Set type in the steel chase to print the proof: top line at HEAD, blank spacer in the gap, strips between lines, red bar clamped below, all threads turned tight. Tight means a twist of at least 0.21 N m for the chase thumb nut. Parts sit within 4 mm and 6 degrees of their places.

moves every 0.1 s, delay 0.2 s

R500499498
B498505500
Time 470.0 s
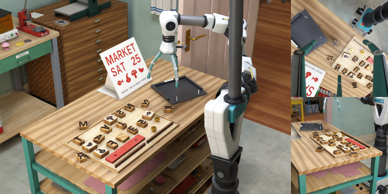C530 R529763756500600500445500416175t500404700i583548700m417548700e613705779

B493515500
B488525500
B487527500
B491518500
hold
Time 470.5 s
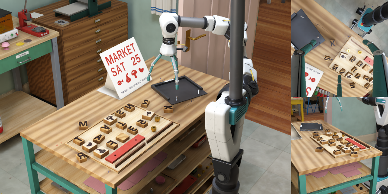C530 R528764748500600499445499416175t500404700i583548700m417548700e612705772

hold
hold
hold
hold
hold
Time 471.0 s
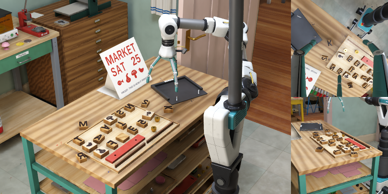C530 R528764745500600499445499416175t500404700i583548700m417548700e613706768

hold
hold
hold
hold
R499499498500499500500
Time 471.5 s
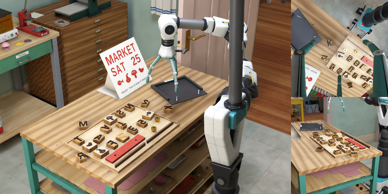C530 R527763744500600500445500416175t500404700i583548700m417548700e612705767

R491502496501495500500t500506500i495497500m505497500
R482505494502489499500t500512500i490494500m510494500
R474508493503484499500t500512500i490494500m510494500
R470509492503481499500t500511500i491495500m509495500
R468509491503480499500t500511500i490495500m510495500
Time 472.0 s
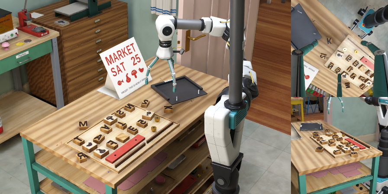C530 R523765743501600501453501412160t500414700i575543700m425543700e608705767

R468509491503480499500t500511500i490495500m509495500
R468510491503480500500t500511500i491495500m509495500
R468510491503480500500t500511500i491494500m509494500
R469510491503480500500t500511500i491494500m509494500
R468510491504480500500t500511500i490494500m510494500
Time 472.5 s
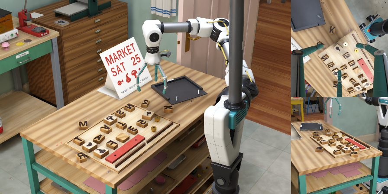C530 R509770741502600506482506402125t500432700i560535700m440535700e593703765

R468509491504480501500t500511500i490495500m510495500e474499492
R469509491503480501500t500511500i490494500m510495500
R469509492503480501500t500512500i490494500m510494500
R469510492503480501500t500511500i490494500m510494500
R468510491503480502500t500505500i496498500m504497500
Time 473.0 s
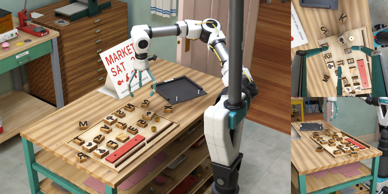C530 R494774738499599511514511402088t500451700i544525700m455526700e579703761

R468510491503480502500t500503500i496498500m504497500
R469510491503480502500t500504499i495497499m505497499
R469510492503480502500t500511498i488493498m512493498
R469509492503480502500t500502500i498499500m503499500
R470509492503480503500t500496501i503502501m497502501
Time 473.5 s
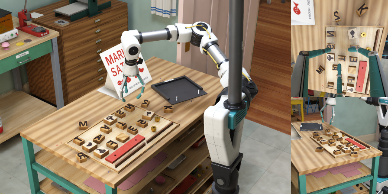C530 R479780735494599514544515411065t500461699i534520699m466519699e567705757

R469509492503480503500
R469510492503480503500
R469510492503480503500
R469510492502480503500
R470510493502480503500
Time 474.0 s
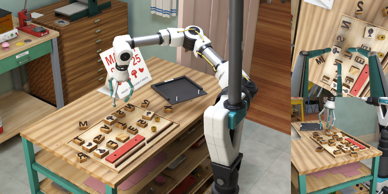C530 R464784732486598515569521430067t500460700i534520700m465520700e558709754

R469510493502480503500
R469510493502480504500
R469510492502480504500
R470510493501480504500
R470509493501480504500
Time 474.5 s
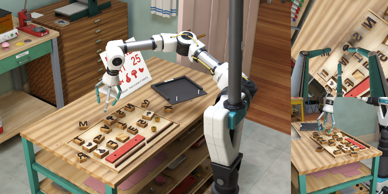C530 R449789729478597512586525456067t500460700i534520700m465520700e550714750

R469509493501480504500
R469510493501480504500
R469510493501480504500
R469511493500480504500
R469511494500481504500
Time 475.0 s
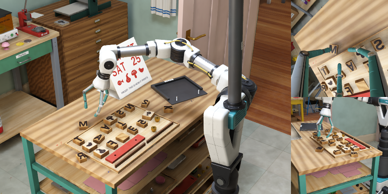C530 R435794726470595505594530485067t500460700i534520700m465520700e543721746

R469511494500481504500
R473512494500483503500
R479512495500486503500
R487513496500491502500
R494513498
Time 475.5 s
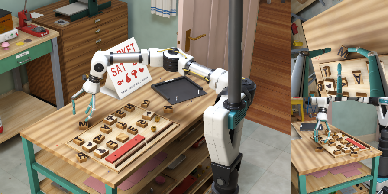C530 R421800723466594494593534513067t500460700i534520700m465520700e535731739

R498509498
R500505499501500501500
hold
hold
hold
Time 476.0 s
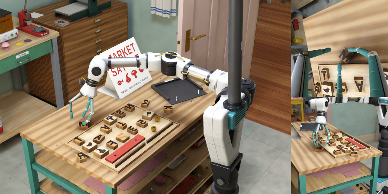C530 R418805722465593493592536518067t500460700i534520700m465520700e532735737

hold
hold
R501498498
R501497497
hold
R501498497
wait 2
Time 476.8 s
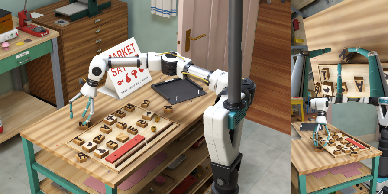C530 R418804722465593493592536518067t500460700i534520700m465520700e533735737

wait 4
R501507500
R501515501t500503500i497498500m503499500
R501520501t500505500i495497500m505497500
R500518500t500505500
R501511499t500503499i496498499m504498499
Rt500506498i492496498m507496498
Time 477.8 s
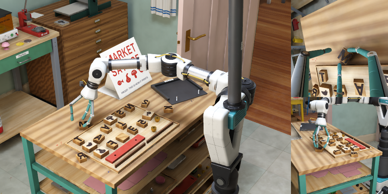C530 R418809723465593493592536518061t500463700i532519700m468519700e533737737

Rt500501500i499500500m501500500
Ri499500500
R500499498m501501500
Rm502500500
Ri498501500
R501497499m503500500
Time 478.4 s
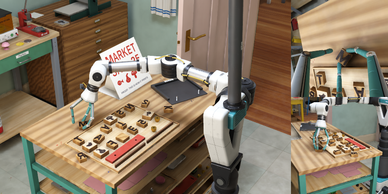C530 R418812723465593493592536518056t500466699i530516699m469517700e533739737

R501485499
R503472501
R512463508500499500500i497500500
R525464517500498500500e522480523
R539473531500497500500i497499500m503500500
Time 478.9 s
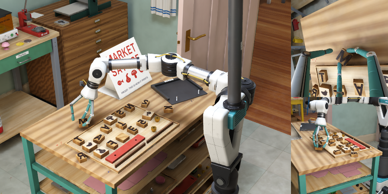C530 R418806723465593493592536518056t500466699i530518700m470517700e533737738

R551484541500497500500
R558494547500496499500i497499499m504499499
R560497548499496499500i496499499m504499499
R560498547499495499500
R560498547499495499500
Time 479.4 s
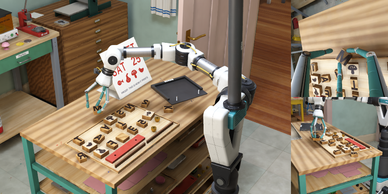C530 R438797740465593492590536522056t500466699i530518700m470517700e550730754

R559498547500495499500i496498499m504499499
R559499548500496499500e556504522
R560499547500496499500
R560498547500496500500
R559498547500496500500i495499499
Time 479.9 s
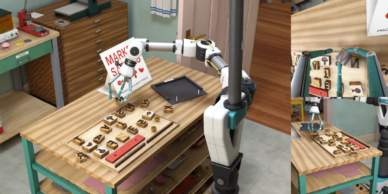C530 R465797762466593489589536529055t500466699i530516699m470517699e577732768

R559499548500496499500
R559499548500496499500i495500500m504498500
R560499547500495499500
R560499547500495500500e542504501
R560498547500496500500m505499499
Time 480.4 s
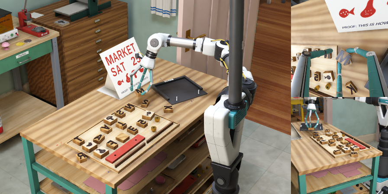C530 R492797784466593487587536534055t500466699i530517700m470517700e602735774

R559498548500496500500i495499499
R559499547500496499500
R559499548500496499500
R559498547500496499500m505500499
R560498547501496500500
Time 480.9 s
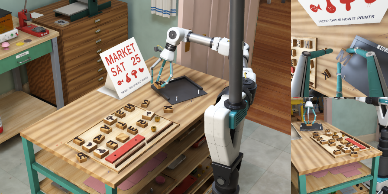C530 R520798806467593484584536540055t500466699i530517700m470516700e620737773

R559498546501496500500m506500499
R556499544501496500500
R550499540500496499500
R540500531
R529502522501498499500i494499498
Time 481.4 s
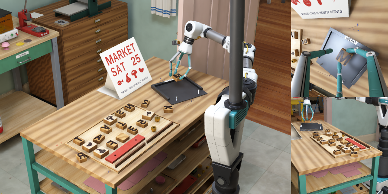C530 R546797828468593482581537545055t500466699i530517700m470517700e628738772

R517506512e493500501
R509509505
R503507501
R501504499500500500500
hold
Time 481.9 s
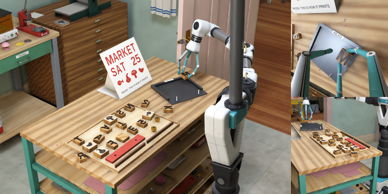C530 R556800836469593482580536548055t500466699i530517699m470517700e626738772

Rm506499498
hold
Ri494499500
hold
hold
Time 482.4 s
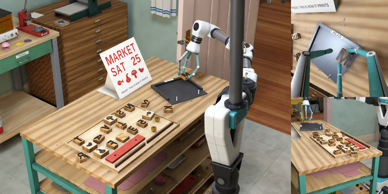C530 R557801836469593481580536548055t500466699i530517699m470517699e626738772

Ri493499499
R500498497m506499500
hold
hold
Rm507498499
hold
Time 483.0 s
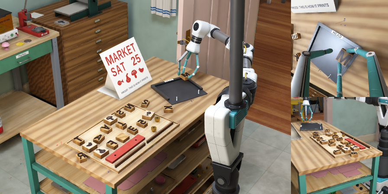C530 R556801836469593481580536548055t500466699i530517700m470517699e626738772

hold
R501505497
R501513497
R501519497501500500500i493498499
R501520498
R503514499
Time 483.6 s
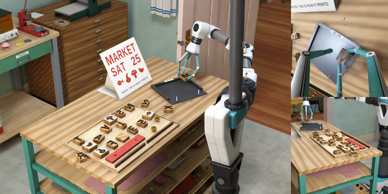C530 R556804836469593481580536548055t500466699i530517700m470517700e626739772

R504508500t500497500i495500499m505500499
Rt500493500i499502499m501503499
Rt500494500i500503499m500503499
R501499498i501503499m499503500
Ri502503499m499502500
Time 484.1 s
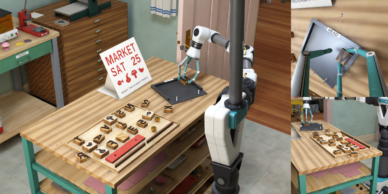C530 R557810837469593482580536548058t500463699i530517699m470517699e627741772

Ri502502500m498502500
Ri503501500m497501500
Ri503500501m497500500
Ri502499501
hold
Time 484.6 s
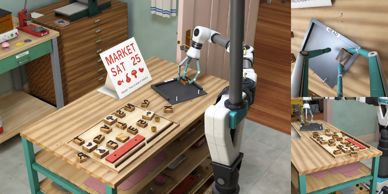C530 R558810837469593482580536548066t500460699i533521699m467521699e627741772

hold
R500485497
R497472493
R486468480500503501500
R474473465500507500500
R463483451500510500500
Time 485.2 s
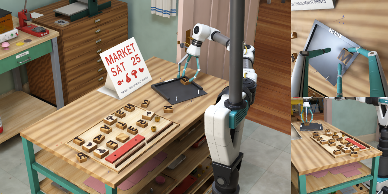C530 R557805836469593482580536548067t500460699i535520700m466521699e628740772

R456491442500511500500
R453496438499512500500
R452498437499512500500e503498499
R452498438499512501500e497496501
R452498438500512501500
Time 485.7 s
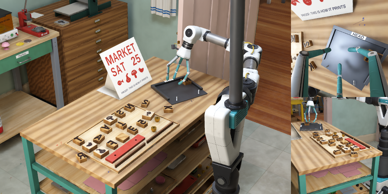C530 R539799813467594488587535534067t500460699i535520700m466521699e635739770

R453498437499512501500
R452498437499512500500
R453499438499512500500
R452498438500512500500
R453499438500512500500e460491505
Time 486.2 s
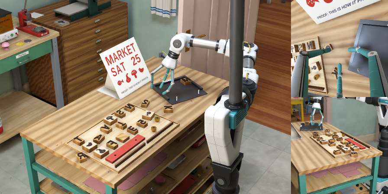C530 R517799786465593494592536517067t500460699i535520700m466521699e630737771

R452498438500512501500e454490504
R452498438500513501500e449489502
R452499438499513500500e442490499
R452498438499512500500
R453498437500512500500
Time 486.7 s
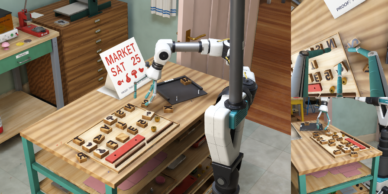C530 R495799759464593501593536499067t500460699i535520700m466521699e610733774

R453499437500512501500
R452499438500512501500e431489480
R452499438500512500500
R452498438500513500500
R452497438500513501500
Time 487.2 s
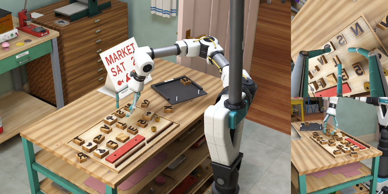C530 R473800732465593507592536481067t500460699i535520700m466521699e579728769

R453498439500512501500
R455498441500511501500e440494454
R458499444500511501500
R466500454501509501500
R475502465500507501500
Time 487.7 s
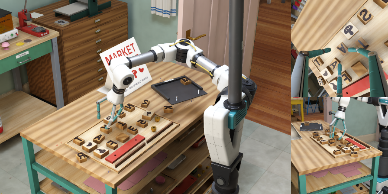C530 R451799706468594514586535464067t500460699i535520700m466521699e548724751

R485505479
R492507489500502501500
R497506495
R499503497
hold
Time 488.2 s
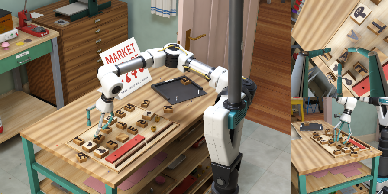C530 R442801694468593517583536457067t500460699i535520700m466521699e534724737

hold
hold
hold
R500499499
R500500500
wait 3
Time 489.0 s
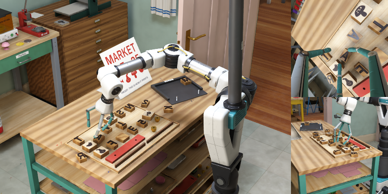C530 R441802694468593517583536457067t500460699i535520700m466521699e534724737

R500508499
R500516499t500503500i498498500m502498500
R500520499t500505500i496497500m504497500
R500517499t500505500i496497500
R500510499t500501500i499500500m500500501
R501505499t500505499i494497499m506497499
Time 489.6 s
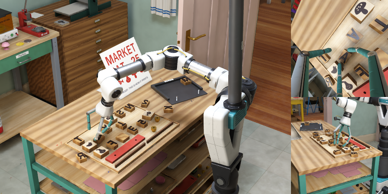C530 R441807694468593517583536457062t500463699i533519700m467519699e533727737

Rt500506499i492496499m508496499
hold
Rt500497501i500501500m501500500
Rt500496501i500502500
Ri499503500m501501501
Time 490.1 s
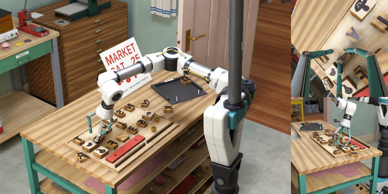C530 R441810694468593517583536457051t500470699i529515699m470516699e533729737

hold
R501490499m502501500
R501476500
R509467510500498500500i498500500m503500499
R520467524500495500500
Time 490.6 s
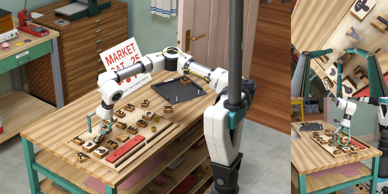C530 R441809694468593517583536457056t500466699i530518700m469517700e533728737

R533476541500491500500
R542487554500489499500i497499499
R547494561500487499500
R549498562500487499500i496498499e567507547
R549499562500487500500m503499499e571509542
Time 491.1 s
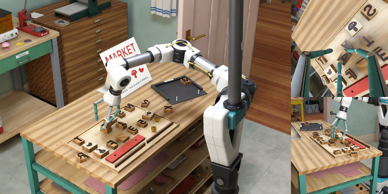C530 R451798707466593514586536464056t500466699i531518700m470517700e547723750

R549499562500487500500e574509536
R549499562500486499500
R549499562500486499500m504499500
R549499561500487499500
R548499562500487500500
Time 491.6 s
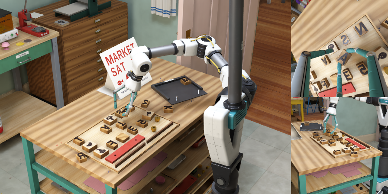C530 R473798736464593506592536483056t500466699i530517699m470517699e580727769

R549499562500487500500i496499500
R549499563501486500500e559510502
R549498563501486499500i495498500m504499499
R548498562500486499500
R548499562500487500500
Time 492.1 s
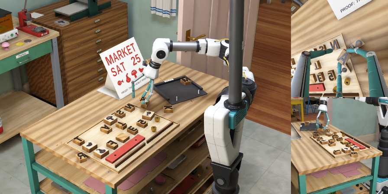C530 R495798764464593499593536503055t500466699i530517700m470517700e610734774

R548499562500487500500i495499499m505499499
R549499562501487500500
R548498562501486500500i495500499
R548499562501486500500
R548498562501486500500
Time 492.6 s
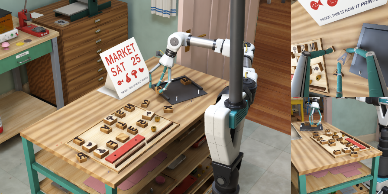C530 R517798793465593491591536522055t500466699i530516700m470517700e628737772

R547499559501487500500
R544498556501488500500i495500498e488497503
R537500547501490500500e483497504
R528500536501492500500
R518504521501495499500m506500499
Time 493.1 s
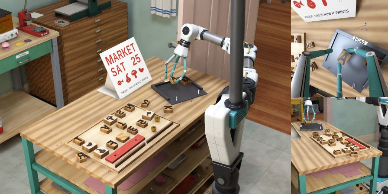C530 R539798820467593484584537541055t500466699i530517700m470517699e629738772

R510508510501497499500
R504509504i494499500
hold
R501502499m506499499
hold
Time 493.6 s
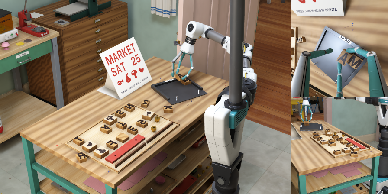C530 R547801831469593481580536548055t500466699i530517699m471517699e624738773

hold
Rm506498499
hold
hold
hold
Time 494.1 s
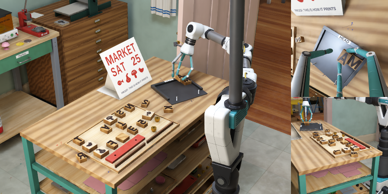C530 R547802832469593482580536548055t500466699i530517700m470517699e625738773

Ri493498499
R500497497
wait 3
R500499498
R501506498m507499499
R501513498500499500500
R501519498
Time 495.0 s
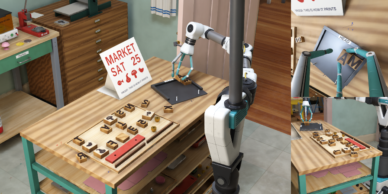C530 R547802831469593482580536548055t500466699i529517700m470517699e625738773

R501519498i493499499
R502514499
R503508499t500497500i496501499m505500499
R503502499t500493500i500503499m501503499
Ri501503499m500503500
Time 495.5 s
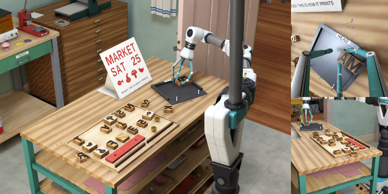C530 R548809831469593481580536548055t500466699i529517700m470517700e625741773

Ri501504499m499503500
Ri502502500m498502500
Rm498502500
Ri503500501m497500500
hold
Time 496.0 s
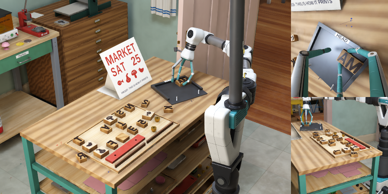C530 R548810832469593481580536548064t500460699i532521699m468520699e625741773

Rm498499500
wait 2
R500486497
R497474494500499501500
R488468481500498501500
R478473466500497500500
R467482451500496499500
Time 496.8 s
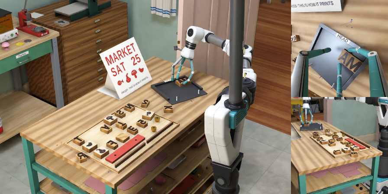C530 R548807831469593481580536549067t500460699i534521700m466520699e625740772

R460491443500495500500
R457496438500494500500
R457498437499494500500e490499502
R457498437499494500500e487498502
R456498437499494500500e481498503
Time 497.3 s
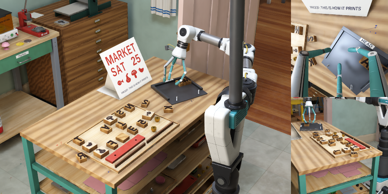C530 R533800811470593480576536554067t500460699i534521700m466520699e627739772

R456498437500494500500e478499503
R456498438500494501500e475500503
R457498438499494501500e470500503
R457499437499494500500e466500502
R457499437500494500500e462499501
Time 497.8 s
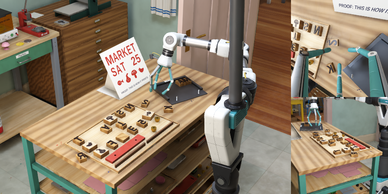C530 R513799783473594477571535561067t500460699i534521700m466520699e619737773

R456498437500494500500e459497499
R457498437500494501500
R457499438500494501500
R457499438500494500500
R457498438500494500500
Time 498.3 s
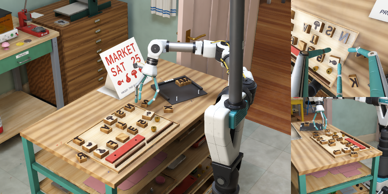C530 R494799755475593475565535567067t500460699i534521700m466520699e601736773

R458498440500495500500e451499488
R462499444500495501500e454498486
R469500455500496501500e463499487
R477501466500497501500e472500489
R487505479
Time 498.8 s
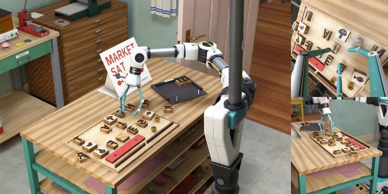C530 R475800728478594473559535572067t500460699i534521700m466520699e577735769

R493507488
R498506495
R499503497
hold
R500499498500499500500
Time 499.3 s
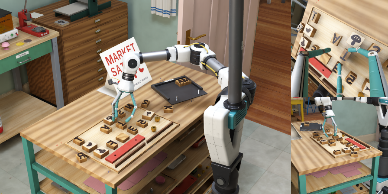C530 R468802718478593472557536574067t500460699i534521700m466520699e569735765

hold
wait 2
R501499499
hold
R501500500
hold
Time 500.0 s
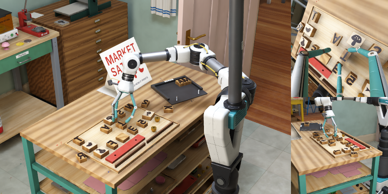C530 R468802718478593472556536574067t500460699i534521700m466520699e568735765

hold
hold
R501507498
R501515497t500503500i498498500m502499500
R501520497t500505500i496497500m504498500
R500518498t500505500i496497500
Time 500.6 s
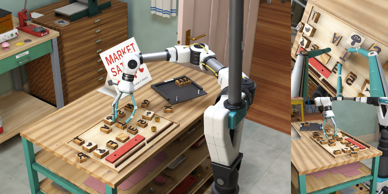C530 R468803719478593472556536574067t500460699i534521700m466520699e569736765

R500511499t500502500
R500504499t500506499i492495499m507496499
hold
Rt500506499i492496498m508496499
Rt500497501i500502500m501501500
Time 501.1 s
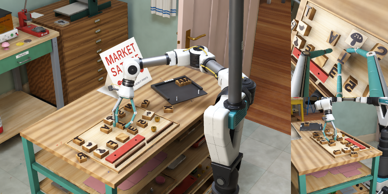C530 R468810718478593472556536574056t500466699i530517700m469517699e569739765

Ri500503500
Ri500503500
Ri499502500m502501500
hold
R501492499500501500500i498501500
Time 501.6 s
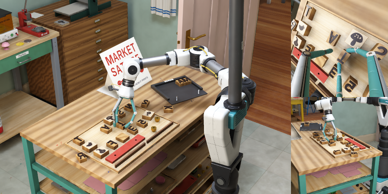C530 R468810718478593472556536574056t500466700i530517700m469517699e569739765

R501479500m503501500
R506469508500510500500i498500500m503500500
R515467520500523500500i497499500
R524474534500538500500
R530484543500547500500i497498499m503499500e551482515
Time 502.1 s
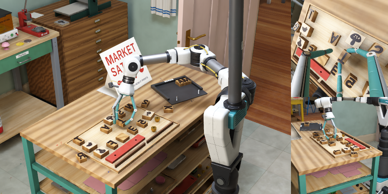C530 R468804719477593472559536572057t500466700i531519700m470518700e570737766

R532493546500552500500i497498499e549485512
R532497547500554500500e542487508
R531498547500554500500i496499499m503498499e535489505
R531498548500554499500m504498499e528490503
R530499548500554499500e520490501
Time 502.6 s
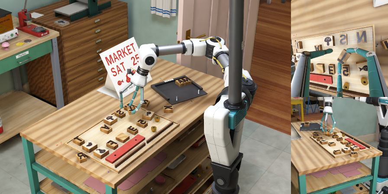C530 R480798740464593494592536517056t500466700i530517700m470518700e590729772

R529499548500555499500
R528498548501555500500
R528499548501555500500
R527498549501555499500
R527498550500555499500i496499500e493495499
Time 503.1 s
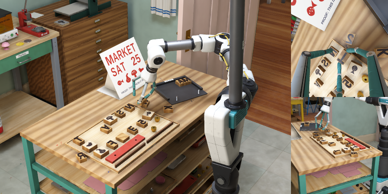C530 R494798764472593522573536442055t500466700i530517699m470517700e600725772

R527498550500555499500m505499499
R527498551501554500500
R527498552501554500500
R527498552501554499500i495499499
R527499552501554499500
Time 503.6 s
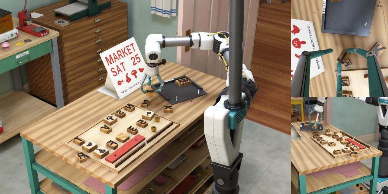C530 R508798788499594535503535406055t500466700i530517700m470517700e598723772

R527499551501553499500m505500499
R524500545501546500500e479504497
R519501536501537500500i494500499
R513504524501525500500
R508508513501514500500
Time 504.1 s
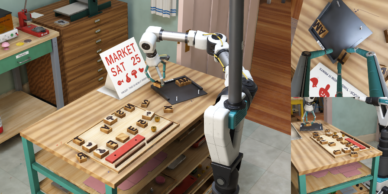C530 R522798812526594524434535434055t500466700i530517700m471517699e590725771

R504509505501506500500
R502506501i494499499
hold
hold
hold
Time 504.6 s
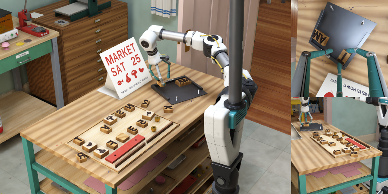C530 R526802818531593518420536452055t500466700i530517700m470517699e586727770

Ri494498499m506499499
hold
hold
hold
R500498498
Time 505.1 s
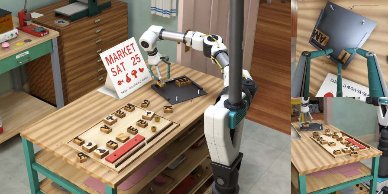C530 R526802819531593518420536452055t500466700i530517700m470517699e586727770

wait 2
R500505498
R500513498
R500519498m507499499
R500520498
R499514497m507498499
R498508496t500497500i496500499m504500499
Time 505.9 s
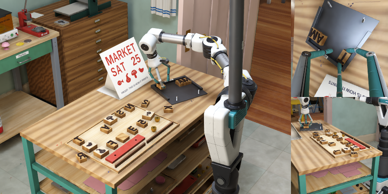C530 R526807818531593518420536452055t500466700i530517700m470517699e586729771

R498502497t500493500i500503499m500502499
R499500497t500494500i501503499m499503499
Ri501504499m498503500
Ri501503500m498502500
Ri503501501m497501501
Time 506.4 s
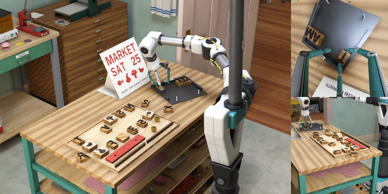C530 R525810818531593518420536452062t500460700i531519699m469519699e585731771

Rm497500501
hold
Ri501499500m499500500
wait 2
R500485497
R499473494
R493468478500498500500
R487474461500496500500
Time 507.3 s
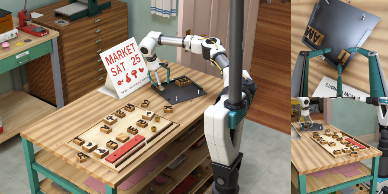C530 R525810818531593518420536452067t500460700i535520700m465520700e585730771

R481484443500495500500
R477491434500494500500
R476496428500493500500e486496496
R476498427499493499500e481496494
R476498427499493499500e476495492
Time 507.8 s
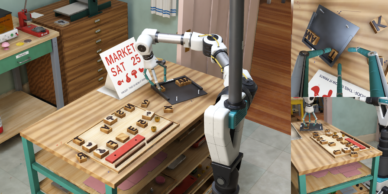C530 R518800800529593520423536448067t500460700i535520700m465520700e585726770

R475498428499493500500e473499491
R475498427500493500500e471499489
R476499427499494500500e468500487
R476499427499494500500e464491482
R476499428499493500500e461488478
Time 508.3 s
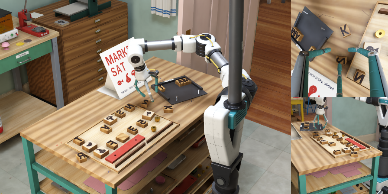C530 R507799768527593524429536439067t500460700i535520700m465520700e574723766

R476498428500493500500e461490476
R476499428500493500500e459494473
R477499430500494500500e460489469
R479499436499494500500e463488468
R483499448499495501500
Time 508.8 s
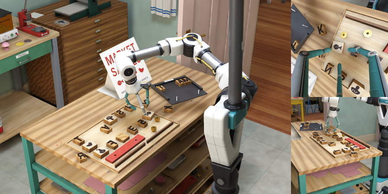C530 R495800736525593527436536432067t500460700i535520700m465520700e556719756

R488501461499496501500
R492505476
R496508486500499500500
R498507494
hold
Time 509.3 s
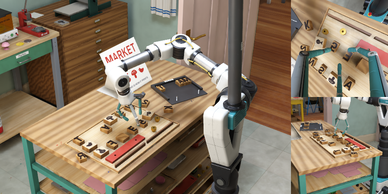C530 R488800714523593528441536427067t500460700i535520700m465520700e543716744

R500500498
hold
hold
hold
R501507498
R501515498t500503500i497499500m502498500
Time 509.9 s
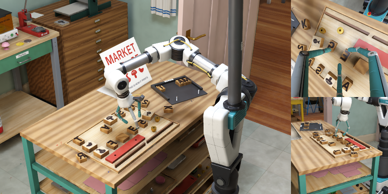C530 R487802713523593528442536427067t500460700i535520700m465520700e542717743

R501520498t500505500i496497500m504497500
R501518499t500505500i496497500m504497500
R501511499i497498499m503498499
Rt500506498i492496498m508496498
Rt500506499
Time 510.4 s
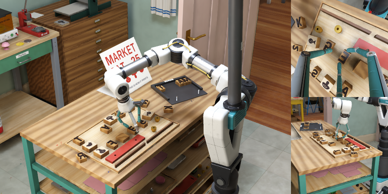C530 R487809713523593528442536427058t500465700i531517700m469518700e541721743

Rt500505499i493496499m508497499
Rt500497501i500502501m501501501
Rm501502501
Ri499503501
hold
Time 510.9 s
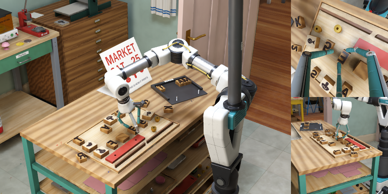C530 R487810713523593528442536427054t500469699i530516699m470516700e541721744

Ri498501500m502501500
R500490499500499500500
R501476501500498500500i497500499
R506467512500489500500
R513467529500477500500
R522476547500463500500m503499499
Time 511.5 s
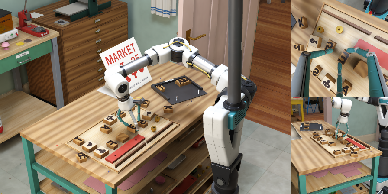C530 R487805713522593528443536426056t500467699i530518700m470518700e541720744

R528486561500453500500
R531494568500448500500i497499499
R531498571500446500500m503499499e591504545
R531499571501446500500e597511538
R530499570501447500500i496498500e601518530
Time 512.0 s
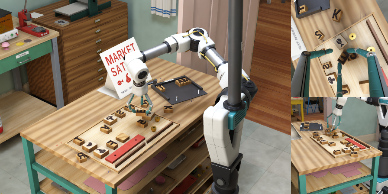C530 R496798738500594535499535406056t500467699i530518699m470518700e565713759

R529499568501449500500e599527521
R527498565501451500500m504499499e589528511
R525498563501453500500
R524498561501454500500
R523499560501455500500m504499500
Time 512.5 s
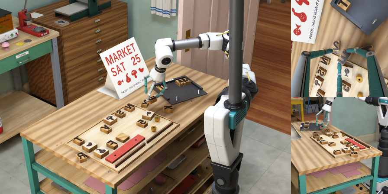C530 R508798769474594524566535434055t500467699i530517700m470517699e609722772

R523499560501455500500i495499499
R522498560501455501500
R522498560501455501500i495500499
R522499561501455501500
R520499558501457501500e473502506
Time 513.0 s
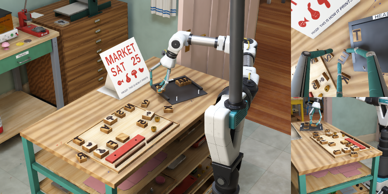C530 R518798796465594502593535493055t500467699i530516700m470517700e629731771

R516501548501464501500m505499499
R512502534501473501500
R507506519501484500500m506498499
R504509509501492500500
R502507502501497500500
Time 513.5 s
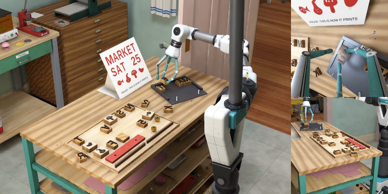C530 R526799817468593482583537543055t500467699i530517700m470517699e620733773

R501504499
hold
hold
Ri495499499m506499499
hold
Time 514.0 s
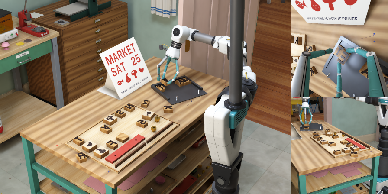C530 R526802819469593481580536547055t500467699i530517700m470516700e617734773

hold
R501506498500499500500i494499499
R501514498m506500499
R501520498
R501520498
R499513497501500500500
R497507496t500496500i497500499m504501499
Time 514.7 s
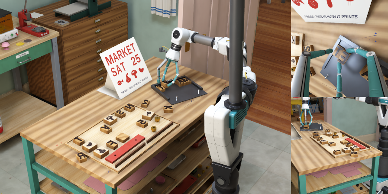C530 R526806819469593481580536548055t500467699i530517699m470517699e617736773

R496501496t500493501i501502500m500503500
Rt500494500i502503500m499503500
R499499498m498503500
Ri502502500m497502500
Ri503501500m497500500
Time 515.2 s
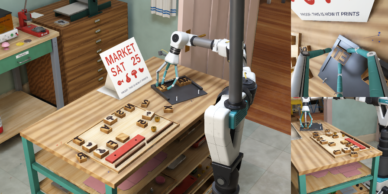C530 R525810818469593482580536548062t500460700i531519699m470520699e617737774

Ri503500500m497499500
hold
R500496498
R500486497500499500500
R501475494500497500500
R502470480500490500500
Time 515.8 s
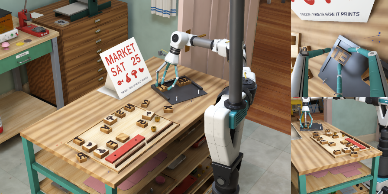C530 R525810818469593482580536548067t500460699i535520699m466520699e617737774

R504474464500481500500
R504483448500472500500
R505491439500467500500e506496500
R505496433499464500500
R505497431499464499500
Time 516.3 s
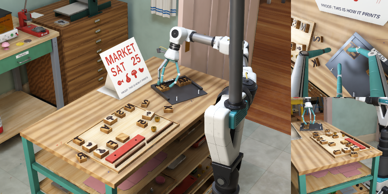C530 R526800804475593475565536567067t500460699i535520699m466520699e620734773

R506498431499463499500
R506499433499464500500
R505500438499467500500
R504500446499472500500
R503502459500478500500
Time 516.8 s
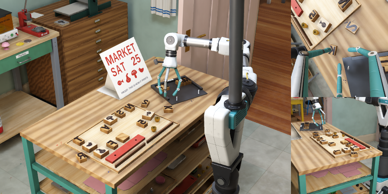C530 R530800774492594465519535592067t500460699i535520699m466520699e621734773

R502504470500485499500e492500501
R502509483499491499500e496499500
R501511491499496500500e499500500
R501509497e501503500
hold
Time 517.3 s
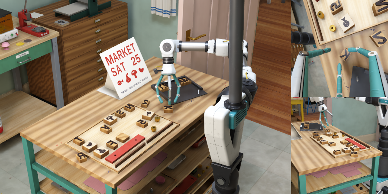C530 R532802759503593465493536593067t500460699i535520699m466520699e618733773

hold
R500499499
hold
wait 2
R500507498
R500515497t500503500i498499500m502499500
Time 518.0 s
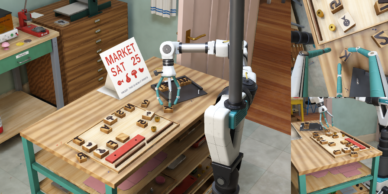C530 R532805759503593464493536593067t500460699i535520699m466520699e618734773

R500519498t500505500i496498500m504498500
R500517498
R500511498t500501500i499499500m501499500
Rt500505499i494496499m506496499
Rt500502500i498499500m502499500
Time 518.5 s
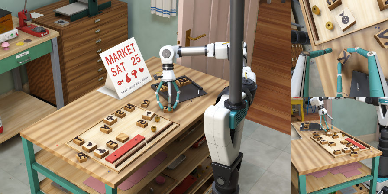C530 R531811758503593464493536593059t500464699i531518699m469518699e618736773

Rt500502500i496498500m504498500
Rt500499500i499500500m501500500
Rt500499500
Rm501501500
R500496499i498500500
R500486499m502501500
R500473502500502500500i497500500m502500500
R502465512500507500500i497500500
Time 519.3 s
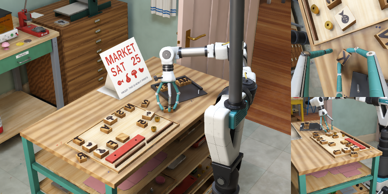C530 R532812758503593464493536593056t500466699i531517700m470517700e618736773

R503464526500514500500m503499500
R505473545500523500500
R506483559500531500500e514497498
R507493568500536499500i497500499m503499499
R507497571501537499500
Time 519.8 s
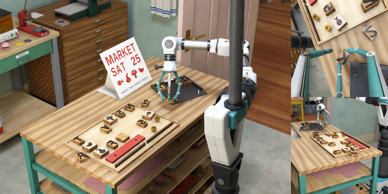C530 R532799767497593464507536593056t500466699i530517700m470517700e621734773

R507499571501537500500i496499499
R506499570501537500500m504499499
R506499564501535500500
R505499557501531500500
R504500544502525500500
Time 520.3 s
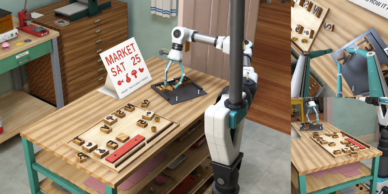C530 R533798800478593471557537574056t500466699i530517699m470517699e625734772

R503502531502518500500
R501506517501510500500i495499500
R500509508501505500500
R500508502
Ri495499499m504499500
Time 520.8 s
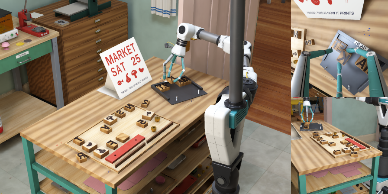C530 R535799820470593480579536549056t500466699i530517700m470517699e623735773

hold
Rm505499500
hold
hold
R501507498e497501501
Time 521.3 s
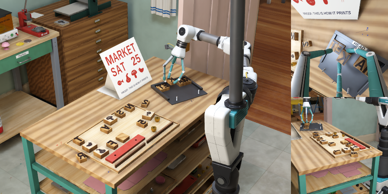C530 R534802821469593482580536548055t500466699i529517700m470517700e623736773

R501515498i495499499m506499499e500503499
R501521498
R500519498501500501500
R499513497
R497506496t500497501i498501499m503501499
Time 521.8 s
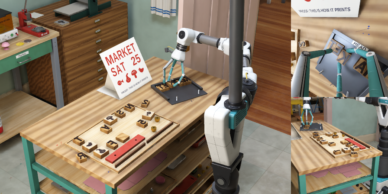C530 R535808821469593482580536548055t500466699i529517700m470517700e623736773

R496501496500500500500t500494501i502503499m499503499
R497500496i503503499m498504499
Rm498503499
Ri503501500m497501499
R500498498i502500501m497500501
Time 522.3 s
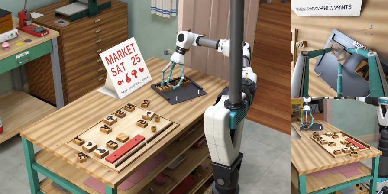C530 R533811820469593482580536548063t500460700i532520699m469520699e623737773

Ri502500501
hold
R500496498
R500485497
R497473493
R488469479
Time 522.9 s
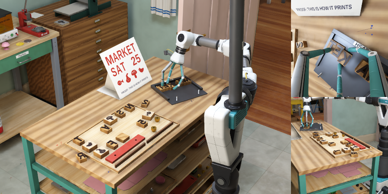C530 R533810820469593482580536548067t500460700i535520700m465521700e623737773

R477473463
R467483448
R461491439e493494501
R458496435
R458498433
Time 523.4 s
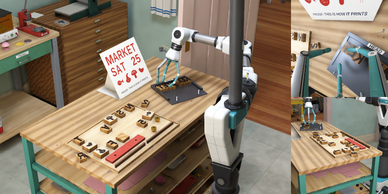C530 R524800807469593482580536548067t500460700i535520700m465521700e624734773

R458499433
R458499434499499500500
R457498434e470492501
R457498434
R458498433
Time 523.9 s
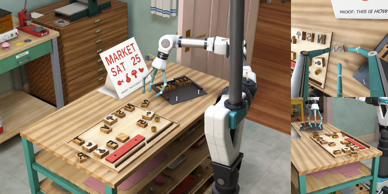C530 R505800777469593482580536548067t500460700i535520700m465521700e616732773

R458499433
R458499434e455492495
R457498434
R458498434
R458499433
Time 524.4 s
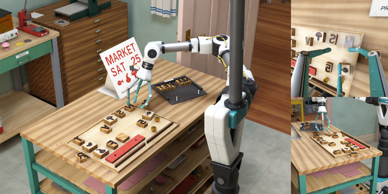C530 R485800748470594482580535548067t500460700i535520700m465521700e597728772

R458499434e446494483
R458498434e445493479
R458498434e444491474
R458498434
R458498434
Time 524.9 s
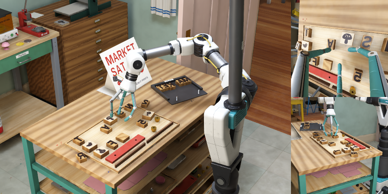C530 R466800718470594481580535548067t500460700i535520700m465521700e572723765

R458499434500499501500
R457499434
R458499434
R458499434e451503450
R459499435e454502446
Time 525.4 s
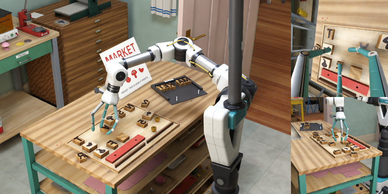C530 R446800689470594481579535549067t500460700i535520700m465521700e546721749

R461499439
R466500445
R474502458
R482504470
R490509483
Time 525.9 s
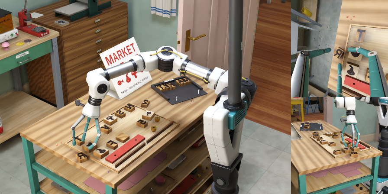C530 R428800662470594481580535549067t500460700i535520700m465521700e526723725

R496511491
R499509497
R500505499
R501502499500500500500
hold
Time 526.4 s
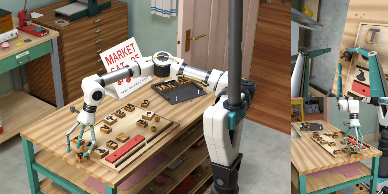C530 R424804656469593481579536549067t500460700i535520700m465521700e522726717

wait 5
R501500499
hold
hold
R500507499
R500515499t500504500i497498500m502498500
R500520499t500506500i496497500m504497500
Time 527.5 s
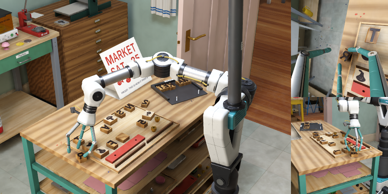C530 R424805656470593481579536549067t500460700i535520700m465521700e522726717

R500518499i496497500m504497500
R501511499t500504499i496498499m504498499
R501505499t500507498i492496498m508495498
Rt500500499i498500500m501499500
Rt500497501
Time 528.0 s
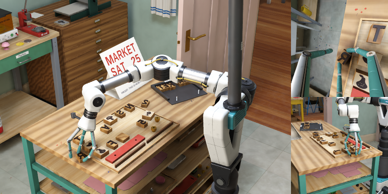C530 R424812656470593481579536549055t500467699i530517699m470517699e521730717

Rt500496501m501501501
Rm502501500
Ri498500500m503501500
R501497498
R501485499
R503472501
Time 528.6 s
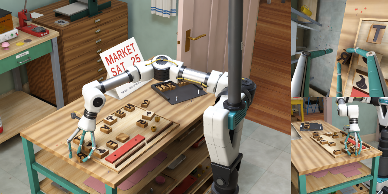C530 R424812656470593481579536549056t500466700i530517700m469517700e521730717

R511463512i497500500m503500499
R522464525m503499499
R534474543
R543486554e539487555
R548495560i496499499e545491557
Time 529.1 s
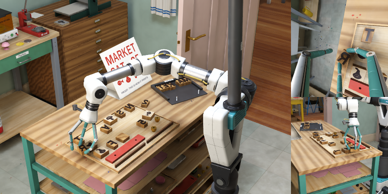C530 R428801660469593481579536549056t500466700i530518700m470518700e525724723

R550498561m503499500
R550499561
R549499561i496499499
R549499561m504499499
R549499560e559504538
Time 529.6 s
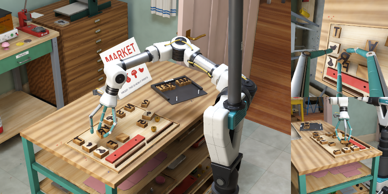C530 R448798687469593481579537549056t500466700i530517700m470517700e546719748

R549499560m505499499
R550499560
R550500561
R549499561500501499500
R549499561i495499500e563511516
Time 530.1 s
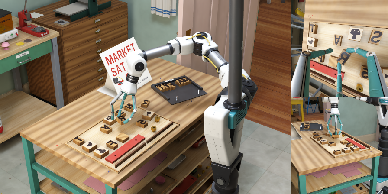C530 R471798715469593481579537549056t500466700i530517699m470517700e574721766

R549499560m505499499e561509511
R550499560
R549498561
R549499561
R549499561i495498499m505499499
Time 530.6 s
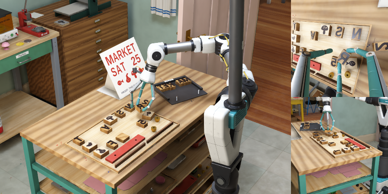C530 R493798744469593481580537548055t500466700i530517700m470517699e603726773

R549499561
R550498560m506499499
R549499561
R549499561
R549499561i494499498
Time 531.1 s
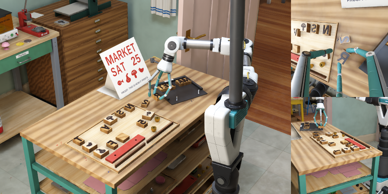C530 R516798772469593481580537548055t500466700i530516700m470517699e626733772

R549498560501501499500i494500498
R547498557m506499500e515502496
R543499552e509499498
R534501541
R525502530m506499499
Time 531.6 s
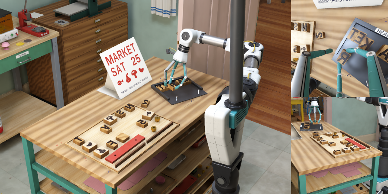C530 R538798800469593481580536548055t500466700i530517699m470517699e638736769

R515506517
R508509508
R503508502i494499500
hold
hold
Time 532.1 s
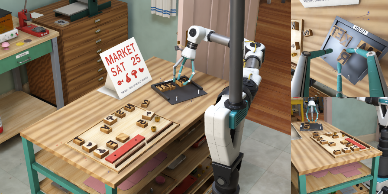C530 R549801814469593481580536548055t500466700i530517699m470517700e639736769

R500499498i493499499m506499498
hold
hold
hold
hold
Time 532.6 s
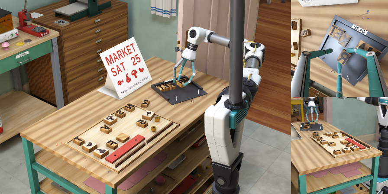C530 R549802814470594482580535548055t500466700i530517700m471517699e639736769

R500497498
hold
hold
R500498498m507499499
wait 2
R501507498500500501500i492499499
R501515498501500501500m507499500
R502521498
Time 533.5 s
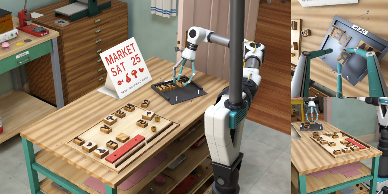C530 R549802814470594482580535548055t500466700i530517700m471517699e639736769

R500519499i493499498
R498513501
R496505503
R496500502m508499498
R496498500i493499499
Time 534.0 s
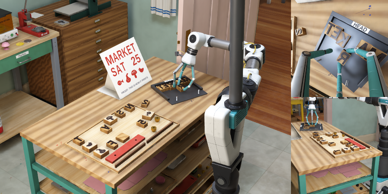C530 R548810815469593482580536548055t500466700i529517699m470517700e640738769

R496498501
R496498503
R496498505
R496498505
R497498503
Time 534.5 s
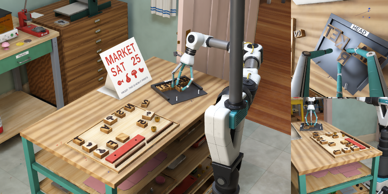C530 R547810816469593482580536548055t500466700i529517699m470517700e637738770

hold
Ri493498499
hold
hold
R497498505
R494498511i492498500
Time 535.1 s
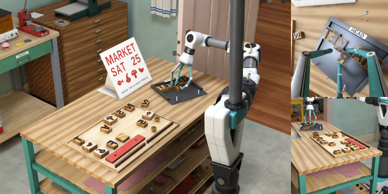C530 R545810818469593482580536548055t500466700i529517699m470517700e635738770

R490499516500499500500
R490499517m508498498
R490499515i492498499
R492499511t500498500i495499499m506499499
R495500505t500494500i499501499m501502499
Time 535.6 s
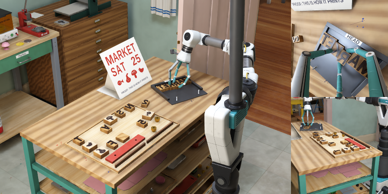C530 R542810824469593482580536549055t500466700i529517700m471517699e628737772

Rt500494500i500502498m501502499
Ri501503499m500502499
Ri502503499m500502500
Ri502502500m499502500
Ri503501500m498502501
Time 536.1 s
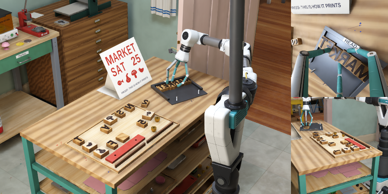C530 R540811827469593482580536549062t500460700i531519699m469519698e623738773

Ri503500501m497500501
Rm497500501
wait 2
R500485497
R499473493t500503500i498498500m502498500
R496468478501501499500t500508500i493495500m507495500
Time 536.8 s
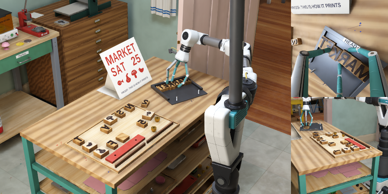C530 R540811827469593482580536549067t500460700i535521700m466521700e623738773

R494473460502502497500t500512500i490494500m510493500e518489497
R490483442503502495500t500512500i489494500m511494500
R488491431503502495500t500512500i489494500m510494500
R486497426502503494500t500504499i495497499m505497499
R486499425502503494500t500506499i492496498m508495498
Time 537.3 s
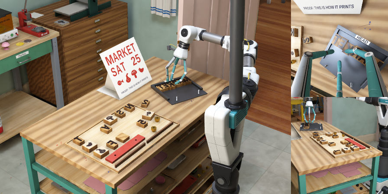C530 R537800812472595486582531548040t500474700i523513700m477513700e630734771

R486499425502503494500t500501500i499500500m501499500
R486499425502502494500t500505499i495497499m505497499e496494501
R486499425502502494500t500499501i501500501m498501501e489492503
R486499425502502494500e483490504
R486500425502503494500t500498501e475489504
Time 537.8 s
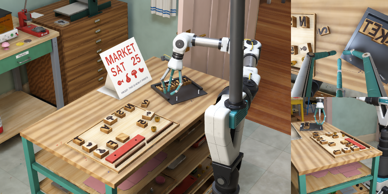C530 R532800779480598491586521545023t500481698i516509698m485508698e634733770

R486499425502503494500e468488505
R486499425502503494500e460485504
R485499425502503494500e453483503
R485500425502503494500e448481501
R486500425501502494500e442482497
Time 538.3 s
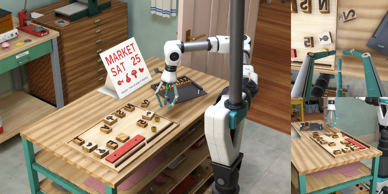C530 R526801746489599496590511542027t500479700i517510699m482510699e621726772

R487500430501502495500e442483493
R489500437501502495500e443485489
R492502450501502496500
R494504463
R496507479500501499500
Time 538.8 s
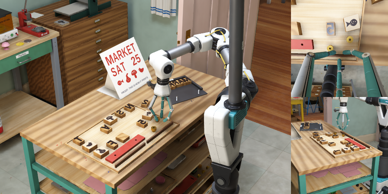C530 R520801715498600500592502539027t500479700i517510699m482510699e593717770

R499509489
R500508495
hold
hold
hold
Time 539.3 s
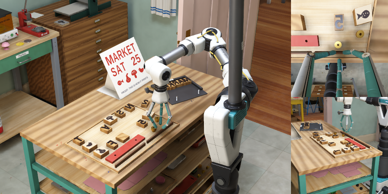C530 R519805708500600500593500538027t500479700i517510699m482510699e582716767

hold
hold
hold
R500500499
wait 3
R500507499
R500515499t500503500i498499500m502499500
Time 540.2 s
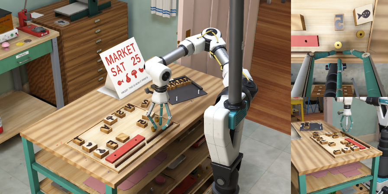C530 R519805708500600500593500538027t500479700i517510699m482510699e582717767

R500520499t500505500i496498500m504498500
R500518499t500505500m504498500
R501511499t500505500i496498500m504498500
Rt500505500i496498500m504498500
Rt500505500i496498500m504498500
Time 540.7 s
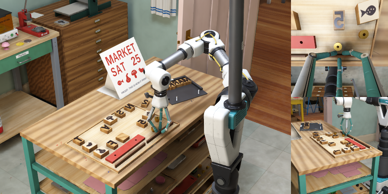C530 R519812708500600500593500538018t500485700i513508699m486508699e581720768

R500499498t500505500i496498500m504498500
Rt500501500i496498500m500500499
Rt500499500i496498500
Ri495497500
R500497499i495497500m500500501
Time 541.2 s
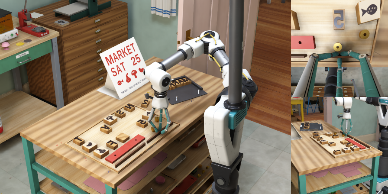C530 R519813708500600500593500538010t500490700i509505700m488507700e581721768

R501485500t500504498i496498498m503499499
R502473503500504500500t500510496i490495495m511494496e511487499
R506467516500517500500t500515494i484491491m519489492
R510470531500531500500t500515495i481490491m521488491
R514480545500543499500
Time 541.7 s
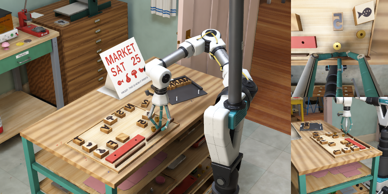C530 R519807709500600500594500535004t500493698i504501698m488507699e582718768

R516489552500550499500t500513495i482491491
R517496555501553499500e547508507
R517498555501554500500e546506504
R517499555501554500500
R516498555501554500500
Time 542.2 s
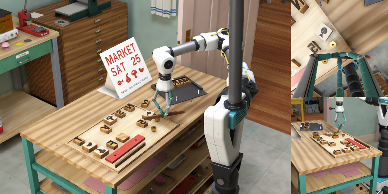C530 R525801731500600500594500465002t500494698i504501698m489507699e602718771

R516499555501554499500
R517499555500554499500
R517499555501554500500e529508498
R517498555501554500500
R517498554501554500500
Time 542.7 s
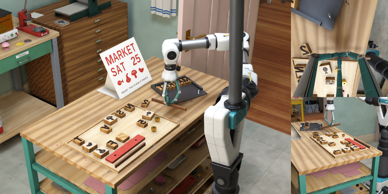C530 R533801757500600499535499406002t500494698i504501698m489507699e619722772

R517499554501554499500
R517499555501553499500
R517498555501553500500
R517498555501554500500e509502498
R517498555501554500500
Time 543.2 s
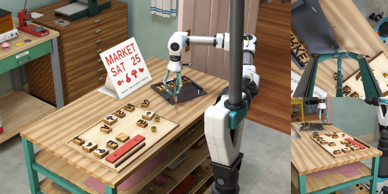C530 R541801782500600499453499412002t500494698i504501698m489507699e628726771

R516498554501553500500
R515499550501550500500
R513501542501542500500
R510503531501532500500
R506507519501519500500
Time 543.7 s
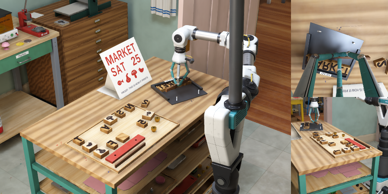C530 R548801807500600499403499474002t500494698i504501698m489507699e630727771

R503509509501510500500
R502507502
R501504499
hold
hold
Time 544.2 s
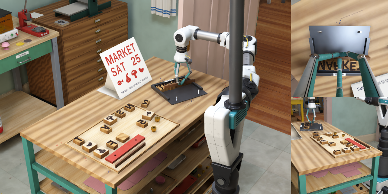C530 R550805815500600499400500499002t500495698i504501698m489507699e629728771

hold
R501505498499499502500
R502512498498498505500
R503515498498497506500
R504512498498497505500
R504506499
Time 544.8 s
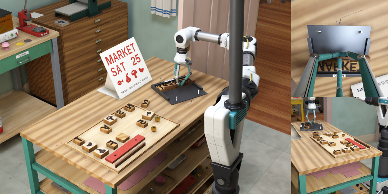C530 R550807814497600499400497497002t500495698i504501698m489507699e630729771

R504503500
R503503500501500498500
R501505499503500495500e492496502
R500507498504500494500e489495501
R500507498503500495500e490496502
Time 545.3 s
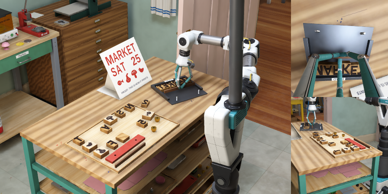C530 R551811814493600497400493495002t500496697i504502698m489508699e632731771

R501505498
R501503499
hold
hold
R502500499t500507497i486492493m515490493
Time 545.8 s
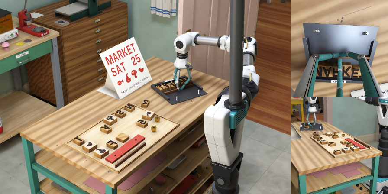C530 R550813814499600500400499494002t500495697i504502698m489508699e629730771

R502499499501501500500t500490501i504502499m500499498
R501495499503503501500t500472502i524514501m483509500
R500491498506505503500t500469502i530518502m476512501
R500487495511504506500t500476501i526516501m478512501
R502487493514502509500t500490500i511507500m490506500
R504490492516500510500t500497500i503502500m498502500
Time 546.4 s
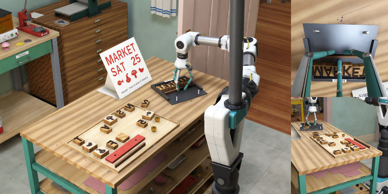C530 R551813815498600504400498497046t500469699i524514699m475515699e631730771

R504494493516500510500
R502497494516500509500
R501499495514500508500
R501498497510500506500
hold
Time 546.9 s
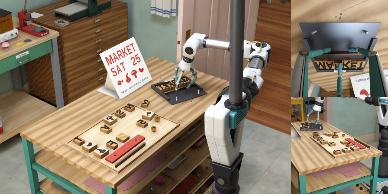C530 R551809814484595527401484497068t500459699i535520699m465521699e647735766

hold
hold
R500499498
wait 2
R498503502
R496507505
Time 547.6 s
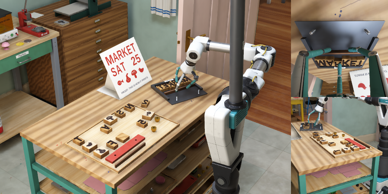C530 R550809814479591535402479495068t500459699i535520699m465521699e651738764

R494508510
R492504513
R490500516
R489498517
R489498517
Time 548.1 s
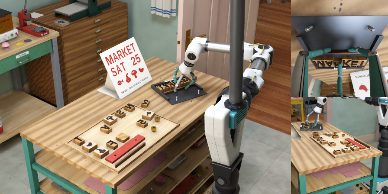C530 R548812817479591535402480495068t500459699i535520699m465521699e648737765

R490498516
R491498514
R493498511
R494499508
R496498505
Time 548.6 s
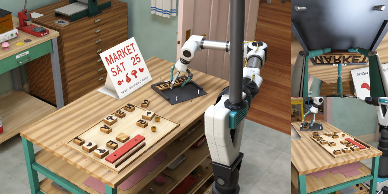C530 R544812826479591535402480495068t500459699i535520699m465521699e641734768

R498498502
hold
R502498496i499500500
R504499493
hold
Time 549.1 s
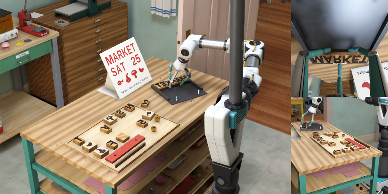C530 R542812828479591535402480496069t500459699i536520699m465521699e639733769

R502498495
hold
hold
hold
hold
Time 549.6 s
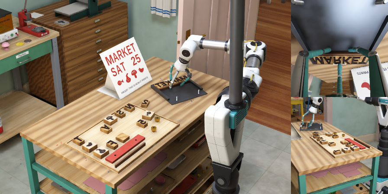C530 R543812827479591535402479495068t500459699i535520700m465521699e640734768

hold
R500485498
R497471495499498499500
R484465483498495496500
R470469469496491493500e470477506
R455480455495487489500e453471509
R448489448495484487500e441469508
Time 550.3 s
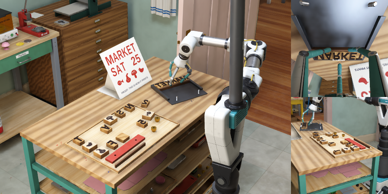C530 R541804825480592534402481493068t500459699i535520700m465521699e639732769

R444496443495483486500
R443498442495483486500
R442498441496483486500
R442498441497483486500
R443498441498483486500e419489486
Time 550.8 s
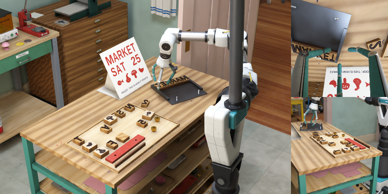C530 R519800802491597523404498471068t500459699i535520700m465521699e613719771

R443498440499483486500e419490479
R443499440500483486500e415493471
R443499440500483486500
R444499442501483486500
R448500444502484487500
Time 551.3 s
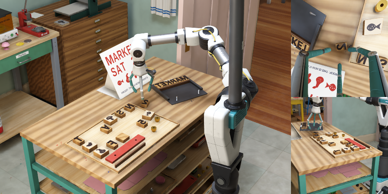C530 R494800776509598520417518447068t500459699i535520700m465521699e575713764

R457500453502487490500
R468501464502490493500
R481505478502494496500
R490508488502496498500
R496507495501498499500
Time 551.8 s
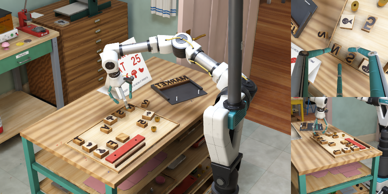C530 R473800753522594525436534431068t500459699i535520700m465521699e544715745

hold
R500500498
hold
R500499498
hold
hold
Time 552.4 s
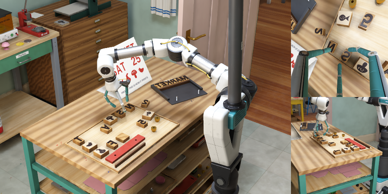C530 R470803751523593527440536429068t500459699i535520700m465521699e540717742

R500507498
R500515498t500503500i498499500m502498500
R500520498t500505500i496498500m504497500
R501517498t500505500i496498500
R501511498t500501500i499500500m501500500
Rt500505499i494496499m506497499
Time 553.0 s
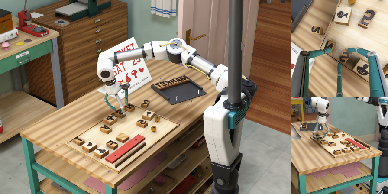C530 R469808750523593527440536429061t500463699i532519700m468519699e539720742

Rt500502500i498499500m502499500
Rt500503500i496498500m503498500
Rt500503500i493497499m506497499
Rt500499500i499500500m501500500
Ri499501500
R501496499m502501500
R502485499
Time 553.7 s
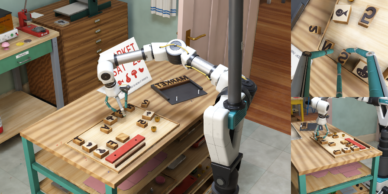C530 R470810750523593527440536429053t500469699i530516700m470516699e539721742

R504472501500501500500
R516466511500502500500
R532470523500503500500i498500499m503499500
R547480536500504500500i497500499
R557490543500505500500e550488535
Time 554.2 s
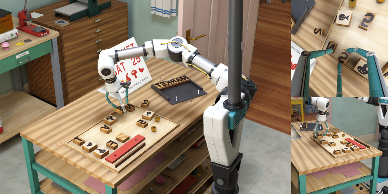C530 R471803752524593527439536429056t500466699i530517700m470517700e542717743

R561496546500506500500i497499500
R562498546500506499500
R562498546500506499500i497499500m503499500
R562498546500506499500
R562498546500506499500m504499499
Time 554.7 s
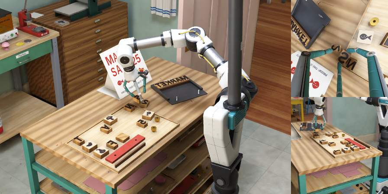C530 R496798771525594525433535434056t500466699i530517700m470517700e565711759

R562499547500506499500i496499499e555503517
R562499547500506499500
R562498546500506500500
R562498546500506500500
R562499546501506500500
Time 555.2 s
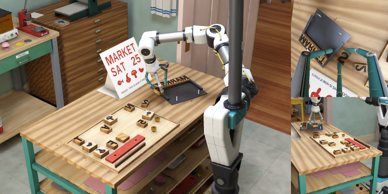C530 R524798792527593522428536441055t500466699i530517699m470517700e592712768

R562499547501506499500e548520505
R561498546501506499500i495499500m504499499e543520503
R558498544500506499500e536517501
R554498540500505499500m505500499e530512499
R543500531501504499500e521509499
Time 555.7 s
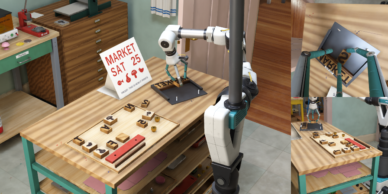C530 R552798814529594520423535447055t500466699i530517699m470517700e616719771

R531503522e514507499
R518506512501501500500
R509509505i495499499
R504508501
Rm505499499
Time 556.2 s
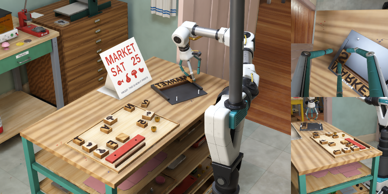C530 R570800828531593518420536452055t500466699i530517700m470517699e626723771

hold
hold
Ri494499498
hold
hold
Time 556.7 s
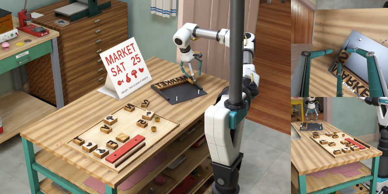C530 R571802829531593518420536452055t500466699i530517700m470517699e627724771

hold
Rm506499499
R500498498
Rm506498500
Ri495499500
Rm507498500
Rm507499499
Ri494499499
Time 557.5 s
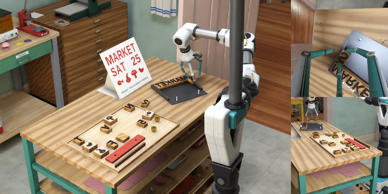C530 R571802829531593518420536452055t500466699i529517699m470517700e627724771

R500502498500501500500
R500509498
R500516498i493498499
R501520498m506499498
R501518498
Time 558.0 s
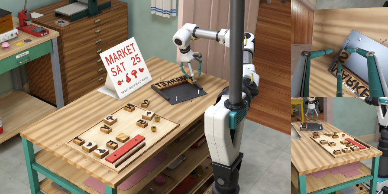C530 R571803829531593518419536453055t500466699i530517700m471516700e626724771

R503511499e501511502
R504505500t500495500i498502499m501503499
R505501501t500493500i500503499m499504499
Ri501503499m498504499
Ri501502500m498502500
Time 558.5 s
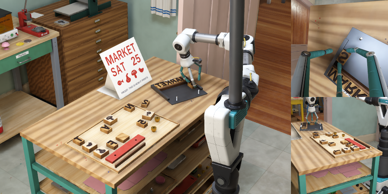C530 R572811829531593518419536453056t500465699i530517700m470517699e626728771

Ri502502500m497501500
Ri503501501m497500501
Ri503500501
hold
R500492498i501499500
R499479496m500499500
R491469489501499500500
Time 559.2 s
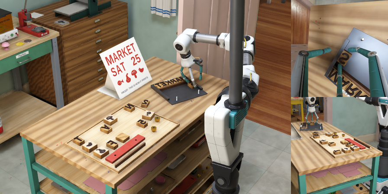C530 R573811829531593518419536453068t500459699i534521700m465521699e627728771

R477469475501498500500
R462477462500496500500
R451487451500495499500e472487502
R445494445500495499500
R443497443500495500500
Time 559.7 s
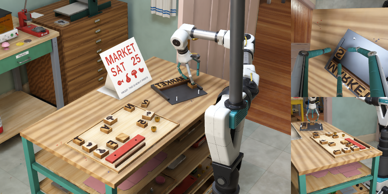C530 R565801822530593519420536451068t500459699i535520700m465520699e625725771

R443498442499495500500
R443499443499494500500
R443499443499494500500e451491496
R443499443500494501500e449490493
R444498442500495501500e447491490
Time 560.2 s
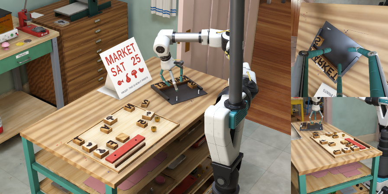C530 R540799798529593522425537445068t500459699i535520700m465520699e606720772

R444498442500495501500
R443498443499495500500
R443499443499494500500
R443499443499494501500
R444499443500494501500
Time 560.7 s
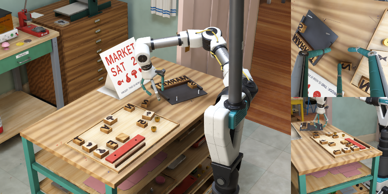C530 R514799773527593525430537438068t500459699i535520700m465520699e581716767

R444498443500494501500e441499467
R444499442500494500500
R443499443500495501500
R443499443500495501500
R444498444500494501500
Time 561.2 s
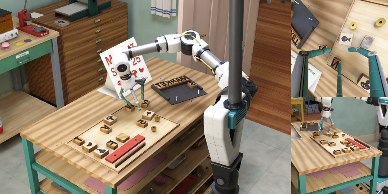C530 R487799747525593526436537432068t500459699i535520700m465520699e553715753

R447499445500494501500
R452499450500495501500
R462501460500496501500
R474502472500497501500
R485506484
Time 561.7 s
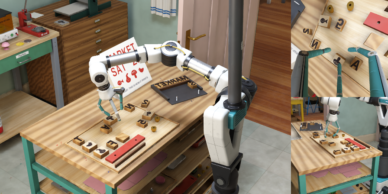C530 R462799723523593528442536427068t500459699i535520700m465520699e530720730

R493507492
R497505496
R499502498
R500500498
hold
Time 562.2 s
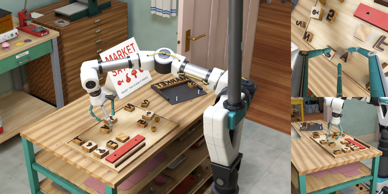C530 R454802715522593528444536425068t500459699i535520700m465520699e524723720

hold
hold
hold
R501499499
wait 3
R501508499
R501516499t500502500i497499500m502499500
R502521500501499500500t500505500i495497500m504498500
R501518499m504498500
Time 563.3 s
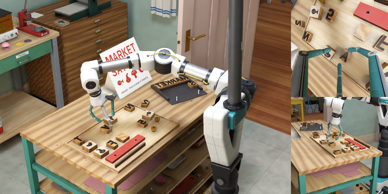C530 R454803715521593528444536425068t500459699i535520700m465520699e524724720

R501510499t500504500i497498500m504498500
Rt500503500i495497499m505497499
Rt500505499i492496498m507496498
Rt500505499i491496498m508496499
Rt500499500i500501500m501501500
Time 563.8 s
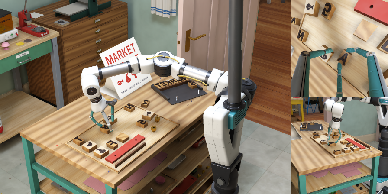C530 R454810716521593529444536425056t500466699i530517700m469517699e523727721

Rt500497501i500503501m501502501
hold
Ri499502500
R501491499m502500500
R501479499i498500499m503500500
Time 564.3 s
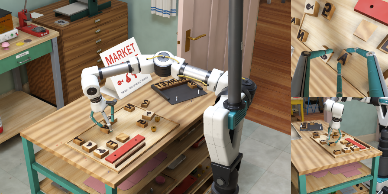C530 R454810716521593529444536425056t500466699i530517700m469517700e523727721

R509469506500494500500
R520467517500486500500
R535474532500476500500
R546484543500468500500i497499500m503499499
R554493549500462499500
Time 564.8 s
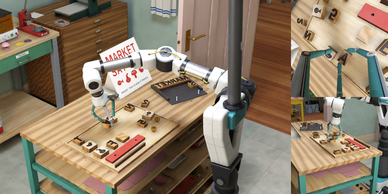C530 R457801718519593531450536421057t500466699i530518699m470518700e527721725

R556497551499460499500i497498500
R557499551500460499500m503499499e579492558
R556499551500461499500i496499499e586496552
R556498551500461499500i496499499
R555498552500460499500
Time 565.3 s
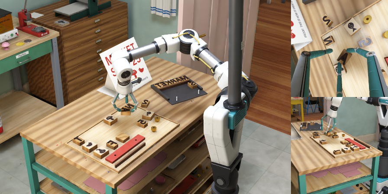C530 R478798741499593536500536407056t500466699i530517700m470517699e557712754

R556499553500460499500m504499500
R555499553500460499500
R555499553500460499500i496499500e601531511
R555499553500460500500e596533501
R554499554501460500500e587533493
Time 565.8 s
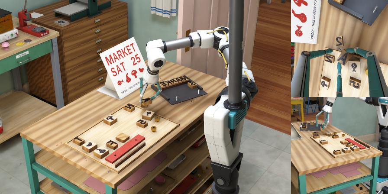C530 R502798765478593528555536425055t500466699i530517699m470517700e602718771

R554498554501460500500i495500499
R553499554501459500500m505499499
R553498555500459500500
R553498555500459500500
R553499555501459500500
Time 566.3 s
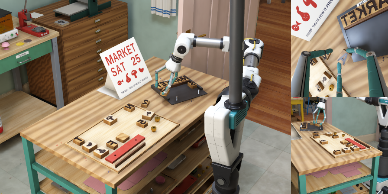C530 R526798789466593510589536471055t500466699i530517700m470517700e639732769

R549499552501461500500i495499499
R545499547501464500500
R537500538501470500500
R528501528501477500500e487495505
R518504517501486500500
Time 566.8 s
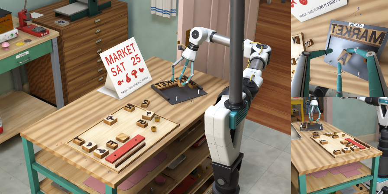C530 R549798812466593488589536528055t500466699i530517700m470517700e645737766

R509507508501492500500
R504509503m506500499
R502506500i494499499
hold
R500499498
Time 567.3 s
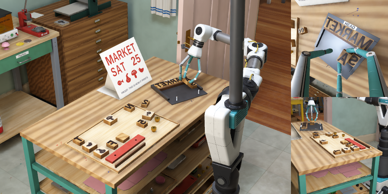C530 R558801820469593481580536547055t500466699i530517700m470517700e642736768

hold
Rm506499499
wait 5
R500497497
hold
hold
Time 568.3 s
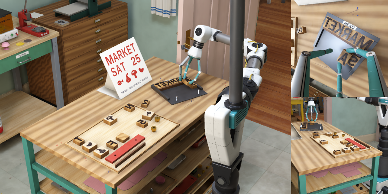C530 R557802821469593482580536547055t500466699i530517700m470517700e642736768

Ri493499498m506498498
hold
R501500498
R500507498i493499499
R500515498499499500500m507499499
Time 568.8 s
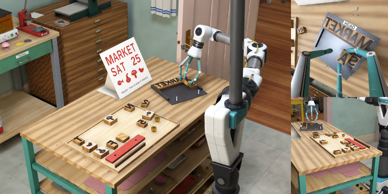C530 R557802820469593482580536547055t500466699i529517699m470516699e642736768

R500520498
R501519499
R503513500i493499500m507499500
R504506500t500496500i497501500m503502500
R503502500t500494500i500503500m500504500
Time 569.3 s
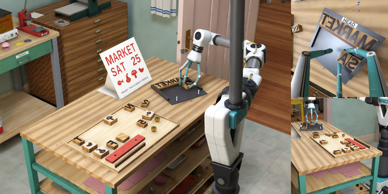C530 R557809820469593480580536548055t500466699i529517699m470516699e641737768

Ri501503499m499504499
Ri502503500m499503500
Rt500499500i502502500m499502500
Ri503501500m498501500
Ri503500500m497499500
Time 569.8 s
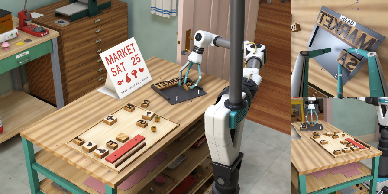C530 R558811821469593480580537548064t500460699i532520699m468521699e641738768

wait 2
R500485497
R497473494
R485468483500499500500
R471473470500498499500
R458483458500497499500
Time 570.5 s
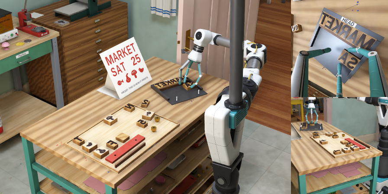C530 R558807820469593480580537548067t500460699i534520699m466520699e642737768

R450490450500496500500e485492505
R447496447500496500500e481492506
R446497446500496501500e478491506
R446499446500496500500e472492507
R446498446500496501500e469492507
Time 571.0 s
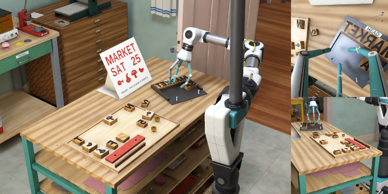C530 R540800803471593479578536551067t500460699i534520699m466520699e637734769

R446498445500496500500e464492506
R446498445500496501500e461492506
R446499445500496501500e457491505
R446499446500496501500
R446498446500496501500
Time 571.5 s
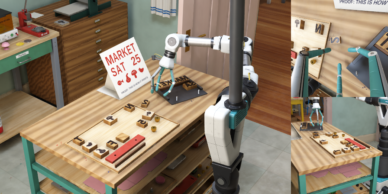C530 R515800779472594478575535556067t500460699i534520699m466520699e622729772

R446498446500496500500
R447499446500496500500e447493495
R446498446500496501500e445493492
R446498446500496501500e444493488
R446498446500496501500e442496485
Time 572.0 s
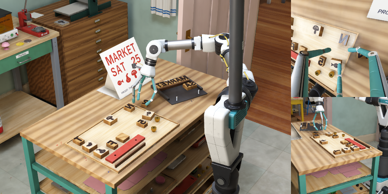C530 R490800755474594476571535561067t500460699i534520699m466520699e598725772

R446498445500496501500e443499482
R447500445500497501500e441500478
R446498447500497501500
R447497446500496501500
R447498445500496501500
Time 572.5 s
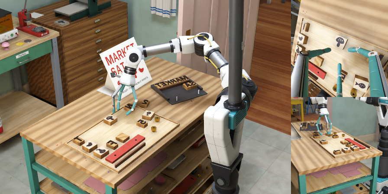C530 R466800731475594475567535565067t500460699i534520699m466520699e571722765

R446499446500496501500
R446499446500496501500
R447499446500497501500e448508451
R449499448501497501500
R453499452501497501500
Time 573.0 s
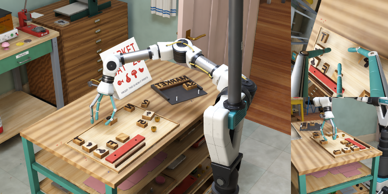C530 R441799707477593473563536569067t500460699i534520699m466520699e544724748

R462500460501497501500
R472501470
R483504482
R491506490
R497506496500500501500
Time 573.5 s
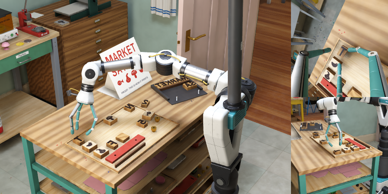C530 R421800687479594472559535572067t500460699i534520699m466520699e525729725

R499504498
hold
hold
hold
hold
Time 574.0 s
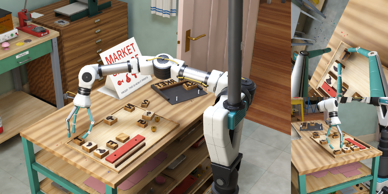C530 R418802685478593472559536572067t500460699i534520699m466520699e523731721

hold
R501500499
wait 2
R501508499
R501515498t500502500i498498500m502499500
R501520498t500505500i496497500m504498500
R501518498
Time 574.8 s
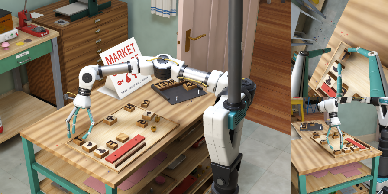C530 R418804685478593472559536572067t500460699i534520699m466520699e523731722

R501511498t500501500i499500500m501499500
R501504499t500505499i493496499m506496499
Rm507496499
Rt500505499i493496499m507496499
Rt500498501i500501500m501501500
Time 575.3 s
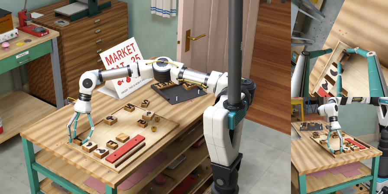C530 R418810685478593472559536572055t500467699i530516699m470517699e523735722

hold
Ri499502501m501502501
hold
Ri498501500
R501491499
R502477500i497501499m502500499
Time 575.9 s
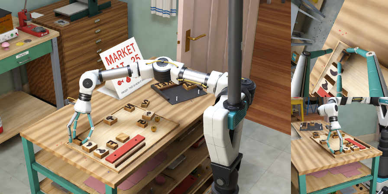C530 R418810685478593472559536572056t500466699i531517700m470517700e523735722

R510467508m503500499
R523467521500501500500i497500499
R538476535500503500500i497499500
R549486547500504500500e544481556
R555494552500504500500i497498500m503499500e551486557
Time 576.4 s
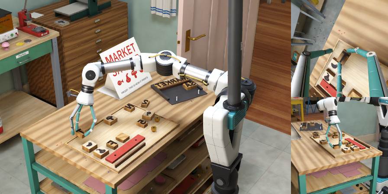C530 R423800689477593472560536572056t500466699i530518699m470518700e526729727

R557498554500504499500m504499499e554490552
R557499553500504499500e555495547
R556498553500504499500e557497542
R557499553500504499500i496499499e558501538
R556499554500504499500e558503533
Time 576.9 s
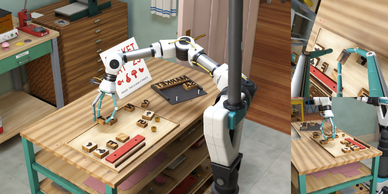C530 R448798714474593474564536568056t500466699i530517700m470517699e550722752

R556499554500504499500e561505529
R556499553500504499500m504499500e560503524
R557499553500504499500i496499499
R556499553500504499500
R556499554500504499500
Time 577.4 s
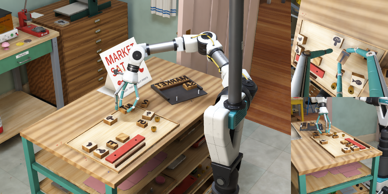C530 R473798739473593476569536563055t500466699i530517700m470517700e578722767

R556498554500504499500i496500499e556510509
R556498554500504499500m505498499e555509505
R557499553500504499500i495500499e553510502
R557499553500504499500e549512500
R556499554500504500500e547512498
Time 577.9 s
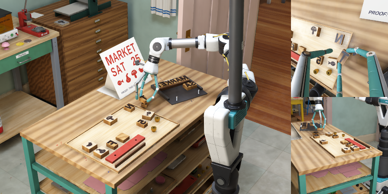C530 R499798764471593477573536558055t500466699i530517699m470517700e606725773

R556498554500504500500e542511497
R556499553501504499500i495499500m506499499e537511495
R556499553501505499500e534510494
R556499553501505499500
R555498552500504500500
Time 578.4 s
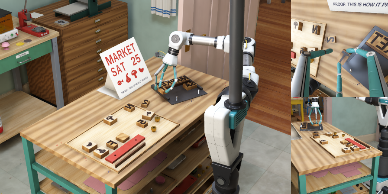C530 R524798790470593479576536553055t500466699i530517700m470517700e627730772

R551499549500504499500
R543500540
R532501530501503499500m506500499
R521505518
R512509509
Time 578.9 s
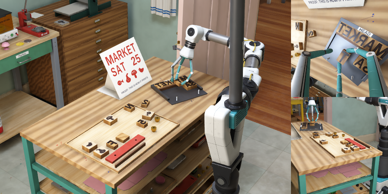C530 R547798812469593481580536548055t500466699i530517700m470517700e638734769

R505509503i494498499
R502505500
hold
hold
R500499499i493499498m506499499
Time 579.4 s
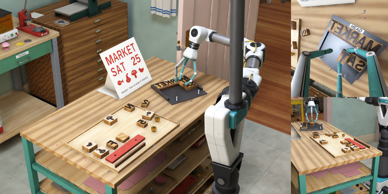C530 R551802816469593482580536548055t500466699i530517700m471517700e640735769

hold
hold
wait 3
R500498497i493499499
hold
hold
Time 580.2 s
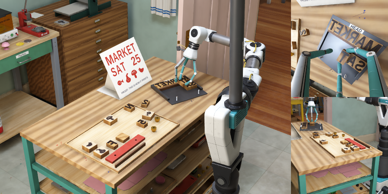C530 R551802816469593482580536548055t500466699i530517699m471517700e640735769

Rm506498498
hold
hold
R500499498i493499500m507499499
R500506499
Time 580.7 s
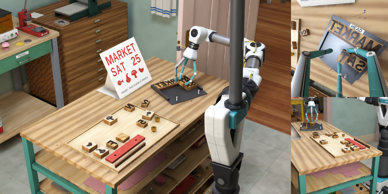C530 R551802816469593482580536548055t500466699i529517699m470516699e640735769

R500513499499501500500
R501519499
R501518499m507500500
R502514499
R503507500t500497500i495501499m505501500
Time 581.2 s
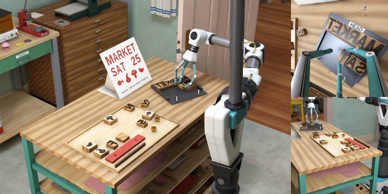C530 R551807816469593481581536547055t500466699i530517700m470516699e639736769

R503503500t500493500i499504498m500503499
Rt500494500i501504498
Ri501504499m499503499
Ri502502500m499502500
Ri502501500m498501500
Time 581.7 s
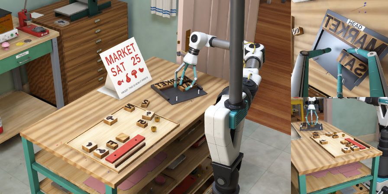C530 R552811817469593481581536547062t500460699i531520698m469520699e640737769

Ri503500501m497500501
Ri503499501
Rm498499500
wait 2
R500485497
R498473494500499500500
R489468481500497500500e500491500
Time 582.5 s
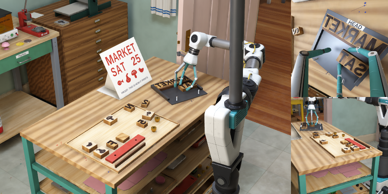C530 R552810817469593481581536547067t500460699i535520699m465520699e640737769

R480473465500496500500
R470482449500494500500
R465491440500493500500
R462496436500492500500
R461498435500492500500
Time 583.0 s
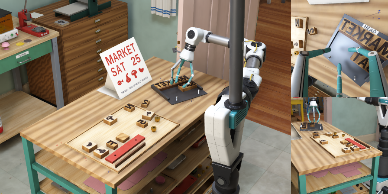C530 R544800804470593480578536551067t500460699i535520699m465520699e640735768

R461498434500492500500e482494506
R461499434500492500500e478491506
R462499435499492500500e473490506
R462498435499492501500e471490507
R461498435499492501500
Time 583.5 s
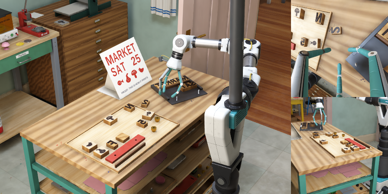C530 R526800775473594477571535561067t500460699i535520699m465520699e634732770

R461498435500492501500
R461499435500493500500
R462499435500493500500e455490501
R463499437500493501500e453489499
R466499442500493501500e454490498
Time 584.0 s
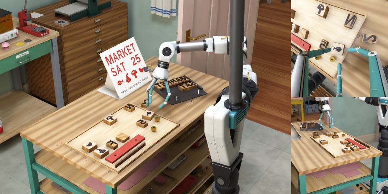C530 R508800746476594474563535569067t500460699i535520699m465520699e616727773

R473499452499494501500e462494497
R480501465499496501500
R488504479
R494507488500499501500
R498507494500499500500
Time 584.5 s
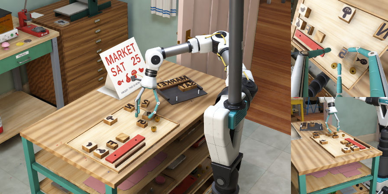C530 R495800724478593472557536574067t500460699i535520699m465520699e596722771

hold
R500500498
hold
hold
R500507498
R500516498t500503500i498498500m502499500
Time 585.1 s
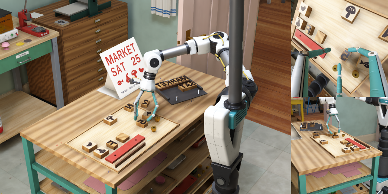C530 R494802722479593471556536575067t500460699i535520699m465520699e593723771

R500520498t500505500i496497500m504498500
R500518499t500505500
R500511499t500501500i499500500m501500500
Rt500505499i493496499m506496499
Rt500502500i498499500m502499500
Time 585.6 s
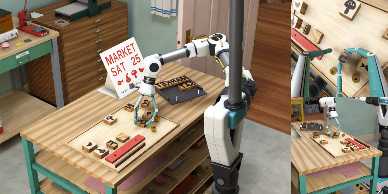C530 R494809722479593471556536575059t500465699i531518699m469518699e592726772

Rt500503500i496498500m504498500
Rt500499500i499501500m501500500
Rt500499500
Rm502501500
R500496498
R501485499i498500500
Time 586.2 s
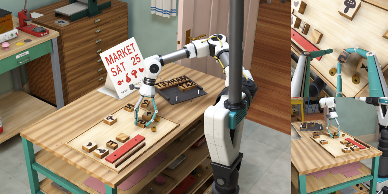C530 R494810722479593471556536575056t500467699i530517700m469517699e592726772

R502472503
R508466518500502500500i497500500m503499500
R516469535500505500500e533493503
R524480553500508500500e543500504
R529490564500509500500e547506503
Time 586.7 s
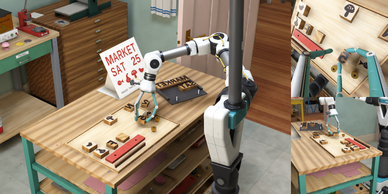C530 R495803724478593471556536574056t500466699i530517700m470518700e595724772

R531497570500510500500i497499499e547511503
R531498572500511500500i496499499e542513500
R531499572500511499500e536511499
R531499571501510499500m504499499e530510498
R530499571501510499500e524507498
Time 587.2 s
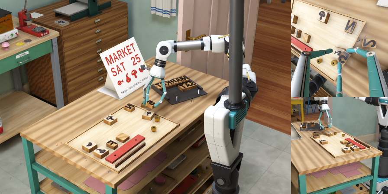C530 R507798753474593474566537565056t500466699i530517700m470517700e615726773

R530498570501510500500
R529498567501510500500i496499499m504499499
R527499561501509500500
R522501549501508499500
R516503535501506499500i496499500m504499500
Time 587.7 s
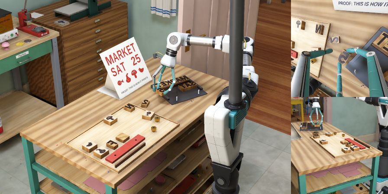C530 R520798786470593479576537554055t500466699i530517699m470517700e626730772

R509506520
R505509510m505499500
R502508503
Ri495498499
R500500498m505499499
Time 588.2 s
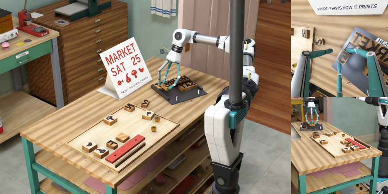C530 R527800802469593481580536548055t500466699i530517700m470517700e628732772

R500499498
hold
Ri494499499
hold
R500499498
R501506499m505499498
R501514499
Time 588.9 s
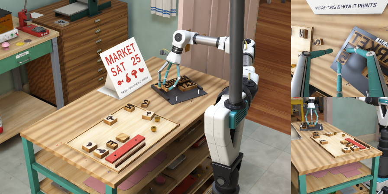C530 R527802802470593482580536548055t500466699i530516700m471517700e628732772

R501520499i494500499
R500520498
R499514497i493500499
R497507496t500496500i497501499m502501499e496500501
R497501496t500493500i500503499m498503500e497498500
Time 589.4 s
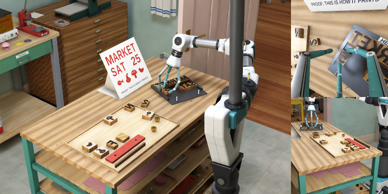C530 R527808802470593482580535548055t500466699i530517700m470517699e628734772

R497499497i502503499m498504500
Ri503503500m498503500
Ri503501500m498501500
Ri503500501m497500501
Ri503499501
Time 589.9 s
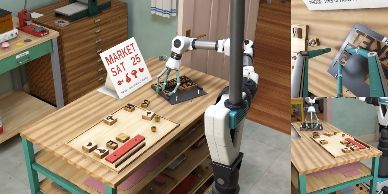C530 R526811802470593482580535548064t500460699i531520699m468521699e627734772

hold
R500496498
R500485497
R497473495500503500500
R488470487500511501500
R477475478500521500500
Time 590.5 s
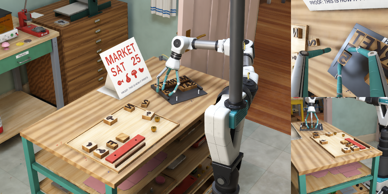C530 R526809802470593482580536548068t500460699i535520700m465521700e627733772

R469484471500527500500
R465490468500530500500
R465495467500530500500
R465497467500531500500
R466499468500530501500e475483500
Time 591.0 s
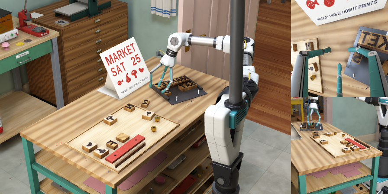C530 R515800793465593492591536522068t500460699i535520700m465521700e626730772

R467500469500529501500
R472501474500525501500
R478504479500519500500
R488509488500512500500
R495511494500506500500
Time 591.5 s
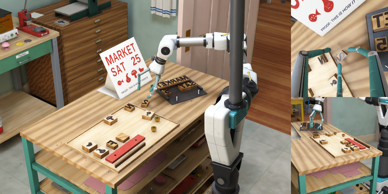C530 R500800781465593508591536480068t500460699i535520700m465521700e614723772

R499509497
hold
hold
hold
hold
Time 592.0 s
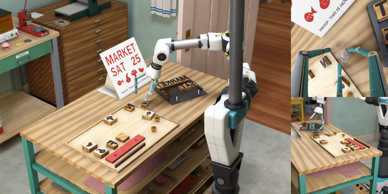C530 R497804778466593512588536470068t500460699i535520700m465521700e609722772

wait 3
R500507498
R500516498t500502500i497499500m502498500
R500520498t500505500i495498500m504497500
R500518499i495498500m505497500
R501510499t500500501i499499499m501500499
Rt500504500i493496499m507496499
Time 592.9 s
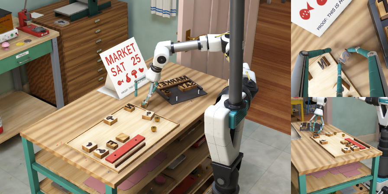C530 R497809778466593512588536470063t500462699i533519700m467519700e609724773

R501500498t500506499i492495499m508496499
Rm508496499
Rt500499500i500501500m501501500
Rt500497501i500503500m501502500
hold
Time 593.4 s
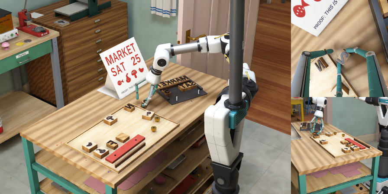C530 R497812778466593512588536470052t500469699i529515699m470515699e609725773

hold
R501485499i498502500m502501500e501494498
R503471501500498500500i498501500
R513461509500491500500
R527463518500484500500i497500500
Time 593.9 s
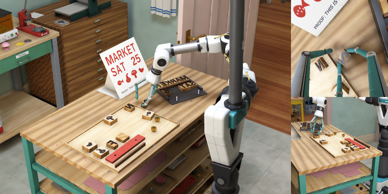C530 R497811778466593512588536470056t500466700i531518700m470517700e609724773

R540474527500476500500i497499500
R547486532500471500500
R549494535500469500500m503499500
R549498536500468500500i497499499
R548498535500468500500i497498499e523511496
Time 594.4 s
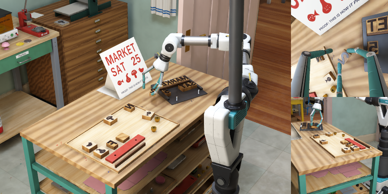C530 R509798787464593502593536494057t500466700i530518700m470518700e623726772

R546499533500469500500e514507497
R538500527501474500500i496499499
R530503520501480500500i496499499m504499499
R518507511501487499500
R510509505500493499500
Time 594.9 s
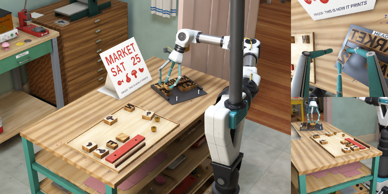C530 R530798802466593485585537537056t500466700i530517699m470518700e634732770

R504507501m504499499
R502504500
hold
hold
Rm505499499
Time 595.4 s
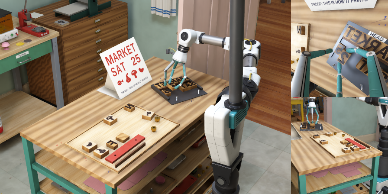C530 R535802805469593481580536547055t500466700i530517699m470517700e634733770

Ri496500500
Ri495500500
R500500498
R500507498
R500515498m505499499
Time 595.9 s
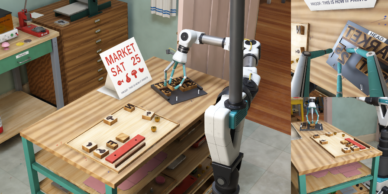C530 R536802805469593482580536547056t500466700i530517700m471517699e634733770

R500519498
R500519498i494499499
R498513497
R497507496t500497500i497500499m502500500
R496502496t500494500i501502499m498503500
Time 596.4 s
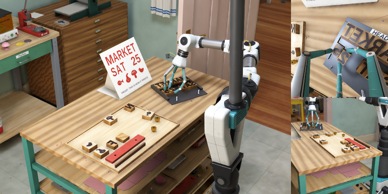C530 R535809805469593481581536547055t500466700i530517700m471517699e634735770

Rt500494500i502503499m497503500
Ri502503499m497503500
R500498498i503501500m497501500
Ri503500501
Rm498500500
hold
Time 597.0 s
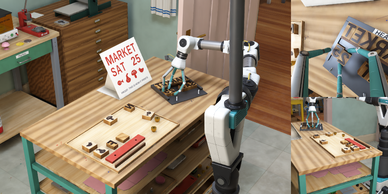C530 R534811804469593482581536547066t500460700i533520699m467520699e633735771

R500496498
R499485497
R497473493t500501500i499499500m501500500
R489469479500498501500t500506499i493496499m506496499
R480474462500497501500t500501500i499500500m501499500e496492501
R471484446500495501500e492491503
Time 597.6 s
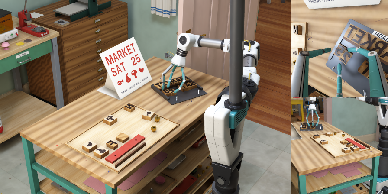C530 R533805803469593482580536547066t500460700i534520700m466520699e633734771

R465491437500494500500
R463497433499493500500
R462498432499493501500i501500500
R463499431499493501500
R463498431499493501500e469491504
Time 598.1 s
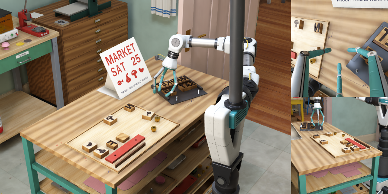C530 R519800778470593479576537554064t500461700i533520700m467519699e629730771

R462498432499493501500e464488503
R462498432499493501500e460487502
R463499431499494501500
R463499432499494501500
R463499432499493501500
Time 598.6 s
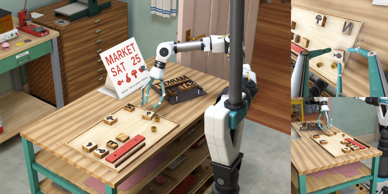C530 R502800747472593475569538561065t500461700i534520700m467519699e613726773

R462499432499493501500e448492492
R462498432499493501500e446492488
R463498432499494502500e445493486
R465499434499494502500e446494483
R467500439499494501500
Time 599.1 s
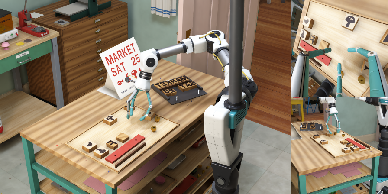C530 R485800717474592471562539568065t500461700i534520700m467519699e588721770

R473500451499495501500
R481502464
R489505478500498501500
R494508488
R498507494
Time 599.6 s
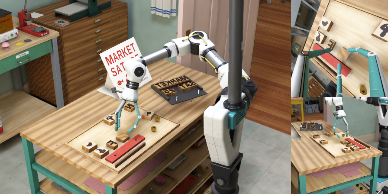C530 R472800694475592468557540572065t500461700i534520700m467519699e566719762

R500504497
hold
hold
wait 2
R500507498
R501516498t500503500i498499500m502499500
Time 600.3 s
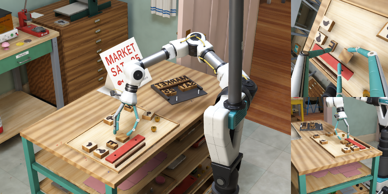C530 R471803692475591468556540572065t500461700i534520700m467519699e564720761

R501520498t500505500i496497500m504498500
R501518499t500501500i499499500m501500500
R500511499t500505499i493496499m507496499
Rt500502500i498499500m502499500
Rt500504499i495498499m504498499
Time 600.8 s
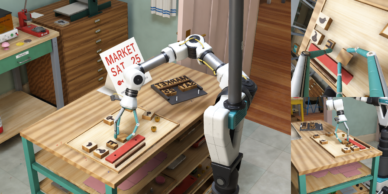C530 R471810692475591468556540572059t500464700i531518700m469518699e563723761

Rt500499500i499501500m501501500
hold
Rm501501501
Ri498500500
Ri498500500m502500500
Rm503500500
R501500499i497500500
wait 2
R501487499m503500499e504494501
R503474501e509487502
R510466512500501500500m504499499
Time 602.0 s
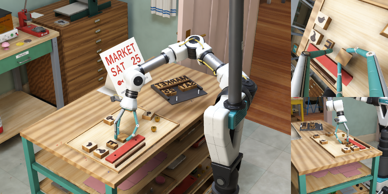C530 R471811692475591468556540572056t500466699i530517700m470517700e563724761

R520468525500503500500i496500500
R532478541499504500500
R540488551499505500500
R544495557500506500500i496499499e566507522
R545498558500506499500e566507518
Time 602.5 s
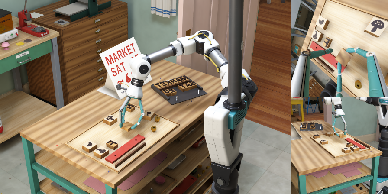C530 R479799703474591469558541570056t500466699i530518700m470517700e574719765

R545498558500506499500i495499499
R545499557500506499500
R545499558501506499500i495499499m505499500
R545499557501506499500
R545499557501506499500m505498499e558514497
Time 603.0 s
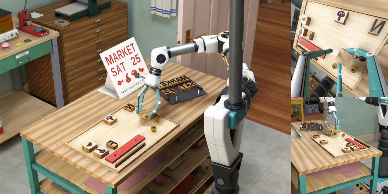C530 R499798730470591471565542564056t500466699i530517700m470517700e604723772

R545499557500506500500e555515494
R545499558500506500500i495498499e551515492
R545499558500506499500m505499499e545515491
R545499557501506499500e540514490
R545499557501506499500
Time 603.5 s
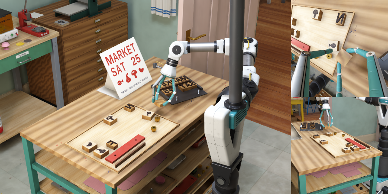C530 R519798757467591474570542557055t500466699i530517700m470516700e630730771

R545498557501506499500m506500499
R545498557500506499500
R542499553500506499500
R537500548501505500500
R529501537501504500500i494499499
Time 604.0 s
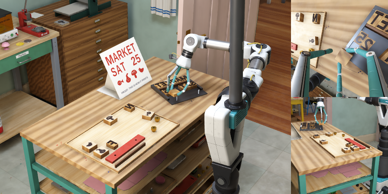C530 R540798784466591477576541550055t500466699i530516700m471517700e646736766

R521503526501503500500i494500498
R512506514
R506509506
R502507501i494499499
R501504499
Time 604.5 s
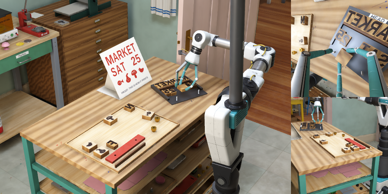C530 R550800798464591479578541547055t500466699i530517699m471517700e651739764

Ri493499499
hold
Ri493499500
hold
hold
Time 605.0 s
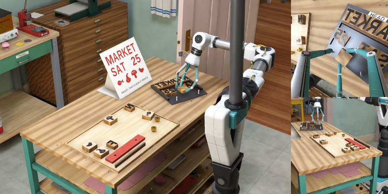C530 R551803799465591479578541547055t500466699i530517699m470517700e651739764

hold
Rm507499498
R500497499
hold
hold
R500498498m507499499
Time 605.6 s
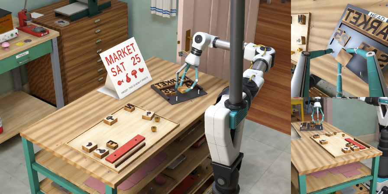C530 R551802799465591479578541547055t500466699i530517700m471517699e651739764

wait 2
R500507498i492499499
R501515497501500500500m507499500
R501521498
R501519499
R498513501i493499498
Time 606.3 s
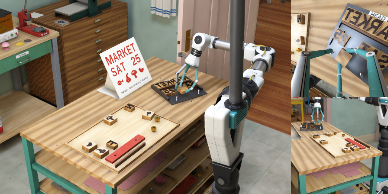C530 R551805799465591479578541547055t500466699i529517700m470517699e651739764

R497506503
R496501502
R496498501
R496498501
R495498503m508498498
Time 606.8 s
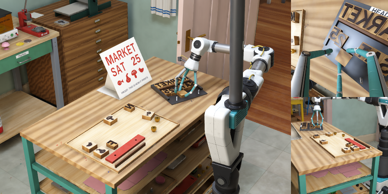C530 R550811800465591480578541547055t500466699i529517699m470517700e650740764

R496498505
R496498505i493498499
R497498503m508498498
hold
Rm509498498
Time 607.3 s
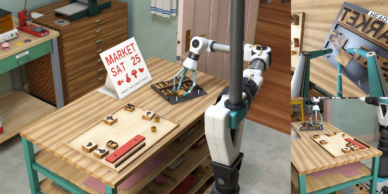C530 R548810802465591480578541547055t500466699i529518699m470517700e647739766

hold
hold
R497499505501499500500i492497499
R494499511501498500500m508498499e486494506
R491498516e480492509
R490498517
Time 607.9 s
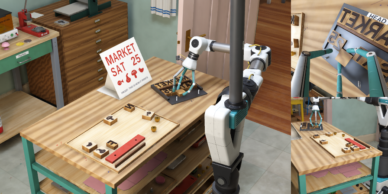C530 R547810803465591480578541547055t500466699i530517699m471517699e646739766

R491498515m509498499
R493500511t500497500i495499499m506500499
R495499505t500495500i498501499m503501499
Rm502502499
Ri499502500
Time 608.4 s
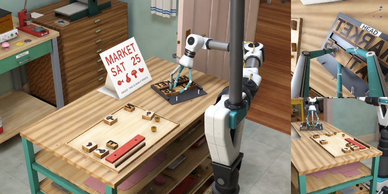C530 R543811810465591480578540549055t500466699i530517699m471517699e639736769

Rm501501500
Ri500502500m500501500
hold
Ri501501500m499501500
Rm499501500
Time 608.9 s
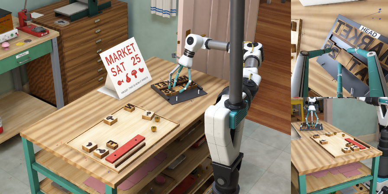C530 R542811811465592480578540549061t500462699i531519699m470519699e638736769

Ri502500500m498500500
Rm498500500
Ri502500500m498500500
R500496498
R500485497
R498472493500499500500t500502500i498499500m502498500
R492468477501496499500t500508500i493496500m507496500
R484473458502493497500t500511500i490494500m510494500
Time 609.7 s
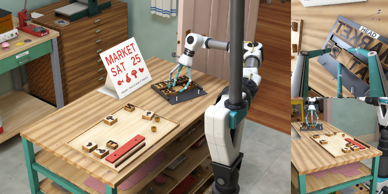C530 R542808811465591480578540549064t500462699i533519699m467520699e638736769

R476483440503490496500t500511500i490494500m510494500
R472492430503488495500t500510500i490494500m509494500e491492503
R471497426503487495500t500503499i495497499m504497499e485491503
R471498425503487495500t500500501i499500500m500500501e479489505
R471499424503488496500t500500501i499499500m501500500e474489505
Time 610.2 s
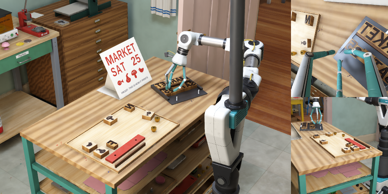C530 R534800789472594480572534560032t500477699i520511699m480511699e637733769

R470499424503488496500t500505499i494496499m506497499e469487506
R471499424504488496500t500502500i499499500m502499500e461485505
R471499424504487496500t500503500i498499500m502499500e455483504
R471499424504487496500t500505499i496498499m505497499e449482502
R471499424504487497500t500500501i501501500m499500500e445481499
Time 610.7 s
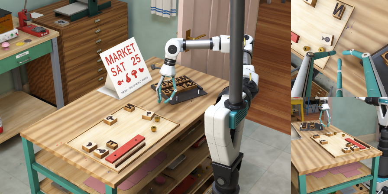C530 R521800755483597481561525575026t500479699i516509699m483510699e624727772

R471499424504488497500t500498501i503502501e439481495
R471500424504488497500t500497501m496502501e434481490
R471500423504488497500e430480484
R471500423505487498500e428482478
R471499423505487498500e427483471
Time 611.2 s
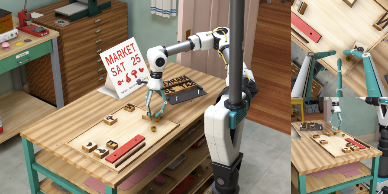C530 R508801722492599486546516587027t500480700i518510699m483510699e596717770

R472500424505488498500e428486465
R472500424505488498500e429488458
R472499424505488499500e432489451
R473500426505488499500
R476501433504489500500
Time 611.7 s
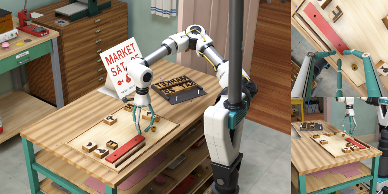C530 R495801688498600493529507596028t500480700i518510699m483510699e561708755

R481502446503491500500
R486503460502494500500
R492506476502496500500
R496509487
R499508495
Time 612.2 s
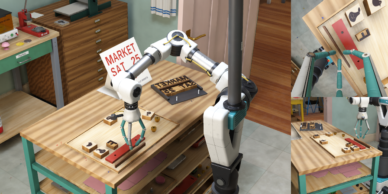C530 R486802663500600499515501599028t500480700i518510699m483510699e538706734

R500505497
hold
hold
hold
R500499499
hold
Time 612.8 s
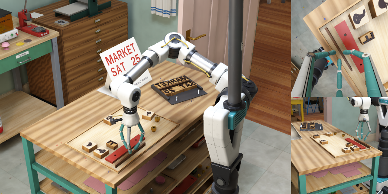C530 R485805661500600500514500599028t500480700i518510699m483510699e535708731

hold
R500500499
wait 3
R501507499
R500515499t500503500i498499500m502499500
R500520499t500506500i496497500m504498500
R500519499i496497500e496508499
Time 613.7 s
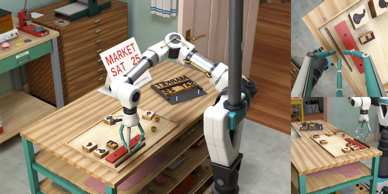C530 R485807661500600500514500599028t500480700i518510700m483510699e534708731

R501512499t500506500i496497500m504498500
Rt500506500i496498500m504498500
Rt500506500i495498500
Rt500506500i495498500m504498501
Rt500500499i500500499m504498500
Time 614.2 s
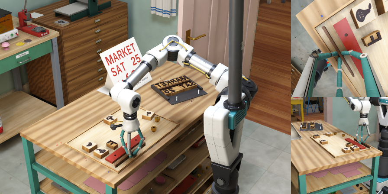C530 R485813661500600500514500599012t500489700i512507700m489507699e533711730

Rt500499499i500500499m504497500
Rm505497499
R500497499m505498500
R501485500i499499500m505498500
R502473503t500504499i494496498m505498498
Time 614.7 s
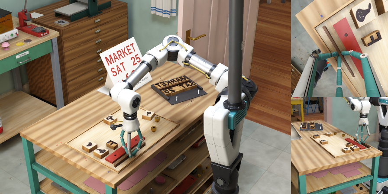C530 R485813662500600500514500599008t500490699i513508700m493503700e533711730

R510467517500501500500t500510497i486492495m512494494
R518470533500503500500t500515494i479488491m519490490
R527480552500504500500t500514494i478488490m519490490
R532490562500505500500e552495548
R535496567500505500500i479489491e557499547
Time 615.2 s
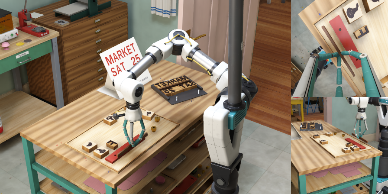C530 R489802670500600500516500599003t500494698i512506699m496501699e539706736

R536498568500505499500e561503545
R536499568501505499500e564506542
R536499568501506499500e566511538
R536499568501506499500e567512532
R536499568501506499500e569515528
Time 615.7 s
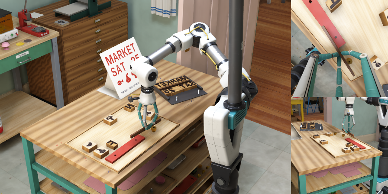C530 R505801701499600499524501597002t500494698i511506699m496501699e566706757

R536499568501505499500e570516523
R536499568501505500500e568519517
R536499568501505500500e567519512
R536499568501506499500e564520508
R536499568501506499500e559522504
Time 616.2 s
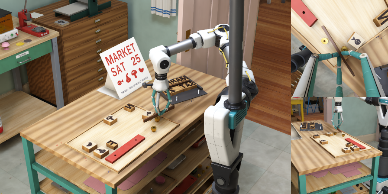C530 R521801732499600499532501595002t500494698i511506699m496501699e598712769

R536499568501505499500e553520500
R536499568501505499500
R536498568501505499500
R536498568500506500500
R536498567501506500500e531517495
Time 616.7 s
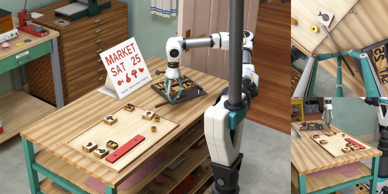C530 R537801764500600499540501592002t500494698i511506699m496501699e624721771

R534499564501505500500e524512495
R531499558501504499500e517508496
R525501546501504499500e509507498
R518503533e505505499
R510506519
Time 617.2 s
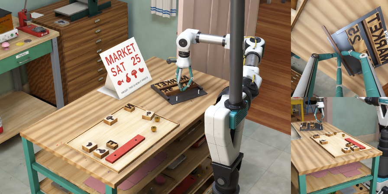C530 R553801794500600499547501588002t500494698i511506699m496501699e638729769

R505509509501501500500
R502508502
R501505500
R501500499501500500500
hold
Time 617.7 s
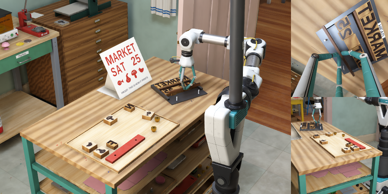C530 R556805801500600499549501587002t500494698i511506699m496501699e639730768

R500498498
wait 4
R500498498
hold
hold
R502505498500500504500
R503511497501501507500
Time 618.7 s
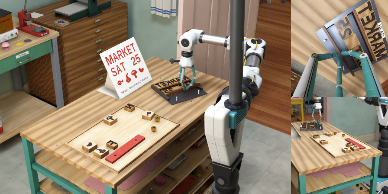C530 R556805801500600500549500587002t500494698i511506699m496501699e640730768

R505514497501501507500
R505510498501501506500
R504506500
R504503501501500501500
R502503500502500498500
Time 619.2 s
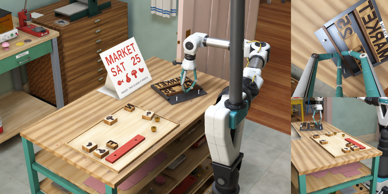C530 R557809801492600501550503587002t500494698i511506699m496501699e645734766

R499504498503500495500
R497506496503500495500
R497506496503500495500
R499504497
R499502498
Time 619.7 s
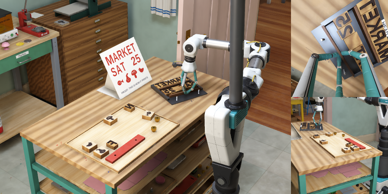C530 R558812801495600504550499587002t500494698i511506699m496501699e644734767

R500500498
hold
hold
Rt500508496i483491492m514493492
R500497499t500491500i499500497m496503498
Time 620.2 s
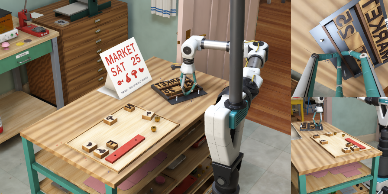C530 R557814801498600505550496587002t500494698i511506699m496501699e643734767

R500494499500499501500t500472502i517510500m476515501
R500491499502499502500t500468502i523514501m470519502
R502489497507499505500t500476501i522513502m474516502
R504488495512500507500t500491500i510506500m489507500
R505490493515500509500m497502500
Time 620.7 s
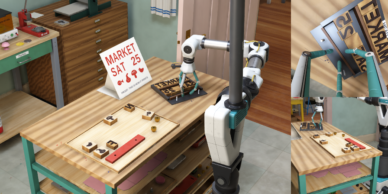C530 R557812801496600507549496587056t500464699i529517699m471517699e644734767

R504493493516500510500
R503497494516500510500
R501498496514500509500
R501499497510500505500
R500499498
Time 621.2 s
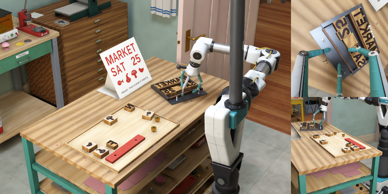C530 R558809801482594529551483585069t500459699i535521699m465521699e656741761

hold
hold
hold
R499504502
R496508506
R493508510
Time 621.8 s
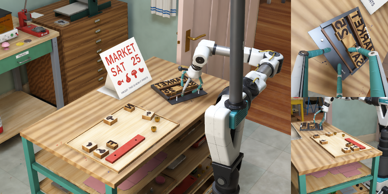C530 R558809801480591535551479583069t500459699i535521699m465521699e660744759

R491504513
R490500515500500501500
R490499517
R489498517
R490498517
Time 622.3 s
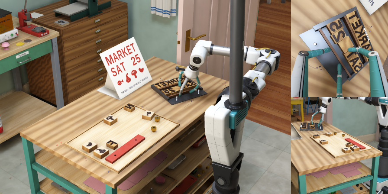C530 R554812807479591535551480583069t500459699i535521699m465521699e656741761

R491498514
R493498512
R495498508
R496498505
R498499502
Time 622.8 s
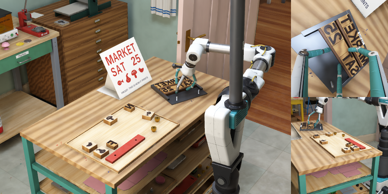C530 R550812814479591535551480584069t500459699i535521699m464520699e651738764

hold
R502498496m501500500
R503498493t500501500
R503498493
hold
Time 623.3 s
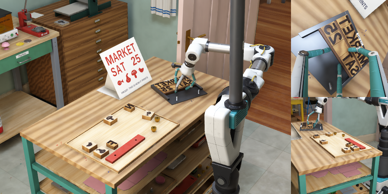C530 R549812815479591535551480584069t500459699i535521699m465520699e650738765

hold
hold
R500485497
R498472494499500500500
R489465482495499499500
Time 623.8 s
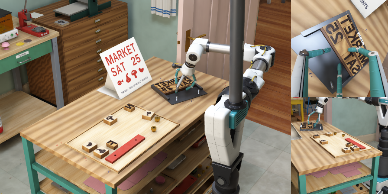C530 R550811814479591535551480583068t500460699i535521699m465520699e651738764

R479469467491498499500
R468479453488496498500
R462489443485496498500e467481511
R459495438483496498500e463479511
R458497437483496498500e462480510
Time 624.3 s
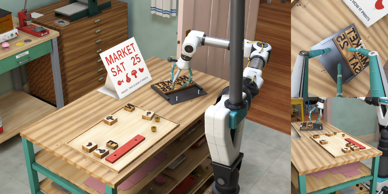C530 R542800801479595524548489587068t500460699i535521699m465520699e646734766

R458498437483495499500e460485509
R458498437483495499500e458489508
R458498436482495499500e456490506
R459499436482496498500
R459499439483496498500
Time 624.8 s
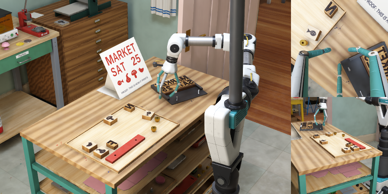C530 R523799771482598497542511590068t500460699i535521699m465520699e627725771

R462498443484496498500
R470500453487497499500
R477502465490498500500
R486505477494499500500
R492507486497499500500
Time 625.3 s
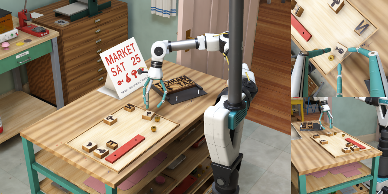C530 R506799745486595473538530587068t500460699i535521699m465520699e606723772

R497506493
R499503497
hold
hold
hold
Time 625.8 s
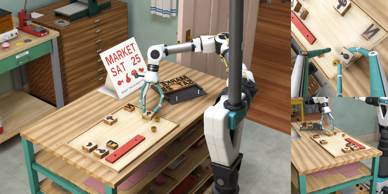C530 R503802740487594469537534586068t500460699i535521699m465520699e601725772

R500508498499500500500e500501500
R500516498t500503500i498499500m502498500e498506501
R500520498t500505500i496498500m504497500e499508501
R500518499m504497500
R500510499t500504500i496498500m504498500
Rt500501500i498499500
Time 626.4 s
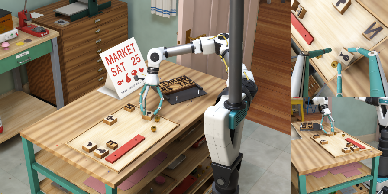C530 R503807740487594468537535586063t500463699i534520699m467519700e600726773

Rt500506499i493496499m508496498
Ri493496499
Rt500505499i493496499m507496499
Rt500497501i498500501m500502501
hold
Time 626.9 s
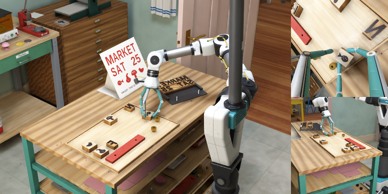C530 R503810740487594468537535586052t500470699i530516699m471515699e600727773

Rt500496501i498501500
R501497499m502502500
R501486499i497501499
R503474501501501500500
R512467510501503500500
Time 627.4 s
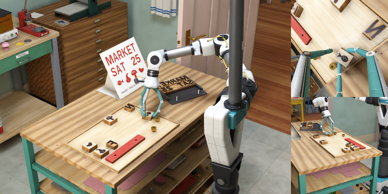C530 R503810740487594468537535586055t500467699i530517700m470517700e600727773

R523470523500507500500i497499500m503499499
R536479538500510500500e547501500
R545488547500513500500i496499500e555508499
R549495551500514500500i496499499m503499499e557511496
R550498552500514500500m504499499
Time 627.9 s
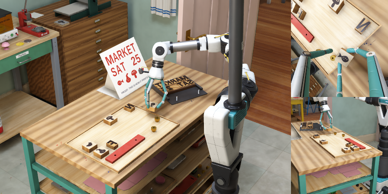C530 R510799748484594470543534583056t500467700i530518700m470518700e611725773

R550499553500514499500i496499499m504498499
R550499553500515499500
R550498552500515499500m505498500
R550499552501515499500
R550498552501514499500i495498499
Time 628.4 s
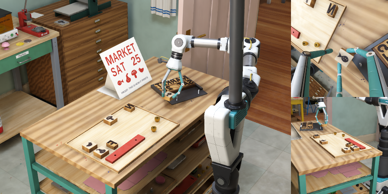C530 R532798773477594473561535571055t500467700i530517700m470517699e635731770

R550499552501514499500
R546499548500513500500m505499499
R541500542501512500500
R532501532501509499500m506499499
R522502523501507499500
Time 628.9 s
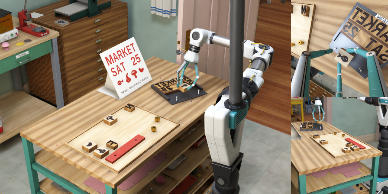C530 R554798797472594479575535556055t500467700i530517700m470517700e650738765

R513506513i494499499
R506509506
R503508501
R501504499500501500500
Rm506499498
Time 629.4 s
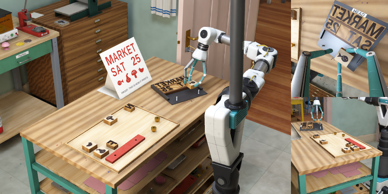C530 R564800808471594482581534548055t500467700i530517700m470517700e653739763

hold
Ri493499499
Rm506500499
Rm507500499
R500499498
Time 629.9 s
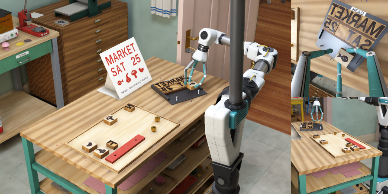C530 R564802808470594482581535547054t500467700i530517700m471516699e654740763

R500504499500501500500
R500509500499502500500
R500514500m507499500
R500516499i492499499
R500515498
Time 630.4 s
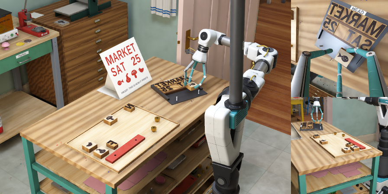C530 R564803808470594482581535546055t500467700i530517700m471517699e653740763

R500512498500500500500t500497500i495501499m504500499
R501507497t500493500i499503499m500503499
R500503496i501504499m499503499
Ri501503500m499503499
Ri502502500m499502500
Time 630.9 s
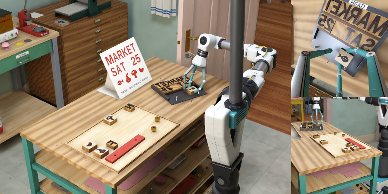C530 R564810808470594481582535546058t500463699i530518699m470518700e653740763

Ri502501500m497500500
Ri503500500
Rm497499500
R500496498i502499500
R499484497
R496472494
R484469482500499500500
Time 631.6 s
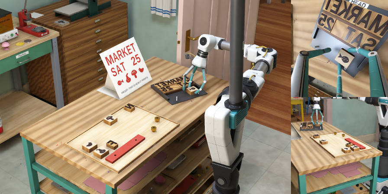C530 R564810808470594482582535546067t500460699i534520699m466520699e654741763

R470474467500497500500
R457484454500496500500
R450492447500496500500
R447497444500496500500
R446498443500496500500
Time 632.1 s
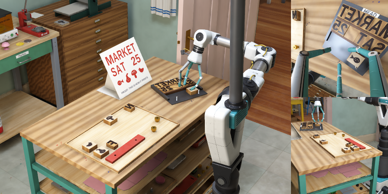C530 R554800798471594481581535548067t500460699i535520699m465520699e651739764

R446498442500496500500e467488513
R446498442500495500500e462486512
R446498443500495501500e459486511
R446498443500496501500e454488510
R446498443500496501500e451488508
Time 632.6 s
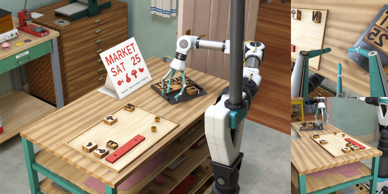C530 R530800773473594480578534553067t500460699i535520699m465520699e637734769

R446498442500496501500e447489506
R446498442500496501500e443489503
R446499443500496501500e441491500
R446498443500496501500e438491496
R446498443500495501500e437492492
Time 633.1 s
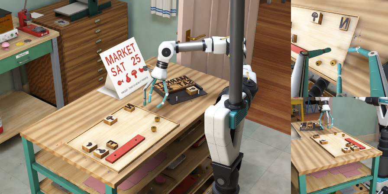C530 R505800748474594478574534558067t500460699i535520699m465520699e612727773

R446498443500495501500e434492487
R446499443500496501500e436493483
R446499443500496501500
R447498443500496501500
R447498442500496501500
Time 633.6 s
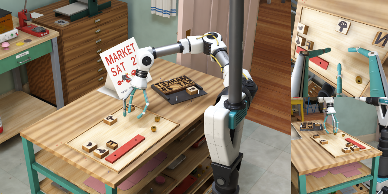C530 R480799722476594476569534564067t500460699i535520699m465520699e581722768

R446498442500496501500
R446498443500496501500e440501460
R447499443500496501500
R449499445501496501500
R452499448501496501500
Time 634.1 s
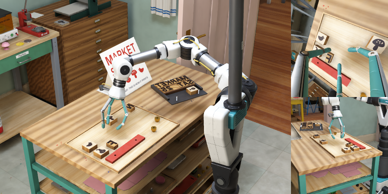C530 R455799697477594475565534568067t500460699i535520699m465520699e552722753

R461499458
R471501468500498501500
R483505480
R490507489
R496506495
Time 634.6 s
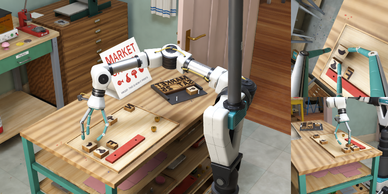C530 R435800676479594474561533572067t500460699i535520699m465520699e531725733

R499503497500500501500
R500501498
hold
hold
hold
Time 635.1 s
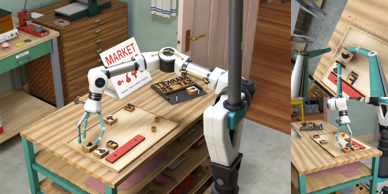C530 R433802673478594474561534572067t500460699i535520699m465520699e529727731

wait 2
R501507498
R501515498t500503500i498499500m502499500
R501521499t500505500i496498500m504498500
R501518499t500505500
R501512499t500504500i496498500m504498500
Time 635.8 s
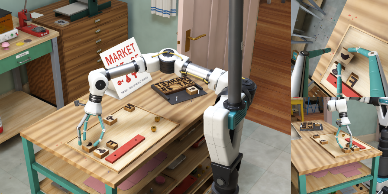C530 R433806673478594474561534572065t500462700i534520699m466519699e529728731

Rt500504500i496498500m504498500
Rt500506499i493496499m507496499
hold
Rt500498500i499500500m501500500
Ri499501501
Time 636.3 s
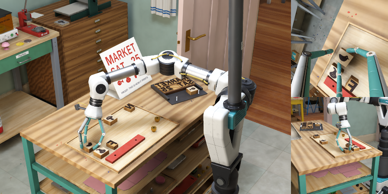C530 R433810673478594474561534572052t500470699i530516699m470516699e529731731

Rm502502501
R501496499
R501485499i497501500m503501500
R504472502
R515466514500501500500i497500499
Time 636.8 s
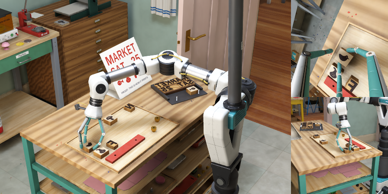C530 R433809673478594474561534572056t500467699i531517700m470518700e529731731

R529470529500502500500i497499499m503499499e529479532
R542480544500504500500
R550490552500504500500i496499499m504499499
R554497556500504499500i496499499
R554499557500504499500
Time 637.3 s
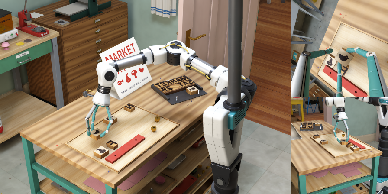C530 R443798685476594475563535570055t500467699i530517700m470517700e538722741

R554499557500504499500i496499499m504499499e561500541
R555499556500504499500e563499536
R555498556500504499500
R555499556500504499500i495498499m505498499
R554499556500504499500
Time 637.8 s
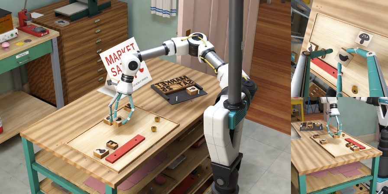C530 R468797711474594476567535565055t500467699i530517699m470517699e565721762

R554499557501504499500
R554499556501504499500
R555499556500504499500e565509509
R554499556500504499500
R555498556500505499500i494499500m506499500
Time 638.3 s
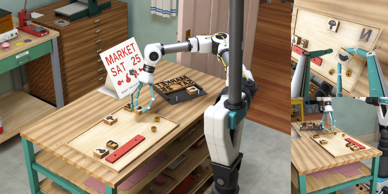C530 R493798738473594478571535561055t500467699i530517699m470517699e596725772

R554498556500505499500
R555499557500504499500
R554499557501504499500m506499499
R554499556501504499500e546511491
R554498556501505500500e542509490
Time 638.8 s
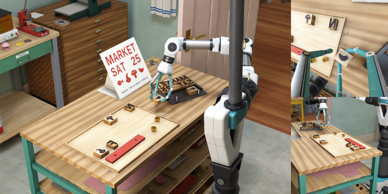C530 R518798765472594479576535555054t500467699i530517700m470517700e624731772

R554498555500504500500
R552499553500504499500i493499498
R548500549500504499500
R538501539m507499498
R528502528501502499500
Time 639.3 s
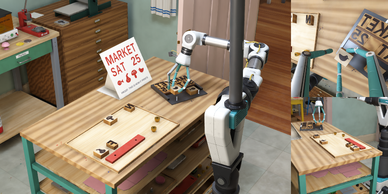C530 R542798790470594481579535550054t500467699i529516700m470517700e643736767

R516506516i493500499
R508509507
R504508502501501500500
R501504500
hold
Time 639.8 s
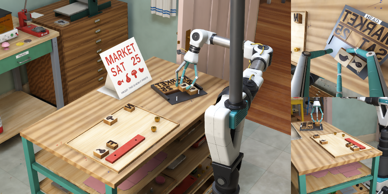C530 R551801801471594482581534548054t500467699i529517699m470517699e648738765

R500499498m508499499
hold
hold
R501506498500499500500
R501515499501499501500
R502521499i492499499
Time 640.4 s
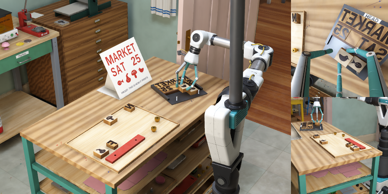C530 R552802801470594483581534548054t500467699i529517699m470517699e649738765

R504520501
R511512504
R517505508i492498499m509499499
R519500509
R516498507
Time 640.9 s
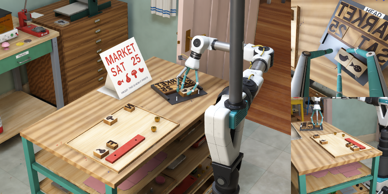C530 R554810803470594483580534549054t500467699i529517700m470517699e650739765

R510499504
hold
R499498498
R493498495
R483498488i491498498
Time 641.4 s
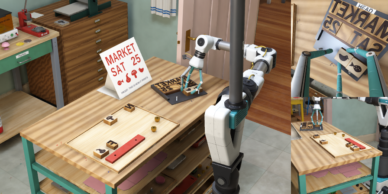C530 R559810806470594483580535549054t500467699i530517700m471516700e653740763

R473499482
R467498478i490498498m508500498
R466499479
R472499482
R480500486t500497501i493500499m506501499
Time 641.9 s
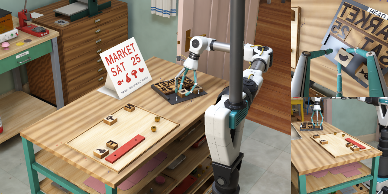C530 R549810800470594483580534549054t500467699i529517699m471517699e649739765

R489500490t500493500i497502499m502503499
R496500494i499503499m501503499
Ri499503499m500502500
Ri500502499m499501500
Ri500502500m498501500
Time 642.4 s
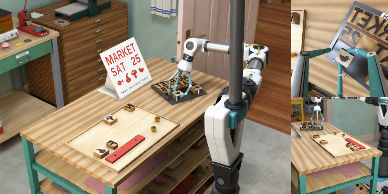C530 R542810795470594484580534549062t500460699i530519699m470520699e644739767

Ri501501500m498500500
R500498498i502500500m497499500
R500496498i503499501m497499501e499496502
R499485497i503499501
R496474495500499500500
R483470486500497500500i501500500
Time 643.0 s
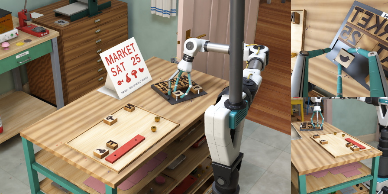C530 R542810795470594483580534549066t500460699i533520699m466520699e644738767

R468474475500496499500
R453483464500495499500
R444491458500494500500e458487512
R441496455500493500500
R440497455500493500500
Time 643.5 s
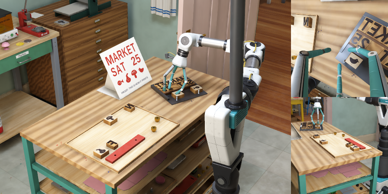C530 R532800788471594482578534552067t500460699i535520699m465520700e637734769

R440498454500493500500
R440498454500493501500e443490504
R440498454500493501500
R440498455500494501500
R440498454500494500500
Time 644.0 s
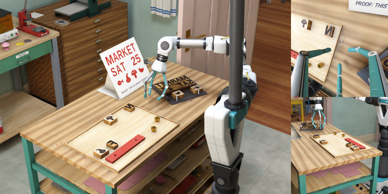C530 R505800768474594479572534561067t500460699i535520699m465520700e613729773

R440498455500493500500
R440498454500493501500e438498486
R441499455500493501500e439499482
R444498456500494501500e441501479
R448498460500494500500e445502476
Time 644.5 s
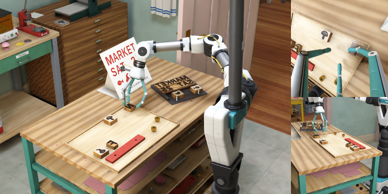C530 R478799748477594476565533568067t500460699i535520699m465520700e584726770

R458499467500495501500
R469501475500497501500
R481505484
R490507491500499501500
R496506496
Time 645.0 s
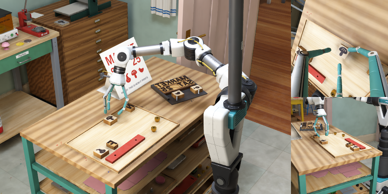C530 R456799731479594474559534573067t500460699i535520699m465520700e560726760

R499503498
hold
hold
hold
hold
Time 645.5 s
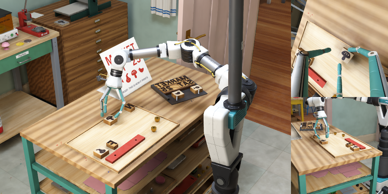C530 R453802729479594473558534574067t500460699i535520699m465520700e557727758

hold
R501499499
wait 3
R501507499
R501515499t500502500i498499500m503498500
R501520499t500505500i496498500m504497500
R500518499m504497500
R501511498t500504500i496497500m504498500
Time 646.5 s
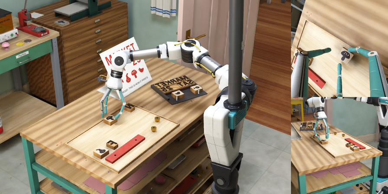C530 R453805729479594473558534574067t500460699i535520699m466520700e558729759

Rt500504499i494497499m506497499
R500500498500501500500t500505499i492496498m508496498
R500499499t500505499i492496498m508496498
Rt500498501i499500500m501501500
Rt500497501
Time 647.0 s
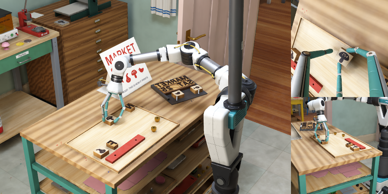C530 R453810729479594473558534574053t500468698i530516699m470516699e557731759

Ri498502501
R501496499m502502500
R501485499
R504473501
R517467509500501500500i497500500
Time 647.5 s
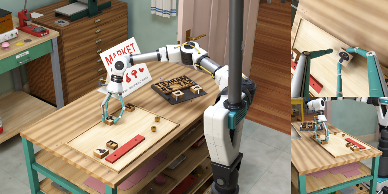C530 R453810730479594473559534573055t500467699i531517700m470517700e557731759

R532470520500503500500i496499499m502499500e533484516
R548480532500505500500m503499500
R557489539500506500500i496499499
R562496542500506499500
R564498542500506499500m504499499
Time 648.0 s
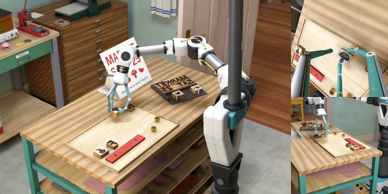C530 R463798736477594474561534571056t500467699i530517700m469518700e569725764

R564499542500506499500i496499499m504498499e566503514
R563498542500506499500
R563498541500506499500m505498499
R563500541500506499500i496499499
R563499542500506499500i496498499
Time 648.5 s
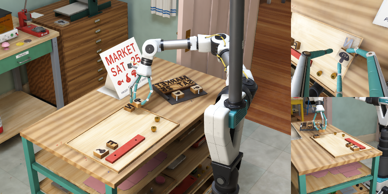C530 R491797756474594477568535565055t500467699i529517700m470517700e599726772

R563498543500506499500
R564498542500506499500
R563499542500506499500m506499499
R563499542500506500500i495499500
R563499542500506500500
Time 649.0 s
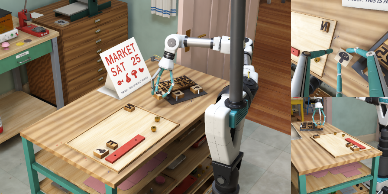C530 R520798776473594479574535558055t500467699i530516699m470517700e627731772

R560499539500506499500
R554499535500506499500m506499499
R542500527i494499499
R531502520501503499500
R518506511
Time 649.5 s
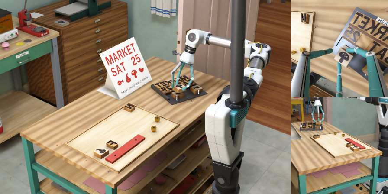C530 R547798795471594481579535550054t500467699i530516700m470517700e647736766

R509509505i494500499
R504508501
R501504499i493499498m507499499
hold
R500499498
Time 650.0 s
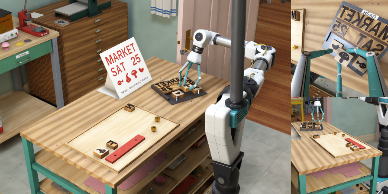C530 R556801801471594482581534548054t500467699i530517700m470517700e651738764

hold
hold
R500506499500501500500i493499499
R500514499
R501520499
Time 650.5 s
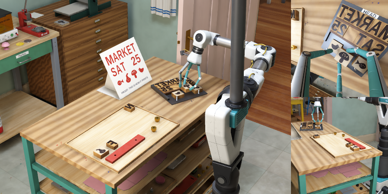C530 R556802801471594483581534548054t500467699i529517699m470517700e651738764

R500519498m508499499
R493513494
R486506490
R481501487
R482499487i492499499
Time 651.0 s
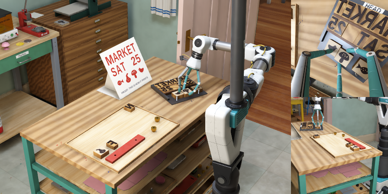C530 R555810801471594483581534548054t500467699i529517699m471517700e651739764

R486499490
R490500492t500496500i495501499m505500499
R495500494t500493500i499503500m501503499
R498500495i500503500m500503499
Ri501503500m499503499
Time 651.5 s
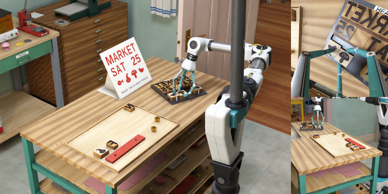C530 R548810797471594483581534548057t500465699i530518699m470517699e648738766

Ri501502500m499502500
Ri502501500m498501500
Ri502500500m497500501
Ri503499500m496499501
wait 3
R500498498
hold
hold
R499485498
R497473494
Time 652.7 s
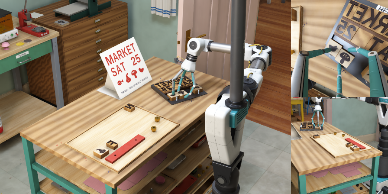C530 R548811796471594483581534548067t500460699i534520699m465520700e648738766

R487468481500499500500
R476474466500498500500
R464484451500496500500
R458491443500495500500e478493509
R456496439500495500500e471492510
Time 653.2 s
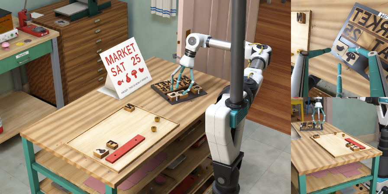C530 R544802791471594483581534548067t500460699i534520699m465520700e646737766

R455497438500495500500e467493510
R455498438499496500500e463493510
R455499438499496501500e459492509
R455498438499495501500
R455498438500495501500
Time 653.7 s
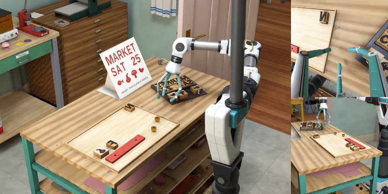C530 R524800764473594481577533554067t500460699i534520699m465520700e632734771

R455499438500495500500
R455499438500495500500e444490501
R455498438500496501500
R455498438500496501500
R456498438500496501500
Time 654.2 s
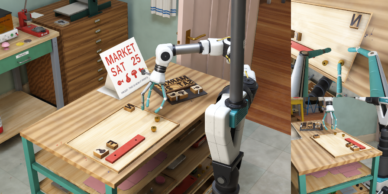C530 R503800737474594478573533560067t500460699i534520699m465520700e608729773

R456498438500495500500e438495486
R456498438499495501500e438493481
R455498438499495501500
R455498438500496501500
R455498438500496501500
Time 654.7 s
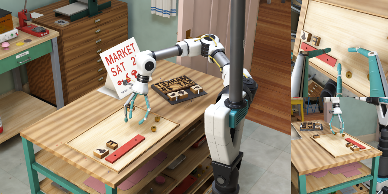C530 R483799709476594477568534565067t500460699i534520699m465520700e578725768

R455499438500495501500
R456499439500495501500
R458499441500496501500e449500458
R461499444500496501500
R469499455500497501500
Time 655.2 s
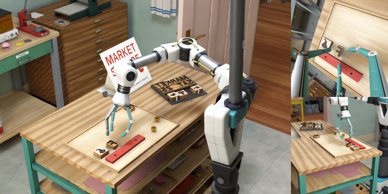C530 R462799682478594475563534570067t500460699i534520699m465520700e550724752

R477501466500498501500
R486504480500499501500
R492507488
R497506495
R499504497
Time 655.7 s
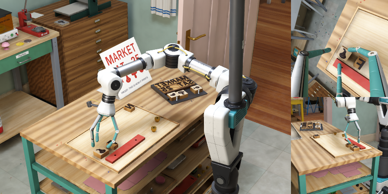C530 R448800663479594474560534573067t500460699i534520699m465520700e534725736

hold
hold
hold
hold
hold
hold
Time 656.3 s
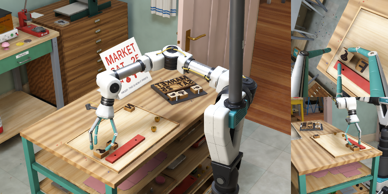C530 R447802662478594474560534573067t500460699i534520699m465520700e533726736

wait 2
R501508499
R501516499t500502500i498499500m503499500
R501521499t500505500i496498500m505498500
R500518499
R500511499t500500501i499500500m501499500
R501505498t500504499i494496499m506496498
Rt500506499i493495499m508495498
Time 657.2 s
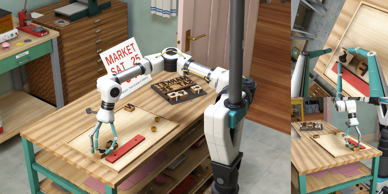C530 R448808662478594473560534573059t500464699i531518699m469518700e533729736

Ri492496499
R500499499t500503500i493497499m507497499
Rt500497501i499502500m500502501
Rm500503501
Rm501503501
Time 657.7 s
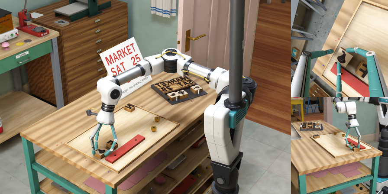C530 R448810662478594474560534573051t500470699i530515699m471514699e533730736

R501491499i498502500m502502500
R502478500
R509469507500501500500i497500500
R520468519500502500500m503500499
R532475534500503500500i497499500m503499499
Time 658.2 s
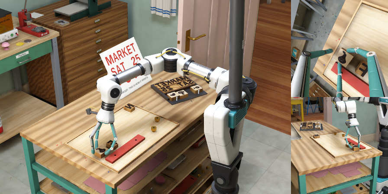C530 R448807662478594473560534573056t500467700i530518700m470518700e533729736

R543485545500503500500i497499500m504499499
R549493552500504500500
R551498554500504499500i496498500e557499544
R551499554500504499500m504498500e559499539
R551499553500504499500i496498499
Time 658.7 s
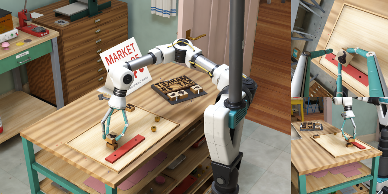C530 R462797677476594474563535570056t500467700i530518700m470518700e549723751

R551499553500504499500
R552499554501504499500i495499499
R551499554501504499500m505499499
R551499554500504499500e573508518
R551499553500504499500i495499499e572507512
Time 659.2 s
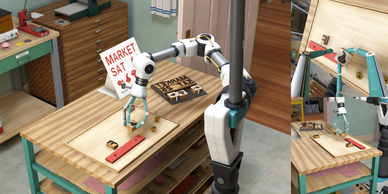C530 R485797703475594476567535565055t500467700i530517700m470517700e579724768

R551499553500504499500m505498499
R551498553501504499500
R552499554500504499500
R551499554500504499500m506499498
R551499554500504499500
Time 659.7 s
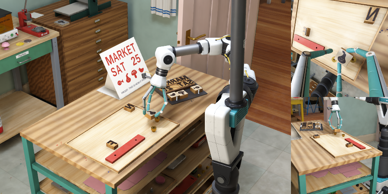C530 R508797728473594478571535561055t500467700i530516700m470516700e612728773

R551499553501504499500i495500498
R551499554501504499500i494500498
R551499553501504499500m506500499
R551498554500505500500
R551498553500505500500
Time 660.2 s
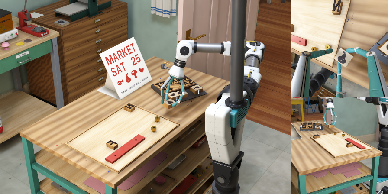C530 R532798753472594479575535556054t500467700i530517699m471516699e641735768

R551499554500504499500e534509482
R549499551501504499500i493499500m506500500e527509484
R545499547501504499500e521508486
R537500538i493498500m507499500e516506489
R528502528501502500500i493498499e510503493
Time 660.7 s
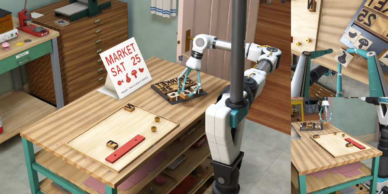C530 R555798779471594481579535551055t500467700i530517699m471517699e658739760

R518505518e505502495
R510508509e503501497
R504508503500501499500e501501499
R501506500m507498498e499501499
hold
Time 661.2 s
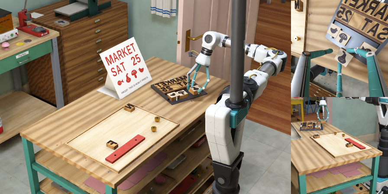C530 R567800792470594482580535548055t500467700i530517700m470517700e664741757

R500499499m508498498
Ri492498498
hold
hold
hold
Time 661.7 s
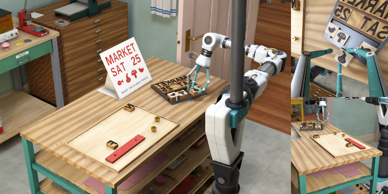C530 R567802792471594482581534547054t500467700i530517700m471517699e663741757

hold
hold
R500498498
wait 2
R500500499i491499498e500506500
R501506499
R501514500
R501518500
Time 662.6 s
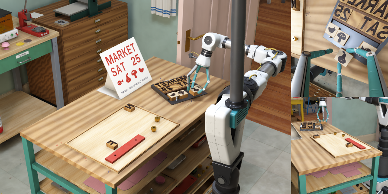C530 R567802792471594482581534548054t500467700i529516699m471517699e663741757

R501519500m509499499
R499513501
R497506503i491499499
R495500502m509498498
R495499501
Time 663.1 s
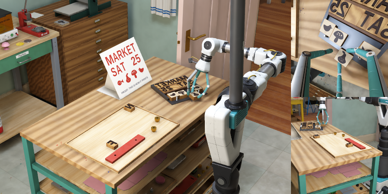C530 R567809793471594482581534547054t500467700i529516699m470517700e663742757

R496499501
R496498503m509498498
R496498505
R496498505
R497499503m510498498
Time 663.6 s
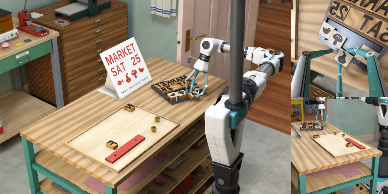C530 R565810795471594482581534547054t500467700i529517700m471517699e661742758

hold
hold
hold
R497498505
R493498511
R490498517
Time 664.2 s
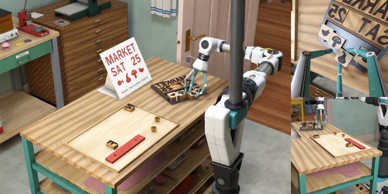C530 R564810796471594482581534547054t500467700i529517700m471517699e660742759

R489499517
R491499515
R493500511t500497500i493500499m508500499
Rt500493500i497502499m503503499
R498499500i498503499m502503499
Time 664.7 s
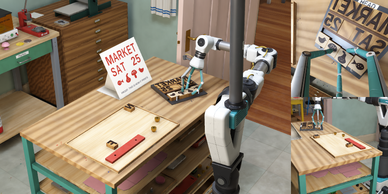C530 R560810804471594482581534548054t500467700i529517700m471517699e654741763

R500499498i499503499m501503499
Ri500502500m501503500
Ri501502500m500502500
Ri502501500m499502500
Ri502501500
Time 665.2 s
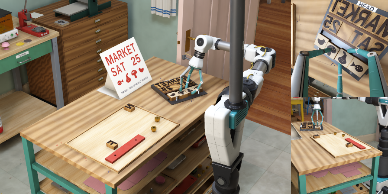C530 R559810805471594482581534547063t500460700i531520699m469521699e652740764

R500497498i503500500m498500500
R501487498501499500500m497499501
R502478498502498499500
R505477497509493496500
R509483496516488493500i501500501
R512491496521485492500
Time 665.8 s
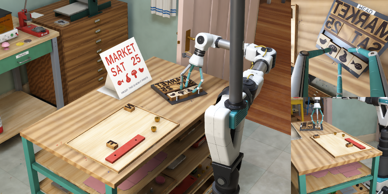C530 R559806805472594484580533549067t500460700i534521699m466521700e652740763

R514496496523484493500
R515499496523483494500
R515500495524483496500
R515502495524483497500e528510481
R515504495523484499500
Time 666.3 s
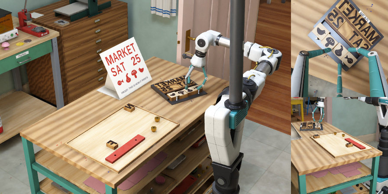C530 R566803805482598511567504574068t500460700i535521700m466521700e658740760

R512509496518488499500
R508513497512492500500
R504517498
R502517499
R501512499
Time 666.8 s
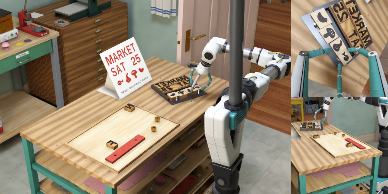C530 R571807806480592535552480583067t500460700i535521700m466521700e669744752

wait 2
R500498498
hold
R499498499
R496498505
R492498511
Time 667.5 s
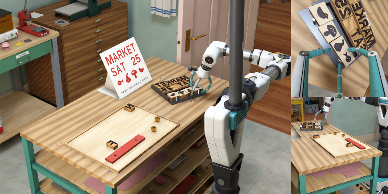C530 R571812806479591535551480583067t500460700i535521700m466521700e670744751

R491499514
R492499512
R495498508
R497498505
hold
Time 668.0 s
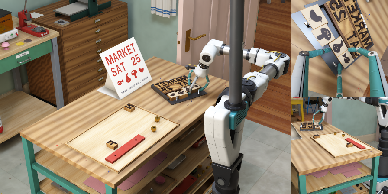C530 R568812811480592535551480583068t500460700i535521700m465520700e667743754

R500498498
R502493495
R503487491
R496482484
R486480478
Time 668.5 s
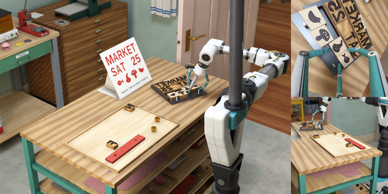C530 R568810811479591535551480583068t500460700i535521700m465520700e666743755

R472485470
R463492464
R460497461
R462500463
R471504472e477494513
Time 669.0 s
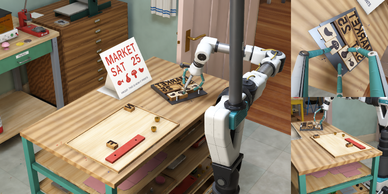C530 R558805800479591535551480583068t500460700i535521700m466521700e662742758

R482508483e486495508
R492513492
R497515498
R495512505
R493507511
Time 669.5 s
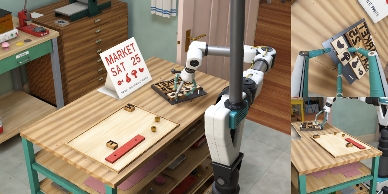C530 R548808791480591535552480583068t500460700i535521700m466521700e652739764

R491502514
R492500514
R493498511
R494498507
R497498504
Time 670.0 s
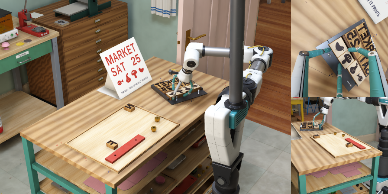C530 R545812796480592535551480583068t500460700i535521700m465521700e648739765

hold
R501498497
R503499494
R503499494
R503499495
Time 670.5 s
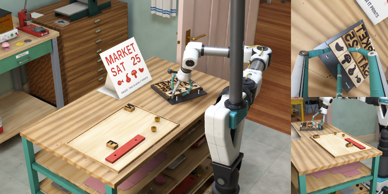C530 R544811798479592535551480583068t500459700i535521700m465520700e647739766

R501498497
hold
hold
R500485497
R498472494t500503500i497498500m503498500
R490466481498500500500t500504499i495497499m505497499
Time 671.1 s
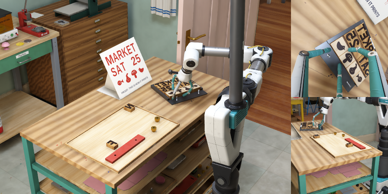C530 R544811796479591535551480583068t500460700i535521700m465520700e648739765

R480470464494500500500t500506499i492495498m508495498
R471480448492501499500t500502500i498498500m502498500
R465489439490501499500t500499501i502501501m497501501
R463495433489501499500m496502501e456493513
R463498432489501500500i502501500
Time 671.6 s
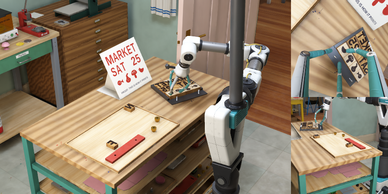C530 R538800786479593530552485584054t500465699i528517699m472516699e642738768

R463498432489501500500
R463499432489501500500
R462499432488501500500e449498505
R463499432488501501500e450498502
R463499433488501501500e449499499
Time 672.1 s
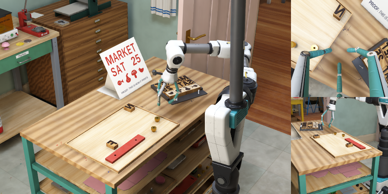C530 R522799755480597514553498585061t500463700i532518700m468518700e619735773

R463498433489501501500e449501497
R463499432489501501500
R463499432489501501500
R463499432488501501500
R463500432488501501500
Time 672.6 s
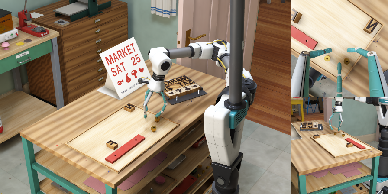C530 R504800723480598498555513583061t500463700i532518699m468518700e593734772

R463500432489501502500e451507483
R464500433489501502500e454507481
R466499437490501502500
R470500444490501501500
R477502456492501501500
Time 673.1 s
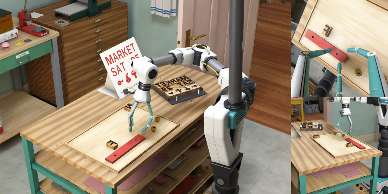C530 R487800692479596481556528578061t500463700i532518699m468518700e568737765

R484505468494501501500
R491508481
R496511490
R499510497
R500505499500500501500
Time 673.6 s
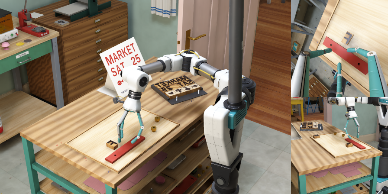C530 R477801673478593471557537574061t500463700i532518699m468518700e554741757

R500501499
hold
hold
hold
hold
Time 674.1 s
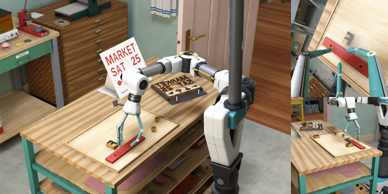C530 R476804672477593471556537574061t500463700i532518699m468518700e554743757

R500500499
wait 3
R501507498
R500516498t500503500i498499500m503499500
R500520499t500505500i496498500m504498500
R500518499t500505500m504497500
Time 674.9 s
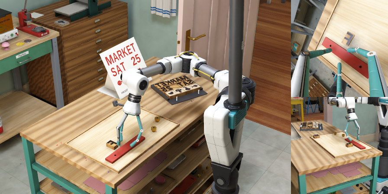C530 R476805672477593471556537574061t500463700i532518699m468518700e554743757

R500511499t500506500i496497500m504497500
Rt500506500i496497500m505497500
Ri496497500m500501500
Rt500502499i496498499m505498499
Rt500505498i491496497m509496497
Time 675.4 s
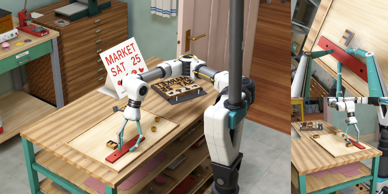C530 R476812672477593471556537574047t500472700i527515700m473515700e555747757

Rm510495497
R501499498
hold
hold
R501485499
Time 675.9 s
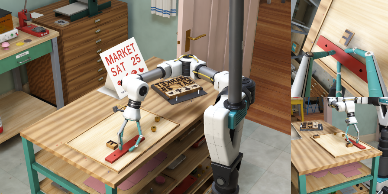C530 R476812672477593471557537574040t500478698i526512699m473512699e555747757

R502471502
R508461511500501500500
R516462523500502500500
R528471540500504500500e545487526
R537483553500505500500e560493530
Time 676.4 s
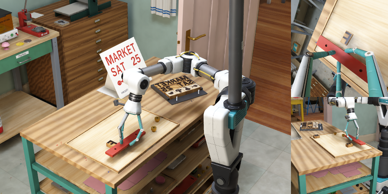C530 R478803675477593471557537573040t500478698i526512699m473512699e556743758

R542492561500506500500e569499529
R544497563500506499500e573503525
R544499564500505499500e576504520
R544499563500505499500e576503514
R543499563500505499500e575503508
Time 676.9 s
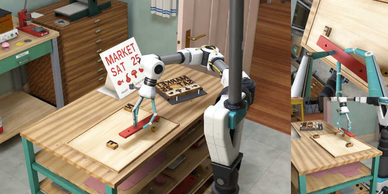C530 R495797700474593473563538568040t500478698i526512699m473512699e582740770

R543499563500506499500e575502503
R543499563501506500500e573501498
R544499563501506500500e567500493
R543498563501505499500e563499490
R543498563500506499500
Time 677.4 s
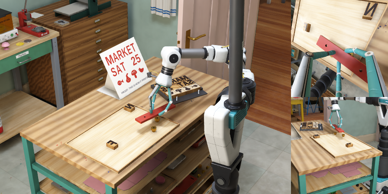C530 R514797730471592475569538562040t500478698i526512699m473512699e616741774

R543499563500506499500
R543499563500506500500
R543499564501506500500
R544498563501506500500
R544498563501506499500
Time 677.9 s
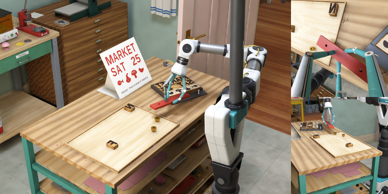C530 R534797760470592477574538555040t500478698i526512699m473512699e642740768

R542498562500505499500
R538500555500505499500
R531502546501504500500
R523505532501503500500
R515508521501502500500
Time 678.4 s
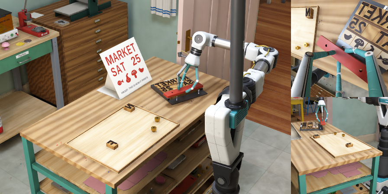C530 R552797788468592479579538549040t500478698i526512699m473512699e654739762

R508510510
R504511503
R501509499
R500505499
hold
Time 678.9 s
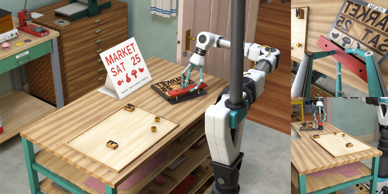C530 R558802796468593480580538547040t500478698i526512699m473512699e656739761

R500500498
hold
hold
hold
hold
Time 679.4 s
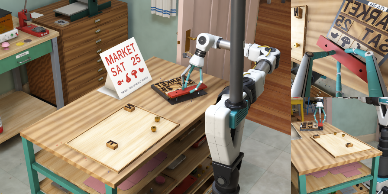C530 R558803796468593481580538547040t500478698i526512699m473512699e656739761

hold
hold
hold
R500497499
hold
hold
R500498498
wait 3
R502500498502500500500
R503503497503500501500
R503504496503500501500
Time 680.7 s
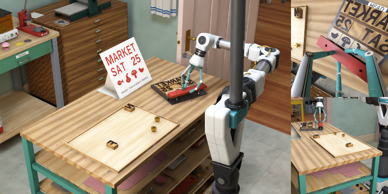C530 R557803796468593481580538547040t500478698i526512699m473512699e656739761

R502503497503500501500
R501503498
R501503498
R501503499
R500502500
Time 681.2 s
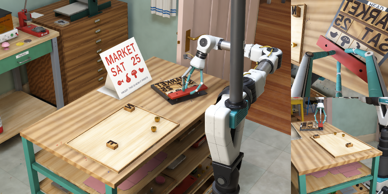C530 R558805796467593485579537549040t500478698i526512699m473512699e659739760

R499501500
hold
R499499499
R499498500
hold
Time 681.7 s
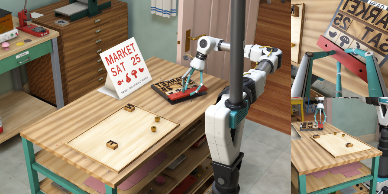C530 R558807796467593485579537549040t500478698i526512699m473512699e659739760

hold
Ri492498499
hold
hold
Rt500499500i493499499m509499499
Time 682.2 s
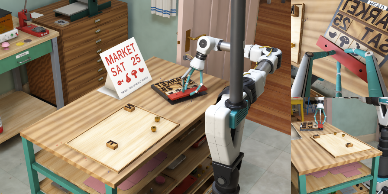C530 R558807796467593485579536549040t500478698i526512699m473512699e658739760

Rt500495501i497501500m505501500
Rt500490501i502504500m500504500
Rt500490501i503504500m499504500
Rt500494501i503504500m499504500
Ri502502500
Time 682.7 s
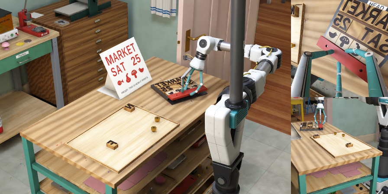C530 R558807796467593485579537549048t500470699i527515699m472515699e658739760

Rt500496500i504502500m496502500
hold
Rt500497500
hold
Rt500496500i504503500m496502500
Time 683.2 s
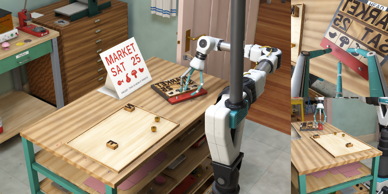C530 R558807796467593485579537549061t500463699i532518699m468518699e658739760

Rt500496500
Ri504503500
Ri503502500
hold
Ri503502501
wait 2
R500493499
R500488499
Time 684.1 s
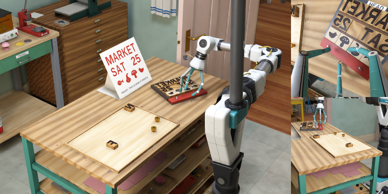C530 R558807796467593485579536549069t500459699i536520699m464520699e658739760

R500484499i500501500
R500486498i499499499
R500490498
Ri499499500
hold
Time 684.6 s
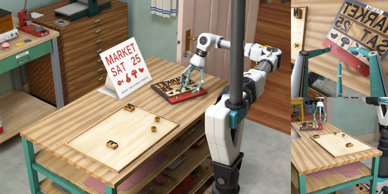C530 R558802796467593485579536549070t500459699i537521699m464520699e658739760

hold
R500498499
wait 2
R495495490501498499500t500505500i495497500m505498500
R487491479501496497500t500511500i490494500m510495500
R475492462503492494500t500512500i489494500m510494500
R465495450504489492500t500501500i498499500m501499500
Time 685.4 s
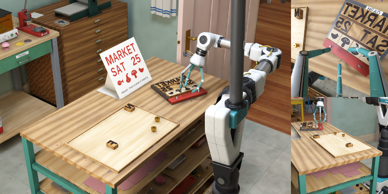C530 R557801796467593485579536549067t500460699i535520700m465520699e658739760

R459497442505487492500t500506499i493496498m507496499
R457498438506486492500t500503500i497499500m502499500e455502520
R458499437506486492500t500504500i497498500m504498500
R458498437506486491500t500502500i496498500m504498500
R458499437506486492500t500501500i500499500m501499500
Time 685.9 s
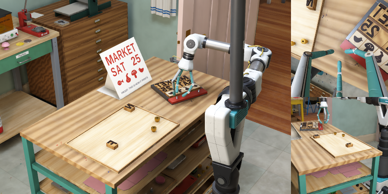C530 R543800775480597486573524564041t500473699i523513699m477514699e644741767

R458500438507486492500i501500500
R461500440507487493500
R464500445507488494500e434496503
R472500456505491496500
R480501467504493497500
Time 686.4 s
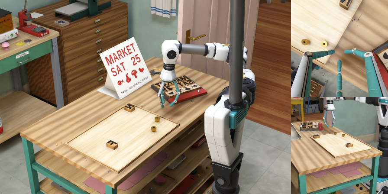C530 R525800748495600494559508580039t500474699i523513699m478513699e614740774

R488505479
R494508488501497499500
R498507494
R499503497
hold
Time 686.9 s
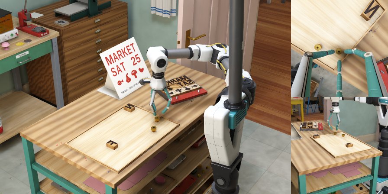C530 R516802734500600500551500586039t500474699i523513699m478513699e595739773

hold
hold
R500507499
R499515498t500502500i498499500m502499500
R499520498t500504500i496498500m504498500
R500518498t500504500
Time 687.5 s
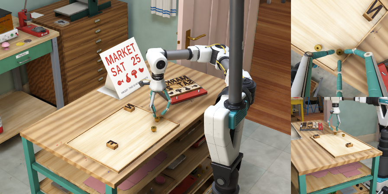C530 R516804734500600500550500586039t500474699i523513699m478513699e595740773

R500511499t500504500i496498500m503498500
Rt500504500i496498500m503498500
Rt500504500m503498500
Rt500504500i496498500m503498500
Rt500504500m499501500
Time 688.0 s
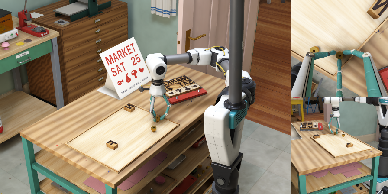C530 R516811734500600499550500586027t500480699i517510699m482510699e595743773

Rt500501500i499500500m501500500
Rt500505498i493496497m508496497
Rt500509496i488493495m514492495
Rt500509497i489493496
R501492498
R501479499m512492496
R507469506501496500500
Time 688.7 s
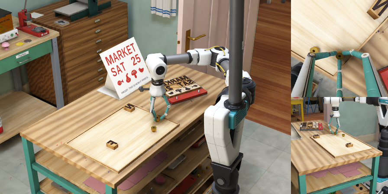C530 R516811734500600499550500586021t500484698i515508699m484510699e595743773

R517466519501490500500i489495496
R530473534500484500500i488495496m513492496
R540483546500478500500t500510497i486493495m514491495e558493502
R546492553500475500500t500511496i485492494m516490494
R549497556500473500500t500512496i484492494m517490493
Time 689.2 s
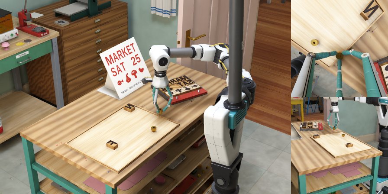C530 R521800740500600500541500591021t500484699i515508699m484509699e602739774

R549499557500472500500
R549499557500472500500
R549498557501472499500
R549498556501472499500
R548499556501472499500
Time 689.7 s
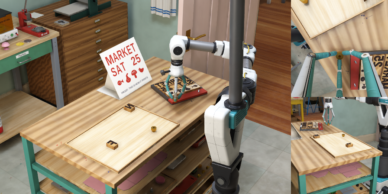C530 R542799766499600499501501600021t500484698i514508698m484509699e630739771

R548499556500472500500
R547498555501474500500
R544498551501475500500
R537500542501479500500
R527502531501484500500
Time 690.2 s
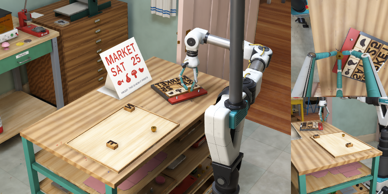C530 R564799792499600499459501591021t500484698i514508698m484509699e648739765

R517505519501490500500
R509508509501494499500
R504509503
R501506500
hold
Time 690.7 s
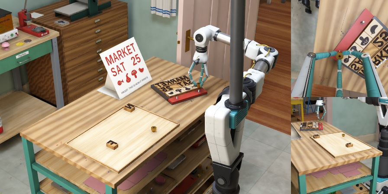C530 R576801806500600499439500579021t500484698i514508698m484509699e654739763

hold
Rt500511497i483493494m518489493
hold
hold
R500500498
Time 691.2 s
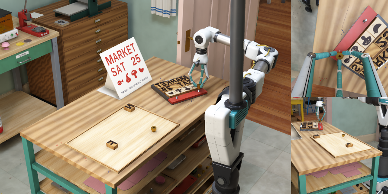C530 R576803807500600500438500579021t500484698i514509698m484509699e654739763

R500502497
R500504497
R500505497
R500504498
R500504498
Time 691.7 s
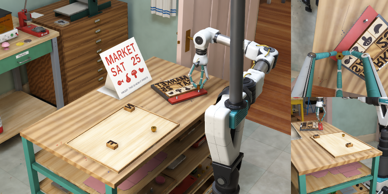C530 R576804806500600500438500579021t500484698i514509698m484509699e654739763

hold
hold
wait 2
R500501499
R500503499500504501500
R500503499500521501500
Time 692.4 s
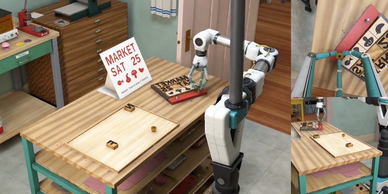C530 R576806806500600500438500579021t500484698i514509698m484509699e654739763

R500500499500542500500
R499499499500559500500
R499499499500567500500
R499499499500570500500
R499499500500571500500
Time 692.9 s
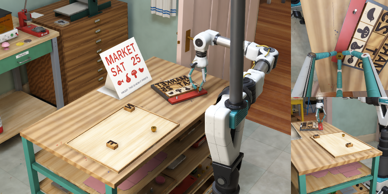C530 R576807806500600500477500597021t500484699i514508698m484509699e654739763

R500499500500571500500
R500499500500571500500
R500499500500571500500
R501499500500572500500
R501499500501572500500
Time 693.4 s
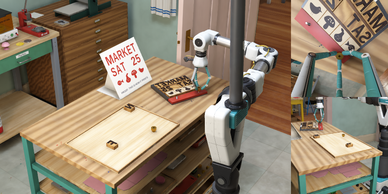C530 R576807807500600500576500565021t500484699i514508698m484509699e654740763

R501499500501572500500
R502499499500571500500
R502499499500571500500
R502499499500571500500
R502499498500572499500
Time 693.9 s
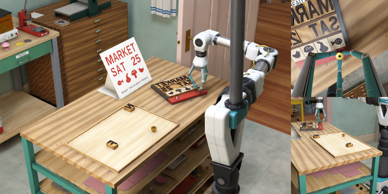C530 R576807807500600500591500459021t500484698i514508698m484509699e654739763

R502499498500572499500
R501499498500571500500
R501499497500571500500t499510497i484494495m518490493
R501499497500571500500
R501499497500572500500
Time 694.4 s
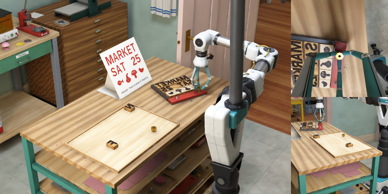C530 R577807807500600500503500400021t500484699i514508698m484509699e654739762

R501499497500572500500
R500499497500572500500
R500499497499571500500
R499499497499571500500
R499499497500567500500
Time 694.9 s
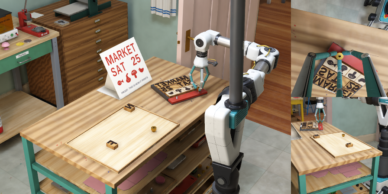C530 R577807807500600500412500453021t500484699i514509699m484509699e655739762

R499499497500547500500
R500499498500523500500
hold
hold
hold
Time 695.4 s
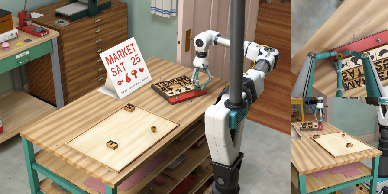C530 R576808806500600500407500536021t500484699i514509699m484509699e655739762

R500499498500496500500t500505499i492497498m509494497
R500499498500489500500t500501500i500500501m500500501
R500499498500469500500t500499500i501500500m499501500
R500499498500449500500t500498500i502500500m499501500
R499499499500435500500i502501499m500501499
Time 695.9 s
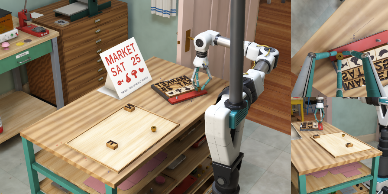C530 R577807806500600500405500532022t500484699i514509699m483509699e655739762

R499498499500431500500t500498500i503502500m500501500
R500498499500430500500t500498500m499501500
R500498499500430500500m500501500
R500498499501429500500
R500499498501429500500
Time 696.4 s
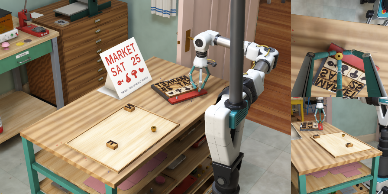C530 R576808806500600499418500443029t500480699i517511699m481511699e654739762

R500498498500429500500t500499500i501500500
R500498499500430500500
R500498499500430500500
R500499499500430500500m499500500
R501498499500430501500t500499500i501501500
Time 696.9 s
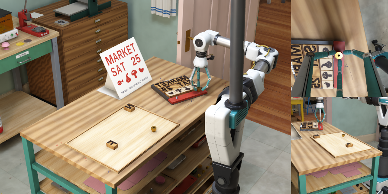C530 R576807806500600500515500401031t500478699i518511699m481512699e654740763

R500498499500429501500
R500498499500429501500
R500499498500429500500t500499500i501500500
R500499498500430500500
R500498499500430500500
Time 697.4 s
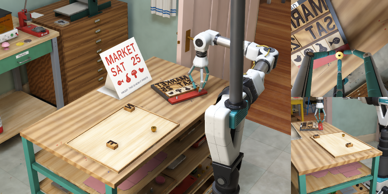C530 R576807806500600500595500469033t500478699i519512699m480512699e654739762

R500498499500430500500
R500498499500430500500
R500499498500429501500
R501498498500429501500
R501498499500429501500
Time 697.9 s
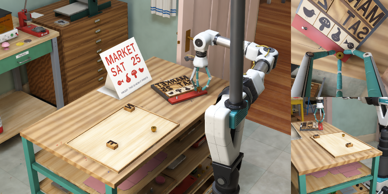C530 R576807807500600500571500570033t500477699i520512699m480512699e654740763

R500498499500433500500t500502500i498499500m502499500
R500499499500449500500t500504500i496498500m504498500
R500499498500468500500
R500498498500490500500t500504500i496498500m504498500
R500498498500508500500t500504500i496497500m504498500
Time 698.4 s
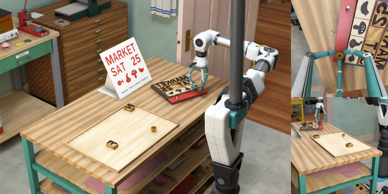C530 R576807807500600500476500597029t500479699i518511699m482511699e654739762

R500498499500533500500t500504500i500499500m500499500
R500498499500553500500t500500501i498499499m501499499
R500499498500566500500t500505498i491497497m508494497
R500499498500570500500t500510496i484493495m515490495
R500499498500572500500t500514495i482491494m517489494
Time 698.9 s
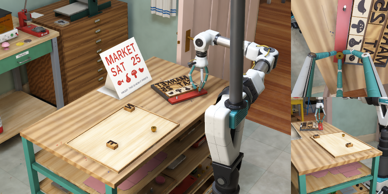C530 R576807807500600500499500600025t500482700i517509700m484511700e654739762

R500498499500572499500
R500498499500572499500
R500498499501571500500i482491494
R501498499501571500500
R501498499501572500500
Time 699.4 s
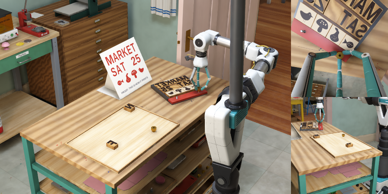C530 R576807806500600500589500546021t500484699i516509699m486508699e654740763

R501499499500572500500
R501498498500572500500
R501498498500571500500
R501499498500571500500
R501499498500572500500
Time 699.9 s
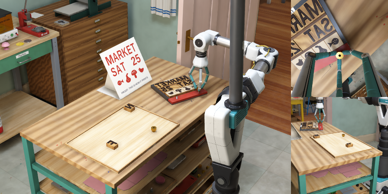C530 R576807807500600500580500440021t500483699i515508699m485508699e654739762

R501498498500572500500
R501498498500572500500
R501498498499571500500
R501498497499571500500i483492494m517492494
R501499497500572500500
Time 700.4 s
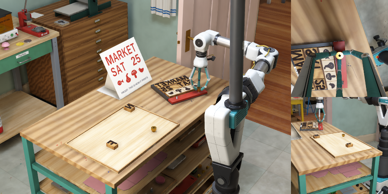C530 R576808807500600500481500402021t500483699i515509699m485508699e654739762

R500499497500572499500
R500498497500571499500
R500499497499571500500
R500498497500567500500
R500498497500547500500
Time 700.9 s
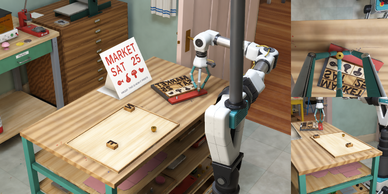C530 R576808807500600500403500475021t500484699i515509699m485508699e654740762

R499499498500523500500
hold
R500498498
hold
Rt500509497i487493496m513494496
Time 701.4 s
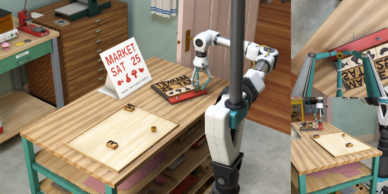C530 R577808807500600500407500537021t500484699i515509699m485509699e654740762

R500498498500496500500t500503499i496497499m504498499
R499498498500489500500t500499500i501500500m499500500
R499499498500469500500t500499500i501501500m499501500
R500499498500449500500t500498500i502501500m499501500
R500499498500436500500t500498500i502501500m500502500
R500498498500431500500t500497500i503501500m498502500
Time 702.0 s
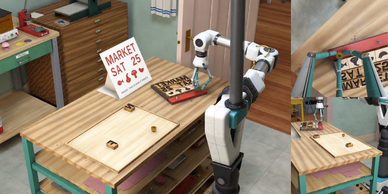C530 R576808807500600500403500522025t500482699i516510700m482509700e654740762

R500498499500430500500
R500498499500429500500
R500498499500429501500t500499500
R501498499500429501500
R501498499500430500500t500499501i501500500m499500500
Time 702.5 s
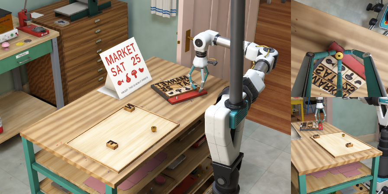C530 R576808807500600499432500427031t500479699i519511700m480511700e654740763

R500499498501430500500
R499499498501430500500t500499500
R500498498500429501500
R501498499500429500500
R501499499500430500500
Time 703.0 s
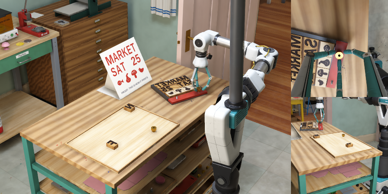C530 R576808806500600500535500406033t500477700i520511700m480511700e654740763

R500499499500430500500
R500498498500430500500
R500498498500429501500
R500498498500429501500
R500498499500429501500
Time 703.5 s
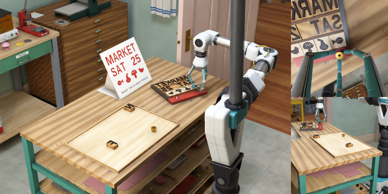C530 R576808807501600500599499489034t500477699i520511700m480511700e654740763

R500499499500430500500
R500499499500430500500
R500499498500430500500
R501498498500429500500
R501498498500432500500t500503500i497499500m504498500
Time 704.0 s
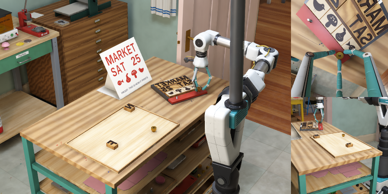C530 R576808807500600500554500584034t500477699i520511700m480511700e654740762

R500498499500448500500t500505500i495497500m505497500
R500498499500468500500m505497500
R500499499500490500500t500505500i495497500m505497500
R500499498500508500500t500505500i499500499m501500499
R500499498500533500500t500502499i496498498m505498498
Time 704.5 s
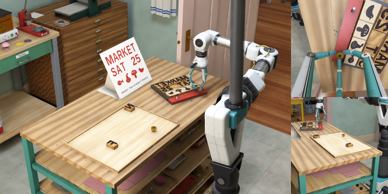C530 R576808807500600500468500595025t500481699i517510700m483509700e654740762

R500499498500554500500t500506498i489494496m511494496
R500498499500566500500t500511496i482490494m517489494
R500498499501570500500t500509497i485494495m513491495
R500498498501571500500t500510497i483494495m514490495
R500498498500572500500t500512496i482495494m515489494
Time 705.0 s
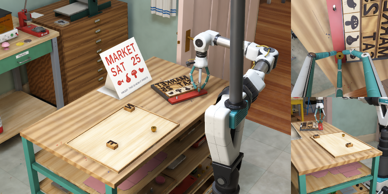C530 R576808807500600500520500598022t500483699i516507699m486509699e654740762

R501498499500572500500t500513496i480493493m517488493
R501498499500572500500i479494493
R501498498500572500500m517487493
R501498498500571500500
R501498498500571499500
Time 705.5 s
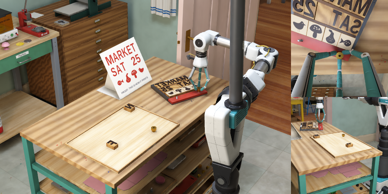C530 R576808807500600500597500525021t500483699i516507699m486508699e654740762

R501498498500571499500
R501498497500572499500
R501498497500572500500
R500498497500572500500i481495494
R500498497500571500500
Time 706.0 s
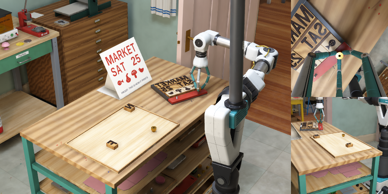C530 R576808807500600500565500424021t500483699i515507699m485508700e654740763

R500498498500571500500
R500498498500571500500
R500498498500572500500
R500498498500572500500
R500498498500572500500
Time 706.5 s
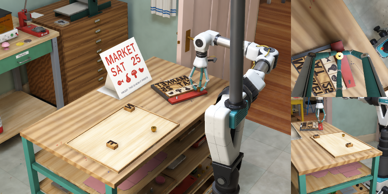C530 R576808807500600500459500409021t500483699i514508699m484507700e654739762

R500498498500572500500
R500498498500571500500
R500498498500567500500
R500498498500547500500
Rt500511496i484496495m516491494
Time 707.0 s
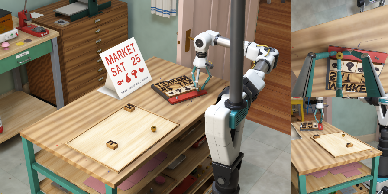C530 R576808807500600500400500497021t500483699i514508699m484507700e654739762

R500498499500507500500t500508497i487497496m513492495
hold
Ri487496496m515492495
R500498499500499500500t500507498i490497497m511494496
R500498499500496500500t500502499i497499499m504498499
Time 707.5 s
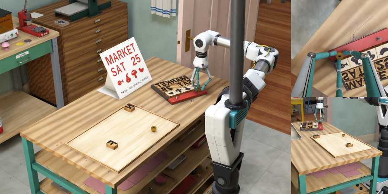C530 R576808806500600500407500538022t500483699i514509699m484508700e654739762

R500498499500489500500t500499500i501500500m499500500
R500498499500469500500t500499500i501501500m499501500
R500498498500449500500t500499500i501501500m498502500
R500499498500435500500t500498500i502501500m498502500
R500499498500431500500t500497500i503501500m497502500
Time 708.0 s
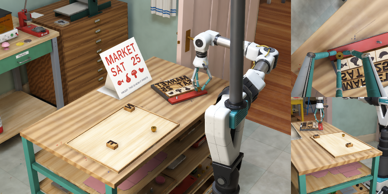C530 R576808807500600500403500523025t500481699i516510700m482508700e654739762

R500498498500430500500i503501500m497502500
R500498499500429500500m499502500
R500498499500429500500t500499501
R500499499500429500500i501500500
R500499498500430500500t500499500
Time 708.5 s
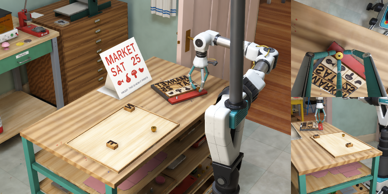C530 R576808807500600500432500427033t500478699i519512700m479511700e654740762

R501499498500430500500
R501498498500429501500
R500498499500429501500
R500498499501429501500
R500498499501429500500
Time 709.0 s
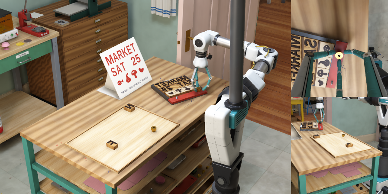C530 R576808806500600499535499406034t500477699i520512700m479512700e654740763

R500498498501429500500
R500498498500430500500
R500498498500430500500
R500498499500430500500
R500498499500429500500
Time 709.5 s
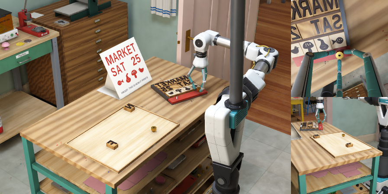C530 R576808807500600500599500490034t500477699i520512700m479512700e654740762

R500499499500429500500
R501499498500429500500
R501499498500430500500
R500498498500430500500
R500498499500432500500t500502500i497498499m504498499
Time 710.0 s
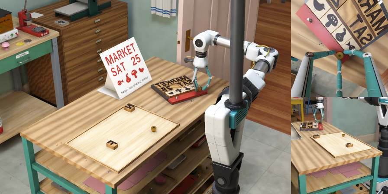C530 R576808807500600500554500584034t500477699i520512700m479512700e654740762

R500498499500448500500t500504500i495497499m506497499
R500498499500468500500i495497500
R500498498500490500500t500504500m504498500
R500498498500508500500t500504500i501500500m500501500
R500498498500532500500t500501500i498499499m501500500
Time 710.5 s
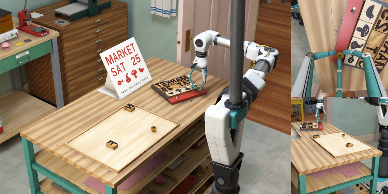C530 R576808807500600500467500595025t500481699i517510699m484509699e654739762

R500499499500553500500t500504498i491495497m508495497
R500499499500566500500t500509497i484492495m514490495
R501499499500571500500t500508497i486494495m512492495
R501498498500572500500t500508497i486494495m513492495
R501498498500572500500t500510497i484494495m514491495
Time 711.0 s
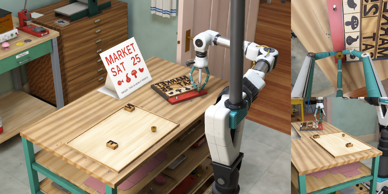C530 R576808807500600500519500598022t500483699i516507699m485509699e654740762

R501498498500571500500t500511497i482494494m515490494
R501498498500571500500i481493494m516489494
R501498498500572500500
R501499498500572500500t500512496i481494493
R500499498500572499500
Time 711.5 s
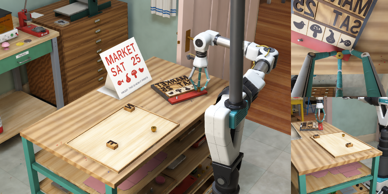C530 R576808807500600500597500526021t500483698i516506699m486509699e654739762

R500498497500571499500
R500498497500571500500
R500498498500571500500
R500498498500572500500
R500498498500572500500
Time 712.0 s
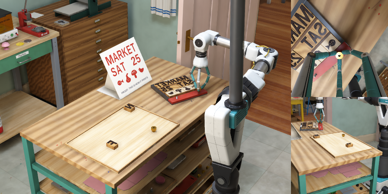C530 R576808807500600500565500424021t500483698i516506699m485509699e654740762

R500498498500572500500
R500498498500571500500
R500498498500571500500
R500498498500572499500
R500498498500572499500
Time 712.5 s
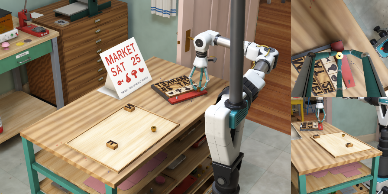C530 R576808807500600500460500408021t500483698i515507699m485509699e654739762

R500499498500572500500
R500499498500571500500
R500498498500567500500
R500498499500547500500
hold
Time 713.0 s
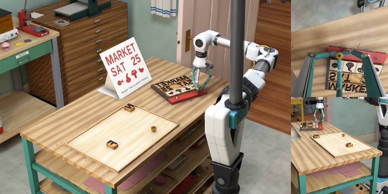C530 R576808807500600500400500496021t500484698i515507699m485509699e654739762

R500498499500507500500
hold
hold
R500498498500496500500t500508498i486496496m513492495
R500498498500489500500t500503500i495498499m505497499
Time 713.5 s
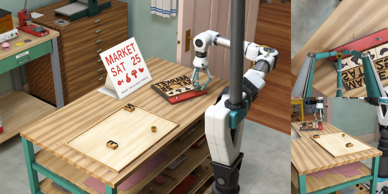C530 R576808807500600500407500537021t500484698i515507699m485509699e654740762

R501498499500469500500t500499500i501500500m500501500
R501499499500449500500i501500500m499501500
R500499499500436500500t500498500i502500500m499502500
R500498498500432500500t500498500i502501500m499501500
R500498498500431501500t500497500i502501500m499502500
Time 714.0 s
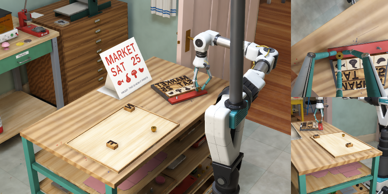C530 R576808807500600500400500504025t500482699i516508699m483509700e654740762

R500498498500430501500t500499500i502501500m498502500
R500498499500430500500t500498500i502502500m498501500
R500499499501430500500
R500499499501430500500t500498501
R501498498500430500500i500501500
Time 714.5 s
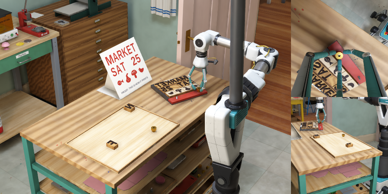C530 R576808806500600499449499414031t500479699i519510699m480512700e654740763

R500498498500430500500i500501500
R500498499500430500500
R500498499500430501500
R500498498500431500500
R500499498500431500500
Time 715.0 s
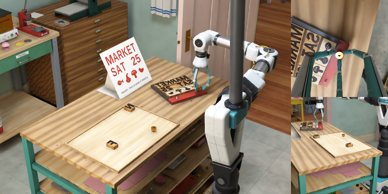C530 R576808807500600500553500415033t500477700i520512699m480512700e654740763

R500499498500430500500
R501498499500430501500
R501498499500430501500
R500498499500430500500
R500499498500430500500
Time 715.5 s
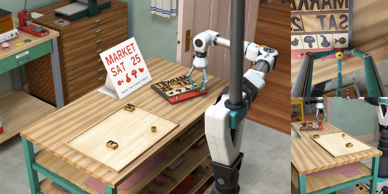C530 R576808807500600500600500508033t500477700i520512699m480512700e654740762

R500498498500431500500
R500498498500431500500
R500498499500430500500
R500499499500430500500
R500498499500430501500
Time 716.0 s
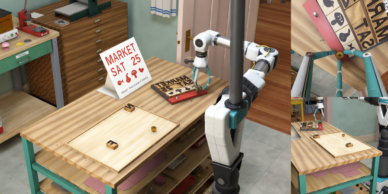C530 R577808806500600500539500592033t500477700i520512699m480512700e654740762

R500498498500433501500t500503500i498499500m503498500
R500498498500449500500t500505500i496497500m505497500
R500498498500468500500t500506500m505497500
R500498499500490500500t500505500i496498500m505497500
R500498499500508500500t500501500i496498500m501500499
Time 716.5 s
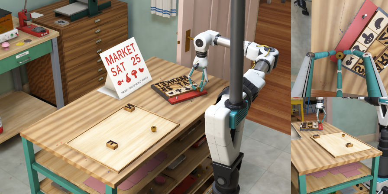C530 R576808806500600500441500581028t500480700i518511699m482510700e654739762

R500499499500532500500t500502499i499500500m503499499
R500499499500551500500t500508497i492495497m510494496
R500499498500563500500t500513496i485493494m516490494
R500498498500567500500t500513496i483493494m516489494
R500498498500568500500t500513496i482494494m516488494
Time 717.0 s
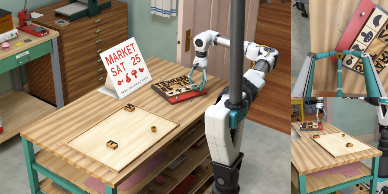C530 R576808807500600500460500592023t500483699i517508700m485510700e654739762

R501498499500569500500m516487494
R501498499500569500500t500511496i483495494m514487494
R501498498500568499500
R501498498500568499500t500513496i481494493m516487493
R501498498500568500500t500515495i479493492m519486492
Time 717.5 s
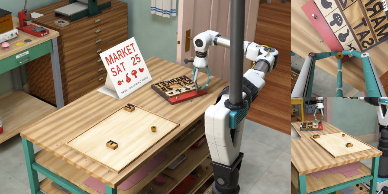C530 R576808807500600500561500580021t500484699i516508699m485509700e654739762

R501498498500569500500t500517494i477492491m521485491
R501498497500568500500m521484491
R501498497500568499500
R501498497500568499500t500516495
R501498497500568499500
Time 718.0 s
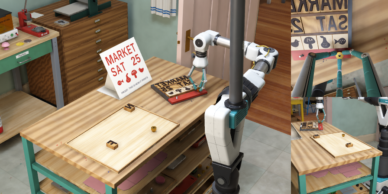C530 R576808807500600500599500485021t500484699i515507699m485509700e654740762

R501498497500568500500
R500498497500568500500
R500498497500569500500i477494492m520485491
R500498497500569500500
R500498497500568500500
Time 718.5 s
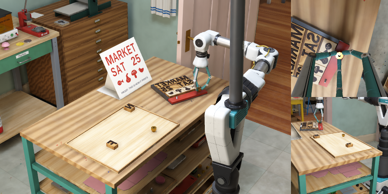C530 R576808807500600500535500406020t500484699i515507699m485508700e654740762

R499498497500568500500
R499498498500568500500i480492492m522486491
R499498498500568500500
R499498498500568500500
R499498498500569500500t500514496i481495494m518486493
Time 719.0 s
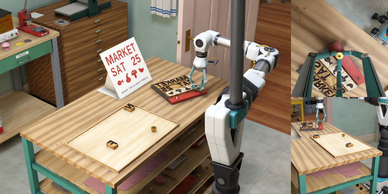C530 R577808807500600500435500424021t500484699i514508699m484508700e654739762

R500498498500565500500t500516495i478496492m519483491
R500498498499545500500i475498492m519480491
Ri474500492m516477491
R500498498500507500500m514475491
Rm513474491
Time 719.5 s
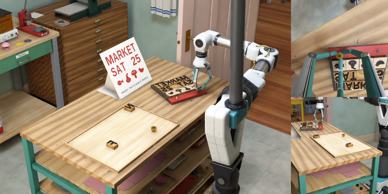C530 R576808807500600500401500512021t500484699i516505699m488513699e654739762

hold
R500498498500500500500t500513496i483496495m514486494
R500498498500497500500t500504498i494499498m504493498
R500498498500490500500t500499500i501500500m499500500
R500498498500472500500t500499500i501501500m498500500
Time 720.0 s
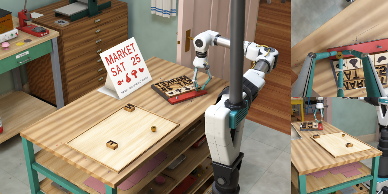C530 R576808807500600500401500517021t500483699i515507699m488513699e654739762

R500498498500453500500t500499500i501501500m498501500
R500499498500441500500t500498500i502501500m499501500
R500499499500436500500t500495500i504502500m496502500
R501499499500435500500i503502500m495500500
R501498499500435500500t500498500i501502500m496498500
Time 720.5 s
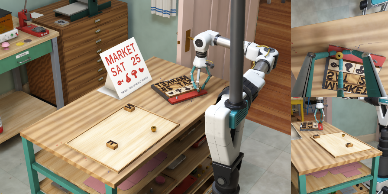C530 R576808806500600500405500468027t500480699i518508699m486514700e654740762

R501498499500435500500m497497500
R500498498500438500500t500503500i497500500m502496500
R500499498500452500500t500505500i496498500m504496500
R500499498501470500500t500505500i496498500m505497500
R500499499501491500500t500505500i496498500m505497500
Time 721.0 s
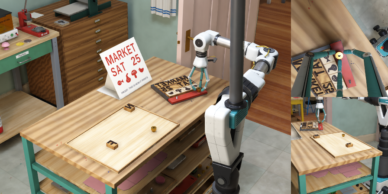C530 R576808807500600499477499403032t500477699i519511699m481512700e654740763

R500498499500508500500t500499500i496498500m501499499
R500498499500530500500t500499500i496498500
R500499499500548500500t500508498i493496498m509494497
R500498499500560500500t500515496i485492494m518489494
R500498498500563500500t500514495i483492493
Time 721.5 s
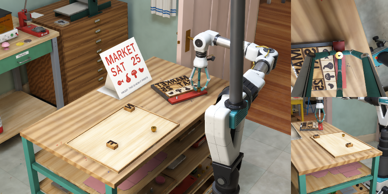C530 R576808807500600500488500401025t500480700i515508700m484510700e654740763

R500498498500564500500t500512496i481495494m515487494
R500498498500560500500t500512496i478499493m513483493
R500498498500542500500t500514495i475503492m512478492
R499498498500521500500t500517494i474506492m512472491
R499498500501507500500i475509493m512469490
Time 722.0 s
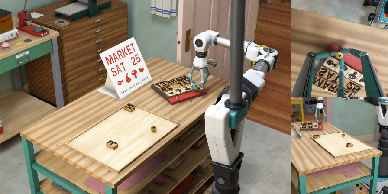C530 R577808807500600499412500452021t500483699i516499698m492516699e654740762

R499497500i475512494m510467490
hold
Rt500512496i484503495m512480492
R499497501500496500500t500504499i494503499m503492498
R499497501500492500500t500499500i501500500m499500500
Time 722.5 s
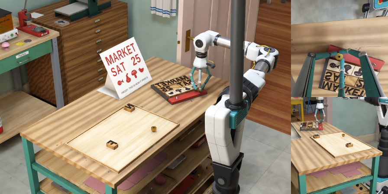C530 R577808806500600500405500469018t500485698i513496697m492516699e654739762

R499496500500488501500t500499500i501501500m498500501
R499495500500486501500t500499500i501502500m498500501
R500495499500489500500t500499500m497501500
Rt500495500i504507500m493501500
Rt500490500i508512500m489499500
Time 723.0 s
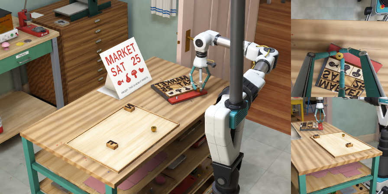C530 R577808807500600500409500458024t500482699i517496698m491518699e654740762

Ri510514501m490497500
Rt500497501i503510501m494496500
R500497498t500501501
R498488495501497500500m499498500
R494480490501493500500t500501500i499500500
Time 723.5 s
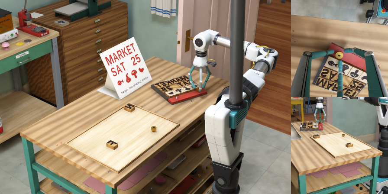C530 R576807806500600499412500453042t500472699i526512699m479515699e654740763

R483480474500481500500
R472488458500469500500e487516506
R463495445500459500500
R459497439500454500500
R457498436499453500500
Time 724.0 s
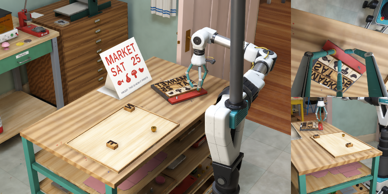C530 R571802799500600500423500436040t500474700i524513699m478513699e652744764

R457498437499452500500e463527511
R457497437499453500500e461514511
R458497437500453500500e460501512
R458498436500453500500e456496511
R458498436499452500500e452495510
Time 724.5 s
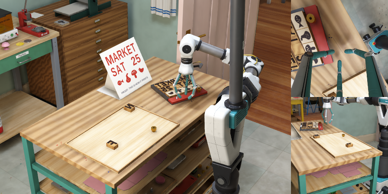C530 R552801771500600500486500401040t500474700i524513699m478513699e636756769

R458497436499452501500e450490508
R458498437499452501500e447486506
R458498437499453500500e442486503
R458498437499453500500e437487498
R460498439499455500500e438487494
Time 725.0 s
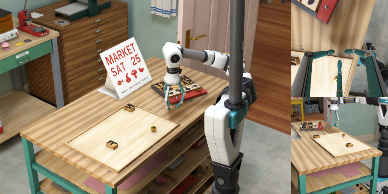C530 R533801743500600500558500418040t500474700i524513699m478513699e611753773

R464498444500458501500e444487491
R471500455500466501500e455492490
R478501466500475501500e467498491
R487505479499485501500e482503494
R493507488499491501500
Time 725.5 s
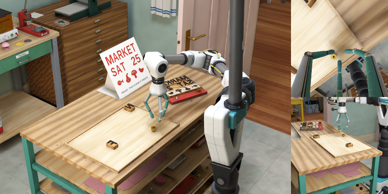C530 R515801718501600501596500473040t500474700i524513699m478513699e583747770

R498507494
R499503497
R500500498500500500500
R500499498
hold
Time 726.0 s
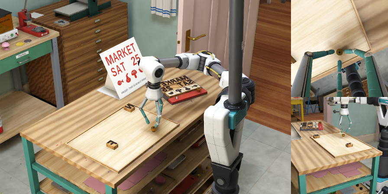C530 R511803712500600500599500488040t500474700i524513699m478513699e577748768

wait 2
R501507499
R501515499t500503500i498499500m502499500
R501520499t500505500i497498500m504498500
R500518499t500505500i497498500m504498500
R500511499t500505500i497498500m504498500
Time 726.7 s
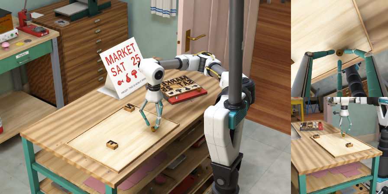C530 R511807712500600500599500488037t500475700i522513699m479513699e577749768

Rt500505500i497499500m503497500
Rt500505500i497499500m503497500
Rt500505500i497499501m504498501
Rt500500499i497498501m500501500
Rt500499499i496498500
Rt500505498i496497498m506496497
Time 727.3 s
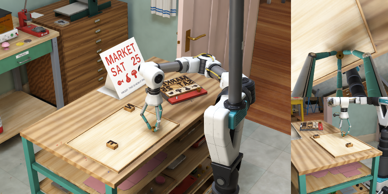C530 R511811712500600500599500488024t500483700i518510699m484509700e578751768

Rt500511498i490494496m513492496
Rt500512497i488494495m515491495
R500500499i488494496
hold
Ri488494496
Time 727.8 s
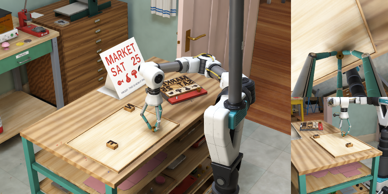C530 R511811712500600500599500488021t500485699i516509699m485510699e578751768

Rt500510497i487493496m515490495
hold
Rt500511496i486493495m516490494
Rt500513496i484492494m518489493
R501493499t500514496i483491494m519488493
R501480499500499500500t500513496
R504470507500491500500
R509467519500478500500i483492494
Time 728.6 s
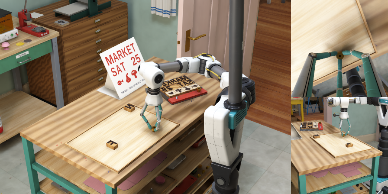C530 R511811712500600500599500488021t500486699i515509699m485510699e578751768

R515473533500465500500
R520483543500456500500
R522491548500451500500
R523497549500448500500
R522498549501447500500
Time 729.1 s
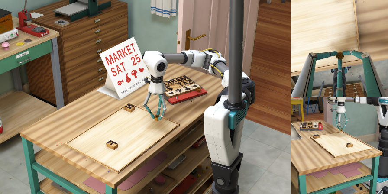C530 R516799723500600500597500525021t500486699i515509699m484510699e587746771

R522499549501448500500e545495503
R522498549501448500500e542494501
R522499549500448500500e541495500
R522499549500447500500
R522499549501447500500
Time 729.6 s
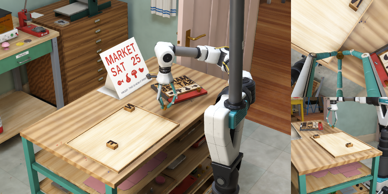C530 R526799746500600500549500587021t500486699i515509699m484510699e608744774

R522498549501447500500
R522498549501448500500
R521498548500449500500
R521499546500451500500i483493494m520489492
R519500540501456500500
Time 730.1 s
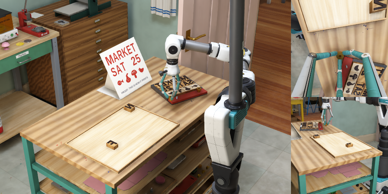C530 R536799769500600500469500595021t500486699i515509699m484510699e623743773

R515502532501465500500
R510505521501476500500
R505509511501486500500
R502509503
R501506500
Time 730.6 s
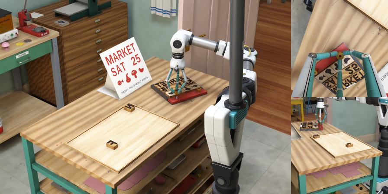C530 R543800786500600500420500560021t500486699i515510699m485511699e630743771

hold
hold
R500499498500499500500
hold
hold
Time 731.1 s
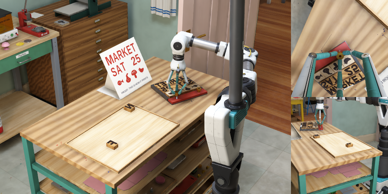C530 R544803788500600500417500555021t500486699i515510699m485511699e631744771

R500498499
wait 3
R501500498
R502502497
R503504497
R502504498
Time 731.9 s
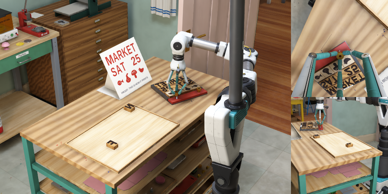C530 R544803788500600500416500554021t500486699i515510699m485511699e631744771

R501504498
R500504498
Ri483494494m521489492
hold
hold
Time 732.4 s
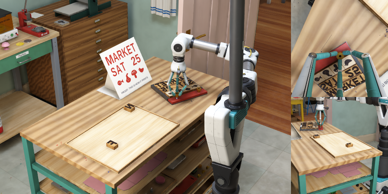C530 R544806787500600500416500554021t500486699i515510699m485511699e631744771

R500501498
R500503498500504500500
R500503498500522500500
R499501499500542500500e500498500
R498500499500559500500
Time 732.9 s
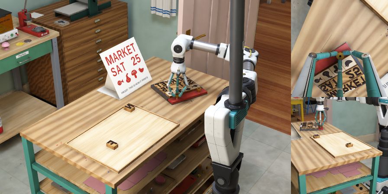C530 R545807787500600500418500557021t500486699i515510699m485511699e632744771

R498500499500567500500
R498500499500571500500
R498500500500572500500
R499500500500572500500
R499500501500572500500
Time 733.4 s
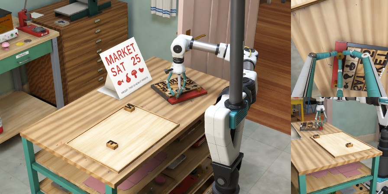C530 R544807787500600500498500600021t500486699i515509699m485511699e631744771

R499500501500572500500i483495495e500499500
R500500501501573500500
R500500501501573500500
R501500501500573500500
R501500501500572500500
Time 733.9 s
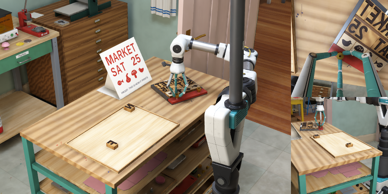C530 R543807787500600500589500546021t500486699i515510699m485511699e630744771

R502500501500572500500
R502500501500572499500
R502500500500573499500e501499500
R502501500500573500500
R503500499500572500500i482496495m520487492
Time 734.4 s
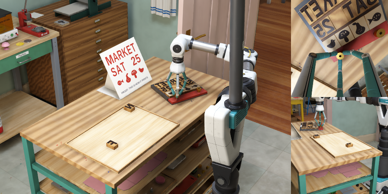C530 R543807788500600500580500440021t500486699i515510699m485511699e630745771

R503500499500572500500
R503500498500572499500
R502500497500572499500
R502500497500572500500
R501500497500572500500e503499499
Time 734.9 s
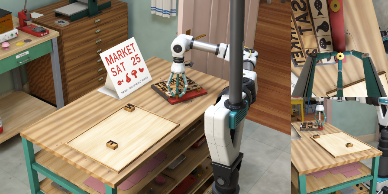C530 R544807788500600500481500402021t500486699i515511699m485511699e631745771

R501500497500573500500
R500500496500573500500
R500501497500568500500
R500500497500547500500
hold
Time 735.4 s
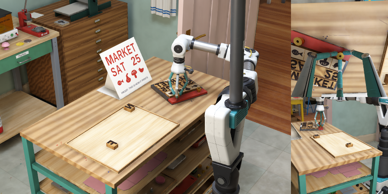C530 R545807788500600500403500475021t500486699i515510699m485511699e632745771

hold
hold
hold
R499500499500496500500t500506498i491497498m511494497
R499500499500489500500t500501500i500500501m500500501
R499500499500469500500t500499500i501501500m499501500
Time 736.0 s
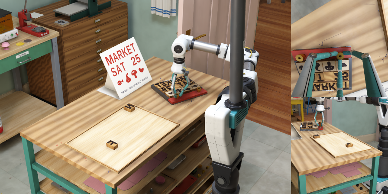C530 R545807787500600500400500505021t500486699i515511699m485511699e632745771

R500501499500449500500t500499500i501501500m499501500
R500500499500435500500t500498499i502501499m499501499e501498500
R500499498500430500500i503501500m498502500
R500497498500429500500t500494500i503501500m497502499
R500498498500429500500i502500500m498500500
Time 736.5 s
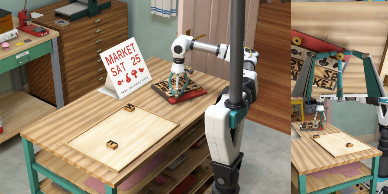C530 R545808788500600500412500453026t500483699i517512700m482512700e632745771

R500498499500430500500t500496501m499499500
R500499499500430500500
R500498499501430500500
R500498498501429500500m500499500e501497500
R500498498500429500500
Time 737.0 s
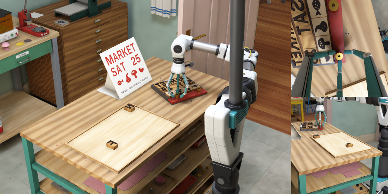C530 R545808788500600499502499400034t500477699i520512700m480512700e631745771

R500498499500429500500
R500499499500430500500
R500499499500430501500
R500498498500430500500
R500498499500429500500
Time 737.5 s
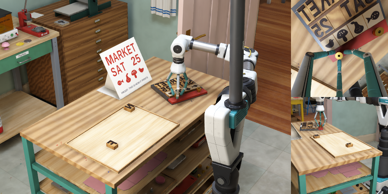C530 R544808788500600500590500457033t500477699i520512700m479512700e631744771

R500498499500429500500
R500499499500429500500e501498500
R500499498500430500500
R500498498500430500500
R500498499500430500500
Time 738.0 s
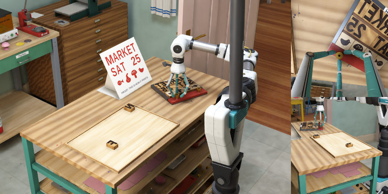C530 R544808788500600500579500562033t500477699i520512700m479512700e631745771

R500498499500429500500
R500499499500429500500
R500499498499433500500t500502500i498498500m503499500
R500499498500448500500t500505500i496497500m505498500
R500498499500468500500i496497500m504498500
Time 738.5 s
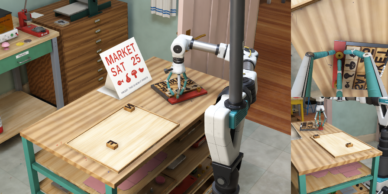C530 R544807788500600500480500598033t500477699i520512700m479512700e631744771

R500498499500490500500t500505500i496497500m504497500
R501498499500508500500t500499500i500499500m504497500
R501499499500533500500m504497500e501497500
R501499499500553500500t500506499i493496498m505497498
R500498498500566500500t500511497i487493495m510493495
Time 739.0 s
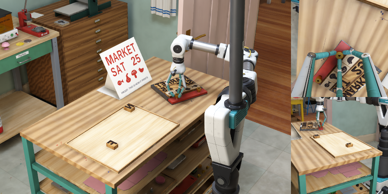C530 R544807788500600500440500580024t500481700i517510700m485509700e631745771

R500499498500570500500i488494496
R500498498500572500500t500510496i488493495m511491495
R500498498500572500500t500512496i487492495m513490495
R500498499501572500500t500513496i485491494m514489494
R500498499501571500500t500514496i484490494m516488493e500498500
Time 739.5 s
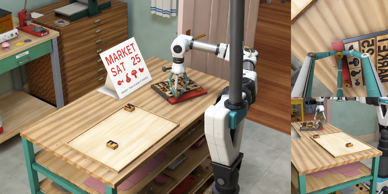C530 R544808788500600500532500595021t500482699i515509699m487510699e631744771

R500498499500571500500
R500498499500572500500
R500498499500572500500
R500498499500572500500
R500498499500572500500
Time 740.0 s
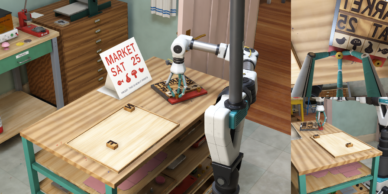C530 R544808788500600500599500513021t500482699i514509699m487510699e631744771

R500498500500572499500
R500498500500571499500
R500498500501571499500e500498500
R501498500501572500500i485488494m515487494
R501498500501572500500
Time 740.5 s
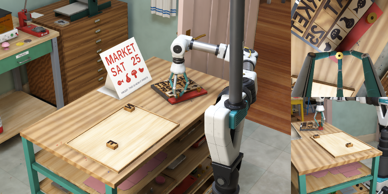C530 R544808787500600499555499416021t500483699i514509699m487510699e631745771

R501498500500572500500
R501498500500572500500m516487493
R501498499500572500500
R501498499500572500500
R501498499500572500500e501498500
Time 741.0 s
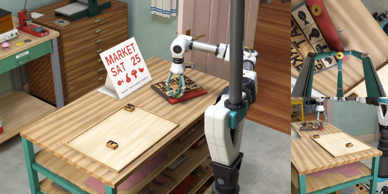C530 R544808788500600500449500414021t500483699i515509699m487510699e631745771

R501498499500567500500
R501498499500547500500
hold
Rt500510497i489492496m509490496
hold
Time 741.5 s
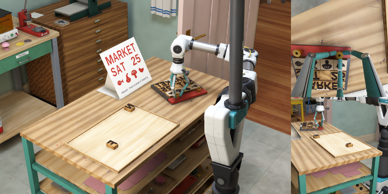C530 R544808788500600500400500500021t500483699i515509699m487510699e631745771

hold
R501498498500496500500t500505499i494496498m505495498
R501498498500489500500t500501500i499500500m501500500
R501498498500469500500t500499500i501500500m499500500
R501498499500449500500t500498500i502500500m499501500
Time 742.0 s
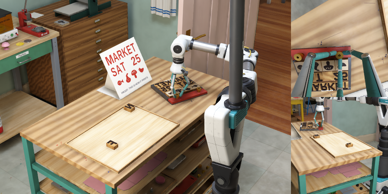C530 R544808788500600500400500503022t500482699i515509700m487510699e631745771

R500499499500435500500t500497500i502499500m499501500
R500499499500431500500t500497500i502500500m498501500
R500499498501430500500i502501500m498502500
R500498498501430500500m498501499
R500498498500429500500t500499500i502501500m498501500e501497500
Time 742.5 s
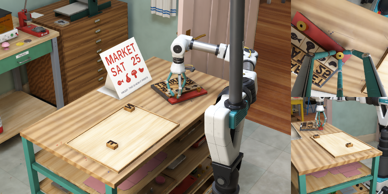C530 R544808788500600499432499427029t500478699i518511700m483512700e631745771

R500498499500429500500m498500500
R500499499500429500500t500499500m498499500
R501499499500430500500
R501499498500430500500
R500498498500430501500
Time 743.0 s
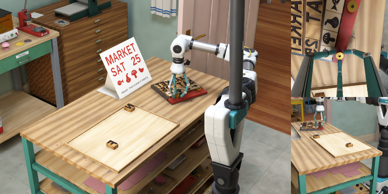C530 R544808788500600500535500406033t500477699i520512700m481512699e631744771

R500498498500429501500
R500498499500429500500
R500499499500429500500
R500499498500430500500e501497500
R500498498500430501500
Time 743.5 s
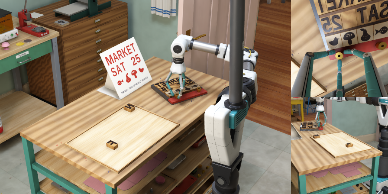C530 R544808788500600500599500489034t500477699i520512700m480512699e631745771

R501498499500430501500
R501498499500429500500
R500499499500429500500
R500499498500429500500
R500499498500430500500
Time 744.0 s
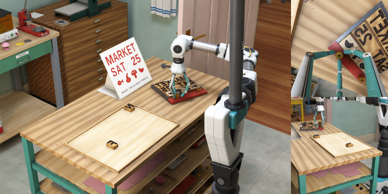C530 R544808788500600500555500584034t500477699i520512700m480512699e631744771

R501498498500430500500
R500498499500433500500t500502500i496498499m502498500e500498500
R500498499500448500500t500505500i495497499m504497500
R500498499500468500500i495497500
R501499498500490500500t500505500i496498500m504498500
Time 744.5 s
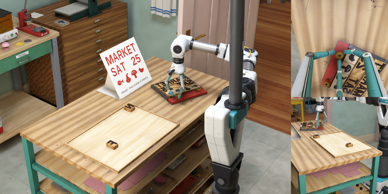C530 R544808788500600500452500588030t500478699i518511700m481511699e631744771

R500499499500508500500t500499500i501500500m504498500
R500499499500533500500t500501500i498498500m501500500
R500499499500553500500t500506498i491495497m506496498
R500499498500566500500t500512496i485492495m510493496
R501499498501570500500i486495495
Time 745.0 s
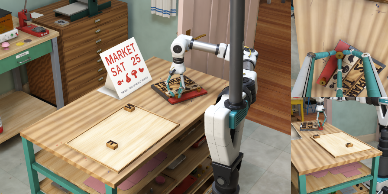C530 R544808788500600500458500591025t500480700i517509700m485509700e631744771

R501498499501572500500t500511497i485495495m511492495
R501498499500572500500t500512497i484494495m513490495e500498500
R501498499500572500500t500513496i482493494m514489494
R501498499500571500500t500514495i481493493m515489493
R501498499500571500500
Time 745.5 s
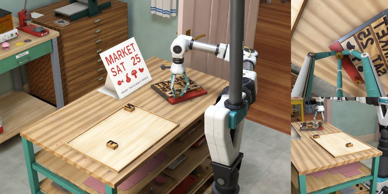C530 R544808788500600500562500579021t500482699i515507699m486509699e631745771

R501498499500572500500t500514496
R501498498501572500500t500513496
R501498498501572499500
R500498498500571500500e500498500
R500498499500571500500
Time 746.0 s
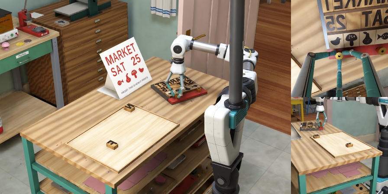C530 R544808788500600500598500479021t500483699i514508699m485508699e631745771

R500498499500572500500
R500498498500572500500i483493494m517488493
R500498498500572500500
R500498499500571500500
R500498499500571500500
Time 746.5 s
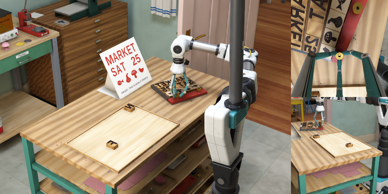C530 R544808788500600500524500403021t500483699i514509699m485509699e631745771

R500498499500572500500
R500498499500572500500e500498500
R500498499500572499500
R500498499500571499500
R500498499500567500500
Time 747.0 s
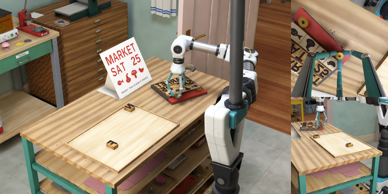C530 R544808788500600500423500436021t500483699i514509699m485509699e631745771

R500498500501547500500
Ri481493493
R500498500500507500500
hold
hold
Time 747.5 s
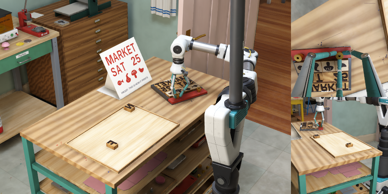C530 R544808788500600500400500506021t500483699i514509699m485509699e631745771

R500498500501496500500t500509497i486495495m512490495
R500498500501489500500t500503499i495498498m504497498
R500498500500469500500t500499500i501500500m499500500
R501498500500448500500t500499500i501500500m499501500
R500498499500434500500t500499500i501500500m499501500
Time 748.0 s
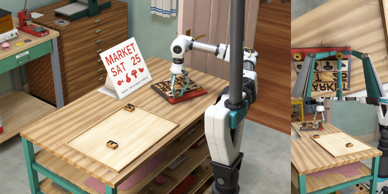C530 R544808788500600500400500498023t500482699i515509699m484509699e631745771

R501499498500430500500t500498500i501500500m498502500e501498500
R500499498500429500500i502501500m498502500
R500498499500429500500t500498500
R500498499500429500500t500498500i503501500
R501498498500430501500m499501500
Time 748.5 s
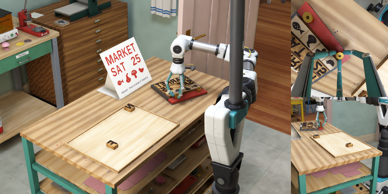C530 R544808788500600500449500414029t500479699i518511700m481511699e631745771

R501499498500430501500t500499500
R501498498500430500500t500499501
R500498499500429500500e501498500
R499498499500429500500
R500498499500429501500
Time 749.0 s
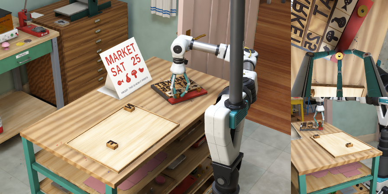C530 R544808788500600500554500416033t500477700i520512700m480512699e631745771

R501499498500430501500
R501499498500430500500
R500498498501429500500
R500498498500429500500
R500498499500429500500e501497500
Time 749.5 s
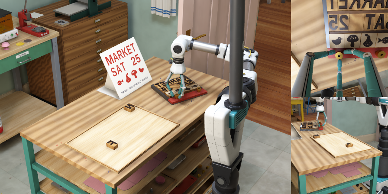C530 R544808788500600500599500510034t500477700i520512700m480512699e631745771

R500498499500430500500
R500498499500430501500
R500499498500429500500
R501499498500429500500
R500499498500429500500
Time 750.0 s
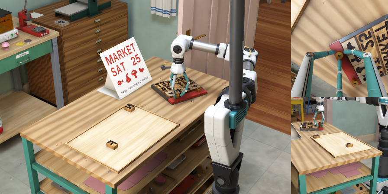C530 R544808788500600500535500594034t500477700i520512700m480512699e631744771

R500498499500433500500t500504500i497498500m501499501
R500498499500448500500t500506500i495497500m503498501
R500498499500468500500t500506500i495497500m504497500
R500499498500490500500t500502500i495497500m505497500
R501499499500508500500t500501499i499499499m505497499
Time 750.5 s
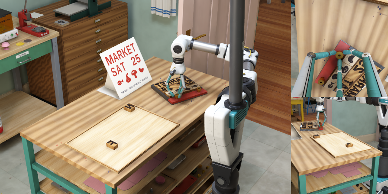C530 R544808788500600500442500581027t500481700i517510700m482511700e631745771

R501499499500533500500m501499500
R501499499500553500500t500508498i492495497m506496498e500498500
R500498498500566500500t500512497i485492496m511492496
R500498498500570500500t500512496i485493495m511491495
R500498499500572500500t500512496i486492495m512490495
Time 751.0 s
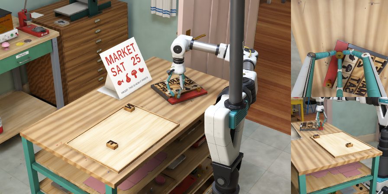C530 R544808788500600500477500597022t500482700i516509699m486510700e631745771

R500498499500572500500t500513496i485491494m514489494
R500498499500572500500t500515495i484490493m516489493
R500498499501571500500i483489493m517488493
R500498499501571500500e500498500
R500498499500572500500i484489494
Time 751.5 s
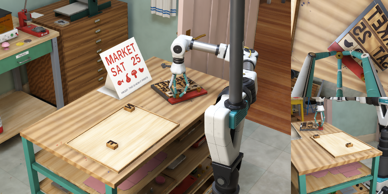C530 R544808788500600500577500563021t500483699i514509699m486509700e631745771

R500498499500572500500
R500498499500572500500
R500498499500572500500
R500498499500572500500
R500498500500571500500
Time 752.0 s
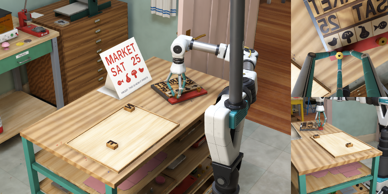C530 R544808788500600500591500458021t500483699i514509699m486509700e631745771

R500498500500571499500m516487492e501498500
R501498500500572499500
R501498499501572499500
R501498499501572500500
R501498499501571500500
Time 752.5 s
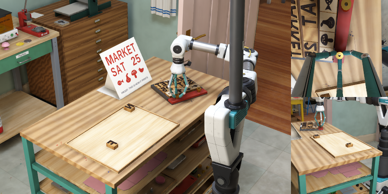C530 R544808788500600499502499400021t500483699i514510699m486509699e631745771

R501498499500572500500
R501498499500572500500
R501498499500572500500t500514496i484487493m516485493
R501498499500567500500e501498500
R501498499500546500500
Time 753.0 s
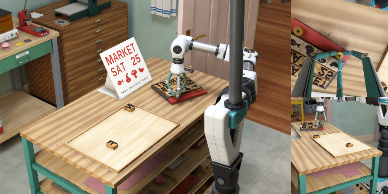C530 R544808788500600500411500455021t500483699i514509699m486509699e631745771

R501498499500523500500
hold
hold
hold
R501498499500496500500t500511497i487491495m511489495
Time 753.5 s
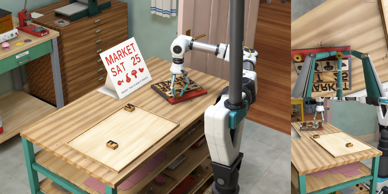C530 R544808788500600500400500506021t500483699i515509699m486509699e631745771

R501498499500489500500t500504499i496497499m504496499
R501498499500469500500t500499500i501500500m500501500
R501498499500449500500t500499500i501500500m499501500
R501498499500436500500t500498500i502500500m499501500
R501499498501431500500t500498500i502499500m498501500
R500499498501430500500t500496500i504501500m496502500
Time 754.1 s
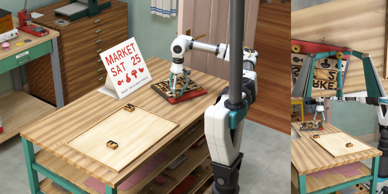C530 R544808788500600499404500473025t500481700i516512700m485510700e631745771

R500498498500430500500m496502500
R500498498500430500500e500498500
R500498498500430500500
R500498498500430500500
R500498498500430500500
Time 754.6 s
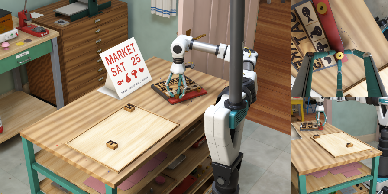C530 R544808788500600500479500402034t500477700i521512700m480512700e631745771

R500499499500430500500
R500499499500431501500
R501498499500431501500
R501498498500430500500e501496500
R500498498500430500500
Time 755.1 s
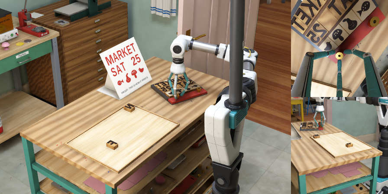C530 R544808788500600500577500436034t500477700i521512700m479512700e631745771

R500498498500430500500
R500499499500430500500
R501499499500430501500
R500498499500430501500
R500498498500430500500
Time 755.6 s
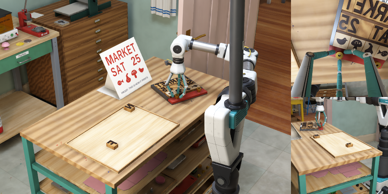C530 R544808788500600500592500539034t500477700i521512700m479512700e631744771

R500498498500430500500
R500499498500430500500
R501498499500431500500
R501498499500431500500e501497500
R500498499500430500500
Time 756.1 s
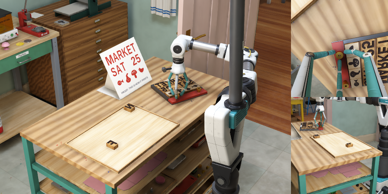C530 R544808788500600500507500600034t500477700i521512700m479512700e631745771

R500498499500433500500t500503500i496498500m503498500
R500499499500449500500t500505500i494497500m505497500
R500499498500468500500t500505500i494497500
R500499498500490500500t500505500i494496499m505497500
R501499498500508500500t500501500i499498499m505497500
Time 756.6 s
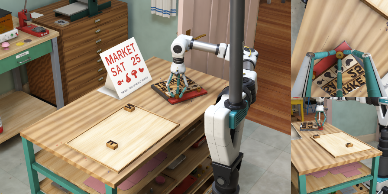C530 R544808788500600500419500558028t500480700i518511700m482510700e631744771

R501499499500532500500t500502499i498497498m502499499
R501499499500551500500t500508497i489493496m509494496
R500499498500563500500t500513496i482490494m513490494
R500498498500567500500i482492494m513489494
R500498498500568500500t500514495i481491493m515488493e501498500
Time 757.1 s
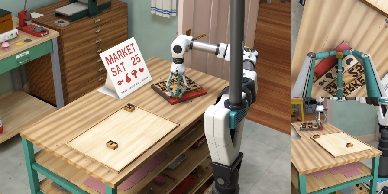C530 R544808788500600500433500574023t500482699i516509700m486510700e631744771

R500498499500568500500t500513496i483491494m514488494
R500498499501568500500t500514495i481490493m516487493
R500498499501568500500t500513496i483491494m514488494
R500498499500568500500t500515495i482490493m517488493
R500498498500568500500t500513496i485492494m515489494
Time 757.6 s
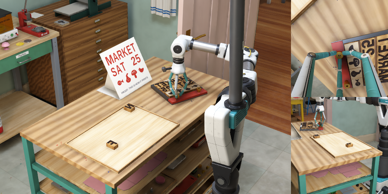C530 R544808788500600500532500595021t500483699i514509699m486509699e631744771

R500498499500568500500
R500498499500568500500t500512496i486492495m514490494
R500498499500569500500m514489494e500498500
R500498499500569500500t500514496i484490494m517488493
R500498499500568500500t500515496i482488493m519487492
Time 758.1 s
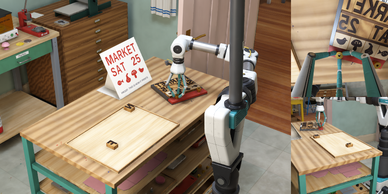C530 R544808788500600500598500518021t500483699i513510699m485508700e631745771

R500498499501568500500t500517495i480487492m521485491
R500498499501568499500
R500498499500568499500
R500498499500568500500
R501498499500569500500
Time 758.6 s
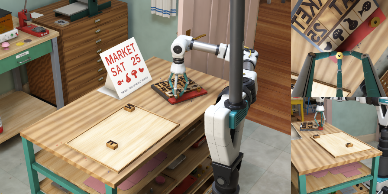C530 R544808788500600500563500423020t500483699i513510699m485509700e631745771

R501498499500569500500e500498500
R500498499500568500500
R500498499500568500500
R501498499501568500500
R501498499500568500500
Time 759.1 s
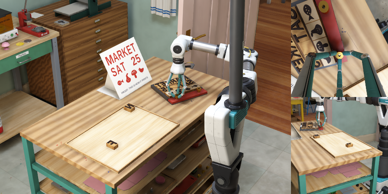C530 R544808788500600499463500407020t500484699i513510700m486509699e631745771

R501498499500564500500i478488491m519483491
R501498499500545500500i477490491m517481491
R501498498500523499500i475493491m514479491
Ri473495490m512477491
hold
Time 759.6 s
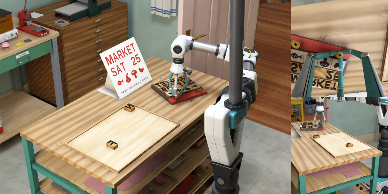C530 R544808788499600500402499479021t500483699i517506700m491512699e631745771

Ri472496490m511475491
R501498497500499500500t500512496i480494494m512487494
R501498497500496500500t500504499i493499498m503493498
R501498498500492500500t500499500i501500500m499500500
R501497497500488500500m499500500
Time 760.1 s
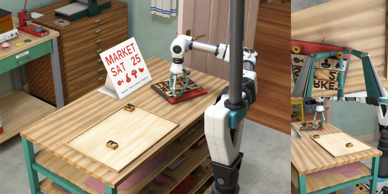C530 R544808788500600500401500484021t500483699i517506700m490513699e631745771

R501496498500487500500t500498500i501501500m499500500
R501496498500490500500t500498500i502501500m499500500
Rt500494500i504503500m494502500
Rt500494500i505504499m489501499
Rt500495500i503504499m490500499
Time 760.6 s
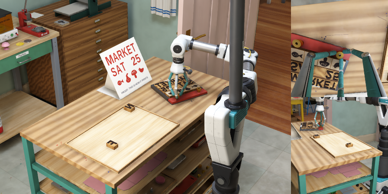C530 R544808788500600500405500469027t500481699i520508700m487515700e631745771

Ri501503500m495498500
R500499499500499500500t500502500i497500500m501497501
R500499499500496500500t500503499i495499499m503497499
R500499498500490500500t500509498i488494497m510494497
R500499498500474500500t500501500i498499500m502499500
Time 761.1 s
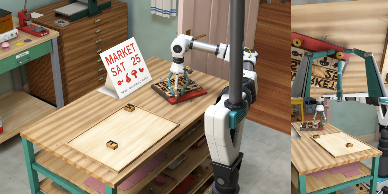C530 R544807788500600500405500468039t500474699i523512700m477514699e631745771

R500499498500457500500t500506499i493496498m508495499e501497500
R500499499500447500500t500496501i505502501m496502502
R500499499500443501500i505502501m496502501
R501499499500443501500i506503502
R501500499500442500500i501501501
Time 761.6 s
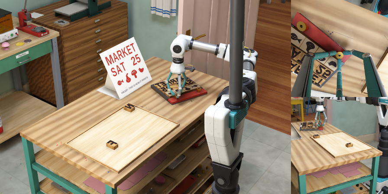C530 R544808788500600500430500429025t500481698i516510698m483509698e631745771

R500499498501442500500
R500500498500444500500t500502500i497498499m502499500
R500499498500457500500t500504500i495497499m504498500
R501499499500472500500i495497500m504498500
R500499499500491500500t500504500i496498500m504498500
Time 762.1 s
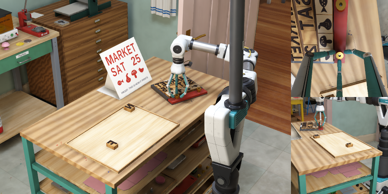C530 R544808788500600500512500401034t500477699i520512700m480511699e631745771

R500499499500508500500t500504500i496498500m500501500
R500499498500530500500i496497500m500501500
R500498498501549500500i495497498m505497498e501497500
R500498498501560500500t500507497i488494495m512492496
R500498498501563500500t500510496i485495494m514491495
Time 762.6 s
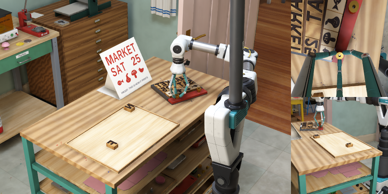C530 R544808788500600500521499402025t500482699i516508700m482511700e631745771

R500498499500564500500t500511496i482497494m514489494
R500498499500560500500t500511497i478500494m513484494
R500498498500542500500t500513496i475502493m512478493
R499497498500521501500t500515495i473506492m512472492
Ri475510493m510469491
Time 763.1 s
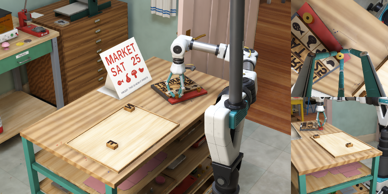C530 R545808788501600500432500426021t500485698i516499698m490517698e631745771

R498497500i476512494m509468491
hold
R498497500501500500500t500511497i484504496m511480494
R498497500501497500500t500504499i494503499m503492499
R498497500501493500500t500499500i500501500m499500500
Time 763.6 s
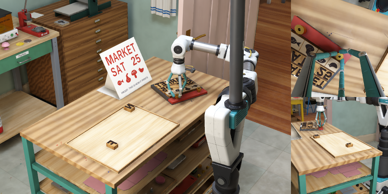C530 R545808787500600499420500440019t500485698i513496697m490517698e632745771

R498496500500488500500t500499500i500501500m498500500
R499495499500486500500t500499500i500502500m497500500
R499495499500489500500t500498500i500502500m497500500
Rt500494500i504507500m494501500
Rt500490500i508512500m491499500
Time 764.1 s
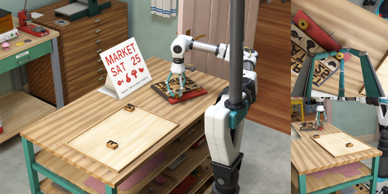C530 R544808788500600500429500429025t500483698i517496698m489518698e631745771

Rt500493501i509514501m492496501
Rt500498501i504511501m495496501
R501497499i499505501m498497501
R500486499m499498500
R500473498500499500500i498500500
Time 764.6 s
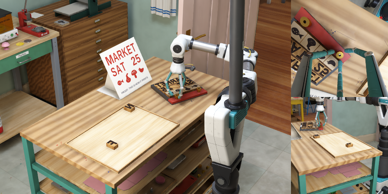C530 R544807788500600500431500427041t500474699i525513699m478515699e631745771

R502461495500495500500t500499500
R504457493500491500500
R506460490500485500500
R506467488500481500500
R507472486500479500500
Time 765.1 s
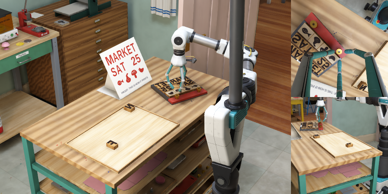C530 R545794787500600500437500422040t500473699i523513699m478513699e630743771

R507473486500479500500
R508474487500480500500
R507476487500481500500e504493499
R505481490500484500500e504493499
R504486492500489500500
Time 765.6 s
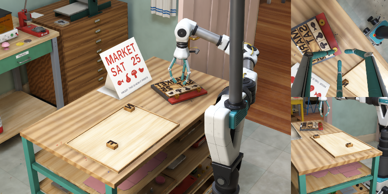C530 R548782781500600500464500407040t500473699i523513699m478513699e631740771

R502492495500494499500
hold
hold
hold
hold
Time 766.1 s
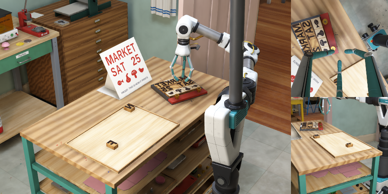C530 R549777779500600500477500403040t500473699i523513699m478513699e631738771

hold
hold
hold
hold
hold
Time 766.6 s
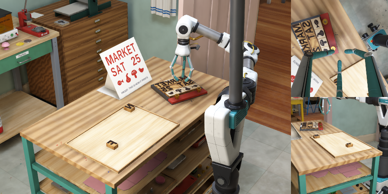C530 R549777779500600500477500403040t500473699i523513699m478513699e631738771

hold
hold
hold
hold
hold
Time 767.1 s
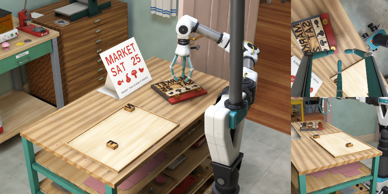C530 R549777779500600500477500403040t500473699i523513699m478513699e631738771

done
